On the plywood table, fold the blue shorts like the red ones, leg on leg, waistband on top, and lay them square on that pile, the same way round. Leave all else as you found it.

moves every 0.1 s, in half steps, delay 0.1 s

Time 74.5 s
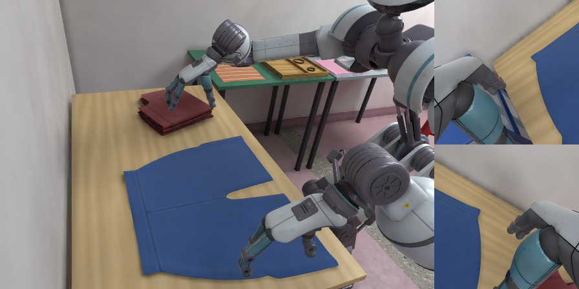C534 R488625496500600499403499475119t521486652i530630654m506630655e537615608 L543635352501600500597499526119t521513652i530370654m506370654e664641356

hold
L498500501
L496500502 B500499502
L492500501500502500500 B499498503
L488500503 B499497505
L485500505500502500500 B499496506
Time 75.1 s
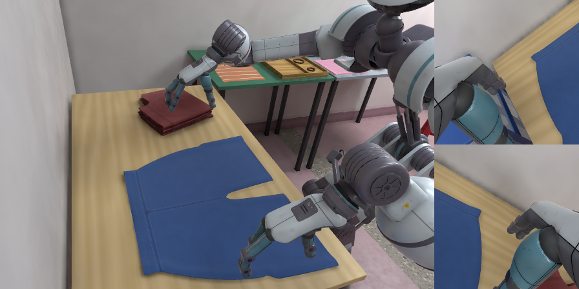C534 R488625496500600499403500474119t521486652i530630654m506630655e537615607 L543635352501600500597499526119t521513652i530370654m506370654e664641356

L483500505500504500500 B499495508
L478500505500504500500 B498495510
L475500507500504500500 B498494511
L473498507500504500500 B498493512
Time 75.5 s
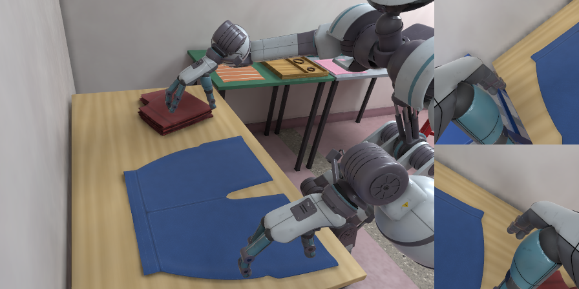C534 R489625493500600499404500472119t521486652i530630654m506630655e535615606 L543635352501600500596499526119t521513652i530370654m506370654e664641357

L469500509500506500500 B498492514
L465500511501506502500 B497491515
L463500510501506502500 B497490516
L461498510498508501500 B497490518
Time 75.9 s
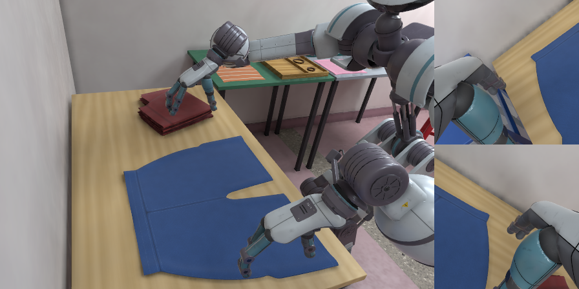C534 R490625489500600500405500468119t521486652i530630654m506630655e531615604 L543635352501600501596499526119t521513652i530370654m506370654e664640361

L459498511498508501500 B497489519
L455502513500508500500 B497489520
L454500514500508500500 B496488521
L451498513501508502500 B496487522
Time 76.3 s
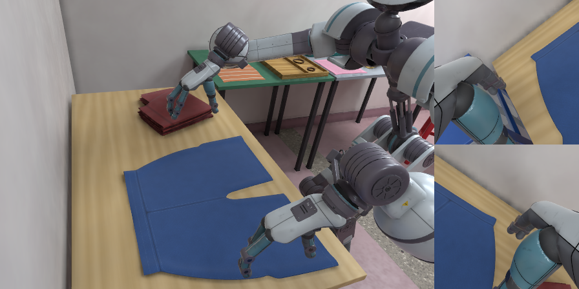C534 R492625484500600500407499462119t521486652i530630654m506630655e526615601 L543635352501600500597499526119t521513652i530370654m506370654e664640365

L452498514501508502500 B496487522
L448500516498510501500 B496487523
L445502515498510501500 B496486523
L445500515500510500500 B496486524
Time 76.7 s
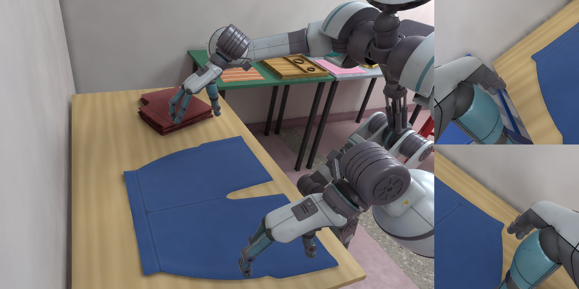C534 R494625478500600500410499456119t521486652i530630654m506630655e521615597 L543635352501600500597499526119t521513652i530370654m506370654e663639371

L446498517501510502500 B496486525
L445498515501510502500 B496486525
L445500515500510500500 B496485525
L444500516500510500500 B496485525
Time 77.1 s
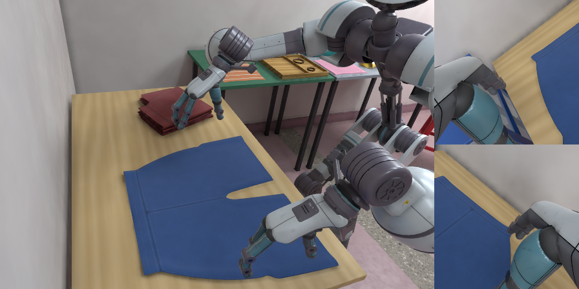C534 R497625472500600499413499451119t521486652i530630654m506630655e515615592 L543635352501600501597499526119t521513652i530370654m506370654e662639378

L442500517498508501500 B496485525
L444500516498508501500 B496485525
L445500515501510502500 B496486525
L447500514501510502500 B496486525
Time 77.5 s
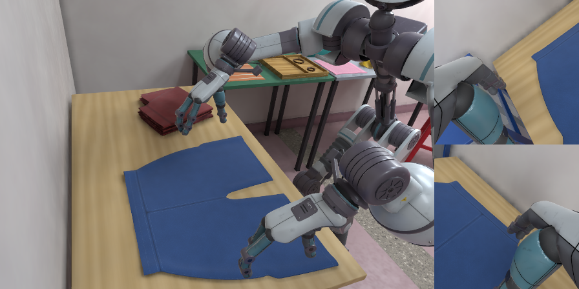C534 R500625465500600499417499443119t521486652i530630654m506630655e509615587 L543635352501600500596499526119t521513652i530370654m506370654e661637384

L447500514498510501500 B496486524
L447498514498510501500 B496486524
L448498516500508500500 B496487523
L451500513500508500500 B496487522
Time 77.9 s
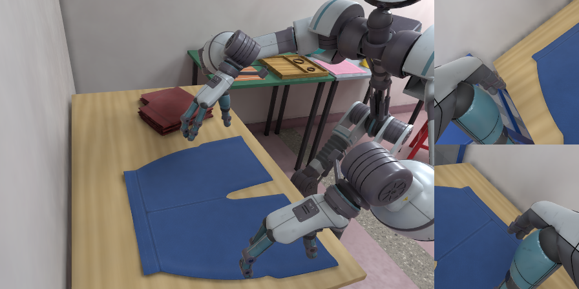C534 R504625459500600499421499438119t521486652i530630654m506630655e504615581 L544635352501600500597499526119t521513652i530370654m506370654e660635391

L453502512500508500500 B496488521
L455500511498508501500 B496488521
L455500513499508503500 B497489520
L459498511501508502500 B497489518
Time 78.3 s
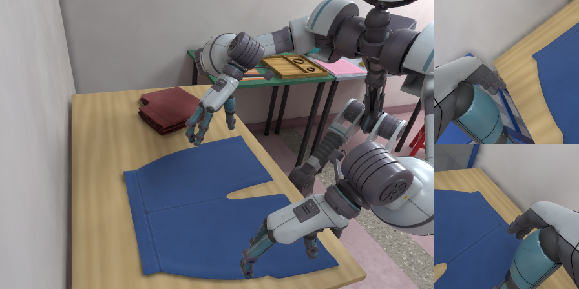C534 R508625454500600499426499433119t521486652i530630654m506630655e500615576 L544635352501600500596499526119t521513652i530370654m506370654e659633396

L463500510500506500500 B497490517
L465500509500506500500 B497491516
L467500510500506500500 B498491515
L471500508500506500500 B498492513
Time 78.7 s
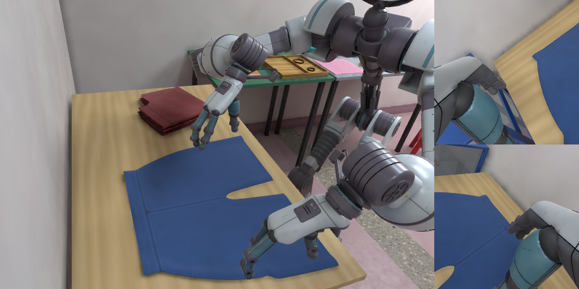C534 R511625450500600499429499429119t521486652i530630654m506630655e497615571 L544635352501600501596499526119t521513652i530370654m506370654e658631401

L475500507498504501500 B498493512
L476500506498504501500 B498494511
L480500504 B498495509
L484500503500502500500 B498496508
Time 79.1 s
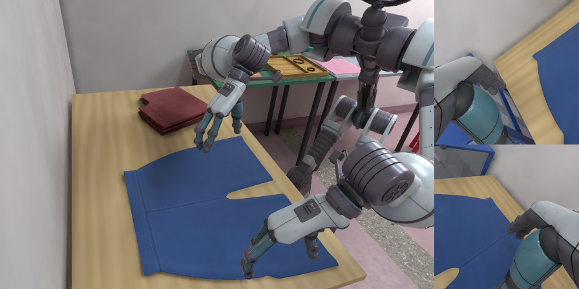C534 R514625447500600499432499427119t521486652i530630654m506630655e495615568 L544635351501600500596499527119t521513652i530370654m506370654e657630404

L488502503500502500500 B499496506
L490500502 B500497505
L493500503500502500500
L496500502
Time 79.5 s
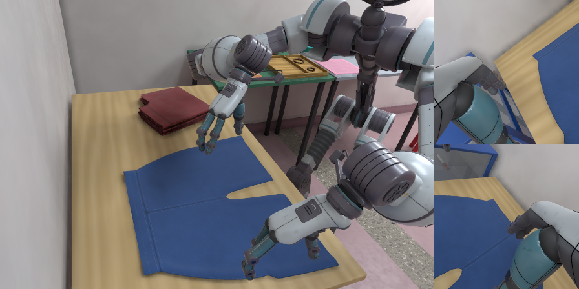C534 R515625446500600499433499426119t521486652i530630654m506630655e494615566 L545635351501600500596499527119t521513652i530370654m506370654e657630406

hold
hold
hold
hold
R498500494t500501500i500499500m500499500 L503500503t500499500i500501500m500501500
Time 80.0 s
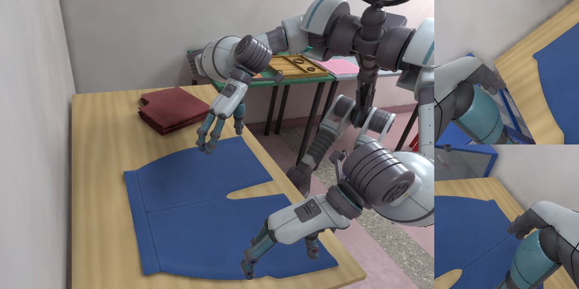C534 R515625446500600499433499426119t521486652i530630654m506630655e494615566 L545635351501600500596499527119t521513652i530370654m506370654e657629406

R494500487500502500500t500504501i500496501m500495500 L507500506500502500500t500496501i500504501m500505500
R491502474500504500500t500508501i500492501m500492500 L514502511500504500500t500492501i500508501m500508500
R486504463500504500500t500510501i500490501m500490500 L518504516500504500500t500490501i500510501m500510500
R480504450500506500500t500511500i500490500m500489500 L525506522500506500500t500489500i500510500m500511500
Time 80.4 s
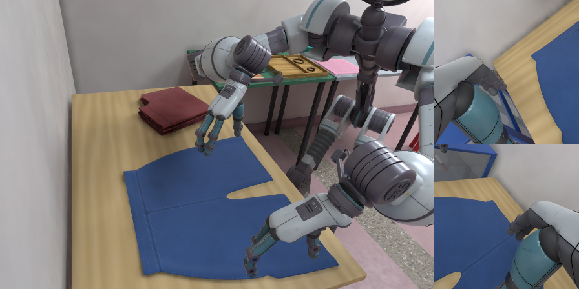C534 R514625443500600499432500427115t521490653i530625655m506626654e495615563 L546635353501600500597499525115t522510653i530375655m506374654e658630406

R474504441500508500500t500511500i500490500m500489500 L531506526500508500500t500489500i500510500m500511500
R470506432500510500500t500511500i500490500m500489500 L536506528502508499500t500489500i500510500m500511500
R470508426499510503500t500511500i500489500m500489500e512492438 L538508532502510499500t500489500i500511500m500511500
R467510418499510503500t500511500i500489500m500489500e515490435 L541508534502512499500t500489500i500511500m500511500
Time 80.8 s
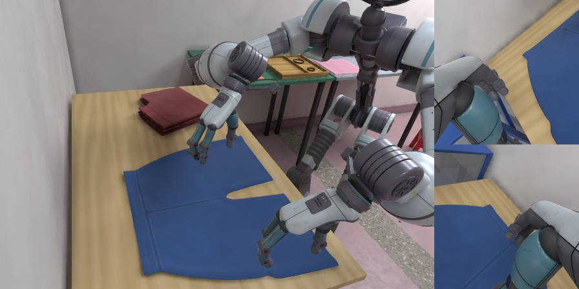C534 R508626431501600500428501430087t522504653i530611655m506612654e497615552 L552636358501600500598499520087t522496653i530388655m506388654e665634407

R466514417499512503500t500511500i500490500m500489500e518490431 L543512538502512499500t500489500i500510500m500511500
R465516415498514501500t500502500i500499500m500499500 L543512538502512499500t500498500i500501500m500501500
R464518413498514501500t501513499i500492499m500496499 L544516535502514499500t500487499i500508499m500504499
R463520414499514503500t500499500i500498500m500498500 L542516536500514500500t500501500i500502500m500502500
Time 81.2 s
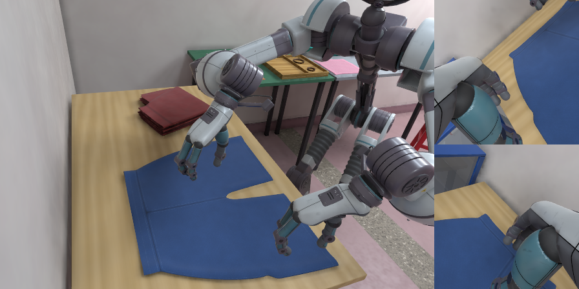C534 R502628416500600500423500436064t522516653i530600655m506600655e501613537 L560638365501600500599499513064t522484653i530400655m506400655e674639408

R466524417499516503500t500502500i500496500m500495500 L542518536502514499500t500498500i500504500m500505500
R468526422499516503500t500506500i500495500e532488434 L539520535502516499500t500494500i500505500
R468528427497516503500t501519497i500487498m500495499e531486436 L538522532503516501500t501481497i500513498m500505499
R470532432497516503500t499500500i500499500m500499500e535490439 L534524529503516501500t500499500i500501500m500501500
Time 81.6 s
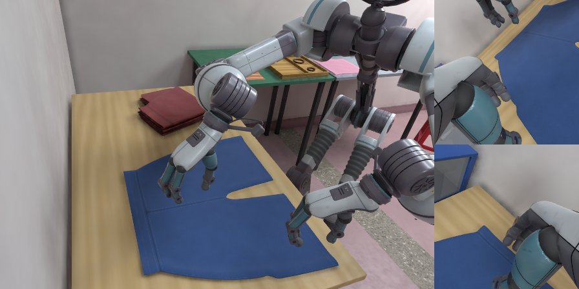C534 R494634396501600501416501446056t522520653i530596655m506597654e508611521 L570642374501600499600499501056t522480653i530404655m506403654e684643410

R474536439499516503500i500505500e538494442 L531526526502516499500t500506500i500495500
R476534445498516501500i500508501e538492446 L527526523502514499500i500492501
R479538452498516501500e538494451 L525526522502514499500
R485540461497516503500 L521528517500514500500
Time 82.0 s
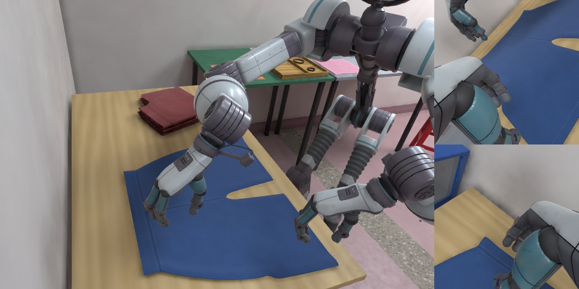C534 R489640384501600501411501455052t521522653i530594654m506596654e516609508 L576646379500600500600500491052t522477653i530406654m506404654e691646413

R487540466497514503500 L517528514500514500500
R488540472499514503500t501500500 L514528511502514499500
R489538479499514503500 L510526509502512499500
R493536483498512501500 L507526506500510500500
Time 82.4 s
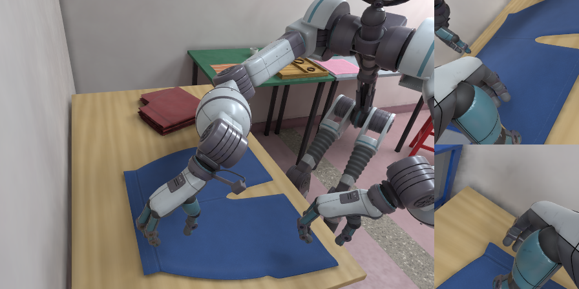C534 R485649375501600500406501466056t521520653i530596655m506596654e523608499 L580653383500600500598500479055t522480653i530404655m506404654e696648415

R495536489500510500500 L505526507500510500500
R497532493501510502500 L504520505500510500500
R499528494499508503500 L503518501500508500500
R499524498498506501500 L500516500500506500500
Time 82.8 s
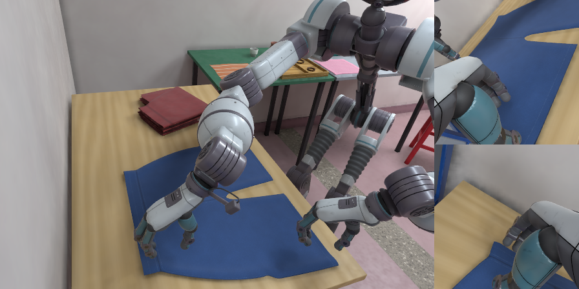C534 R484657373500600500404501474056t521520653i530596655m506596654e529609494 L581658384500600500596500472055t522480653i530404655m506404654e697649416

R500520500500506500500 L499514503500506500500
R500514500 L501510502
R499506498 L502506499
R498504501
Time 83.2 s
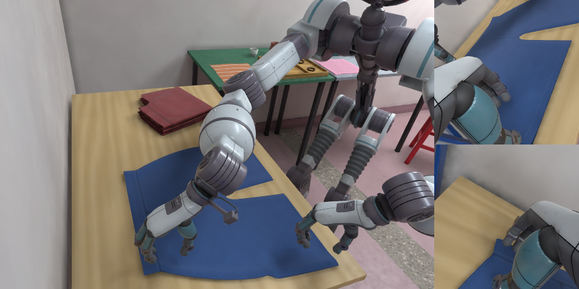C534 R484661372500600500403500478056t521520653i530596655m506596654e531610493 L582661385500600500595500468055t522480653i530404655m506404654e697650417

hold
hold
hold
L500502500
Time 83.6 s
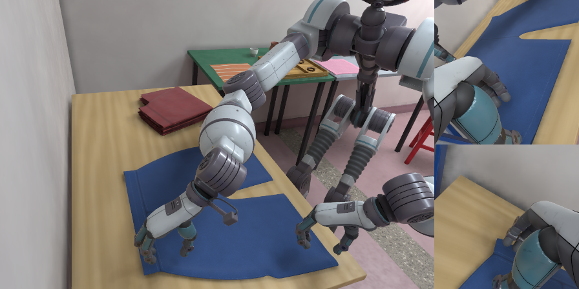C534 R484661372500600500403500478056t521520653i530596655m506596654e531610493 L582661384500600500595500468055t522480653i530404655m506404654e697650417

R500508500 L500510500
R500518500 L498518501
R500524500 L498522501
R499522498 L500522500
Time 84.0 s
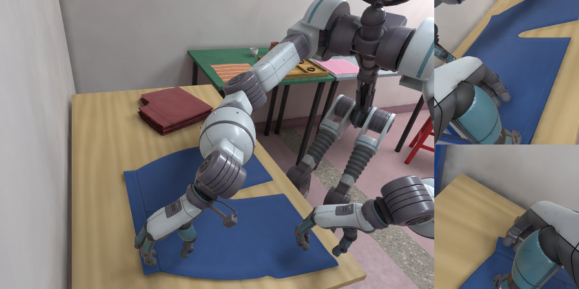C534 R484663372500600500403500478056t521520653i530596655m506596654e532611493 L582663384500600500595500468055t522480653i530404655m506404654e698651417

R500518500 L502520499
R502514499 L500516500
R500512500 L500512500
R500510500 L500510500
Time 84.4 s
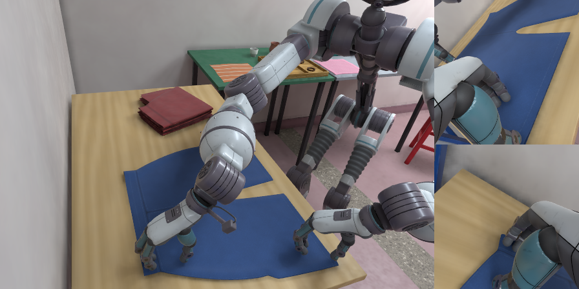C534 R484667372500600500403500478056t521520653i530596655m506596654e533612492 L582668384500600500595500468055t522480653i530404655m506404654e698652418

R500510500 L500508500
R502508499 L500508500
R500508500 L500506500
R500508500 L500506500
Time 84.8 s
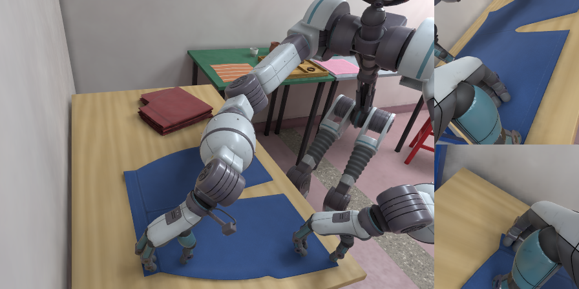C534 R484669372500600500403500478056t521520653i530596655m506596654e533613492 L582669385500600500595500468055t522480653i530404655m506404654e699652419

R500508500 L499508498
L499508498
R500510500m500501500 L499508498
Rm500501501 L500506500
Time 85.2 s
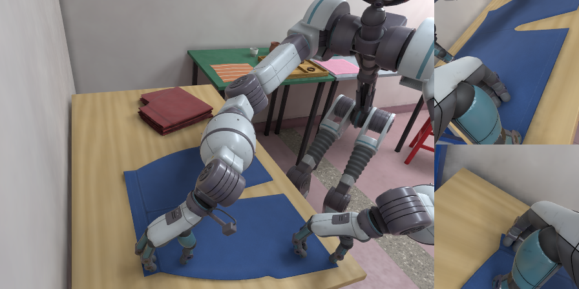C534 R484669372499600500403499478056t521520653i530596655m506596654e533613492 L582671385500600500595500468055t522480653i530404655m506404654e699653419

L500506500
Ri501500500 Lt499501501
Rt500499500 Lm500499500
Rm500502500
Rt500502500i500498500m500499500 Lt500499500i500502500m500501500
R502510499t500504500 L497506499t500496500
R504508500t501513498i500492499m500496499 L496506500t501487498i500508499m500504499
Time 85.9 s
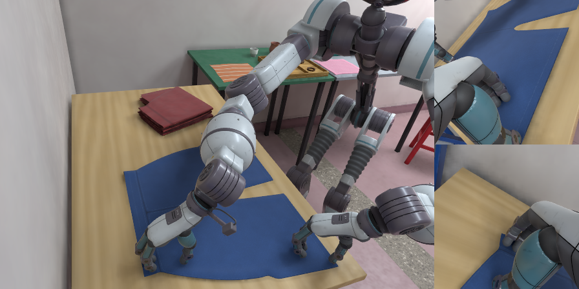C534 R484669372499600500403499478056t522520653i530596654m506596654e533613492 L582671385500600499595500468055t521479653i530404655m506404654e699653419

R505510502t502525495i500484497m500492498 L494506501t502475495i500515497m500508498
R504510500t503534491i500477495m500487497 Lt503465491i500522495m500512497
R504508500t502528492i500480496m500488498 L496506500t503472492i500520496m500512498
R504506500t502521494i500487497m500491499 L496504500t501485496m500509499
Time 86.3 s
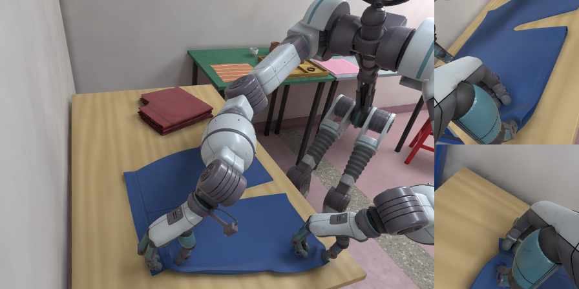C534 R485669372499600500403499478033t522535651i530586653m506590653e533614493 L581671385500600500595500468031t522463651i530413653m506410653e698653419

R501504502500502500500t501513497i500495500m500494500 L498504501t500498500m500506500
R501504502t500506499i500499501m500497501 L500506500t498506504i500507499m500503501
R501506502t500501501i500501502m500499502 L498506501t498510505i500504500m500501502
R501508502t500500501m500499502 L498506501t499510504i500503500
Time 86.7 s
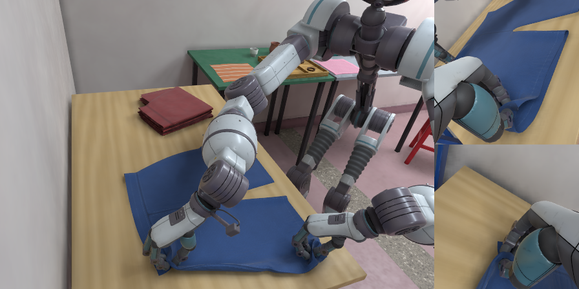C534 R486670372500600500402500478008t523547649i530573651m506579651e533614493 L580672385499600500595500468002t524444646i529422652m506421652e697654420

R503508501t500498501i500503501m500500501 L498508501t499509503i500500501m500499501
R503510501t499492503i500506503m500502502 L496508502t499509503i500498501m500498501
R503510501t499491503 L496508502t499510503i500497502m500498502
R503510501t499495502i500505502 L496510502t499507503
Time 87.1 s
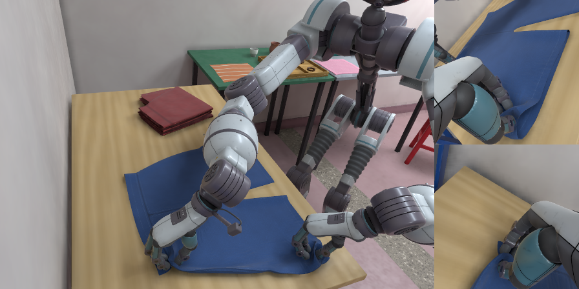C534 R487669373499600500402499478013t522543651i530575653m506578653e533615493 L579671385499600500595500468011t522454651i529424653m506422653e697654420

R503512501t500499501i500503501 L496510500i500497501m500498501
R503512501t501509498i500497499m500498499 L494510501t500496499i500503499m500501500
R503512501t502518495i500490497m500494498 L494510501t501485496i500510497m500505499
R504510500t503526491i499484495m500491497 L494508501t503475491i500516495m500508497
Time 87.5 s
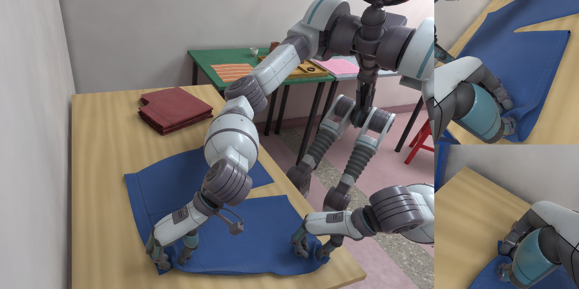C534 R487669373499600499402499478018t521540653i530577654m506580654e533615494 L579671386500600500595500468015t522457652i529423654m506421654e696653419

R505510502t503527489i499483494m500490497 L494508501t503474489i500517494m500509497
R505508502t503524489i499484494 Lt503479490i500516494m500508497
Ri500484494m500493498 L496506502t503478490
R503508501t503524489i500483493 L494506502i499517494
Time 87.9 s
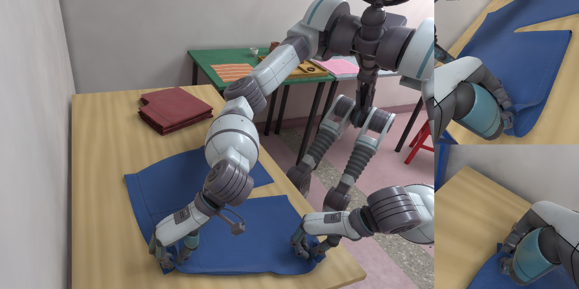C534 R488669373499600499402499478001t523551650i529571652m506573652e533616494 L578672386500600500595500468000t523447650i530428653m506429652e695654419

R504508500m500493498 L494508502t503478490m501506498
R504510500t502524489i499482493 L494508501t503477489i499518493
R504510500t502525489 L496508500i500518493
Rm501495498 Lt503476489i500519493m500506498
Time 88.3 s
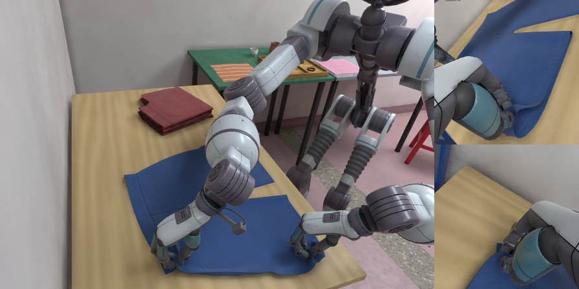C534 R489669373499600499402499478000t523551650i530571653m506570651e533616494 L577671386500600500595500468000t522447650i529428653m506430652e695654420

Ri500481493
Rm501494498
Rt503526488i500480492 Lt503475489m500506497
L497506499i500519492
Ri499480492m500494498 L497508499
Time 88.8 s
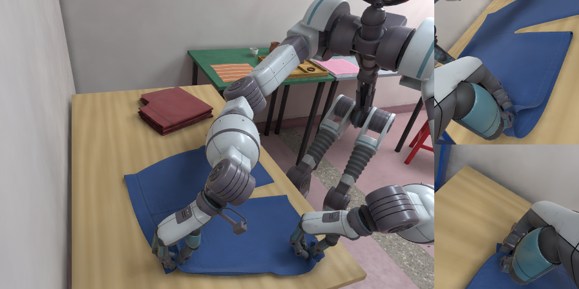C534 R489669374499600499402499478000t523551651i530571653m506569652e532616495 L577671386500600500595500468000t522447650i529429653m506431652e695654420

Lt503474488i500520492m501507497
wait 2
R500508500t503527488 L499504498
R500504500499500498500 L498498501
R499496503498500496500i499479492m501494498 L497488503497500499500
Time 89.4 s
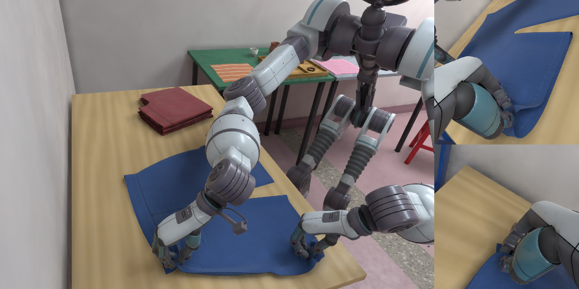C534 R489669373499600499402499478000t523551651i530571653m506568652e532616495 L577671386500600500595500468000t522447650i528428654m506431652e694654419

R498488505497500497500 L496474506495500498500
R498476510495500498500t503528487 L496462511495500498500i501521492
R497470512494500496500i500478491m500494497 L495454518495500498500
R492464517492500497500t503529487 L491448526494500496500
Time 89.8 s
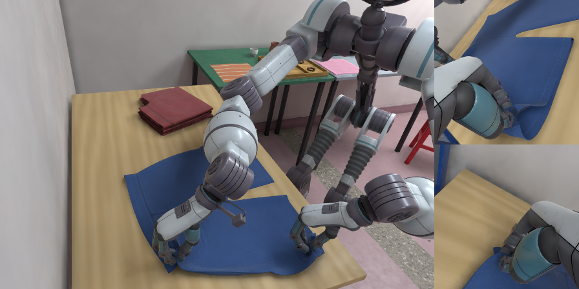C534 R489665375501600496402500478000t523551651i529570654m506568652e530617497 L576665388501600497595498468000t522447650i529428654m506431652e694652418

R493462518491500495500 L489444529492500497500t503473488m500507497
R489460524489500496500 L487442534492500497500
R489458529489500496500m501494498 L484440539491500495500
R488458533489500496500 L484436544491500495500i500522491
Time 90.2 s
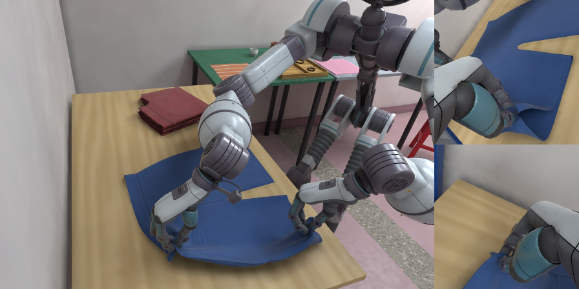C534 R487657379503599489402501478000t522551652i528570654m506567652e524618504 L573653394503600491595494468000t522447651i529428654m506431653e691649415

R487456534489500494500t503530486e463502546 L482436549489500496500t503473487m500508496
R485458537489500494500m500494497 L480438554489502496500
R483456540487500495500 L477438558489500496500i497521491
R483460542486500493500i501477490 L477442562489500496500
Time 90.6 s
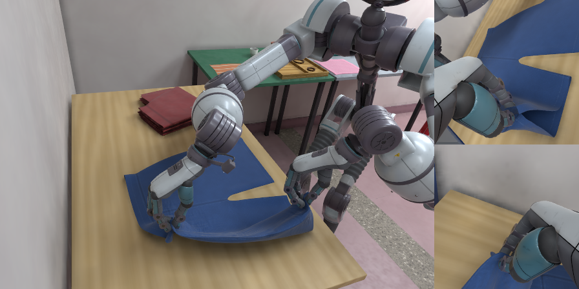C534 R485648386507598481402502478000t522551652i528571654m506567652e516620514 L569640404506598483594489469000t523446651i533430654m505432652e683644411

R482462543488500492500 L476442565489500494500t503473487e449462478
R481464546489500494500 L473444568489500494500e455442467
R480464548487500495500i494479491m501494498 L473448568489500496500e461426460
R480466550487500495500 L474454570491500495500e462420462
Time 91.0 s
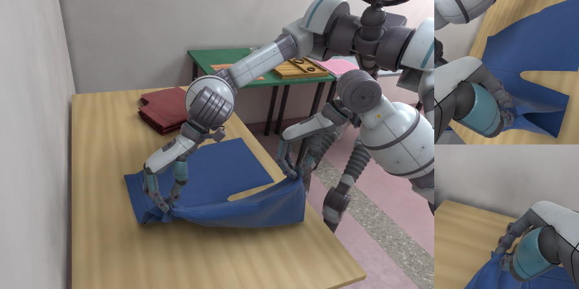C534 R481640394510596472403504478000t522553651i537568654m506567652e510622526 L565629416509596475594483470000t522446651i530429654m505432652e672636407

R481470552489500494500 L473456573491500495500e453422468
R480472550489500494500 L472460576492500497500e449422474
R480480550489500494500i495479491 L474466575492500497500e451420478
R480482550489500496500 L474472570492502497500e448424486
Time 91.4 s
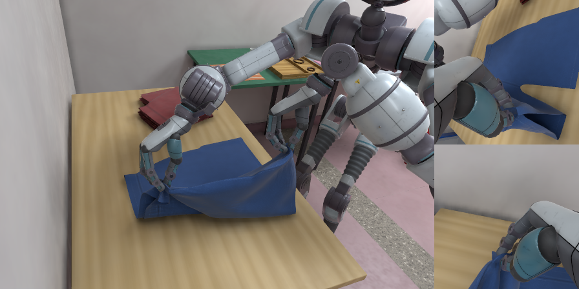C534 R477633406514592463403506477000t521554651i534568654m506568653e505625538 L558619433513594467593477472000t522446651i530429654m505432652e663619400

R481486547491500495500t505528487m500492496 L475480568492502497500e447436493
R483494542492500497500 L476492561495500498500e453444497
R485500535494500496500i497478490 L479500553495500498500e459464500
R489506529494500496500 L483506542
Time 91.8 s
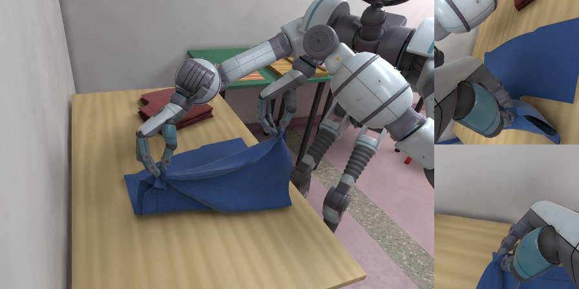C534 R473630415516589456403506477000t519554651i532569655m505568653e503627550 L553615447515591462593473473000t522446651i530429654m505432652e652604397

R493506523 L487508534497500499500
R494504516497500499500m501491496 L493506523e482490504
R496502511t505528487 L496504515e493482499
hold
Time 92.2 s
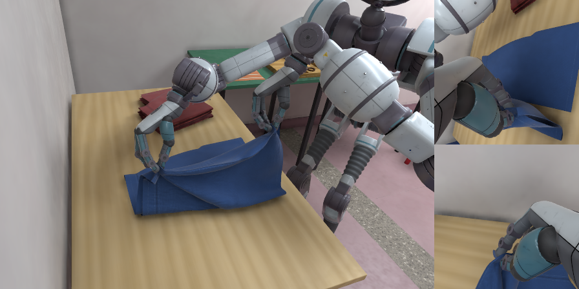C534 R471631419518587454403507477000t520554651i536567654m505568653e502629556 L550616453516590460592472474000t522446651i530429654m505432652e645602399

L500500500500500500500
R501502497i493480491
hold
R500500500
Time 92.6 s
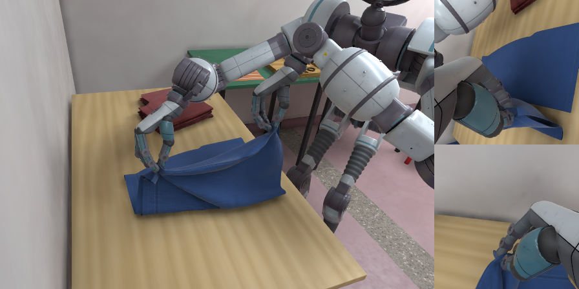C534 R471632419518587454403507477000t519554651i532568655m505568653e502629557 L550616453516590460592472474000t522446651i530429654m505432652e645600399

Rt508528487i499477490
hold
hold
hold
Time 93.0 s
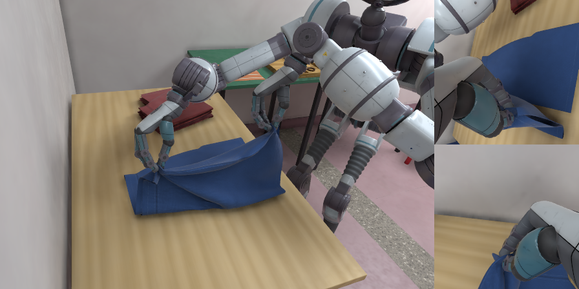C534 R471632420518587454403507477000t516554651i528569655m505569654e502629557 L550616453516590460592472474000t522446651i530429654m505432652e645600399

hold
hold
hold
hold
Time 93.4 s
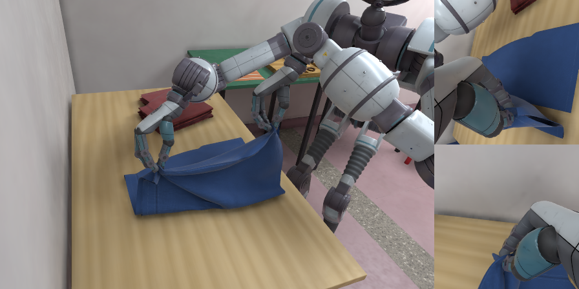C534 R471632420518587454403507477000t516554651i528569655m505569654e502629557 L550616453516590460592472474000t522446651i530429654m505432652e645600399

hold
R497494508497500499500 L498498510498500501500
R496492515496500500500 L495496518
R492496521496500500500 L490500526496500500500e477474503
R491504524495500498500 L488508532495500498500e476458500
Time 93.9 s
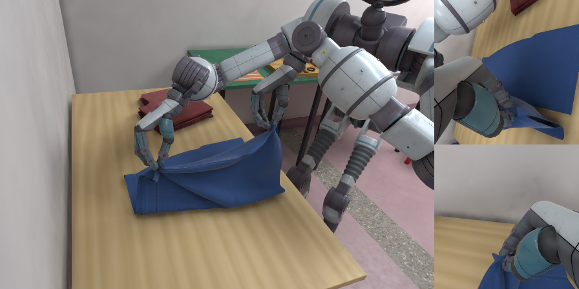C534 R471630421518586452403507476000t516554651i528569655m505569654e502629559 L550616456515590459592472474000t522446651i530429654m505432652e643600399

R488512527494500496500m502489495e497508538 L484516539495500498500e466468508
R488516532492500497500 L483522547495500498500
R485516537492500497500 L481526552492500497500e449488522
R486522539492500497500 L479530557492500497500e446466521
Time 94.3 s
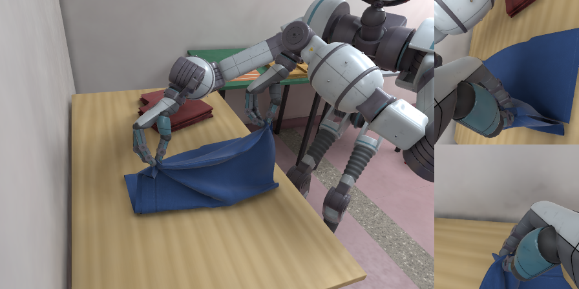C534 R469633427519583448403508476000t516554651i528569655m505570654e501631566 L546620464517588455592469475000t522446651i530429654m505432652e636594401

R483522542489500496500 L477532558492500497500e443468525
R483528542489500494500 L478538560492500497500e440490533
R482530543487500495500 L478542560489500496500e436494539
R485532541487500495500 L476546561489500496500e436474539
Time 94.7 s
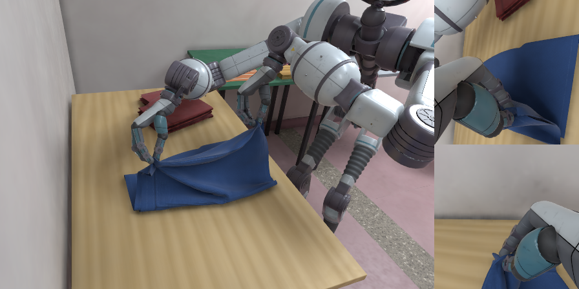C534 R465638436522579442403509475000t516554651i528569655m506570654e503635578 L542627476520584449591465478000t522446651i530429654m505432652e623589407

R485534541487500495500 L476550561489500496500e437476541
R485536541487500495500 L478552560490500498500e439498546
R484538539488500497500 L480554554490500498500
R485538537489500496500 L481556552490502498500
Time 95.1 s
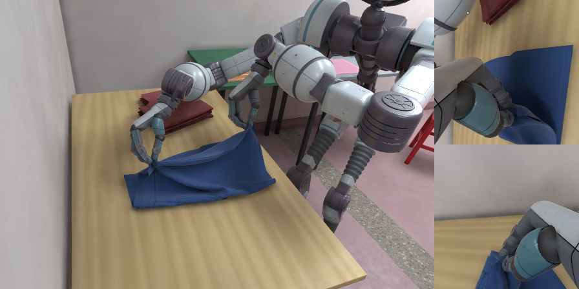C534 R462645444525572435404510474000t516554651i528569655m506570654e506638591 L537638489522579442590461481000t522446651i530429654m505432652e609586416

R488540532 L481556547
R489538529 L484556544
R490538526 L487554536500500500500
R493536523 L489554531
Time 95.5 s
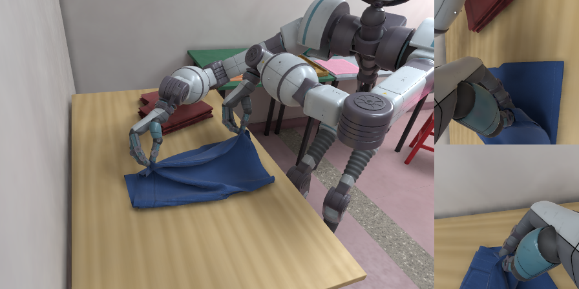C534 R459653451526569433404510474000t516554651i528569655m506570654e508640600 L533650498523576439589459482000t522446651i530429654m505432652e600592426

R495534518 L490550526e489542524
R495530513 L492546521e494540520
R495528509 L495538513
R496520506 L497530508
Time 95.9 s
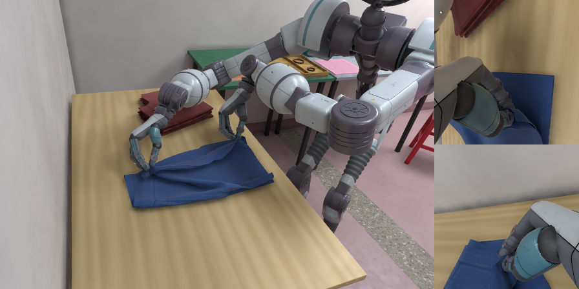C534 R458660454526569433404510474000t516554651i528569655m506570654e510642604 L531660503523576439589458482000t522446651i530429654m505432652e597600431

R500516504 L498522505
R501510502 L499514503
hold
L500502500
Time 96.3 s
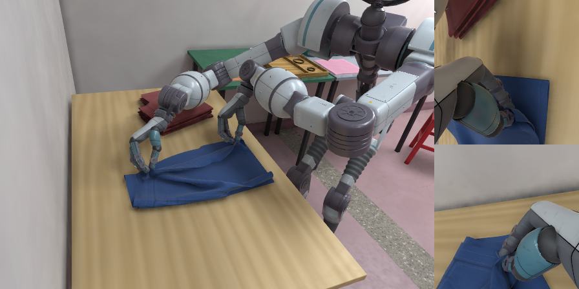C534 R458663455526569433404510474000t516554651i528569655m506570654e511643605 L531664504523576439589459482000t522446651i530429654m505432652e597603433

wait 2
R497500499t508524489i501481491m501492496 Lt503478490i499518493m501505498
R496500500t506503498i501498497m500504499 Lt501499498i499502498m501493501
R495500498t505477502i501518500m500515500 Lt500523502i500484500m500480502
R493502499t504468502i499519500m500521500 Lt499531502i500478500m500482501
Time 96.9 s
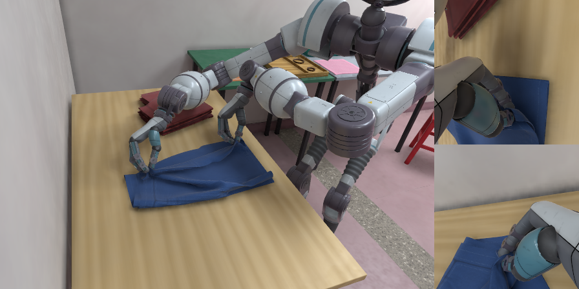C534 R457663455526569433404510474000t517554651i531569654m506571654e511642605 L531664504523576439589459482000t522446651i530429654m506431653e597604433

Rt503466502i499525500m500520501 Lt500531503i500478501m500481501
R496500500t501483501i500513500e496494502 Lt500516501i500489500m500490500
R495500498t500496500i500505500m500504500e496494500 Lt500505500i500497500
R495500498 Lm500499500
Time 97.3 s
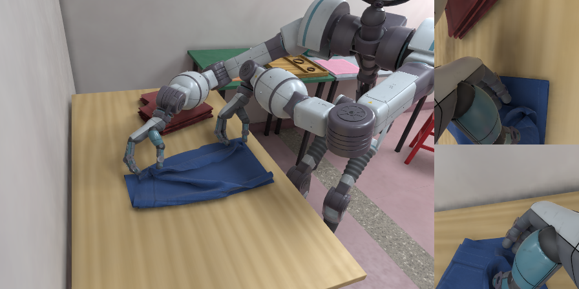C534 R456663454526569433404510474052t522521653i529594654m506593654e511642604 L531664504523576439589459482050t521477653i530406654m506408654e597604433

R495500498
R493498499
L499500503
R497500503 L499500507
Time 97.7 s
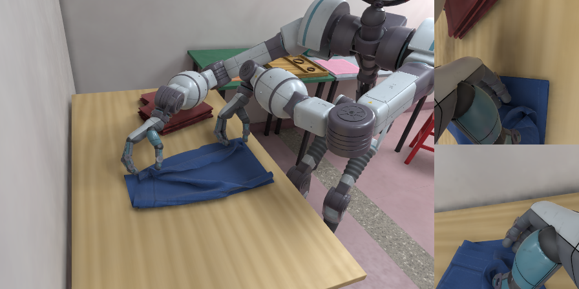C534 R455663454526569433404510474050t522522653i530593654m506594654e510642604 L531664504523576439589459482051t521478653i530406654m506407654e597604433

R495498509 L498498512
R491494515 L496494517
R490490517 L494490522
R489486520 L494486527
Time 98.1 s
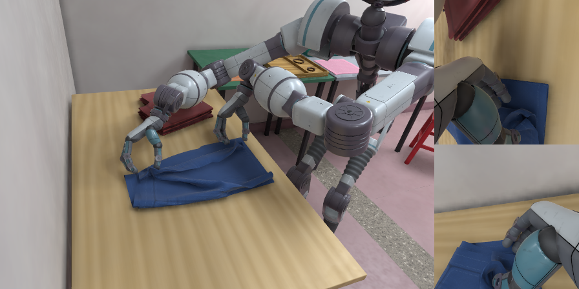C534 R454662456526569433404510474050t522522653i530593654m506594654e510641605 L530664506523576439589459482051t521478653i530406654m506407654e596604434

R487482521 L495482528
R486476523 L495476528
R486472523 L493474529
R486470523 L493470529
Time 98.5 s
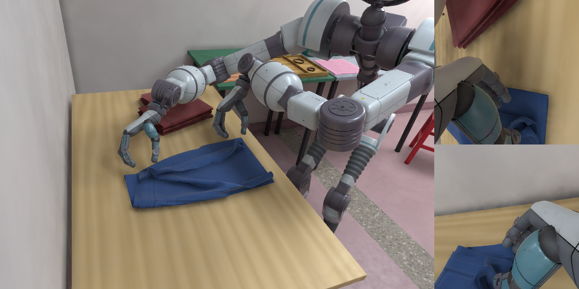C534 R451659460526569433404510474050t522522653i530593654m506594654e509638609 L529660512523576439589459482051t521478653i530406654m506407654e592603439

R487470521 L493470529
R489470520 L494470527e482482519
R489472516 L495472524e484482518
R491474515 L495474519e487486515
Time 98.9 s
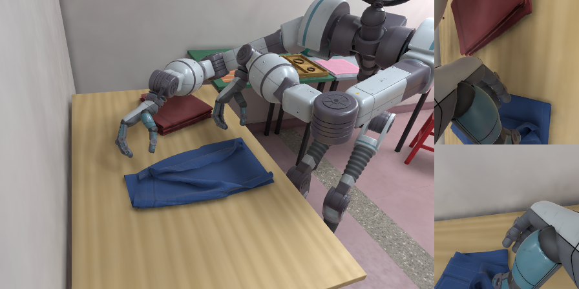C534 R449652465526569433404510474050t522522653i530593654m506594654e508634612 L527654518523576440589459482051t521478653i530406654m506407654e588600443

R493482509 L497482512e491492510
R496490506 L499490507e494496507
L499496503e497498503
R500498500 Le500502500
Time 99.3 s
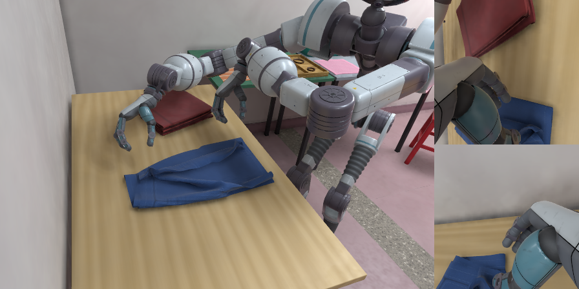C534 R447648467526569433404510474050t522523653i530593654m506594654e507631614 L527649521523576439589459482051t521478653i530406654m506407654e586598446

hold
R500500500 L500500500
Rt500499500i500502500m500501500 Lt500499500i500501500m500501500
R502500499t500495500i500505500m500505500 L499500498502500499500t500495500i500504500m500505500
Rt500492500i500508500m500508500 L500498496503502501500t500492500i500508500m500508500
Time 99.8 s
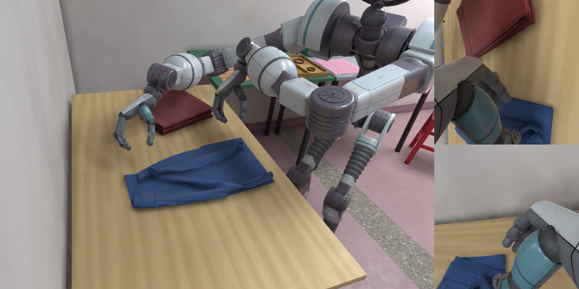C534 R447648467526569433404510474051t522522653i530593654m506594654e507631614 L527649521523576439589459482051t522478653i530407654m506407654e585598446

R505498496503500503500t500489500i500510500m500510500 L500496491505504502500t500489500i500510500m500510500
R508498492506498504500t500489500i500511500m500511500 L503496488508506503500t500490500i500511500m500511500
R512496488508498503500t500488500i500511500m500511500 L503494481511508504500t500491500i500511500m500510500
R514496487509498505500t500488500i500511500m500512500 L501494478512510503500t500492500i500504500m500505500
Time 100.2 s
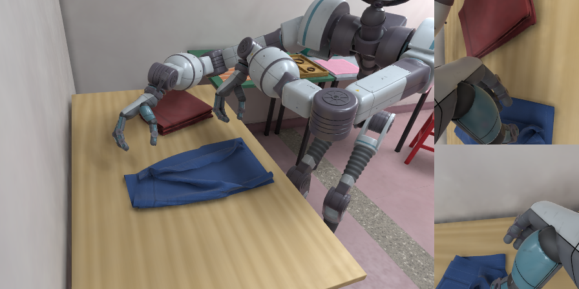C534 R448648467525571434404510474069t521514653i530603654m506603654e506631613 L527649520521578441589460479033t522469653i530415654m506416654e588599443

R516496487511496506500t500489500i500510500m500510500 L501492473515512504500t500498500i500504500m500504500
R518496486511496506500 L502494471518514505500t500498500i500502500
R519496483513496505500 L505492465519516505500i500502500m500501500
R521496482514494507500 L504494463521518504500t500491498i500506499m500503499
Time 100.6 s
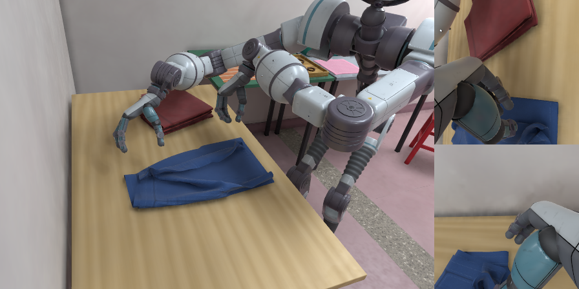C534 R451647464524576439404508472096t521499653i530616655m505616654e505631609 L527648516514584448588466468018t522461653i530423654m506424654e596601433

R524498479517494508500e486490473 L503494462522518506500t500499500i500501500m499500500e567518438
R525498478517494508500 L504496459525518507500t500496499i500503499m500502499e574520439
R525498478517494510500 L502496455525520507500t500503501i500498500m500499500
R527502477517494510500 L503498453527520508500i500498501
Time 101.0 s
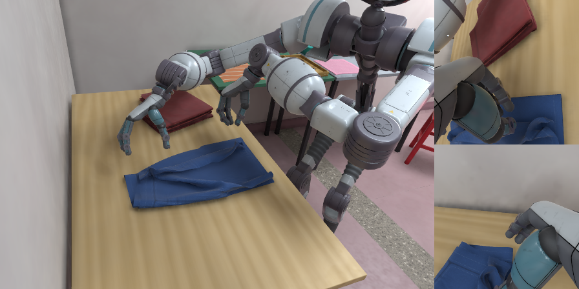C534 R455647461522583449405506470100t521497653i530618655m505618654e502629604 L527647509504591460584475452010t522457652i530427654m505426654e609605421

R527504477519494509500 L504500455527522508500m500499501
R526504475519494509500 L503500453527522508500
R526504475519494509500 L503502451527522508500
R527504477517494510500 L503506451527522508500
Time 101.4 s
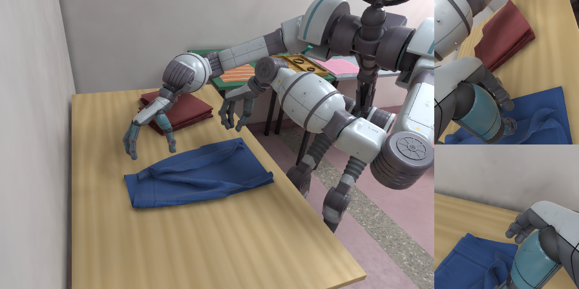C534 R462648456517591462406503466100t521497653i530618655m505618654e501629595 L527646499493598481575493434014t522459653i530425655m506425655e627611410

R529508476517492510500 L502506454527520508500
R527508477519494509500 L500508454527520506500
R527510477519494509500 L501510456525520507500
R525510478517494508500 L500510454525520507500
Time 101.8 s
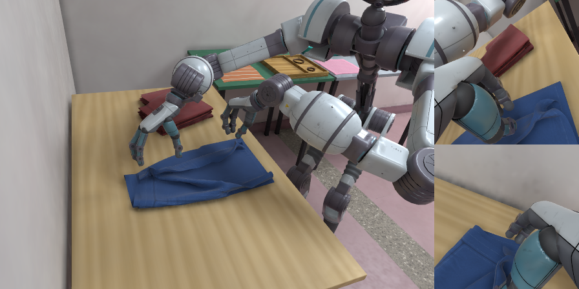C534 R466649452512596474407501462100t521497653i530618655m505618654e500629586 L528647491486599499565509425014t522459653i530425655m506425655e642618406

R524512479517494508500 L501512458523518507500
R522512482515494509500 L501512462522518506500
R522512482514496507500 L500512465519516505500
R519512483513496505500e497494469 L499512468518514505500
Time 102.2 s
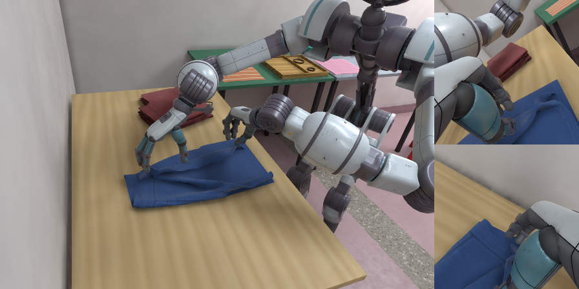C534 R472652448506599487409500458100t521497653i530618655m505618654e499629578 L528650482482596521552527419014t522459653i530425655m506425655e650626406

R515510485511496506500 L499512472515512504500
R514508487509496505500 L498510475512512503500e503516507
R514508492508498503500 L500508480510510502500
R510506493506498504500 L500508485510508502500
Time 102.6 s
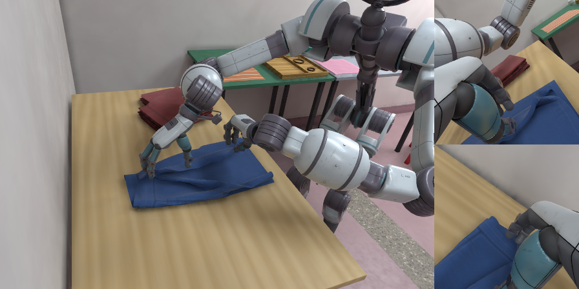C534 R476654445502600496410500456100t521497653i530618655m505618654e499628572 L528652476481592534543539418014t522459653i530425655m506425655e652632409

R507504495503498503500 L500506491
R505502496503498501500 L499504494503502501500
hold
hold
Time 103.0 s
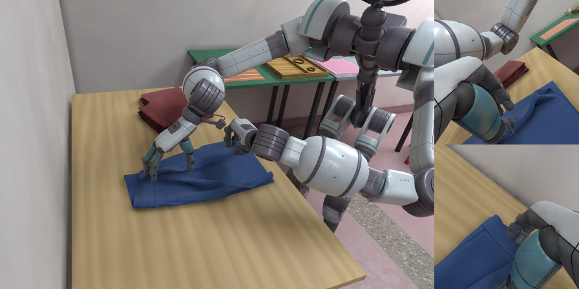C534 R477655444500600499411500455100t521497653i530618655m505618654e500628569 L528653474481590539539543419014t522459653i530425655m506425655e652634410

hold
R500502500 Lt500497501i500505500m500504500
R500506500 L500502500t500496501i500506500m500505500
R500510500 L499508498t500495500i500507500m500506500
R500512500 L500514500t500493500i500507500m500506500
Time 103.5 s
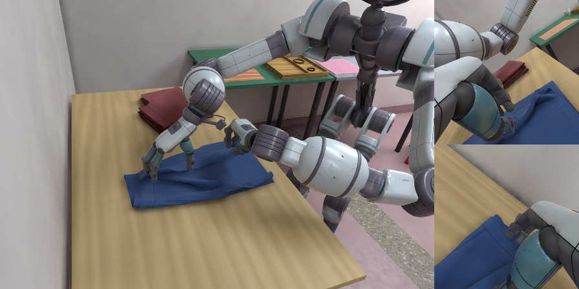C534 R477656444500600499411500455100t521497653i530618655m505618654e500628569 L528653474481590539539543419009t522457654i530428655m506428655e652634410

R500514500 L500518500t499494500i500506500m500506500
R500518500 L500520500t499495499i500504499
R500520500 L500522500t500495498i500505498m500503499
R500520500 L500524500t501490497i499507497m500504498
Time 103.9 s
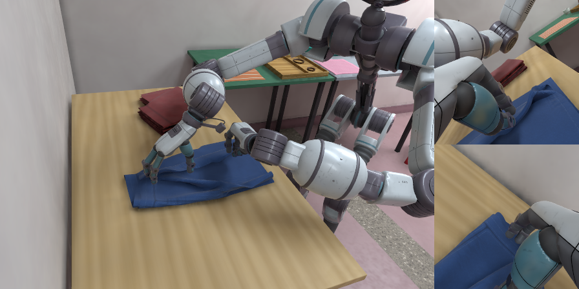C534 R477659444500600499411500455100t521497653i530618655m505618654e500629569 L528657474481590539539543419000t521451654i530435655m506435655e653636411

R498518501 L500522500t502480493i499513495m501506497
R500518500 L500518500t501488497i499508497m500503499
R500514500 L500514500t501498499i500503499m500499500
R500510500 L500510500t501501500i500501500m500499501
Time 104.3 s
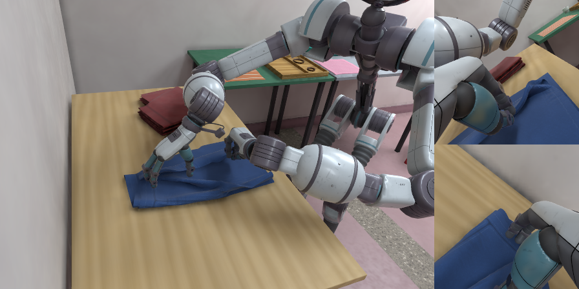C534 R477663444500600499411500455100t521497653i530618655m505618654e501631570 L528661474481590539539543419000t521447653i530435655m506438653e653638412

R500506500
R500504500 L500502500t500498499i500502499
R500504500
Li500502499
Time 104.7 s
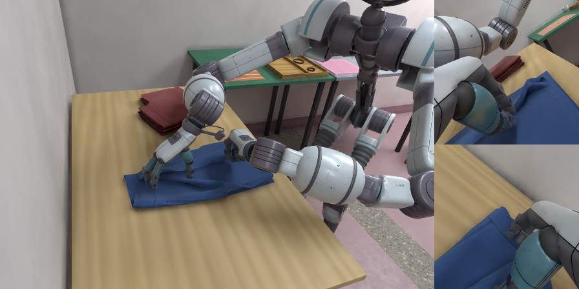C534 R477665444500600499411500455100t521497653i530618655m505618654e501632570 L528663474481590539539543419000t521450653i530435655m506437654e653639412

R500504500
Lt501498499
R500504500 L500502500
L500504500i500503499
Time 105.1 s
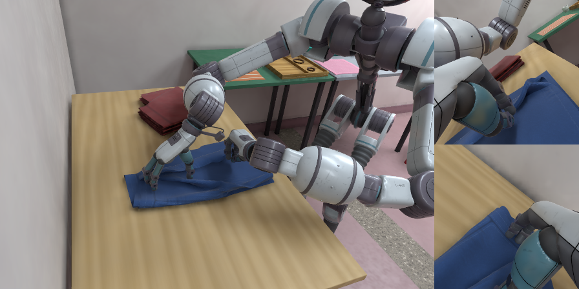C534 R477665444500600499411500455100t521497653i530618655m505618654e502632570 L528663474481590539539543419000t521449653i530435655m506437654e653639412

hold
hold
hold
R501502502 L500502500
L498506501
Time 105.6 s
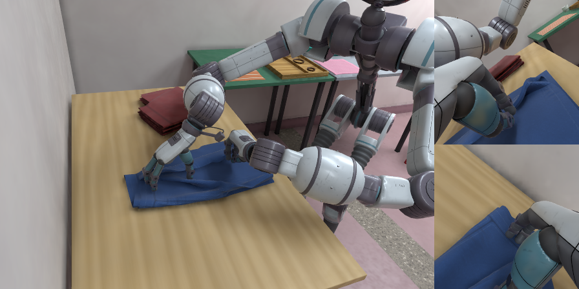C534 R477666444500600499411500455100t521497653i530618655m505618654e502632570 L528663474481590539539543419000t521450652i530435655m506437654e654639413

R499504503 L498512501
R498506501 L499516503
R498508501 L501516502
R501506502 L500516500
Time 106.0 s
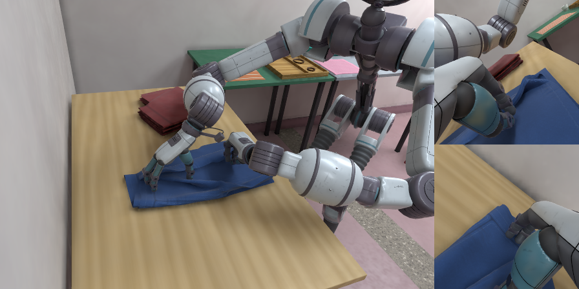C534 R477667444500600499411500455100t521497653i530618655m505618654e502633571 L528666474481590539539543419000t521450652i530435655m506437654e653640413

R501504502 L498512501
L498508501
L500504500
hold
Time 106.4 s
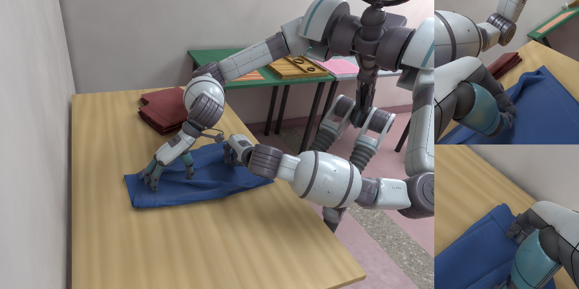C534 R477667444500600499411500455100t521497653i530618655m505618654e502633571 L528668474481590539539543419000t521450652i530435655m506437654e653641414

hold
hold
R497502503 L499500503
R496502506 L499500507t501497499
R493500509 L497500514
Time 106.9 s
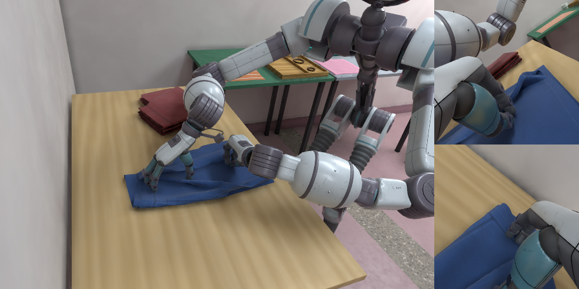C534 R477668444500600499411500455100t521497653i530618655m506618654e502633571 L528668474481590539539543419000t521450652i530435655m506437654e654641414

R491500515 L495500519
R487500521 L496500526
R484500524 L496500530
R481500528 L495500535
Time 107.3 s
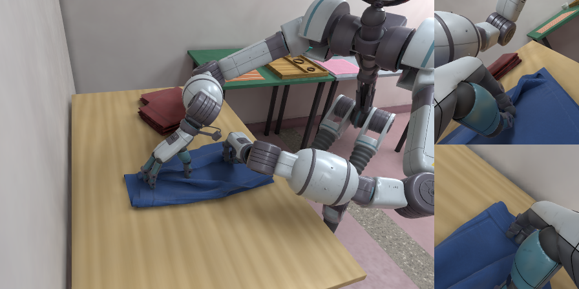C534 R475667448500600499411500455100t521497653i530618655m506618654e502633574 L527668479481590539539543419000t521450652i530435655m506437654e652642415

R479502533 L496500541e487502506
R478500536 L497500547t501491498i499509498m500502499e487502506
R476500539m501501501 L497500547t503479493i498517494m500506497e486504508
R474500540 L498500551t505468486i498525489m501510494e487506510
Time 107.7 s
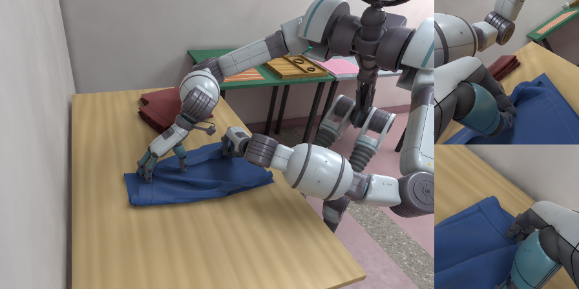C534 R470667455500600499411500454100t521497653i530618655m506618654e501631581 L526668488481590539539543418000t521449652i530436655m506437654e650643416

R473500542 L500500555t506467484i499525488m501510494
R473500544 L502500556t507466484m501509495
R472502545m499500500e495482544 L504498555
R472500545e495478544 L507500556
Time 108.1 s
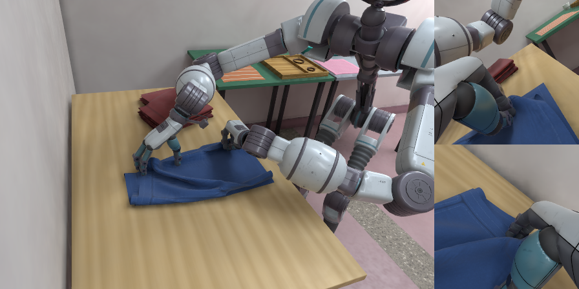C534 R465667464500600499411500454101t521497653i530618655m507619655e500629590 L526668499481590539539543419000t519447652i529438655m506439653e647644419

R472500545 L509500555
R472500545m500499499 L511500554
R473500542 L513500555
R474500540 L512498554e491504508
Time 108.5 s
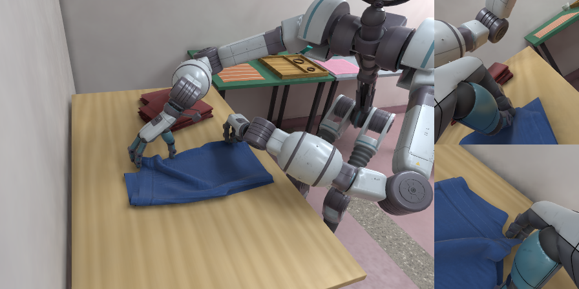C534 R459667473500600499411500455100t521497653i530618655m506618655e499625599 L528668511481590539539543419000t519447652i529438655m506439653e646646421

R476498539 L513498549e492502506
R477500536 L513500545502500499500e494504507
R478502534 L516500541
R482500530 L513500536
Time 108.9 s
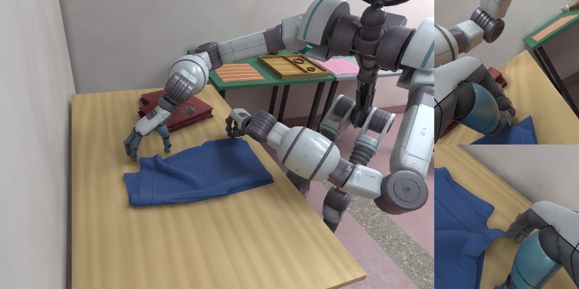C534 R454667481500600499411500455100t521497653i530618655m506618654e500622607 L530668520482590539539543419000t519447652i529438655m506439653e644647423

R483500527 L512500532
R487498521 L512500528
R489500516 L510500522
R492500512 L506500515t503487495i500508496m500501499
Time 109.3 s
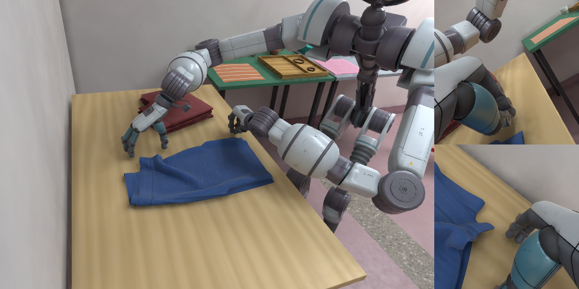C534 R450667486500600499411500454100t521497653i530618655m506618654e500619612 L533668528482590539539543419000t519447652i529438655m506439653e643648424

R495502509 L504498509t503491497i501505497m499500500
Lt502493497i501504498m499500500
R500500500 Lt502494497i501505498m499500500
Lt501501499i500501499m500499500
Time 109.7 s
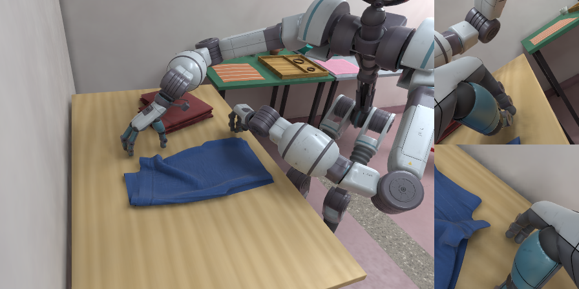C534 R449667488500600499411500455100t521497653i530618655m506618654e500619613 L534668530482590540539544419000t520447652i531435655m505437654e643649425

Lt500501500
Rt500502500i500498500m500498500 Lt500501500i500499500m500499501
R500498500t500506500i500495500m500494500 L500498500t500509501i500492502m499491502
R500496500t500509500i500491500m500491500 L500494500500498500500t500524502i501481502m499477503
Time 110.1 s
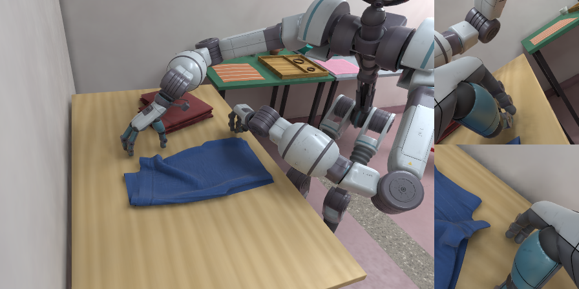C534 R449667488500600499411500455098t521498653i530617655m506617654e500619613 L534668529482590540539544419000t520449652i531434655m505436654e643649425

R500494500500502500500t500511500i500490500m500489500 L501488497499494498500t500533501i500470501m500473501
R500492500t500511500i500489500m500489500 L500482496498490496500t501527500i499477499m501474499
R502488499t500511500i500489500m500489500 L500476491498488496500i499483498
R502486499t500504500i500497500m500499500 L500472489498486496500t501505500
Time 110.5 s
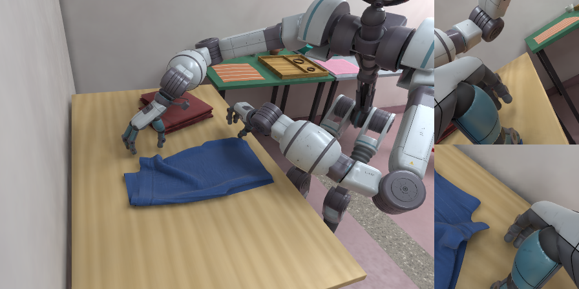C534 R449666488500600499411500455076t522509653i530606655m506606654e500618613 L534665529481590538543543420049t520478653i531408656m505409656e643648424

R503484501t500514499i500491499m500496499 L499470483498484494500
R503482501500502500500t499500500i500498500m500498500 L499466477498480494500i499499500
R504480500t500502500i500498500 L495466469498478494500
R506480499 L495466463497476493500t500499500i499501500
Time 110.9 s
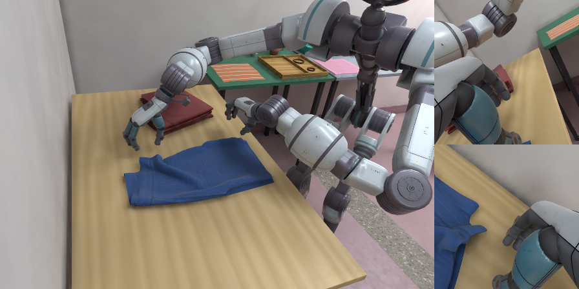C534 R450662488500600499410500456059t521519653i530597654m506599654e500617613 L533658524480592534555539427062t521483653i530401655m505402655e644644420

R509478500502502499500 L493466453496474491500e507472475
R511478500e495488498 L489466444496472491500
R513478499500502500500 L486468432496472491500
R515480500500502500500 L485472426494470492500
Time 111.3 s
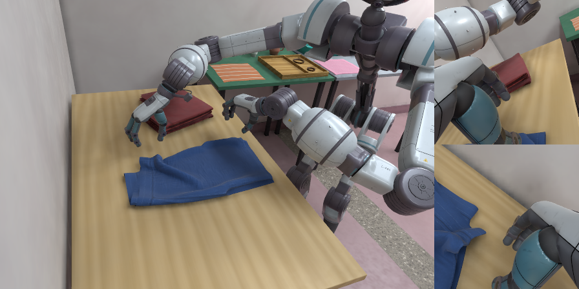C534 R452658488500600500410500457060t521518653i530598654m506599654e499616613 L532652515480594529569534436061t521483653i530402655m505402655e646639416

R520482502500502500500 L482478418494468492500
R522482501500502500500 L480482413496468491500
R524484500500502500500 L475484406496468491500
R527486501502502499500 L475490402493466490500
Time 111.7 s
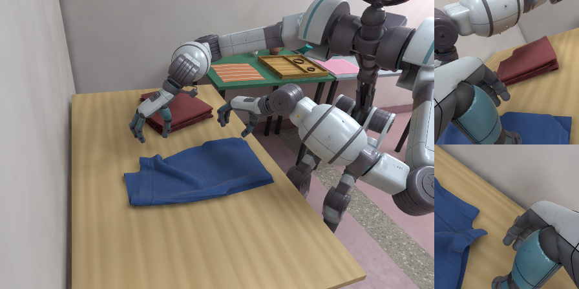C534 R456654488500600499409500458060t521518653i530598654m506599654e499615613 L527646495481596521586526455060t521482653i530402655m505402655e650635411

R529488502502504499500 L475494402493466490500
R533490501 L473498403495466489500e504476483
R537494499500502500500 L471504404495466489500
R538494501 L470506406493468490500
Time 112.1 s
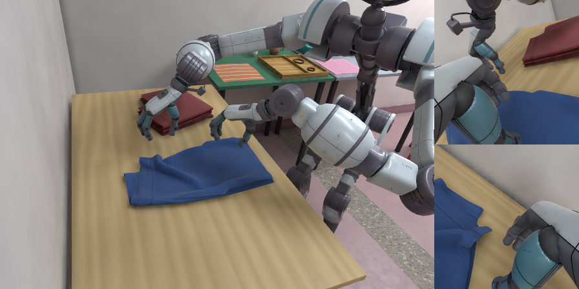C534 R463651488500600500408500460060t521518653i530598654m506599654e499615613 L522645474485598513596518478060t521482653i530402655m505402655e651630408

R538496501500502500500 L471510414494468492500
R538498503 L474512420494468492500
R542500501502502499500 L475518428494470492500
R542502501502502499500e499500498 L475518437494472492500e483488501
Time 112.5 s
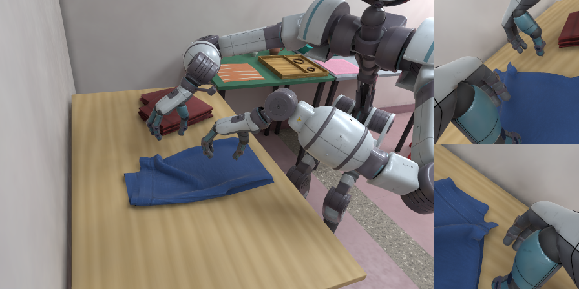C534 R471651489499600500408499462060t521518653i530598654m506599654e499616614 L517648455490599508599510500060t521482653i530402655m505402655e650627407

R539504500 L477520447494474492500
R538504501500502500500 L478520455494476492500
R538506501 L480520465495478493500
R536504502 L484518472496478495500
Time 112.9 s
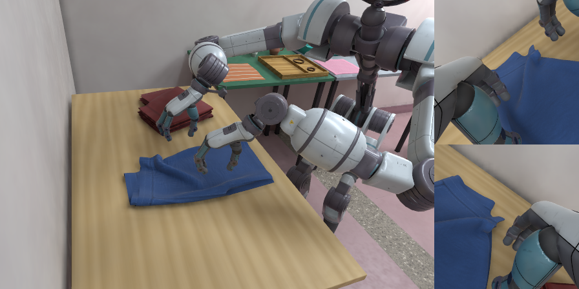C534 R480652489499600500407499463060t521518653i530598654m506599654e499616614 L512652444495600503598504519060t521482653i530402655m505402655e646626407

R531504502501502497500 L487516480496482495500
R529504501 L489516485498484494500
R522504501 L491512489498488496500
R518504501 L492512492497490497500
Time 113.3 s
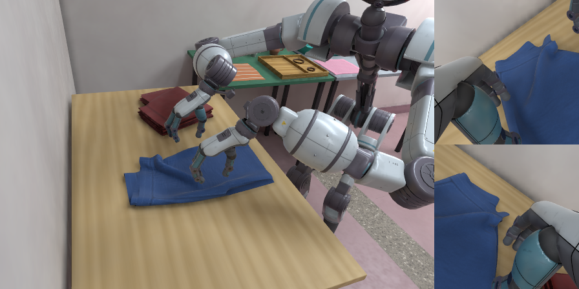C534 R486652490500600500407500464060t521518653i530598654m506599654e500618613 L510655439499600501595501532060t521482653i530402655m505402655e642626409

R513502499500500500500 L496508495497492497500
R508502499 L497504499
hold
hold
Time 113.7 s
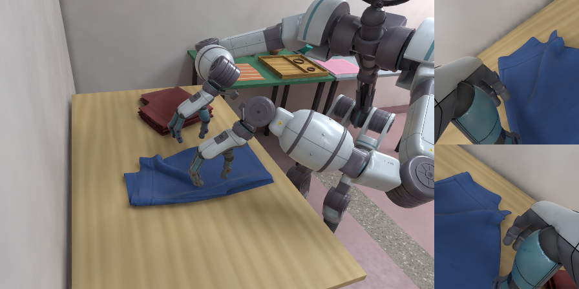C534 R489653489500600500407500464060t521518653i530598654m506599654e500619613 L509657438500600500593500536060t521482653i530402655m505402655e640626410

hold
L499500498
R500500496 L500500496 B499500499
R500500491 L499500494500498500500 B498500498
R500500489 L500500489 B497500498
R498500486500498500500 L501500487 B496499497
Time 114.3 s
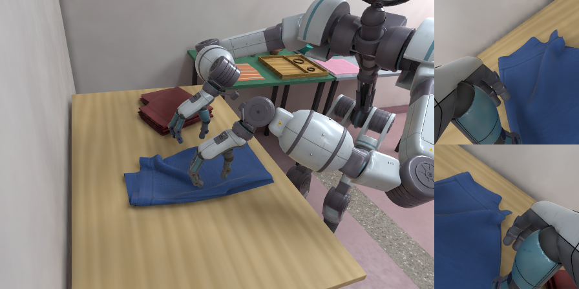C534 R489653489500600500407500464060t521518653i530598654m506599654e500619612 L509657438500600500593500536060t521482653i530402655m505402655e640626411

R496500482 L501500482500498500500 B494499496
R497500477500498500500 L500500480 B493499495
R498498475 L501498478500498500500e509492492 B492499494
R498498470501498502500 L503498472e509490490 B492499493
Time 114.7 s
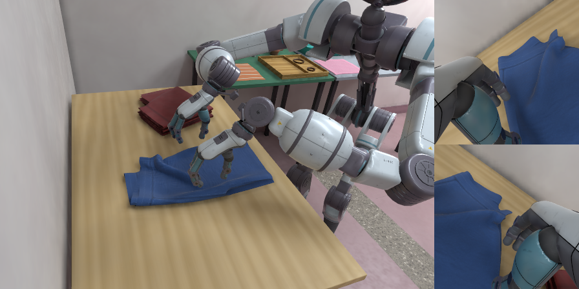C534 R489653489500600500407501464060t521518653i530598654m506599654e502621612 L509657438500600500593500536060t521482653i530402655m505402655e640626412

R496500467500496500500 L502500469500496500500e509494492 B491499493
R497502464500496500500 L502502464e510496493 B490499492
R496500460498496501500 L501500462500496500500 B489499492
R497500458498496501500 L503498462500496500500 B488499491
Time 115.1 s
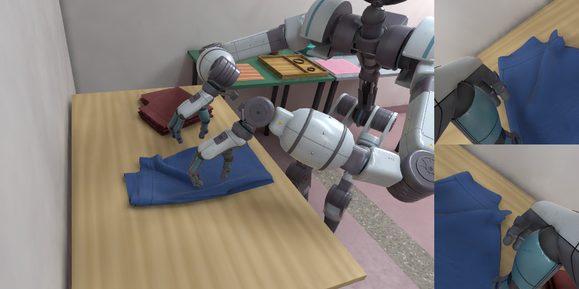C534 R489653489500600501407501464060t521518653i530598654m506599654e504624611 L509657438501600500593499536060t521482653i530402655m505402655e641624414

R496500456500496500500e493506459 L502500460501496502500 B487499490
R495500454500496500500e494504457 L502500455501496502500 B486498489
R494500450500496500500e495506454 L502500454500496500500 B486498489
R493498449498496501500 L502498454498496501500 B485498489
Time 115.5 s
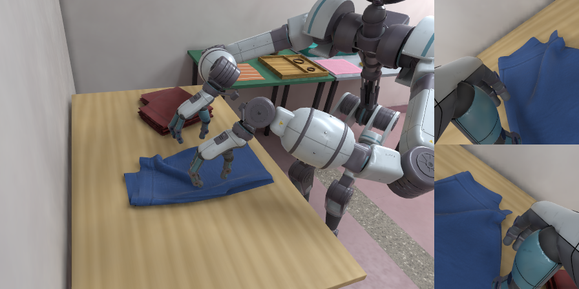C534 R489653489501600501407501464060t521518653i530598654m506599654e508625611 L509657438500600501593500536060t521482653i530402655m505402655e643624418

R495500448499494503500 L503500451498494501500 B485499488
R496500445501494502500 L503500446500494500500 B484499488
R495498443500496500500 L503498446500496500500 B484498488
R494500441500496500500 L502500445500496500500 B483498487
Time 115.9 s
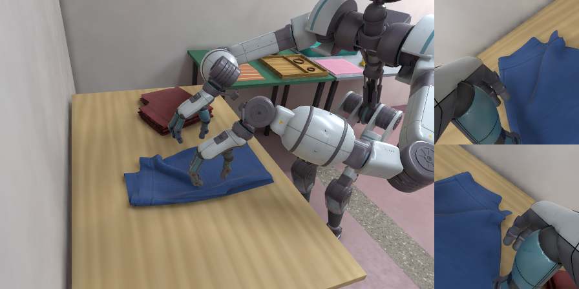C534 R489653489500600501407500464060t521518653i530598654m506599654e513627611 L509657438500600500593500536060t521482653i530402655m505402655e644622422

R492500442498494501500 L503500446500494500500 B483498487
R494500441498494501500 L504500444500494500500e512488488 B483498486
R495500439498494501500 L504498444498494501500e512486488 B483498487
R494500437 L501498443498494501500e511490491 B482498487
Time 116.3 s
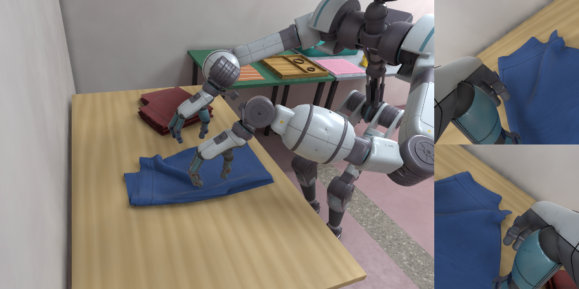C534 R488653489500600501407501464060t521518653i530598654m506599654e519628611 L509657438501600500593499536060t521482653i530402655m505402655e645621427

R493500440500496500500 L502502445500494500500e508492492 B482498487
R494500441500494500500 L503502442500494500500 B482498486
R494500441499494503500 L504498444 B483498486
R494502441499494503500e500492450 L504500444500496500500 B483498487
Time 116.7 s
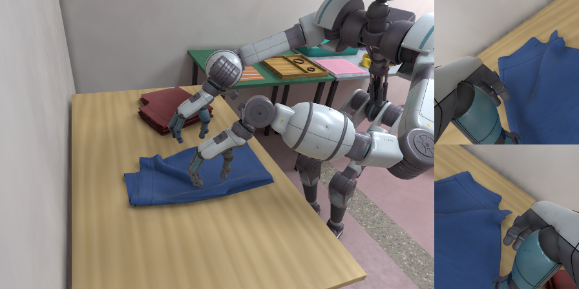C534 R489653490501600501407501464060t521518653i530598654m506599654e525628610 L509657438501600500593499536060t521482653i530402655m505402655e646619431

R493498440498494501500e498490451 L502500445500494500500 B483499487
R492498442e500492450 L503500446499494503500 B484499487
R496502445500496500500 L502500449499494503500 B484498488
R494500446501496502500 L502498449 B484498488
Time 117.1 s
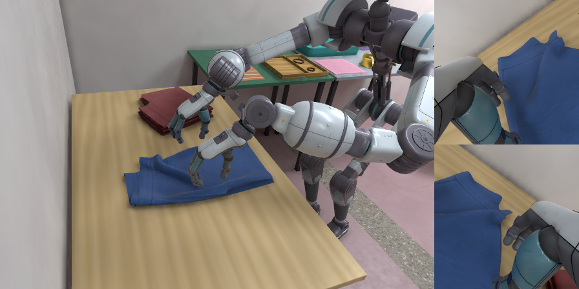C534 R489653489501600500407501464060t521518653i530598654m506599654e531626610 L509657438500600500593500536060t521482653i530402655m505402655e646617436

R493500449498494501500 L503500451500496500500 B485498488
R494498450498494501500 L503498453500496500500 B486498489
R495500452 L502500454500494500500 B486499490
R495502454500496500500 L501502456 B486499490
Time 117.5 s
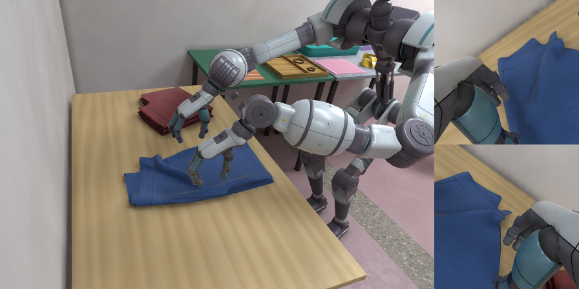C534 R488653490501600500407501464060t521518653i530598654m506599654e537625609 L509657438500600500593500536060t521482653i530402655m505402655e647616441

R496500456 L502500460500496500500 B487499490
R496498460499496503500 L502498464 B489498491
R496500465 L501500467498496501500 B490499492
R496502467500498500500 L501502467e502492495 B490499492
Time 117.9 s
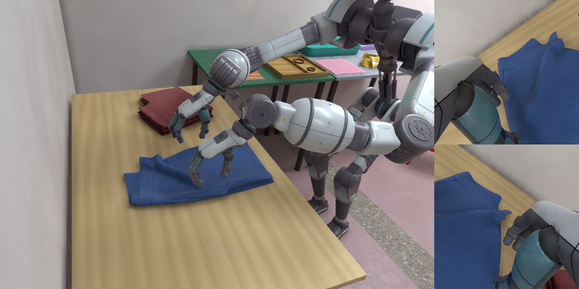C534 R489653490500600501407500464060t521518653i530598654m506599654e543624608 L509656439500600500593500536060t521482653i530402655m505402655e647615445

R497502469500496500500 L500502470500498500500e502490495 B491499493
R499498472e499488478 L501500473500498500500 B492499494
R498498475 L500500480500498500500 B493499495
R496500480 L501500482500498500500 B494499495
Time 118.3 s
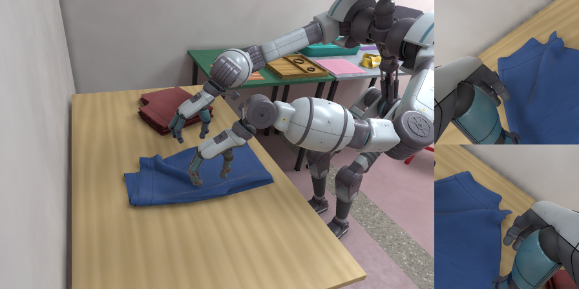C534 R489653490500600501407500464060t521518653i530598654m506599654e546622608 L509657438500600500594500535060t521482653i530402655m505402655e647614448

R497502484500498500500 L500500485500498500500 B495499496
R499502487 L499500487 B496500497
R500500491 L499500492
R499500494 L502500495 B499500499
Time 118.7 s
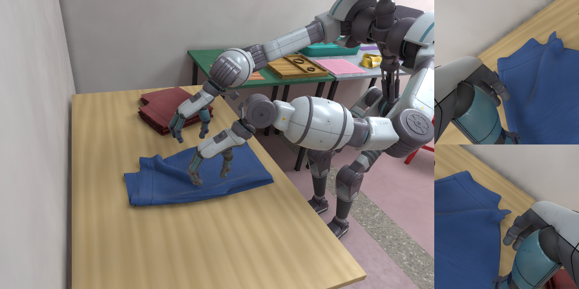C534 R489653490500600501407500464060t521518653i530598654m506599654e549621607 L508657439500600500594500535060t521482653i530402655m505402655e647613450

hold
hold
L498500501
hold
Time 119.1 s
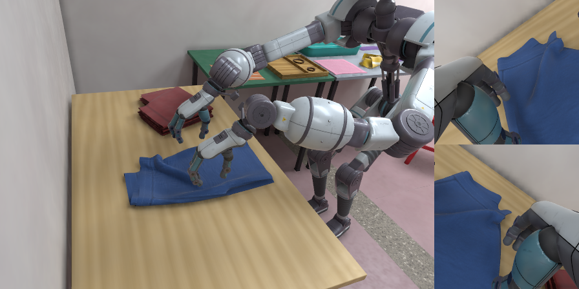C534 R489653490500600501406500465060t521518653i530598654m506599654e549620607 L509657439500600500594500535060t521482653i530402655m505402655e647613450

hold
R501502497
R501506497
R504512494
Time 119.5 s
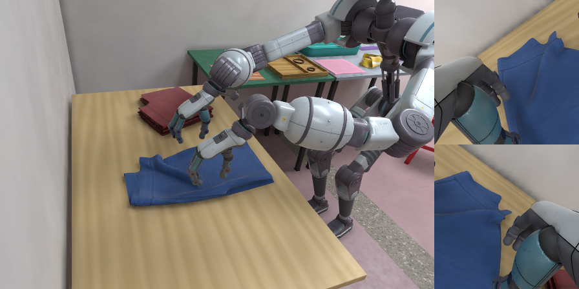C534 R489653489500600501406500465060t521518653i530598654m506599654e549620607 L508657439500600500594500535060t521482653i530402655m505402655e647613450

R503516492
R504520489
R506524489
R506528489
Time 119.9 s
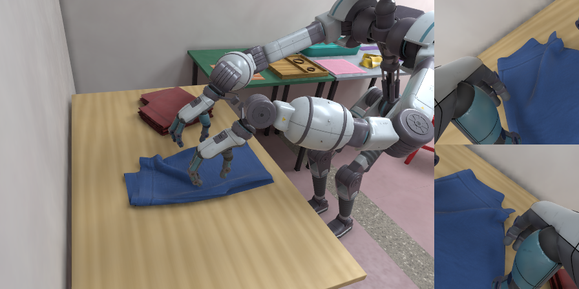C534 R489657488500600501406501465060t521518653i530598654m506599654e550622606 L508657439500600500594500535060t521482653i530402655m505402655e647613450

R503528492
R502528495
R502528495
R501526497
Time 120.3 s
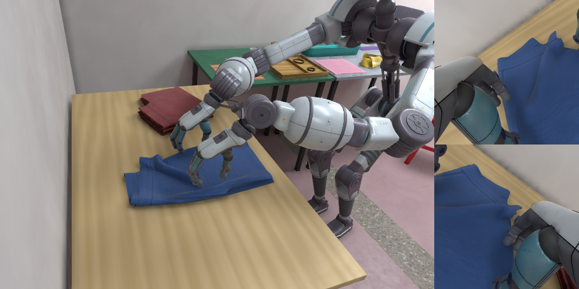C534 R490662486500600501406501465060t521518653i530598654m506599654e552624604 L508657439500600500594500535060t521482653i530402655m505402655e647613450

R501520497
R500514500
R500510500
R500506500
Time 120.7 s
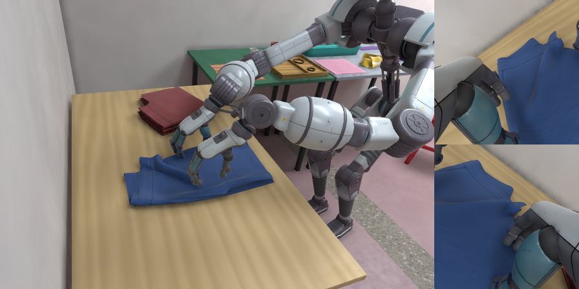C534 R490667486500600501406500465060t521518653i530598654m506599654e553626604 L508657439500600500594500535060t521482653i530402655m505402655e647613450

hold
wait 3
R500502500
R500504500
R500504500
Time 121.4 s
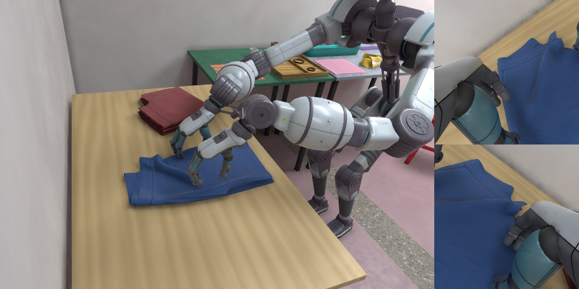C534 R490667486500600501406500465060t521518653i530598654m506599654e553627604 L508657439500600500594500535060t521482653i530402655m505402655e647613450

R500504500
R500504500
R500504500
R500504500
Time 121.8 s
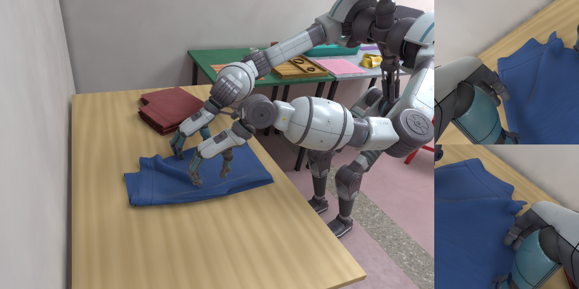C534 R490668486500600501406500465060t521518653i530598654m506599654e553627604 L508657439500600500594500535060t521482653i530402655m505402655e647613450

hold
R501504497
Rm499499500
R502504495
R503504492
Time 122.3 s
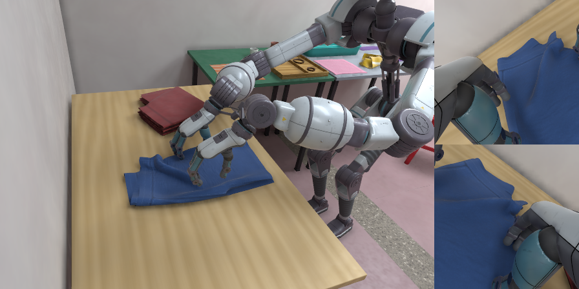C534 R490668485500600501406500465060t521518653i530598654m506598654e553627603 L508657439500600500594500535060t521482653i530402655m505402655e647613450

R504504489m500499501
R506504489t500499501
R505504487i501500501
R505504487t501499500m501500500
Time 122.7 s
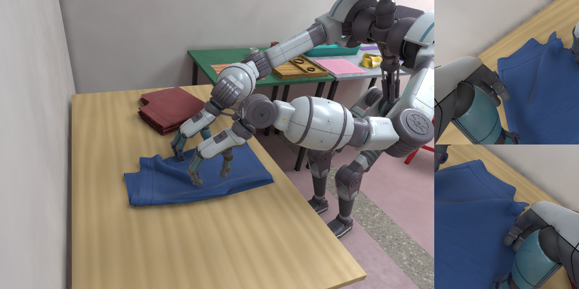C534 R491668484500600501406500465060t521518654i530598654m505598655e554627602 L508657439500600500594500535060t521482653i530402655m505402655e647613450

R504504489m501501500
R505504491
R503504492t501500500
R503504492
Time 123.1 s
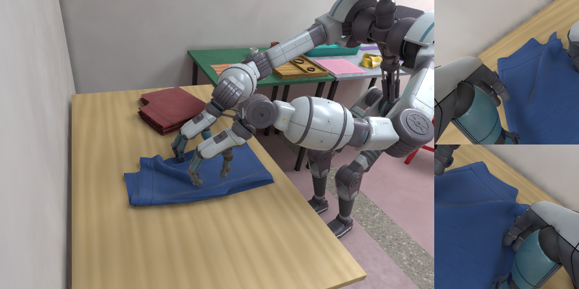C534 R492668482500600501406500465060t521517653i530598655m506598655e554627600 L508657439500600500594500535060t521482653i530402655m505402655e647613450

Ri500501499m500501500
R502504495
Rt501501500
hold
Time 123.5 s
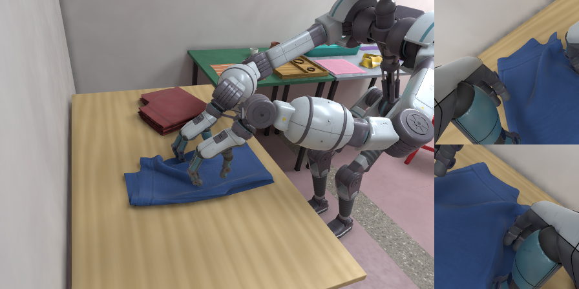C534 R492668481500600501406500465061t521517653i530598654m506598654e555626599 L508657439500600500594500535060t521482653i530402655m505402655e647613450

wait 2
Ri499500500
hold
R500506500 L500502500
R499506503 L499506498
R498508505 L499508498
R496508506i500499501m500501500 L501510497
R496508511 L501510497
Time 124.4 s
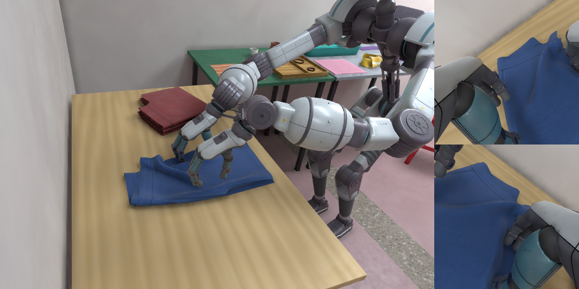C534 R492668481500600500406500465060t522518653i529599654m506598654e555627599 L509658438500600500594500535060t521482653i530402655m505402655e647613450

R495510513 L500512496
R495510513 L498512496
R493510514 L498514496
R494510516 L501516497
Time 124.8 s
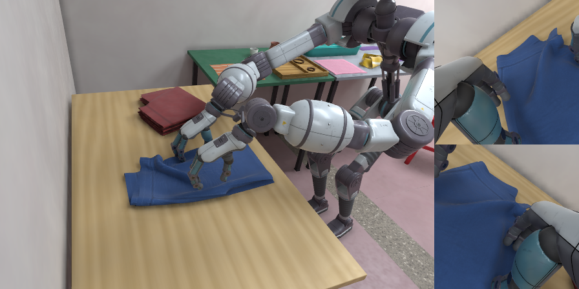C534 R492668483500600500407500464060t522518653i530598655m506599654e554627601 L509660438500600500594500535060t521482653i530402655m505402655e647614450

R493510514 L501520497
R494510511t499500500i500500499 L501520497
R497510508t498500500 L499520498
R499510507 L499520498
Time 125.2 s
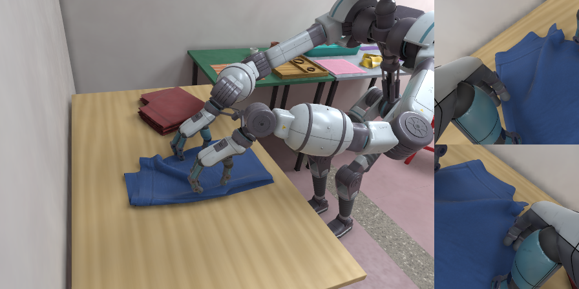C534 R491668485500600500407500465060t523518653i530598655m506599654e554628603 L509663437500600500594500535060t521482653i530402655m505402655e648616451

R498510505m500500501 L497520499
Rt497500500 L497518499
L498518501
L500516500
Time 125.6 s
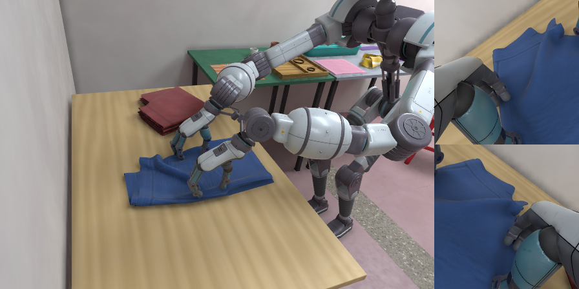C534 R490668485500600500406500465060t523518653i530598654m506599655e554628603 L509667437500600500594500535060t521482653i530402655m505402655e648618452

Rt497500499i501499500 L500514500
L499512498
L499512498
Rt499499500m499500500
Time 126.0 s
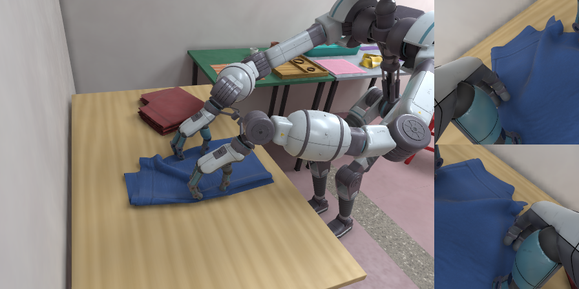C534 R490668485500600500406500465060t521518653i530598654m506598655e554628603 L509669437500600500594500535060t521482653i530402655m505402654e648619452

hold
R499512503i499499501 L499506498m501498500
Rt500500501i499500501 L499506498m501498500
R499510503 Lt501500500
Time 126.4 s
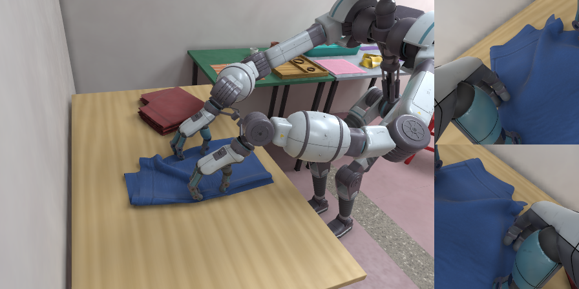C534 R490668485499600500406500465060t520518653i531598654m506598654e554628603 L509670437500600500594500535060t521482653i530402655m506403654e648619452

L497508499
Lm499498501
Rt500499500 L500508500
hold
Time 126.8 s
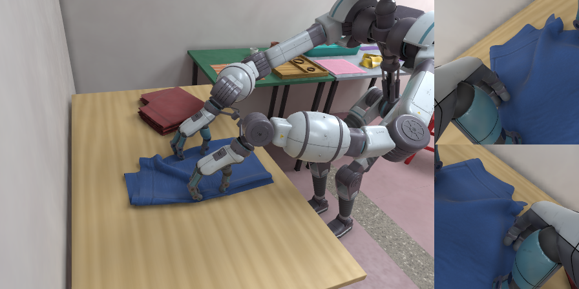C534 R490668485500600500407500464059t520518653i530598655m505598654e554628603 L509670437500600500594500535060t522482653i530402655m507402654e648619452

Rt501499500m500500501 L499508498
Lt500501500
Rt501498500i499500499
Lm500497500
Rm500501500
L499510498m499497501
R498514501t500501500i501500500m500499500 Lt500499500m500499501
Rt501507499i501496500m500497499 L499510498t500492500i500505500m500502500
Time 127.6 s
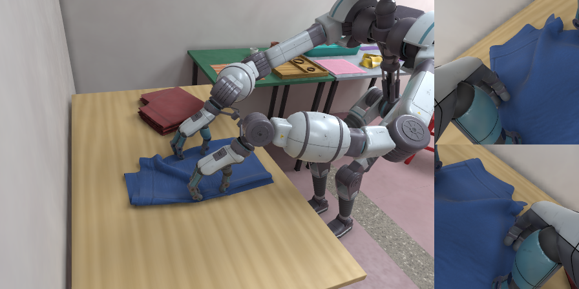C534 R490668486500600500407500464060t521518653i529598654m506598655e554628603 L509671437500600500594500535060t522482653i530402655m506402654e648619452

R500512500t501514498i500491499m500495499 Lt501485498i500510499m500504499
Rt501519498i500488499m500493499 L499512498t501482497i500512498m500506499
Rt501514498 Lt500488498i500509499m500505500
Rt500506500i500495500m500495500 L499510498t500496500i500505500m500504500
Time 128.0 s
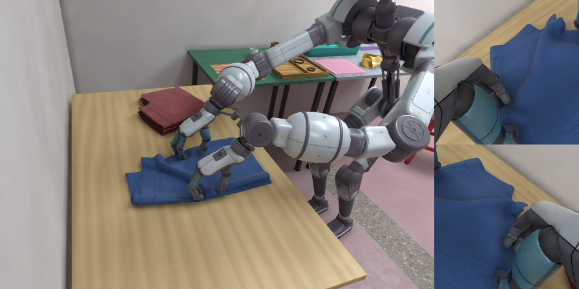C534 R490669486500600500406500465041t522530652i530590654m506593653e554628603 L509671437500600500594500535039t522468651i530410653m506407653e648620452

R498512501t500501500i500498500m500498500 L499510498t500501501i500502501m500502501
Rt500496501i500502501m500500501 Lt499505502i500499501m500500501
Rt499491501i500505501m500503501 L500512500t499510502i500495501m500498501
Rt499490501i500506501 Lt499510501i500494500m500497500
Rt499490501i500506501m500504501 Lt499510501m500497501
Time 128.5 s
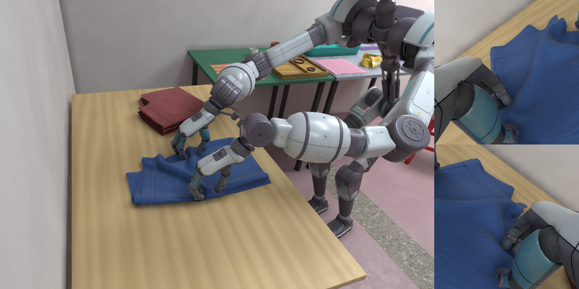C534 R490668486500600500406500465039t522531652i530589654m506591654e554628603 L509671437499600500594501535040t522470653i530411654m506408654e648620452

Rt500491501i500506501 Lt500509500i500495500
Rm500503501 Li500495501m500498501
Rt500494501i500505500 Lt500506500
Rt500501500i500499500m500501500 Lt500500501i500499500m500499500
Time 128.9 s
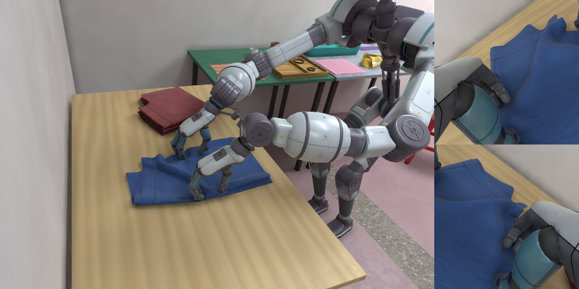C534 R490668486500600500406500465050t521523653i530592655m506593654e554628603 L509671437500600500594500535050t521477653i530407654m506407654e648620452

Rt500507500i500495500m500499500 Lt500492500i500503500m500501500
Rt501514498i500491499m500496499 Lt501485498i500508499m500504499
Rt501520497i500488498m500494499 Lt501479496i500512498m500506499
Rt502523495i500485497m500492499 Lt502475494i500516497m500509498
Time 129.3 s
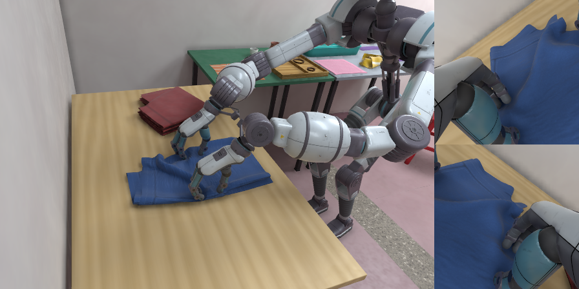C534 R490668486500600500406500465046t521525653i530590655m506593654e554628603 L509671437500600500594500535046t522474653i530408654m506408654e648620452

R500512500t501516497i500489498 Lt501484496i500512498m500507499
Ri500491499m500495500 Lt501490498i500509499m500506500
Rt500500501i500496500 Lt500499501i500504500
R500512500t499498501i500498500m500498501 L501510497t499500501
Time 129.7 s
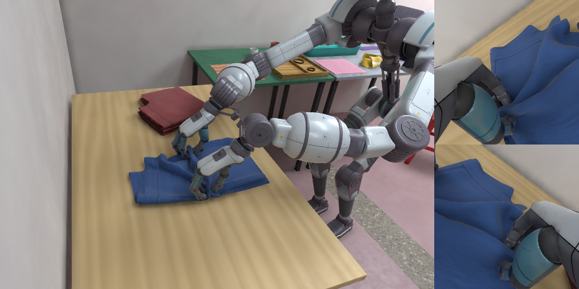C534 R490669486500600500406500465016t523545650i530578653m506584653e554628603 L509671437499600500594501535015t523454649i530421653m506417653e648620452

Rt499496502 L501512497t499503502m500502501
Ri500500501 Li500501500
Rt499495502 Lt499504502i500500501
Rt500501500i500498500m500497500 Lt500498500i500504500m500503500
Rt500503499i500496499m500496500 Lm500504500
Rt501509497i500493498m500494499 Lt500490497i500508498m500506499
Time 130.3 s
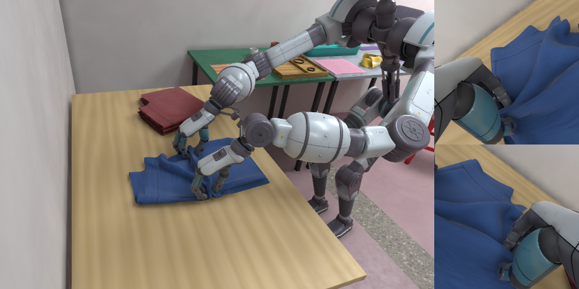C534 R490669486499600500406500465018t522542652i530577654m506582653e554628603 L509671437499600500594501535017t523457651i530421654m506419654e648620452

Rt501513496i500491497m500494499 Lt500488496i500510497m500506498
Rt502520493i500486496m500492498 Lt501480493i499515495m500508497
Rt502522492i500485495m500492498 Lm500507498
Rt502523491i499485495m500492498 Lt502480492i499515495m500508498
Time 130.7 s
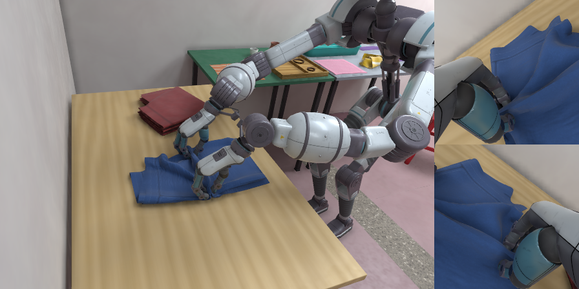C534 R490669486500600500406500465007t523547650i530572652m506577653e554628603 L509671437499600500594501535005t523451650i529426652m506424652e648620452

R498514501t502524491i499484494m501492498 Lt502479491i500516494
Rt503524490i499483493 Lt502478490i500517494m501507497
Rt503525489i500482493m501492497 Li500518494m501507498
Ri500481493m500492497 L499514498t502478491
Lt502477490m500508497
R498514501t503525489m500491497 Lt502476490i500519493m500508497
Rt503526489i499481493 L501514497m500508497
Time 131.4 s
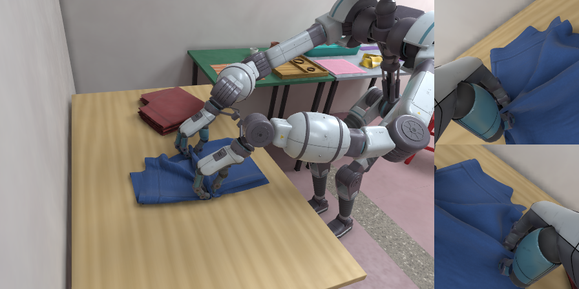C534 R491669486500600500406500465005t523548650i530572653m506574653e554628603 L509671437499600500594501535003t523450650i529427653m506427653e648620452

hold
Rt503527489i499480492m500491497 Lt502475489i500520493m500508497
R496514502 L499512498
Lm501509497
Rt503528488i500479492m501491496 L499514498t502474489i499520492
Li499520492
R499512503 Lt502473488i498521492
Rm501491496 Lm500509496
R496514502t503529488
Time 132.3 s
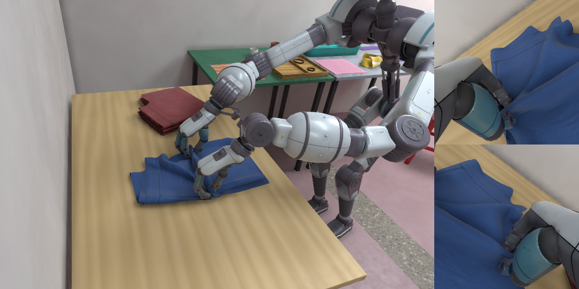C534 R491668485500600500407500464004t522547651i529571654m506573653e554628603 L509671437499600500594501535002t524450651i531427654m507429653e648620452

hold
Ri500479491m500490496 L501514497t503472488
Li501522491
Ri499478491
Rt503530487 Lm500509496
R498514501
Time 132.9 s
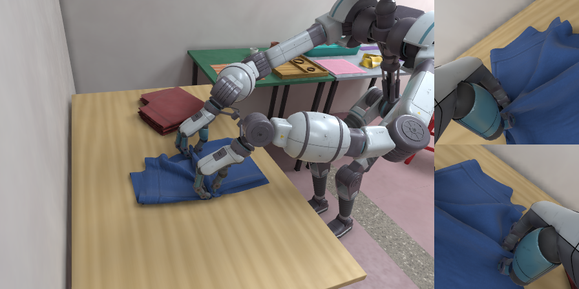C534 R491668485500600500406500465003t523548652i530571654m506572653e554628603 L509671437499600500594501535002t523450651i529427654m506429653e648620452

hold
L499512498
R497510503 L499510498m501509496
R497506503 L499506498
R496498502 L501498497
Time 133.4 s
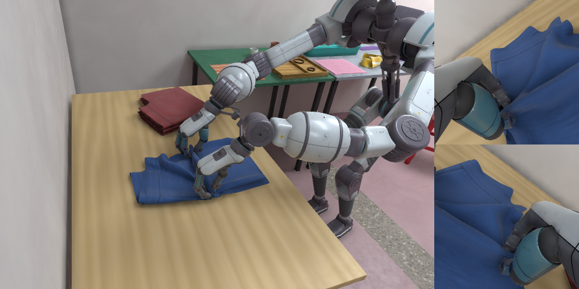C534 R491668485500600500407500464003t522548652i528571654m505572653e554628603 L509671437500600500594500535001t523450651i529427654m505430653e648620452

R496488502 L501488497t502472487
R498478501i501478491 L499478498
R499470503 L499468498
R501462502m501491497 L502462499
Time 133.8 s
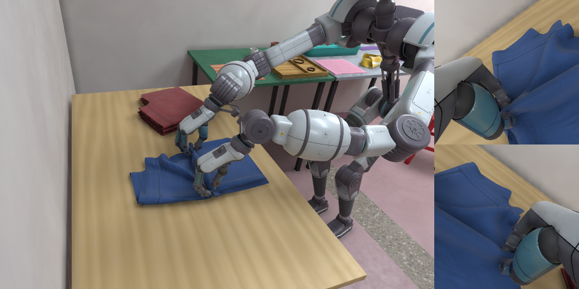C534 R490665485500600501406500465003t522548652i528571654m505571653e553627603 L509667437500600500594500535001t523450651i529427654m506430653e648619452

R500458500 L502458499
R500454500 L502454499
R498452501t503531487i500477491m501491496 L500450500
R498448501e488472498 L500448500
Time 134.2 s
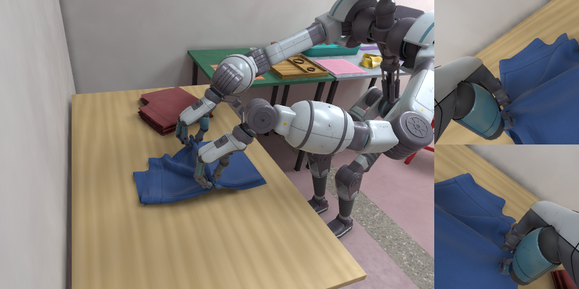C534 R490656485500600500406500465003t522548652i529571654m506570654e552624603 L509658437500600500594500535001t523450651i529427654m506430653e648615451

R500444500t504531486i501477490e487468499 L500446500
R500442500t504532486m500490496 L500442500
R501440502i501476490 L500438500e496468491
R500440500i497478490 L500438500e494466492
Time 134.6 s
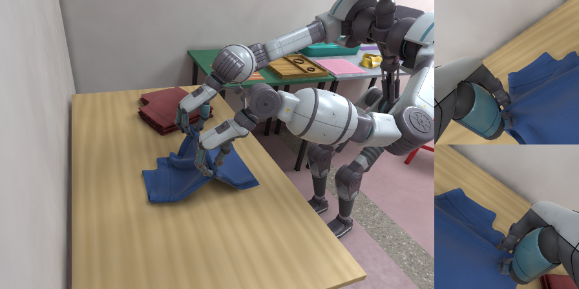C534 R490645486500600501406500465002t523547653i532569654m506571654e549618602 L509648437500600500594500535001t523450651i529427654m506430653e647611449

R498438501t503533485i495479491m501490495 L502436499e493468494
R500438500m501490495 L502440499e494472496
R500438500 L499438498e489468496
R500440500 L500440500
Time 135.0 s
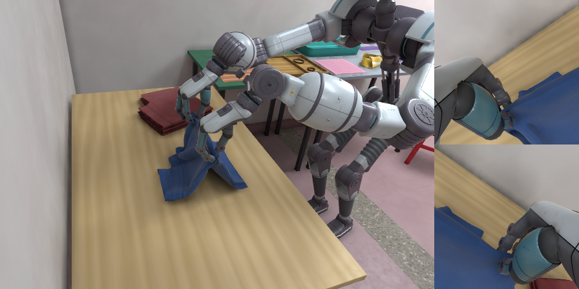C534 R490631486500600500406500465001t523547653i536567654m506569654e548612601 L509633437500600500594500535001t523450651i529427654m506430653e646604448

R500442500t503534485 L500440500
R500442500 L502442499
R500444500 L502446499
R498446501m500490496 L500448500
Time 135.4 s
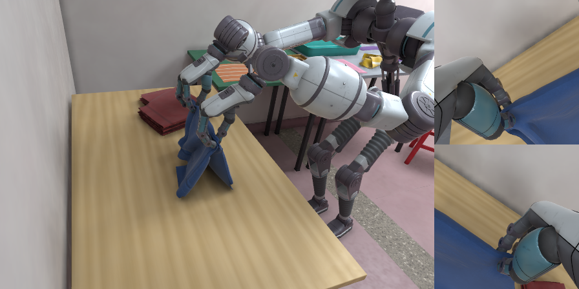C534 R490620485500600500406500465001t523547653i536567654m506569654e546606599 L509622437500600500594500535001t523450651i529427654m506430653e644598447

R499452503 L500452500
R501456502 L500454500
R500460500m501489495 L501460502
R500464500t503535485e496474495 L500464500
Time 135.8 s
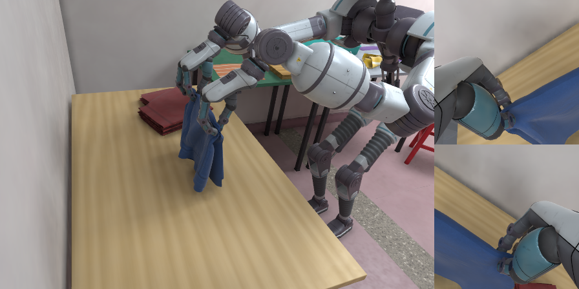C534 R490609486500600501406500465001t523547653i536567654m506569654e546600597 L509611437500600500594500535001t523450651i529427654m506430653e642593447

R500468500i493480491e496476500 L500470500
R500474500 L500476500i500522491
R500484500i494478490 L502482499
R498488501i498476489 L501486497
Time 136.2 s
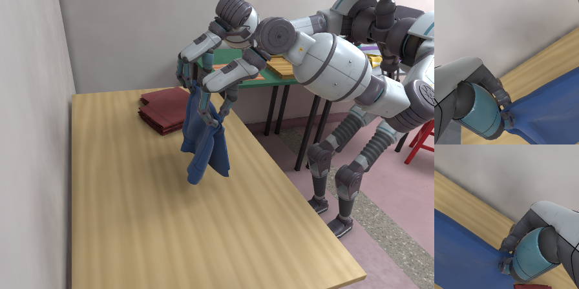C534 R490603485500600501406500465001t521548653i530569655m506568654e545596596 L509605437500600500594500535001t524450651i530428654m506430653e641590448

R499492503
R501496502 L500496500
Rt505535484 Lt501471487
hold
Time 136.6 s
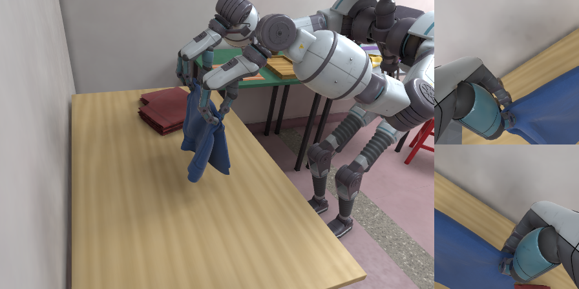C534 R490601486500600501407500465001t520547653i527569655m506568653e545595595 L509604437500600500594500535001t524450652i531428654m506430653e640589448

Lm501509497
hold
Lm501509496
Li498523491m500509496
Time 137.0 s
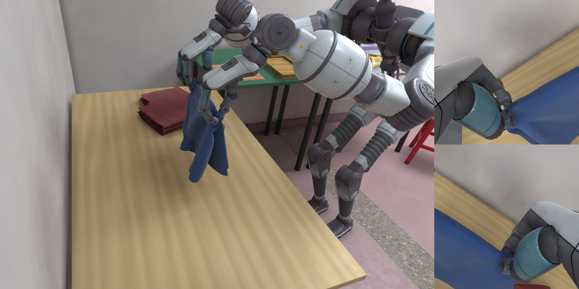C534 R490601485500600501407500465001t520547653i527569655m506568653e545595595 L509604437500600500594500535001t524450652i531428654m506431654e640589448

hold
hold
Lt502470486m501509496
Li499523490
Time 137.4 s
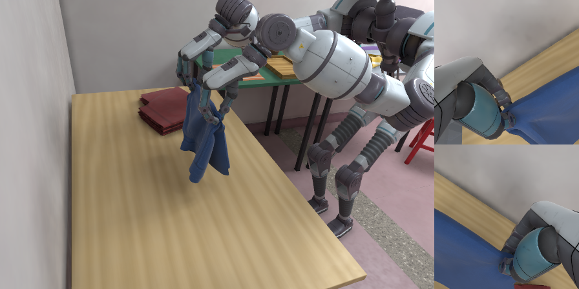C534 R490601485500600501407500465001t520547653i527569655m506568653e545595595 L509604437500600500594500535001t524451652i530428655m506431653e640589448

Lm501509496
hold
hold
Lt502469486
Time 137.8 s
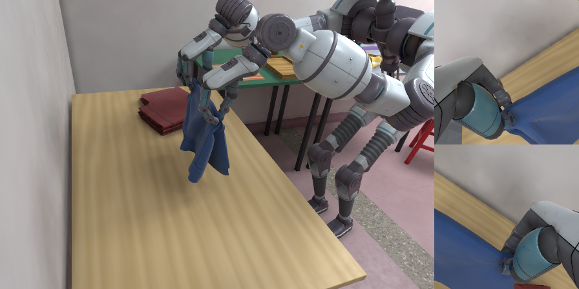C534 R490601485500600501407500465001t520547653i527569655m506568653e545595595 L509604437500600500594500535001t524451652i530428655m506431653e640589448

hold
hold
hold
hold
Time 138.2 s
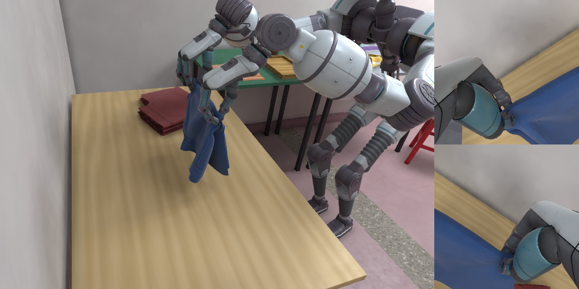C534 R490601485500600501407500465001t520547653i527569655m506568653e545595595 L509604437500600500594500535001t524451652i530428655m506431654e640589448

Lm500510495
hold
hold
hold
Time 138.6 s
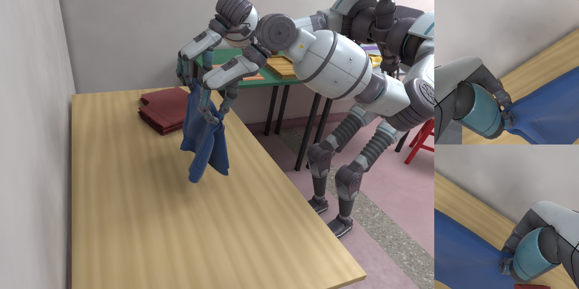C534 R490601485500600501407500465001t520547653i527569655m506568653e545595595 L509604437500600500594500535000t524451652i530428655m506432653e640589448

hold
R498498501
R496498502 L498498501
R493496503499498503500 L496496502499498503500
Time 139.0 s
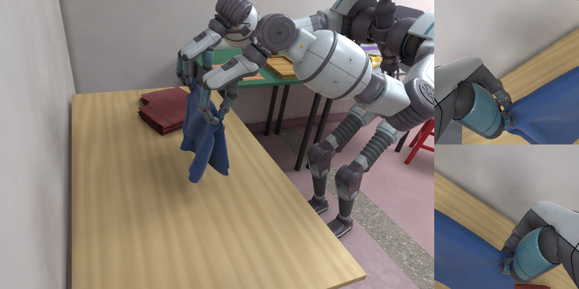C534 R490601485500600501407500465001t520547653i527569655m506568653e545595595 L509604437500600500594500535000t524451652i530428655m505432653e640589448

R491496504 L495496504
R488494507499498503500 L492496508499498503500e498494501
R482494510499498503500 L489494509499496503500
R477492512498496505500 L486492513498496505500
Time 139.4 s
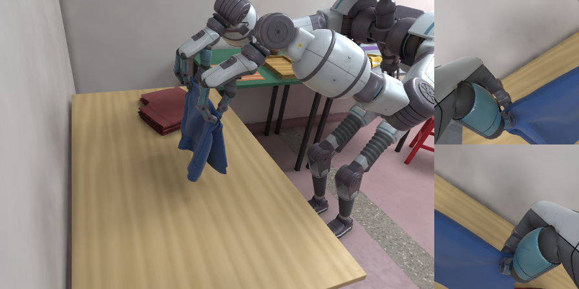C534 R489601486499600500407499463001t520547653i526569655m506568653e545595596 L508603438499600500593501536000t524451652i530428655m505432653e640589448

R474494516498496505500 L483492516498496505500
R471492519498494505500 L480492520498496505500
R468490521498494505500 L475490524496496506500
R461490526497494508500 L473490527496494506500
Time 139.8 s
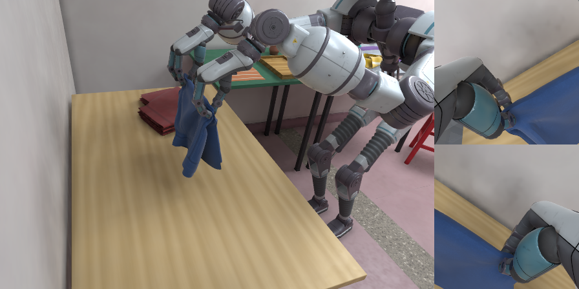C534 R482599489495600498409495460001t520547653i526569655m506568653e543594599 L503601442495600498592505540000t524451652i530428655m505432653e638588450

R456490530497494508500 L470490532497494508500
R452492536497494508500 L465490539497494508500
R449492538495494509500 L462492543494492507500
R445492544495492509500e489500544 L458492549495492509500e469492524
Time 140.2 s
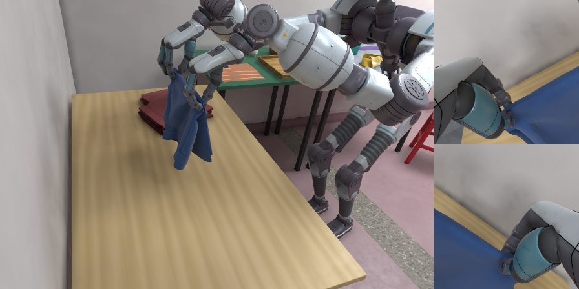C534 R474597494491599496410490457001t520547653i526570655m506568653e542595605 L497600448490599496590510543000t524451652i530428655m505432653e633589453

R442492547495492509500e488500547 L455492552495492509500e469492529
R438492553495492509500e490502548 L454490555495492509500e464494533
R436494554495492509500e492506547 L452492560495492509500e460494539
R433496557493490509500e493506549 L447494564493492509500e457494543
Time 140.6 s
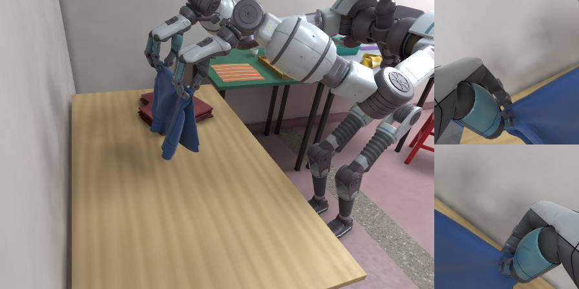C534 R462596503485599493414483452001t520547653i526570655m506568653e540595614 L487598458485599492586517548000t524451652i530428655m505432653e626587460

R430498561493490509500e493506549 L446496567493492509500e457496547
R431498563493492509500e495506548 L447500569493492509500e456496550
R431500563493492509500 L449500568493492509500e455492552
R433502562493492509500 L449500568493492509500
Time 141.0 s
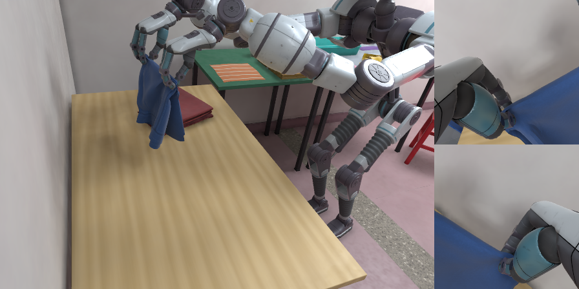C534 R446595517479597487419475447001t520547653i526570655m506568654e538595623 L474598474479597486581525553000t524450652i530428655m505431653e616586470

R435502561493492509500 L449500568493490509500
R437506560493490509500 L450504565493490509500
R440506557493490509500 L454506564493492509500
R443508555493492509500 L457508562493492509500
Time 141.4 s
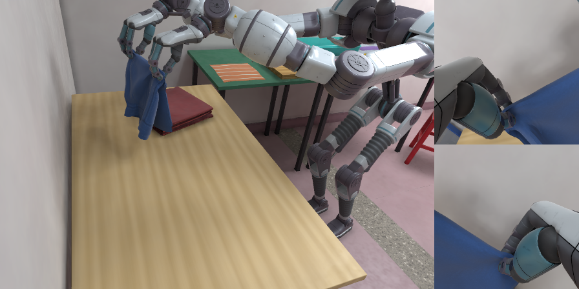C534 R432596529474595481424468443001t521547653i526570655m506568654e538597631 L463598488474595480576533557000t524450652i530428655m505431653e607585483

R448510551493492509500 L462510558493492509500e466490558
R452512545494492507500 L465510555496492506500e472478556
R457510541497494503500 L469512548497492503500i499524490e472470556
R461510536499494503500m500490495 L472512541498494501500e478466551
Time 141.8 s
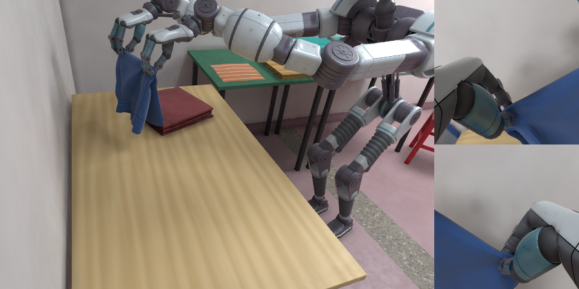C534 R422598538471593476429462441001t521547653i526570655m506568654e538597635 L455600498471593476571538559000t524450652i530428655m505431653e600582496

R468512531 L476512535498496501500e478470549
R475514528500498500500 L478512529e483472542
R480514524 L483514525e485478535
R485514520 L486514517e491484526
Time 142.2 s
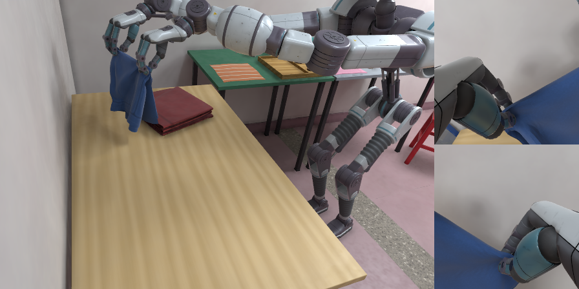C534 R414601545471592474431461438001t521547653i526570655m505568654e538596634 L449604507471592474569539561000t524450652i531428655m505431653e595576507

R487514516 L489514514e493490523
R490514513 L491514510e495492518
R493512509 L495512509e493496514
R496512506 L498512505e498500505
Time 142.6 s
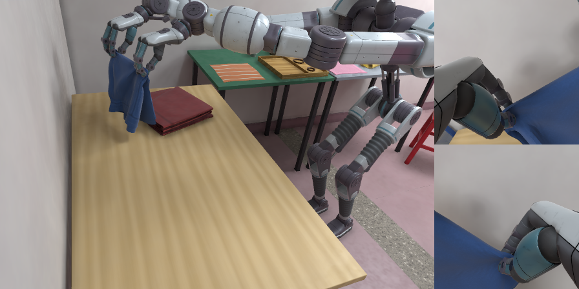C534 R412604548471592474431461439001t521547653i526570655m505568654e538596635 L446606510471592474569539561000t524450652i531428655m505431653e593573512

R497508503 L500508504e495502504
R499510503 L501508502
R501504502 L500506500
R501504502
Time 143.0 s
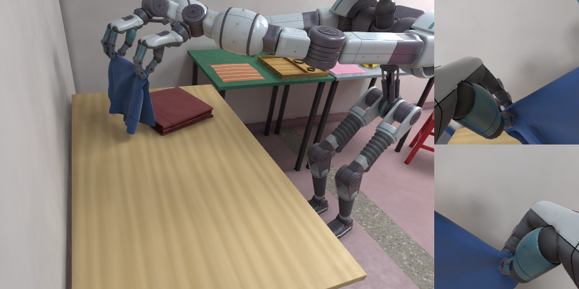C534 R411607549471592474431461439001t521547653i526570655m505568654e538597635 L446609511471592474569539561000t524450652i531428655m505431653e593574513

L501502502
R501500502
hold
L502498499
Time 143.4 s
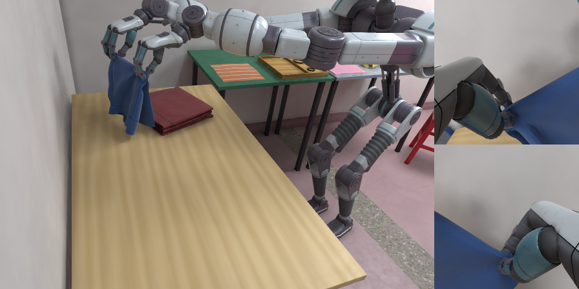C534 R411607549471592474431461439001t521547653i526570655m505568654e538597635 L446610511471592474569539561000t524450652i531428655m505431653e593574513

hold
hold
hold
hold
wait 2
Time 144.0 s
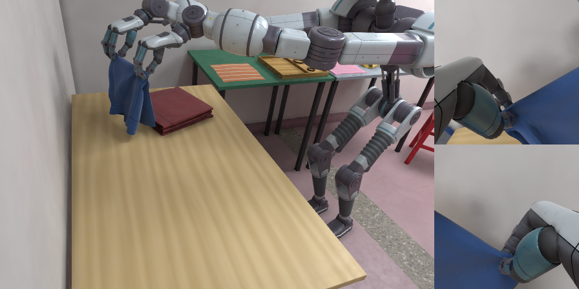C534 R411607549471592474431461439001t521547653i526570655m505568654e538597635 L446609511471592474569539561000t524450652i531428655m505431653e593574513

hold
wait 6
R503498503 L503498503502498499500
R509498505501500502500 L507496506
R514498511 L512496512
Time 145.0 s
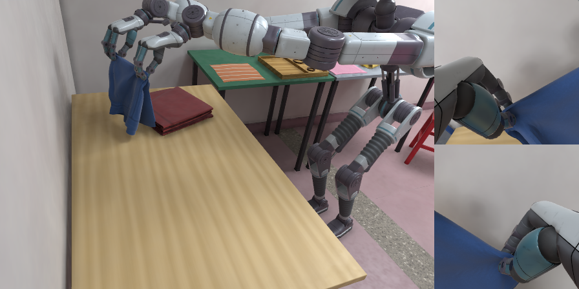C534 R412607550471592474431461439001t521547653i526570655m505568654e538598636 L446609511472592475569538562000t524450652i531428655m505431653e593574513

R518498516502500499500 L519496518
R525498522 L527498521
R531498526 L530500524502500499500
R535500531 L535500531
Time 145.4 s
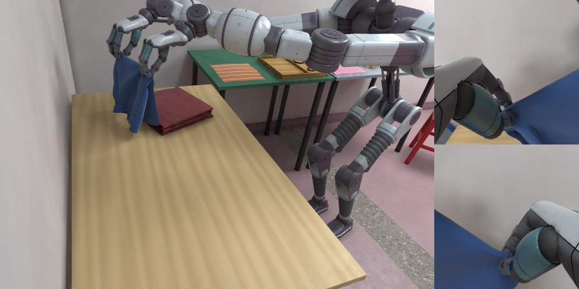C534 R416607553471592476431462438001t521547653i526570655m505568654e539600642 L450609515471592474569538562000t524450652i531428655m505431653e594575509

R537500536501500497500e511516561 L539500533e511498469
R541500539e512514562 L543502538501500497500
R544502540e515516563 L545502537
R546504541501498497500e516516563 L546504541503500497500
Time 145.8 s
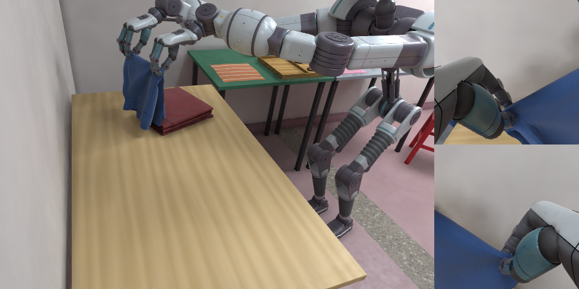C534 R424607561471593476431463438001t521547653i526570655m505568654e541605654 L459609523472593475569538562000t524450652i531428655m505431653e597575502

R547506543e517514565 L548506540
R547506543501500497500 L546508541502500495500
R547508543503500497500 L546508541
R545508544 L546508541503498497500
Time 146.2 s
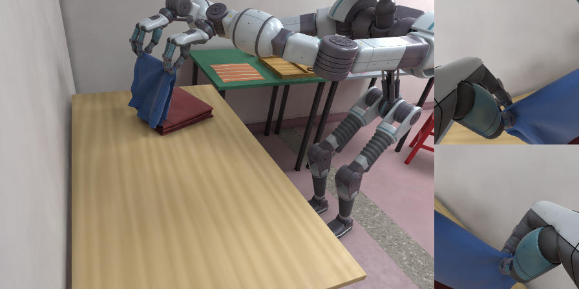C534 R434609569472593477431464438001t521547653i526570655m505568654e545608668 L468611531473593477570536562000t524450652i531428655m505431653e599577497

R544510542500500496500 L546510541
R544512540500500496500 L543512538503500497500e503504492
R541512539 L542514536e503500492
R540514537503500497500 L540514533500500496500
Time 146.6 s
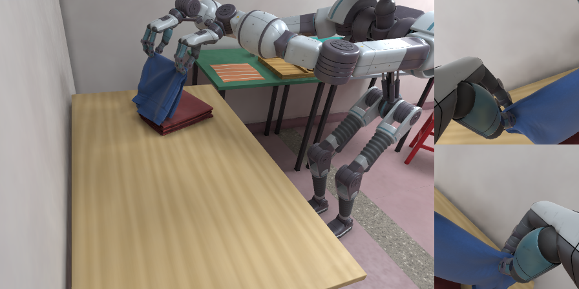C534 R442611577474594478430466437001t521547653i526570655m505568654e550610680 L477613539474594478570534563000t524450652i531428655m505431653e600579495

R537514536 L539514533500500496500
R536514532 L535514531
R533514531501498497500 L532514528503500497500
R530514528503498497500 L530514524
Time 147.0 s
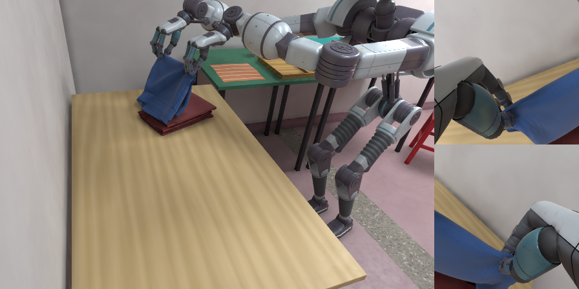C534 R450614584475594479430467437001t521547653i526570655m505568654e555611691 L485616546476595478570533563000t524450652i531428655m505431653e600581494

R526514526503500497500 L527514523
R523514523e516490532 L525514522501498497500e500504504
R520512520501500497500 L521514519e498502505
R517512519 L518512516501500497500e502506499
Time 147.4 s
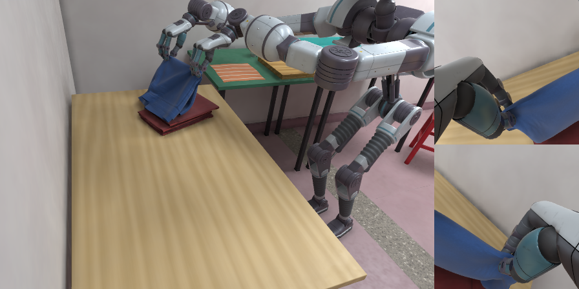C534 R457618590476595481429469436001t521547653i526570655m505568654e559610698 L491620552477595480570530564000t524451652i531428655m505431653e600583494

R515512515 L516512513e500506500
R511508510 L513508510
R508508509 L510506509
R505506507501500497500 L507504506
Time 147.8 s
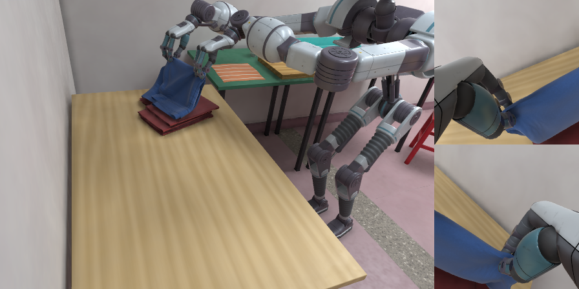C534 R460620593477595481429470436001t521547653i526570655m505568653e562609703 L494622555478595480571530564000t524451652i531428655m505431653e600584494

R504502505 L505504502
hold
L500500500502500499500
L500498500
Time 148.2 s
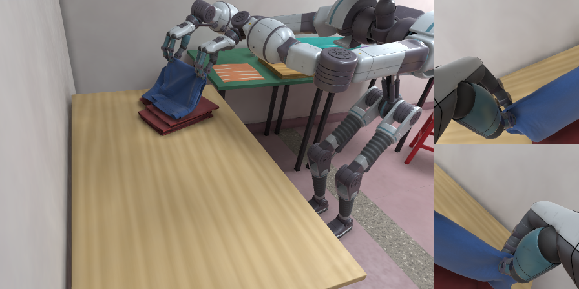C534 R461621593478596481429471436001t521547653i526570655m505568653e562609704 L495623555478596480571529564000t524451652i531428655m505431653e600585494

hold
hold
R501504502 L502502499498500501500
R502508504499500503500 L503506501
R502512506 L503510503498500501500
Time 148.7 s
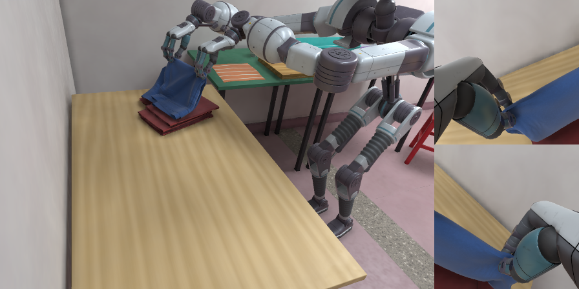C534 R461621593478596481429471436001t521547653i526570655m505568653e562609704 L495623555478596481571529564000t524451652i531428655m505431653e601585494

R505516507 L506514504498500501500
R508520508498500501500 L509520507498500501500
R508524509497500503500 L510526509496500502500
R512528512497500503500 L513530510
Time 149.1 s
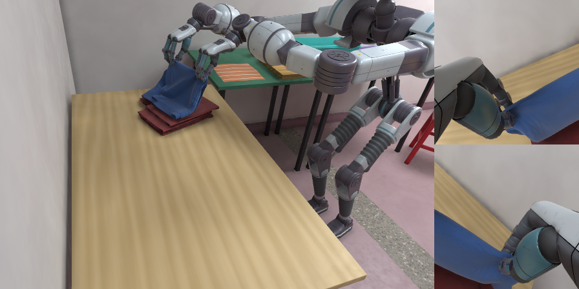C534 R461624594477595480429470436001t521547653i526570655m505568653e564609706 L496625556477595480571530564000t524451652i531428655m505431653e601587495

R513532514497500503500 L514532511497500503500e504514498
R515534515497500503500 L516534513497500503500e500514504
R515536515497500503500 L516536513497500503500e503516501
R516538517497500503500 L520540515497500503500
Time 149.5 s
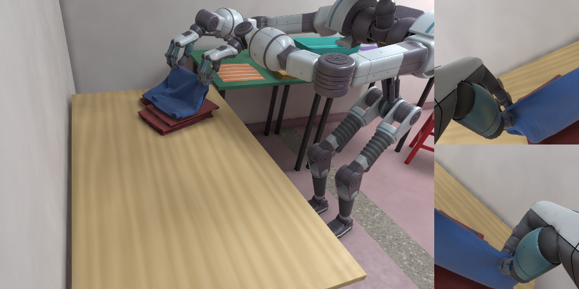C534 R464630596475594478430467437001t521547653i526570655m505568653e568610711 L498632558475594478570533563000t524450652i531428655m505431653e601590495

R519538518495500504500 L520538515495500504500
R520538520495500504500 L521538517
R520538520497500503500 L521536517497500503500
R520536520497500503500 L521536519497500503500e500518509
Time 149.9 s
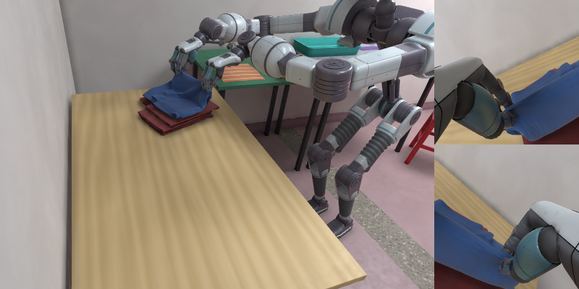C534 R468639600472593476431463438001t521547653i526570655m505568653e574609717 L502640562472593475569537562000t524450652i531428655m505431653e601595496

R521536519495500504500 L521536517495500504500e497512512
R520532520 L521532517e498518512
R519530518497500503500 L521530517496500502500e503534512
R518526516 L517526514e507544510
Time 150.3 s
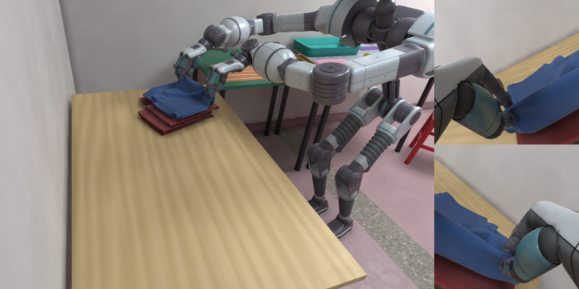C534 R472646604470592474432460439001t521547653i526570655m505568653e579607723 L507648566470591473568540561000t524450652i531428655m505431653e601599498

R515524515497500503500 L516524513499500503500e507542510
R513518514 L513520510499498503500e506528508
R511516510 L510516509496500502500
R508510508 L507510506498500501500
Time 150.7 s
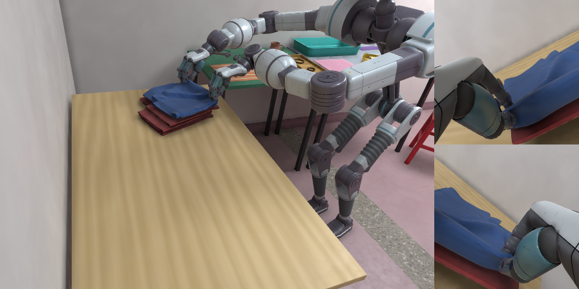C534 R475651607468590472433457439001t521547653i526570655m505568654e582604727 L510652569468591472567542561000t524450652i531428655m505431653e602607500

R504510505498500501500 L506508504
R502504504
hold
hold
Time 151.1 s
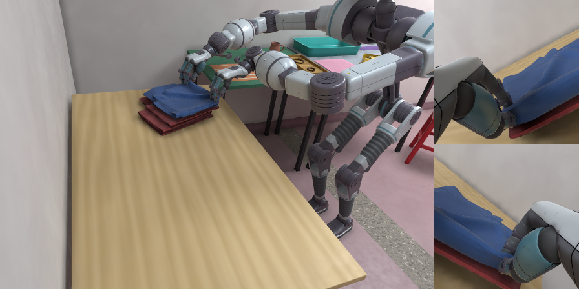C534 R476652608467590471433456440001t521547653i526570655m505568654e583604728 L511654570468590471567543560000t524450652i531428655m505431653e603608501

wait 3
Rt504530487i503479491m501493496 Lt501474488i498520491m501507496
Rt502509495i503497497m501506499 Lt499494497i499504497m501494500
Rt500484500i503516500m500515500 Lt498518501i500485500m500480501
Rt499475501i500523500m500521501 Lt498527501i501479500m500483500
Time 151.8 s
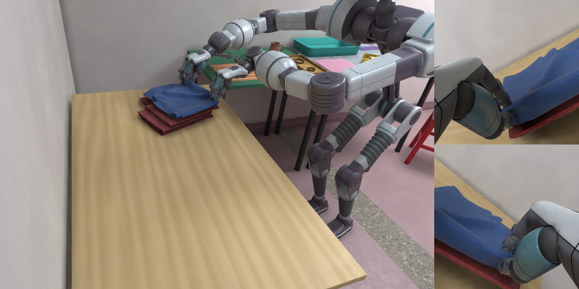C534 R476652608467590471433456440004t522547652i530571654m506572653e583604728 L511654570468590471567543560003t523450652i529427654m506428654e603608501

Rt499472501i500524500m500521501 Lt498530501i500477500m500481500
Rt500485500i500513500m500512501 Lt499517500i500489500m500490500
Rt500496499i500503500 Lt500505500i500497500
Lt500499501m500499501
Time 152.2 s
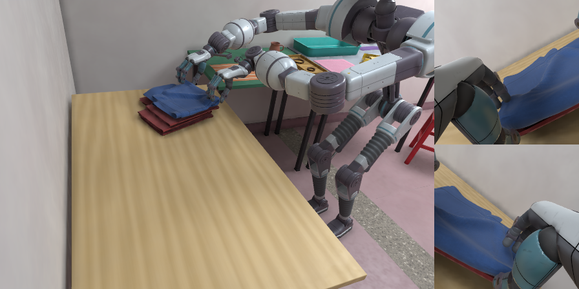C534 R476652608467590471433456440052t521522653i530595654m506594654e583604728 L511654570468590471567543560053t521479653i530405654m506407654e603608501

Rt500501500m500499500 Li500501500
hold
hold
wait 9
R500498500502500499500
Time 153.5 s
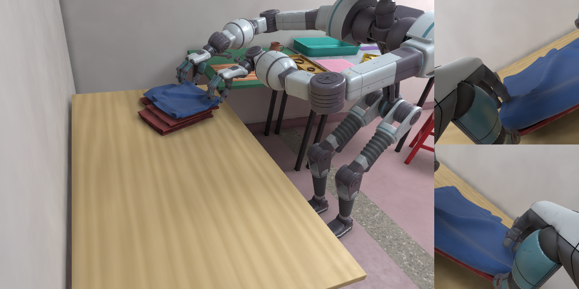C534 R476652608467590471433456440050t521523653i530593654m506593655e583604728 L511654570468590471567543560051t521478654i530407654m506407655e603608501

R500494500 L500496500501500497500
R499488498503500497500 L499488498503500497500
R499482498506500493500 L499480498504500494500
R497474497509500490500 L497474497508500492500
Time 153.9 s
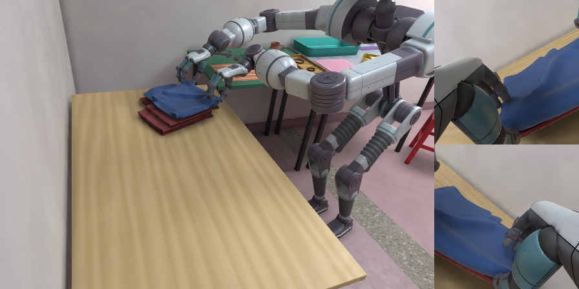C534 R476651608469591473432459439050t521523653i530593654m506593655e583603728 L511652569470591472568541561051t521478654i530407654m506407655e603608501

R497468497510500489500 L497468497510500489500
R496464495510500489500 L496464495512500488500e498482490
R495462493511500486500 L496462495511500486500e495470489
R492462492513500485500 L493462494513500485500e493454488
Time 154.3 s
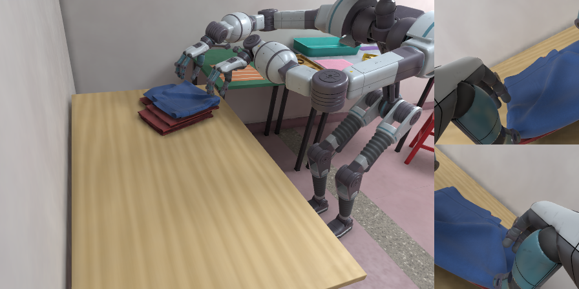C534 R476645608475594479430467437050t521523653i530593654m506593655e579602725 L511647569476595478570532563051t521478654i530407654m506407655e602605499

R491460493515500485500 L491462493513500485500e493452490
R491464493515500485500 L491464493513500485500e498468490
R490466491513500485500 L492466492513500485500
R491472489511500486500 L492470491513500485500
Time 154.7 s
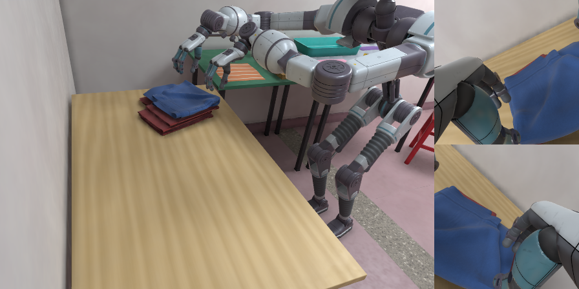C534 R475636607487599490427483434050t521523653i530593654m506593655e573604718 L509638568488599489573517566051t521478654i530407654m506407655e601597497

R489474490511500486500 L489474490511500486500
R490478491512500488500 L490478491510500489500
R492482491509500492500 L491482493509500490500
R493486494508500492500 L493488494508500492500
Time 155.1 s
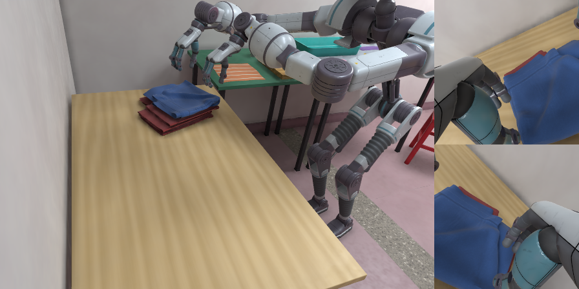C534 R473631605496600498426496433050t521523653i530593654m506593655e566606709 L508633566497600497574504567051t521478654i530407654m506407655e601595497

R497490497 L497492497
R497496499503500497500 L499496498502500499500
hold
R499500498
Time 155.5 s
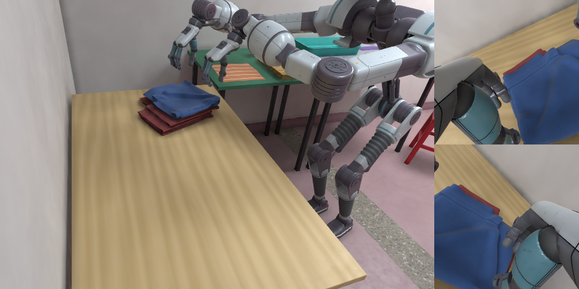C534 R472630604500600501426500433050t521523653i530593654m506593655e563607705 L507632566500600500574500567051t521478654i530407654m506407655e601595497

hold
R500500500
Rt500496500i500504500m500504500 L497500499500502500500t500503499i500497500m500497499
R498500501t500493500i500507500m500508500 L497500497t500506499i500493500m500493499
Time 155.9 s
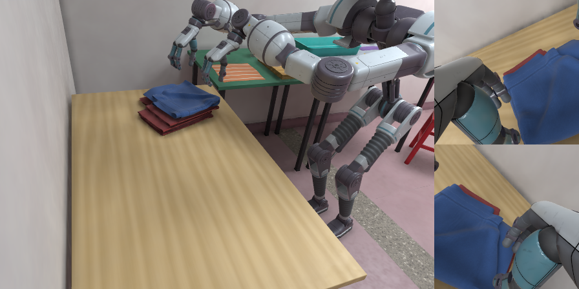C534 R472630604500600501426501433050t521523653i530593654m506593655e562607705 L507632566500600500574500567051t521478654i530407654m506407655e601595497

R495500498t500493500i500508500 L493500494500504500500t500510500i500490500m500490500
R492500497t500495500i500505500 L488500492500508500500t500511500i500489500m500489500
R489502496 L483500486500512500500t500509500i500491500m500491500
R488502497 L479500483500514500500m500495500
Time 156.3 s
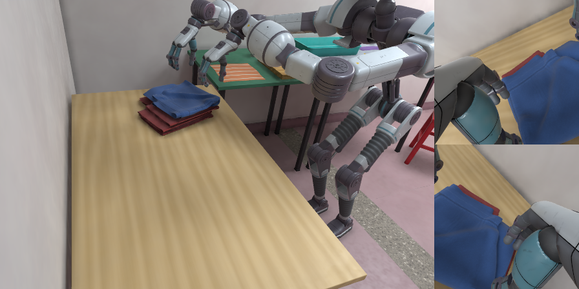C534 R471630604500600501426501433065t521516653i530601654m506601655e562607704 L505632565500600500577500563073t521488653i530395654m506395654e601594496

R487502495 L476502480500516500500e507490482
R484502494 L472502480500520500500
R482504493 L469502479500522500500
R480506494 L466504478503524501500
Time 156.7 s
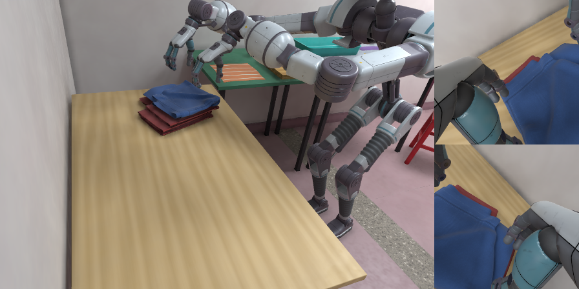C534 R468630603500600501426500433066t521515653i530601654m506601655e560608701 L500632560501600499585500552079t521492653i530392654m506392654e602593493

R479506492 L464504478503526501500
R477506493 L462504477501528502500
R478508490 L460506483501530502500
R477508493 L460508483501532502500e503496492
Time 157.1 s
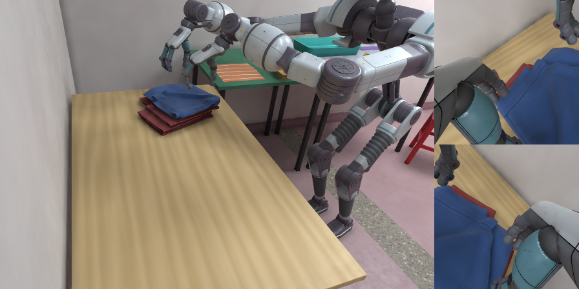C534 R464631601500600501426501433066t521515653i530601654m506601655e558609697 L493633556501600500593500537079t521492653i530392654m506392654e604593490

R476510491 L459510487501534502500
R476512491 L459510487501534502500
R479514492 L461512491500534500500
R479512492 L462512493501536502500
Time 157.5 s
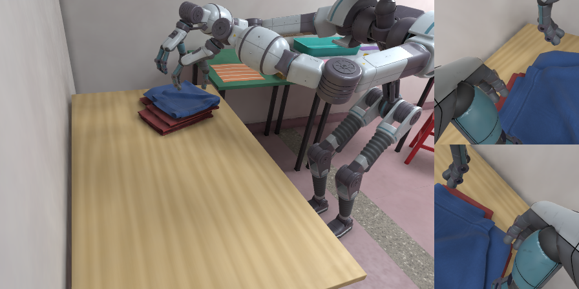C534 R458634599500600501426501433066t521515653i530601654m506601655e556610693 L483635553500600499599500511080t521492653i530392654m506392654e604592490

R479514492 L464514498501536502500
R481516491498502501500 L466516497501536502500
R483518492e496502491 L468516501501536502500
R485518491 L470518502500534500500e487496525
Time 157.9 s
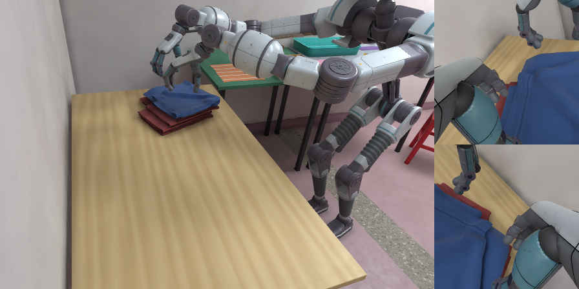C534 R454637597500600500425500434066t521515653i530601654m506601655e554612689 L476638552500600499599500484080t521492653i530392654m506392654e602594493

R485518491 L473518503500534500500e485484526
R486518493 L476516504501534502500e483482527
R487518495 L478516505503532501500e485482531
R489520494 L481516506500530500500e484488538
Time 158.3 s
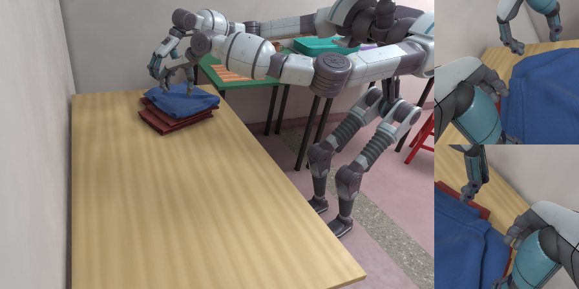C534 R451641596500600500425500433066t521515653i530601654m506601655e553613686 L470642553500600500591500459080t521492653i530392654m506392654e599592499

R492520492 L483514507500528500500e482492543
R493518494 L485518506500528500500e483494547
R491516495 L487514506500526500500e484486548
R494516496 L490514507500522500500e485490550
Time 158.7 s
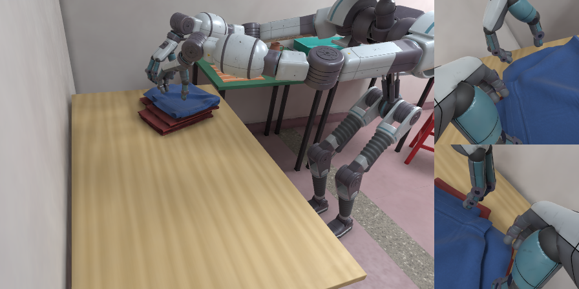C534 R449645594500600500425500434066t521515653i530601654m506601655e553614684 L467645554500600500581500441080t521492653i530392654m506392654e595589508

R496514495 L491512504500520500500e486488552
R497512497 L493510503500518500500
R497512497 L493506505498514501500
R497510497 L496508506498512501500
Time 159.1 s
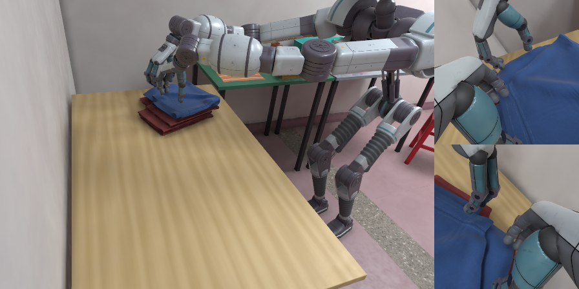C534 R448648594500600500425500433066t521515653i530601654m506601655e552615682 L465647555500600500571500430080t521492653i530392654m506392654e592587519

R499508498 L499506503500510500500
L500504500500506500500
R500502500
R499500498
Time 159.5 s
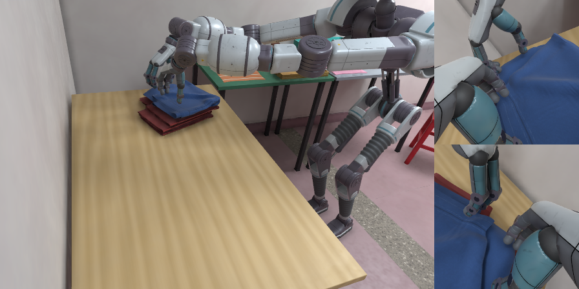C534 R448649593500600500425500434066t521515653i530601654m506601655e553616682 L465649556500600500567500426080t521492653i530392654m506392654e591586527

hold
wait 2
R500502500t500501500i500499500m500499500 L500502500t501500500i500501500m500501500
R500504500 L500506500498500501500
R500508500 L500510500495500504500
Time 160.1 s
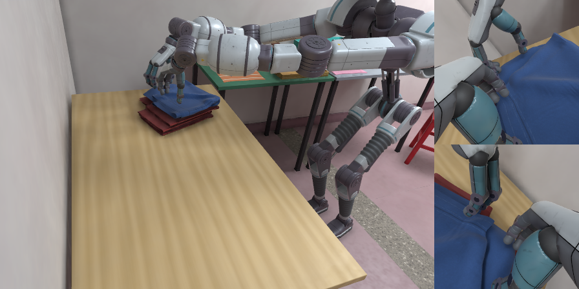C534 R448649593500600500425500434066t521515653i530601654m506601655e553616682 L465649556500600500567500426080t521492653i530392654m506392654e591586527

R500512500 L500512500494500507500
R500514500 L499512498491500510500
R502516499 L500514500490500511500
R501516502 L500516500490500513500
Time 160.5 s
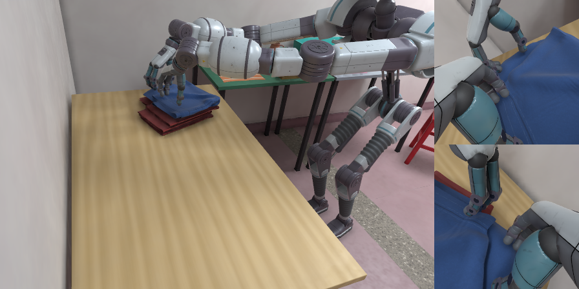C534 R448652593500600500425500434064t521516653i530600654m506600655e553617682 L464651555495600495567499426079t522492653i530392654m506393654e592589520

R501516502 L500518500490500513500
R500514500 L499516498491500510500
R500514500 L500514500491502510500
R500512500 L500512500492500508500
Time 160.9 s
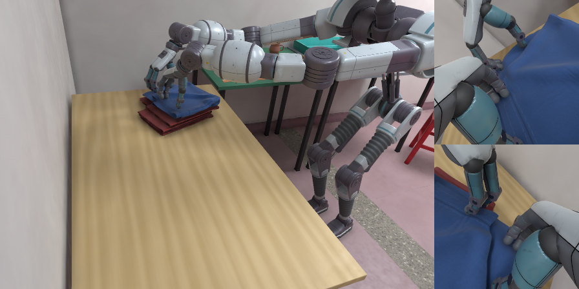C534 R448655593500600500425500434064t521516653i530600654m506600655e553618682 L464654555487598487567500426079t522492653i530392654m506393654e594591513

L499510498496500506500
R500506500 L498508501497500503500
L497508499
L498506501
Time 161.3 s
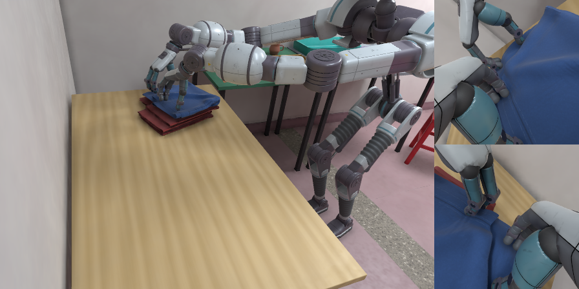C534 R448655593499600499425499434064t521516653i530600654m506600655e554619682 L464656555482597483567500426079t522492653i530392654m506393654e595592510

hold
R500504500 Lt499499500
hold
R500506500 Li499501500
L500504500
Ri501501501
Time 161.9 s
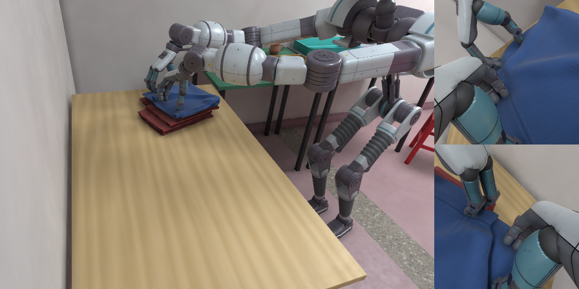C534 R448655593499600499425499434064t521516653i530600654m506600655e554619682 L464657555482597483567500426078t521492653i530393654m506393654e595593510

hold
L497504499t500499501
R500506500
Li501500501
Ri500501500 Lt501499500
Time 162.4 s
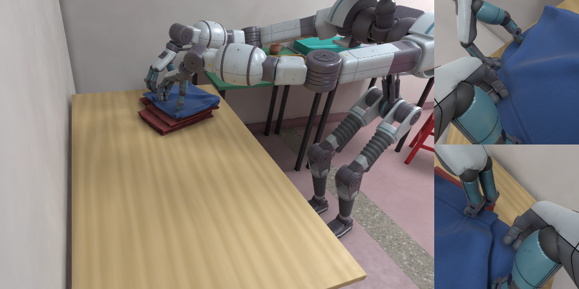C534 R448655593499600499425499434064t521516653i530600655m506600655e554619682 L464657555482597483567500426078t521492653i529393654m506393654e595593510

L497506499t501501499i500502500
Lt500497500i500504500m500502500
Lt500492500i500507500m500503500
Ri500501499 Lt500489500i500508500m500505500
Lt500494500i500506500m500503500
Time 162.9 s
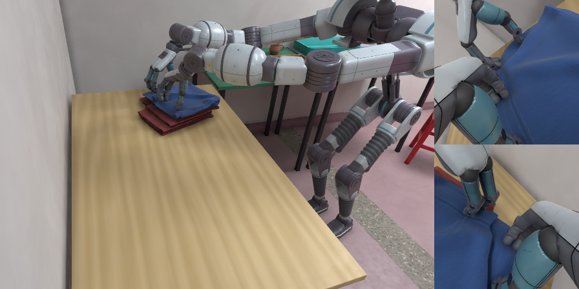C534 R448655593499600499425499434064t521516653i530600655m506600655e554619682 L463657555482597484567500426072t521488654i530396655m506395654e595593510

Li500505500m500503500
R500504500 Li500505500m500503500
Li500504500
hold
Ri500500501 Lt500500499m500501500
hold
Rt501499501
Lm500501500
L499504494
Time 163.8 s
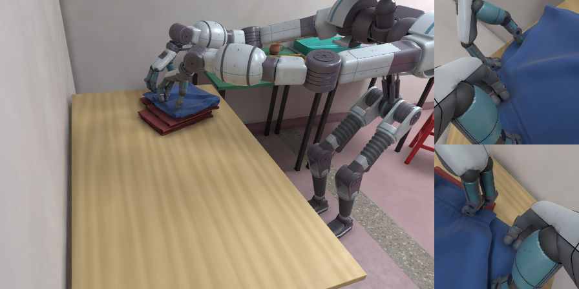C534 R448655593499600499425499434064t521516653i530600655m506600655e554619682 L463657555482597484567500426065t521485653i530399655m506400654e595593510

L499504492t500500501
L496506491
L496506491500498500500
L495506489500496500500
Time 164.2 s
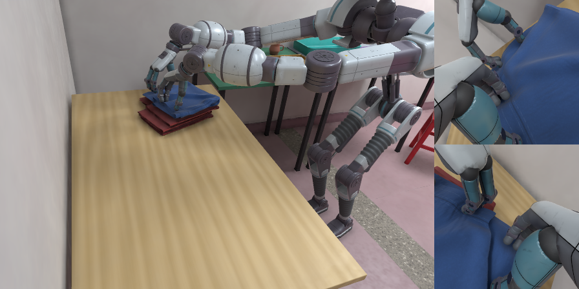C534 R448655593499600499425499434065t522515654i530600655m506600655e554619682 L463657554482597484567500426065t521485653i530399655m506401654e595593510

L494506485
L494504485497496499500
R498508501i500499500 L494506485
R500506500 L494506485
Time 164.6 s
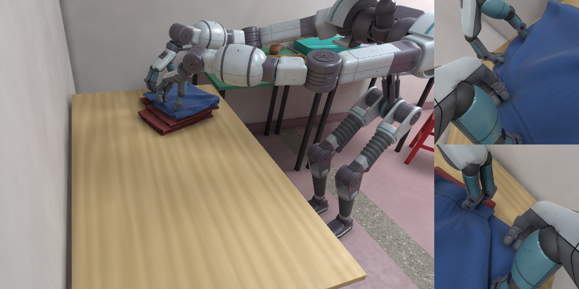C534 R448655593499600499425499434065t522515654i530600655m506600655e554619682 L462657552482597483569500427064t521485654i530400655m506401654e595593510

L494506485500498500500
Rt500501499i501500499 L494504487500496500500
L494506487
L494506487
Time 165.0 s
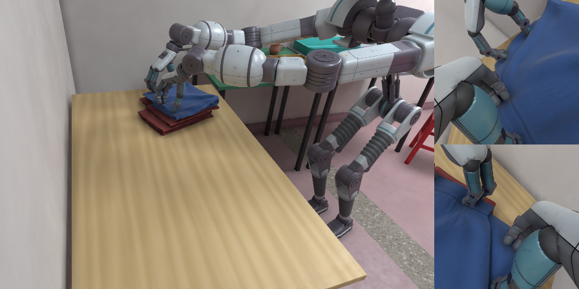C534 R448655593499600499425499434064t522516653i530600654m506600655e554619682 L462657549482597483570500429064t521485654i530400655m506401654e595593510

L494504492499498498500
L495504493
R499506498i500499501 L498506494498498501500
L498506494
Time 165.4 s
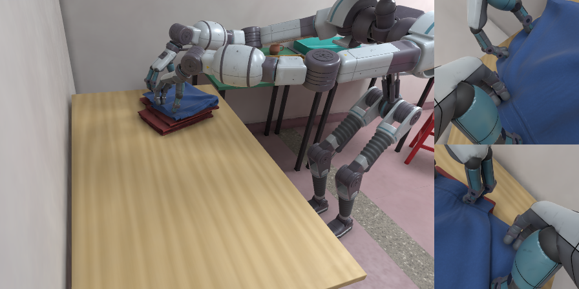C534 R448655593499600499425499434064t522516653i530601654m506600655e554619682 L461657548483597483571500429064t521485654i530401655m506401654e595593512

R500506500
hold
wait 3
L498506496500500500500
Ri499500500 L498506496503500503500
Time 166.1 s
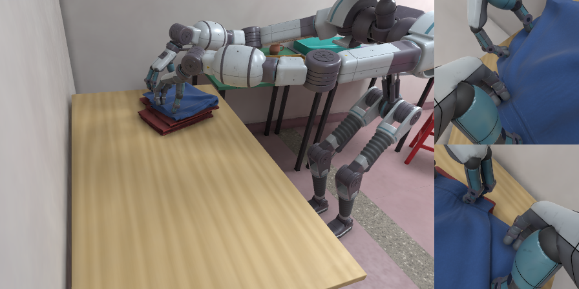C534 R448655593499600499425499434064t522516653i530600655m506600655e554619682 L461657548482597483571500430064t521485654i530401655m506401654e595593511

L500506496506500504500
R499506498 L500506496506500504500
L498506496504500505500
hold
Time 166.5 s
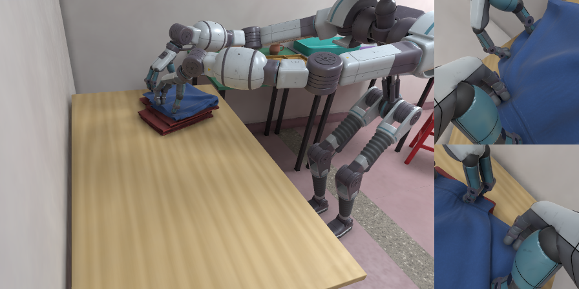C534 R448655593499600499425499434064t522516653i529600655m506600655e554619682 L461657548480597486571504430064t521485654i530401655m506401654e596594508

Ri501500500 L497506497
hold
L496506495
L496506495
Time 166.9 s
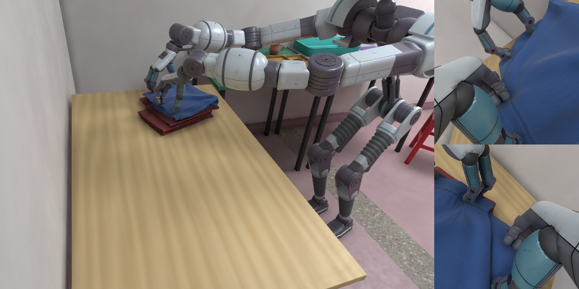C534 R448655593499600499425499434064t522516653i530600655m506600655e554619682 L461657548479597486571505430064t522485654i530401655m506401654e597595507

L493504494500502500500
L491506495
L491506493501502502500
L491504493501504502500
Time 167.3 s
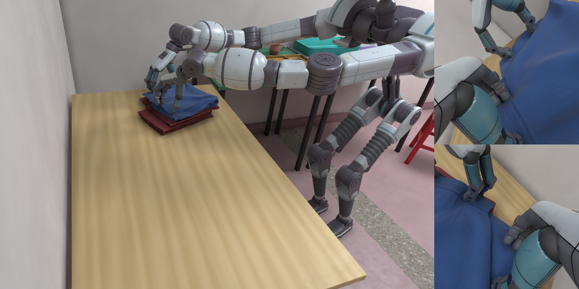C534 R448655593499600499425499434064t522516653i530600654m506600655e554619682 L460657547479597486571505429064t522485654i530401655m506401654e596595509

R500506500 L490506491
L490506491500504500500
L491504493
L491504493
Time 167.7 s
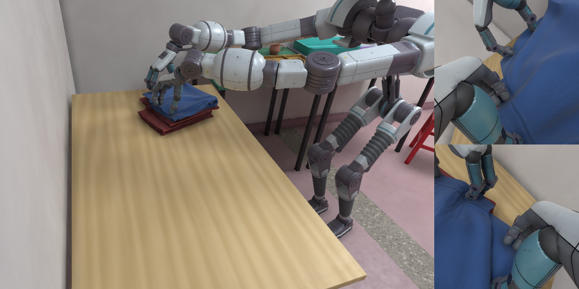C534 R448655593499600499425499434064t522516653i530600654m506600655e554619682 L459657546479597487569505428064t522485654i530401655m506401654e595595512

L490504491500502500500
L491504493
L492504497500502500500
L494504496
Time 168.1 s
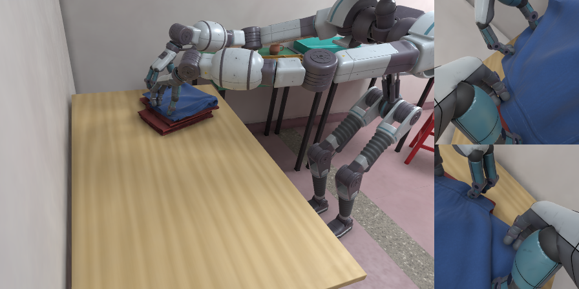C534 R448655593499600499425499434064t522516653i530600654m506600655e554619682 L457657544479597488568505427064t521485654i530401655m506401654e594594516

L496502495501502502500
L497504497
Ri500500501 L497504497
hold
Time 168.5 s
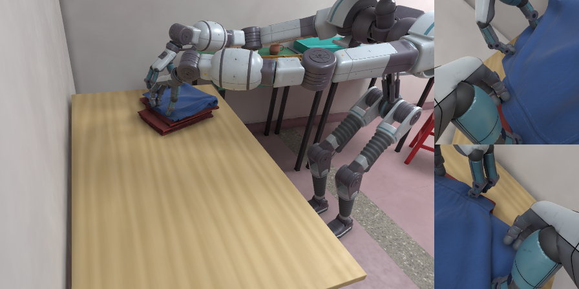C534 R448655593499600499425499434064t522516653i530600654m506600655e554619682 L456658544478597488567506426064t521485654i530401655m506401654e594594518

hold
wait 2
Ri500501500 L498504501
R500506500i500501499
hold
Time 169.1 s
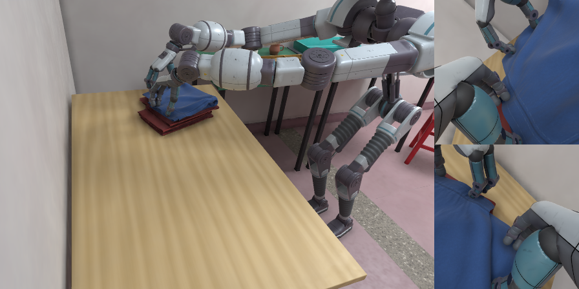C534 R448655593499600499425499434064t522516653i530600655m506600655e554619682 L456658544478597488567506426064t521485654i530402655m506401654e594594518

L497506499
hold
L500504500
hold
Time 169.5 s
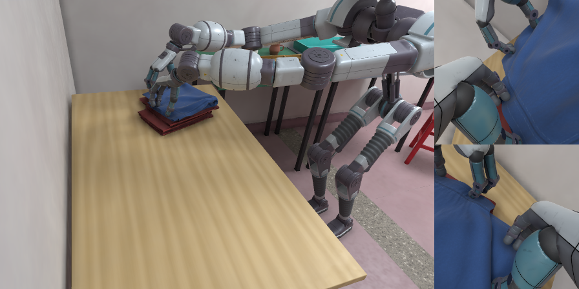C534 R448655593499600499425499434064t522516653i530600654m506600655e554619682 L456658544478597488567506426064t521485654i530402655m506401654e593594519

hold
L497506499
hold
L497504499498500501500
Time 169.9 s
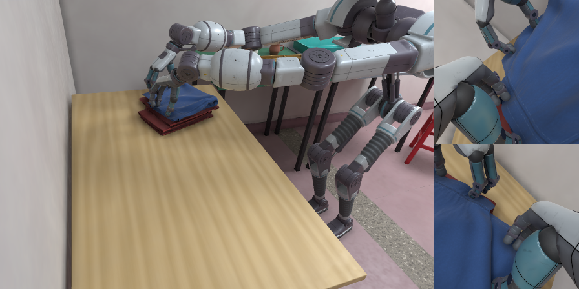C534 R448655593499600499425499434064t522516653i530600654m506600655e554619682 L456658544478597488567506426064t521485654i530402655m506401654e593595519

L497504497
Ri500500501 L494506496498500501500
R498506501 L493504494498500501500
L493504494
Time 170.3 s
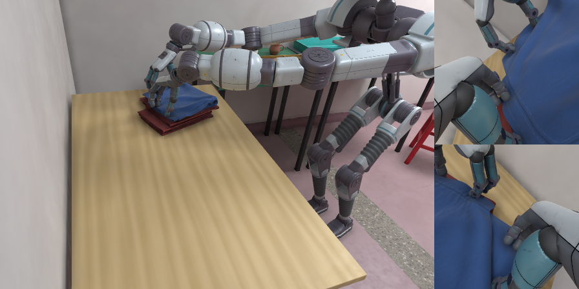C534 R448655593499600499425499434064t522516653i530600654m506600655e554619682 L455658543477597488567506426064t521485654i530402655m506401654e593594520

L494506492498500501500
L493506494497500503500i500501500
L493504494
R500506500
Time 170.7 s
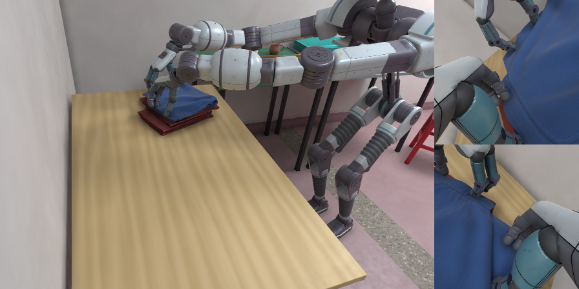C534 R448655593499600499425499434064t522516653i530600655m506600655e554619682 L454658542476596486566506425064t521485654i530401655m506401654e593594521

Ri501500500 L494504496
L496506495498500501500
Ri501500499
Lm500501500
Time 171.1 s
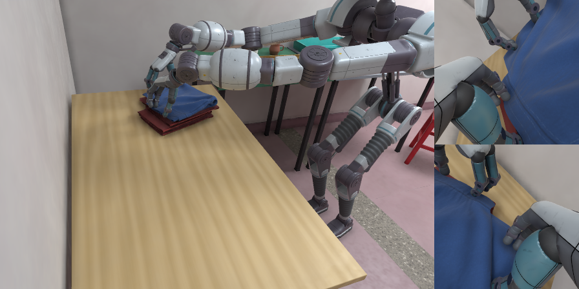C534 R448655593499600499425499434064t522516653i530600655m506600655e554619682 L454658542475596486566506425064t521485654i530402655m506401654e593594522

L497504499
hold
Ri499500500
hold
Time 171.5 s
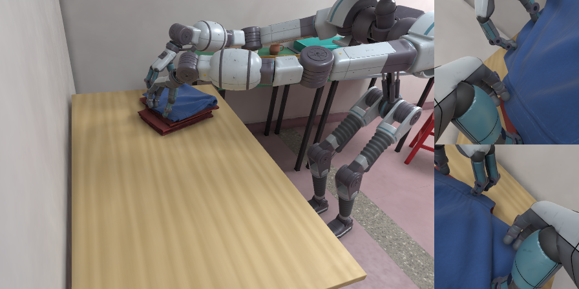C534 R448655593499600499425499434064t522516653i530600654m506600655e554619682 L454658542475596486566506425063t521485654i530402655m506402654e593594522

R500504500i499500501
R500500500 L499502498
R500494500 L500498500
R500490500i500499500 L500494500
R500482500 L502490499
R500476500i501499500 L504486500
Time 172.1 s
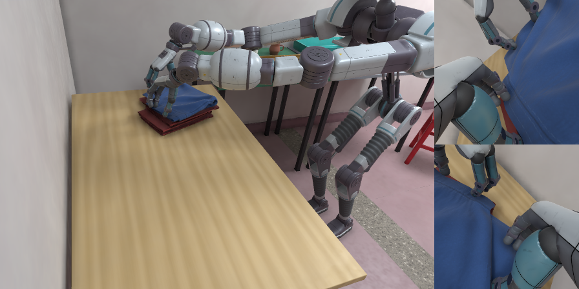C534 R448654593500600500425500434064t522516653i529601655m506600655e554618682 L454658542475596486566506425063t521485654i530402655m506402654e593594521

R500472500 L505482502
R501472502500498500500 L507480501i500497500m500497500
R503470503501494502500 L509480500501500497500t500503500i500493500m500494500
R503474503501492502500 L510484498t500506500i500491500m500492500
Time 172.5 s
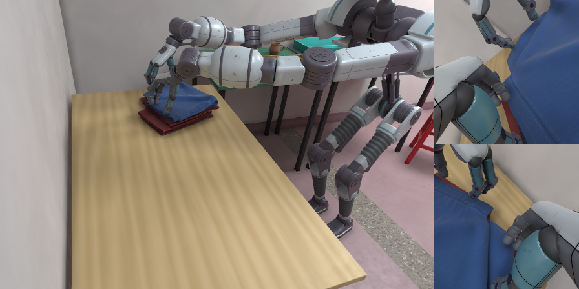C534 R448649593500600500426500433064t522516653i530600655m506600655e553616682 L455654542475596485566506425063t521485654i530402655m506401654e594593516

L505490502501502497500
hold
hold
Lm500499500
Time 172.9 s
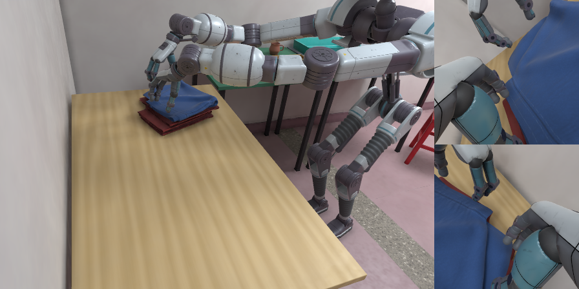C534 R449645594499600500428499431063t522516653i530600655m506600655e553615682 L456652542477596486566505425077t521491654i530393655m506394654e594592515

hold
Rt500498500i499503500m500502500 Lt500503500i500497500m500497500
R500498500t500494500i499506500m500506500 L500498500t500506500i500494500m500494500
R501496502500498500500t500491501i500509500m500509500 L500498500t500509500i500491500m500491500
R501494502501494502500t500489501i500510500m500511500 L501494502t500511500i500489500m500489500e499488494
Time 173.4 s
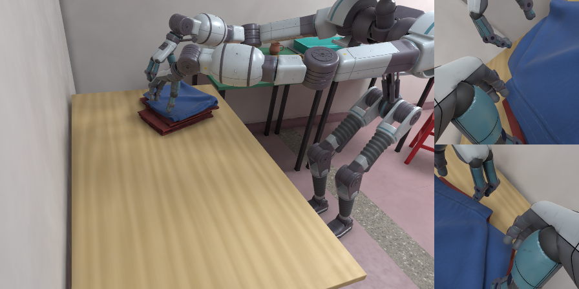C534 R448645594499600500428499431065t522515653i530601655m506601655e553615682 L456652542477596486566505425080t521492654i530392655m506392654e594592515

R503492503501492502500t500489500i500511500m500511500 L503492501t500512500i500489500m500489500e499486492
R505488502499490503500t500489500i500511500m500511500 L504488500501502497500t500509500i500491500m500491500e501488497
R506486504499488503500t500489500i500511500m500511500 L506488499
R506488504500488504500t500490500i500509500m500510500 L507486501
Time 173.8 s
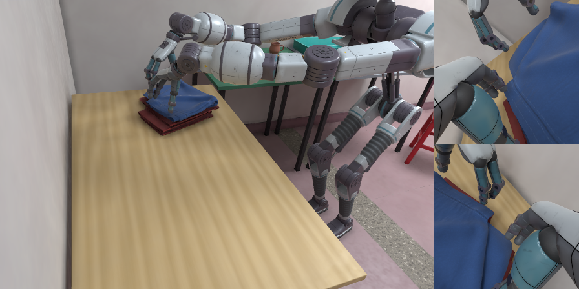C534 R449643594497600500432498427095t522501654i530616655m506616655e553614683 L456650542477596486565505425111t521508654i530376655m506377655e594590514

R507484506500486504500m500506500 L509484500501500497500
R511484506502482504500 L513484499503502497500
R511484506502480504500 L514482498503502497500
R513484505500480504500 L518480496501502497500
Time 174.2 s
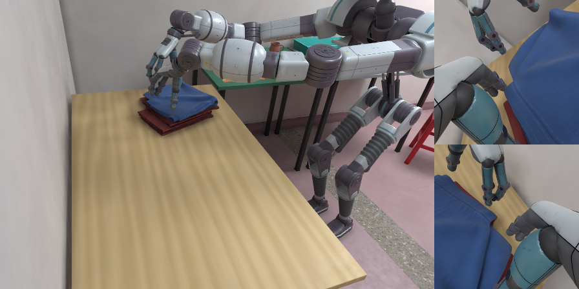C534 R451640595494600500441496420113t522491653i530625655m506625655e553614685 L458647542479597488565504424114t521509653i530375655m506375655e595589510

R517484508500478504500 L523478492501502497500
R521484508500476504500 L526478489502502495500
R525484507501476506500 L529478487502502495500
R527486508501474506500 L533480486502502495500
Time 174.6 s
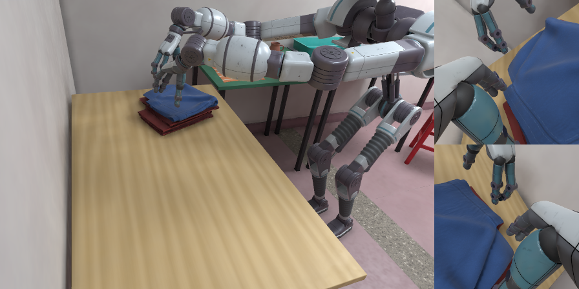C534 R454637597490599499455495411114t522491653i530625655m506625655e554613688 L463642541481598489564504423114t521509653i530375655m506375655e597587503

R530490509501472506500 L540480481503504497500
R534490509498472505500 L542480477505504496500
R539492509500472504500 L546482471504502494500
R543494508501470506500 L549482468504502494500
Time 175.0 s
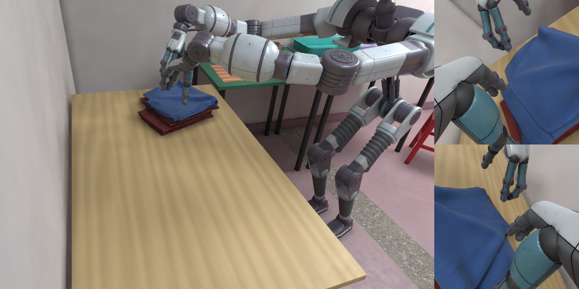C534 R460634598485599497474493404114t522491653i530625655m506625655e557612693 L471638537483598491562503422114t521509653i530375655m506375655e602586491

R544498507501470506500 L551482462502504495500
R547500508501470506500 L555484456504504494500
R551502506501470506500e517494530 L556486454504502494500
R553504506501470506500 L557488447503502492500e544492440
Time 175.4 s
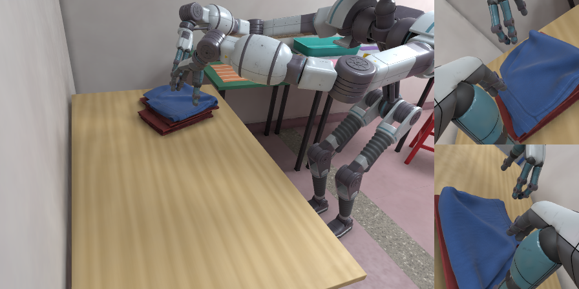C534 R470633600480598493496492400114t522491653i530625655m506625655e560612698 L482634530486599493561503421114t521509653i530375655m506375655e610587479

R553504507501470506500 L557488440
R555508507501470506500 L559488435502504495500
R554510505501470506500 L559492431504504494500
R554514503501470506500 L556494428504504494500e550502450
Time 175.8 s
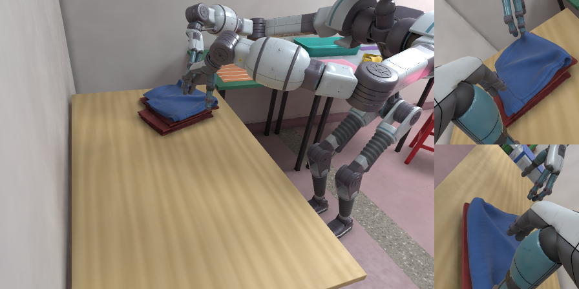C534 R479634601476597489515493401114t522491653i530625655m506625655e564612705 L493632520489599494560502420114t521509653i530375655m506375655e620586465

R549516503500470504500 L554496424503502492500e547496453
R545516504500472504500 L553496420501502493500e549502457
R545522502500472504500 L551498417502502495500e550506459
R540520502501474506500 L546498415502502495500e543498464
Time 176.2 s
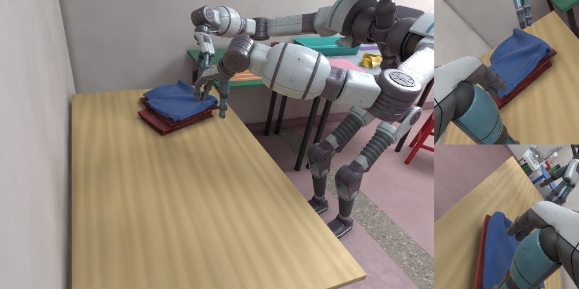C534 R492637601474595483539495408114t522491653i530625655m506625655e568612709 L507630502493600496558501419114t521509653i530375655m506375655e631587455

R535522500502476506500 L543500414502502495500e538498468
R529524501502476506500 L540502417502502495500e536502473
R526524500500476504500 L536502417502502495500e532500478
R522524499500480504500 L533502420
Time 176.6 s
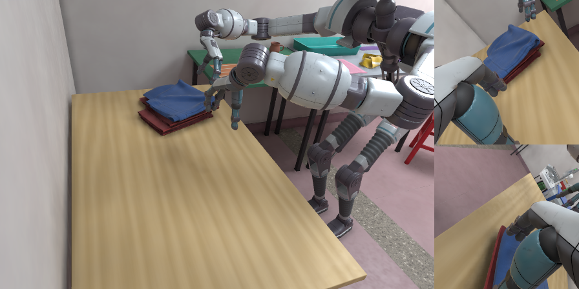C534 R498641602472594480554498416114t522491653i530625655m506625655e570612712 L516630486495600498557501418114t521509653i530375655m506375655e640587447

R515524500502482504500 L530504424501502497500
R511522500502482504500 L525502428501502497500
R509522500501484502500 L521504434500502496500
R504520500501488502500 L518502440e508490492
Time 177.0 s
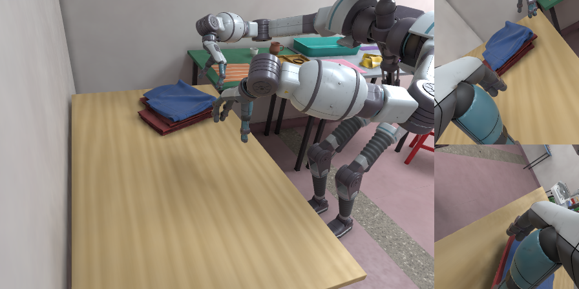C534 R503647601472593475568501426114t522491653i530625655m506625655e570614711 L523631468498600499556501417114t521509653i530375655m506375655e646588444

R503518501501488502500 L515502450501500497500
R503516501499490503500 L512502458501500497500
R502512499499494503500 L510504467
R499508498501496502500 L504502479
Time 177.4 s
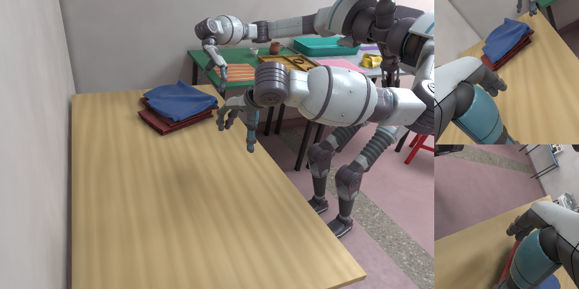C534 R504651601473592473574502432114t522491653i530625655m506625655e570616710 L527631457500600500555501417114t521509653i530375655m506375655e648587443

R500504500 L503500486
R500502500
hold
hold
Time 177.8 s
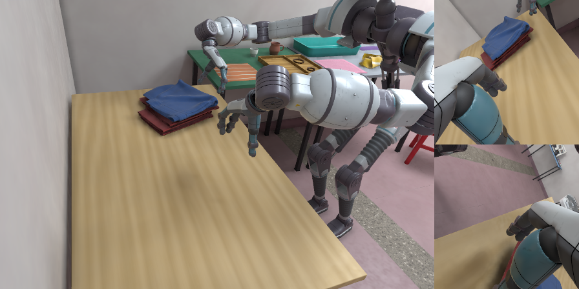C534 R504652601473592472575503434114t522491653i530625655m506625655e570616710 L528632453500600500555500417114t521509653i530375655m506375655e648588443

hold
R500504500
R500508500500498500500
R499512498
R497512499
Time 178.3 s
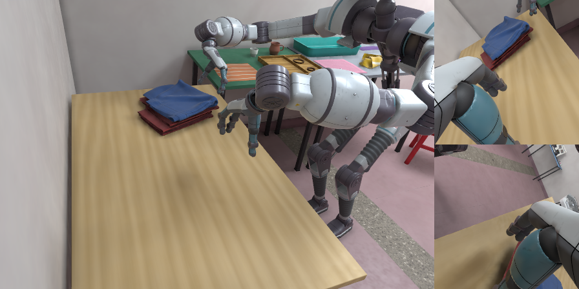C534 R504653601473592472575503434114t522491653i530625655m506625655e570617710 L528632453500600500555500417114t521509653i530375655m506375655e648587443

R497512499
R497510499
R497510499
R497512499
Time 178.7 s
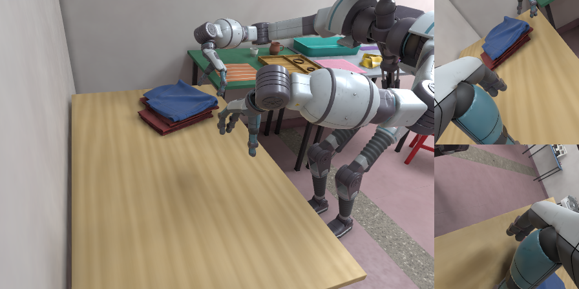C534 R503655601473592472576502435114t522491653i530625655m506625655e570618709 L528632453500600500555500417114t521509653i530375655m506375655e648587443

R499512498
R499510498
R497510497
R497510497
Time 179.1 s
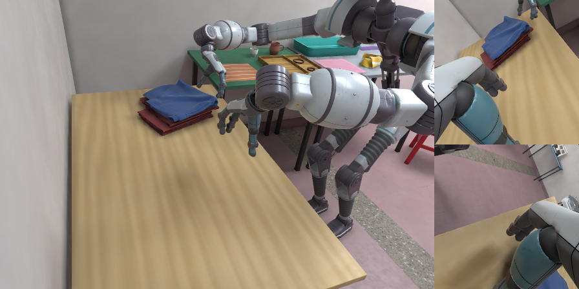C534 R503657601473592472575503434114t522491653i530625655m506625655e571619709 L528632454500600500555500417114t521509653i530375655m506375655e648587443

R497510497
R497510497
R496510495
R496510495
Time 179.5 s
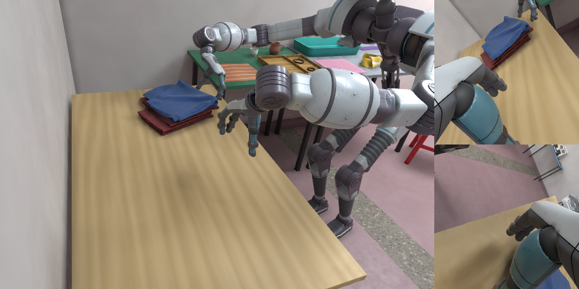C534 R502660600473592472575502434114t522491653i530625655m506625655e570620708 L528632453500600500555500417114t521509653i530375655m506375655e648587443

R494510496
R493508494
R492506492
R492506492
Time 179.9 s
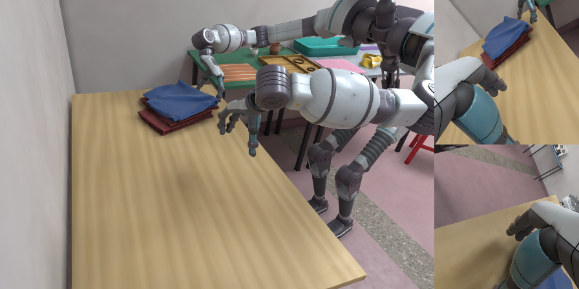C534 R501662599473592472576502434114t522491653i530625655m506625655e570621706 L528632454500600500555500417114t521509653i530375655m506375655e648587443

R492504492e492498492
R492502492
R491500493
R492502492
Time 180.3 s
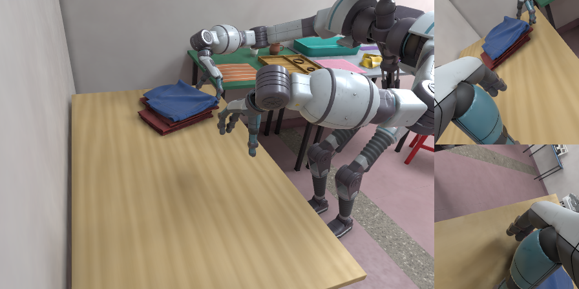C534 R499662597473592472576502434114t522491653i530625655m506625655e568622704 L528632453500600500555500417114t521509653i530375655m506375655e648588443

R492500492
R491500493t498500500
R490500491t497500500
R492500491t496500500
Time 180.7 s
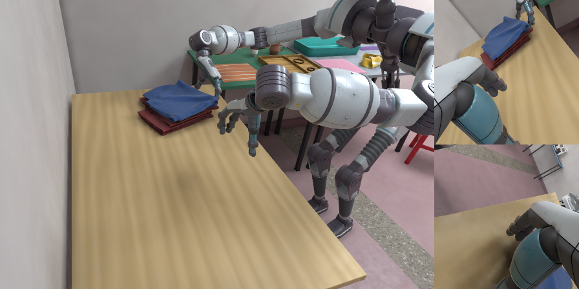C534 R497663596473592472575502434114t524491653i530625655m506625655e567623702 L528631454500600500555500417114t521509653i530375655m506375655e648587443

R492498491
R492498491t497503501
R492500491t498507502i500497501m500498500
R491500493t498509502i500496501m500497500
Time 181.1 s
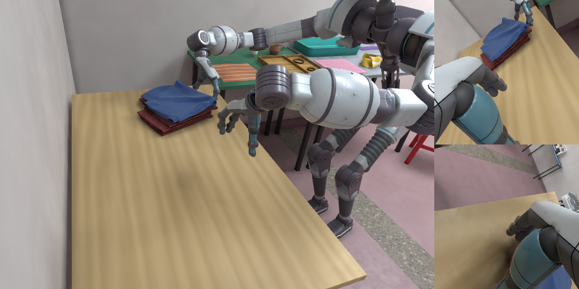C534 R496662594473592472575502434114t524491653i530625655m506625655e566623700 L528632454500600500555500417114t521509653i530375655m506375655e648587443

R491500493
R490500491t498505501
R491500489
R491500489t497501500
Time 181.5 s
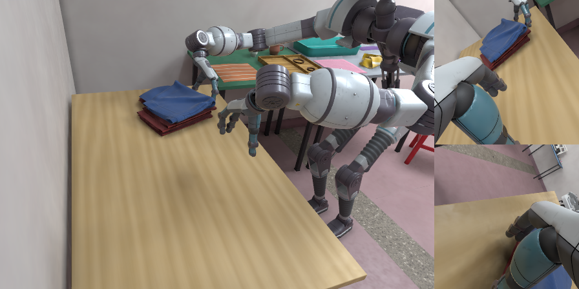C534 R494662593473592472575502434104t524498655i530621656m506624655e565624697 L528631454500600500555500417114t521509653i530375655m506375655e648588443

R490500491t497499499i500501499m500499500
R491500493t497498499i500502499
Rt498497499m499500500
Rt498497499m500501500
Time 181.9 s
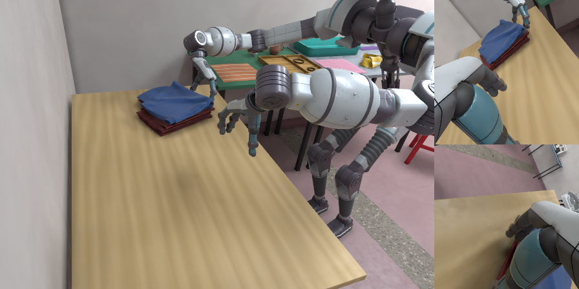C534 R492662591473592472575502434104t524498655i530621656m506623655e564625695 L528632454500600500555500417114t521509653i530375655m506375655e648588442

Rt498496499i500501500
hold
Rt498496499i500501500
R500500500t498495499i500502500m499503500
R503500501t498493498i500505499m499505500
R504498505t498492498i500505499m499506500
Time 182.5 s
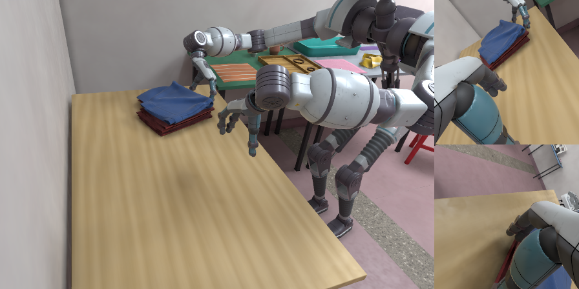C534 R492662591473592472575502434111t523493654i530625655m506625655e563625695 L528632453500600500555500417114t521509653i530375655m506375655e648588443

R505498507t498493498i500504499m500505500
R508496509
R511496510
R511492515
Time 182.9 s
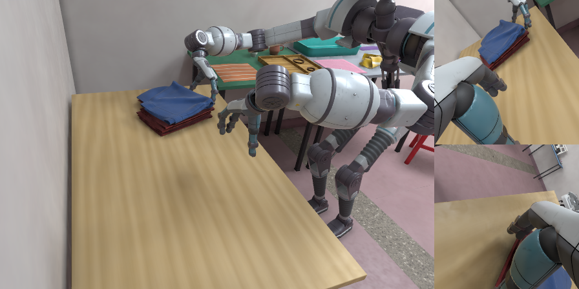C534 R494662592473592472575503434119t521486652i530629654m506630655e564624696 L528632453500600500555500417114t521509653i530375655m506375655e648588443

R509490516501502497500t500501500
R510486518500510496500
R508484518501520493500
R508478523503526492500
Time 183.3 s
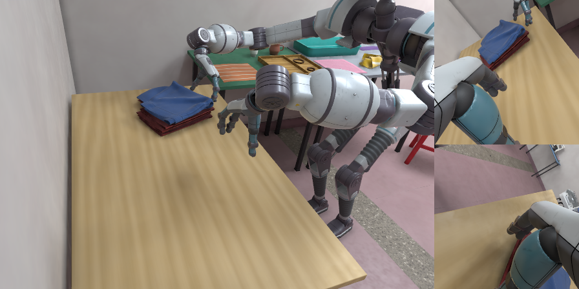C534 R496659596473593474572501431119t521487652i530628654m506630655e566623700 L528632453500600500555500417114t521509653i530375655m506375655e648588443

R506474524500526491500
R500472526500528491500
R499470527502528490500
R493466529502530490500e513466534
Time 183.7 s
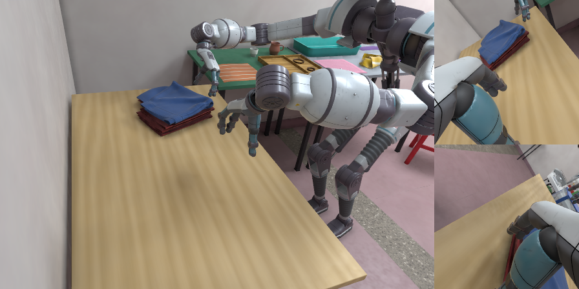C534 R497654601475595481556498417119t521487652i530628654m506630655e569618707 L528632454500600500555500417114t521509653i530375655m506375655e648588443

R489462531502530488500e508464529
R487460534502530488500
R481460537502532490500
R477460536502532490500
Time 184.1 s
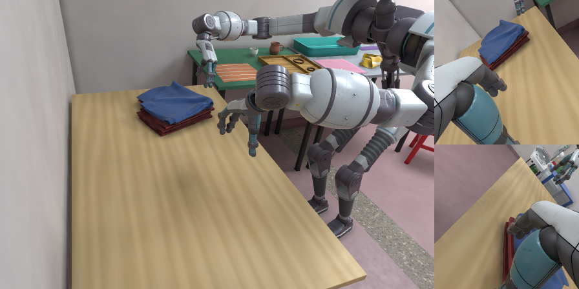C534 R495647607479597487539496408119t521487652i530628654m506630655e571611713 L528632453500600500555500417114t521509653i530375655m506375655e648588443

R472460536502532488500
R468460538502532488500
R465462539502530490500
R462464538500530491500
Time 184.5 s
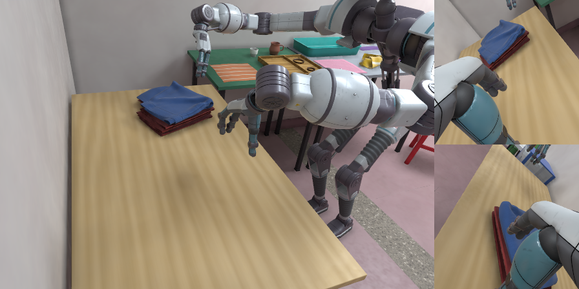C534 R488637617485599493513495401119t521487652i530628654m506630655e572606717 L528632453500600500555500417114t521509653i530375655m506375655e648588443

R458466538501530493500
R455470537503528492500
R455472537503526492500
R454476535503524492500
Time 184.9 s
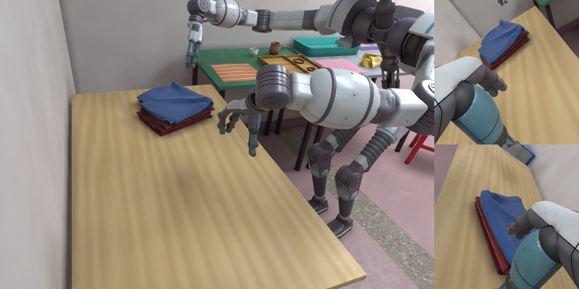C534 R480630625491600497491496400119t521487652i530628654m506630655e571602717 L528631454500600500555500417114t521509653i530375655m506375655e648588443

R453478533501524493500
R456484530501522493500e486490489
R460486528502520495500
R463488525502516495500
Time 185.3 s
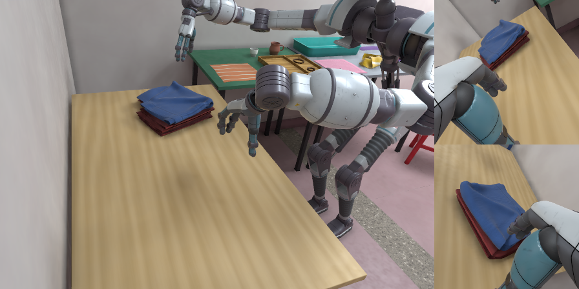C534 R470626632497600499474498403119t521487652i530628654m506630655e568601714 L528632454500600500555500417114t521509653i530375655m506375655e648588442

R468492521503514497500
R473496518503512497500
R478494514501510497500
R485498511
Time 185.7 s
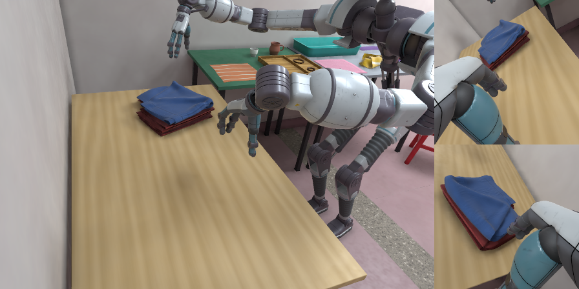C534 R464625636500600500465500406119t521487652i530628654m506630655e565600711 L528632453500600500555500417114t521509653i530375655m506375655e648588443

R492498506500504500500
hold
R498500501
hold
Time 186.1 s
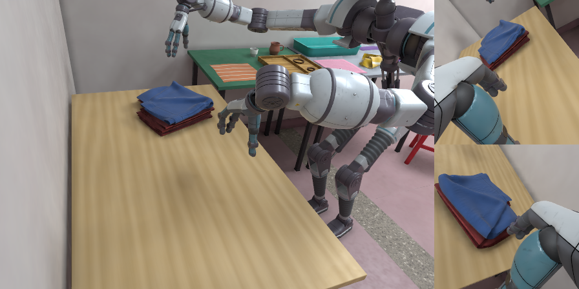C534 R462624638501600500462500407119t521487652i530628654m506630655e565600710 L528632454500600500555500417114t521509653i530375655m506375655e648588442

hold
hold
hold
hold
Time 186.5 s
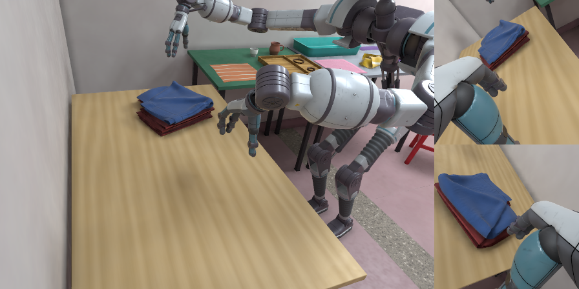C534 R462624638500600500462500407119t521487652i530628654m506630655e565601710 L528632453500600500555500417114t521509653i530375655m506375655e648588442

hold
hold
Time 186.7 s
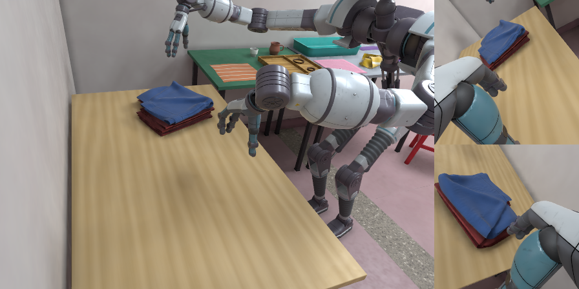C534 R462624638500600500462500407119t521487652i530628654m506630655e565601710 L528632453500600500555500417114t521509653i530375655m506375655e648588443

hold
hold
hold
hold
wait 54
done
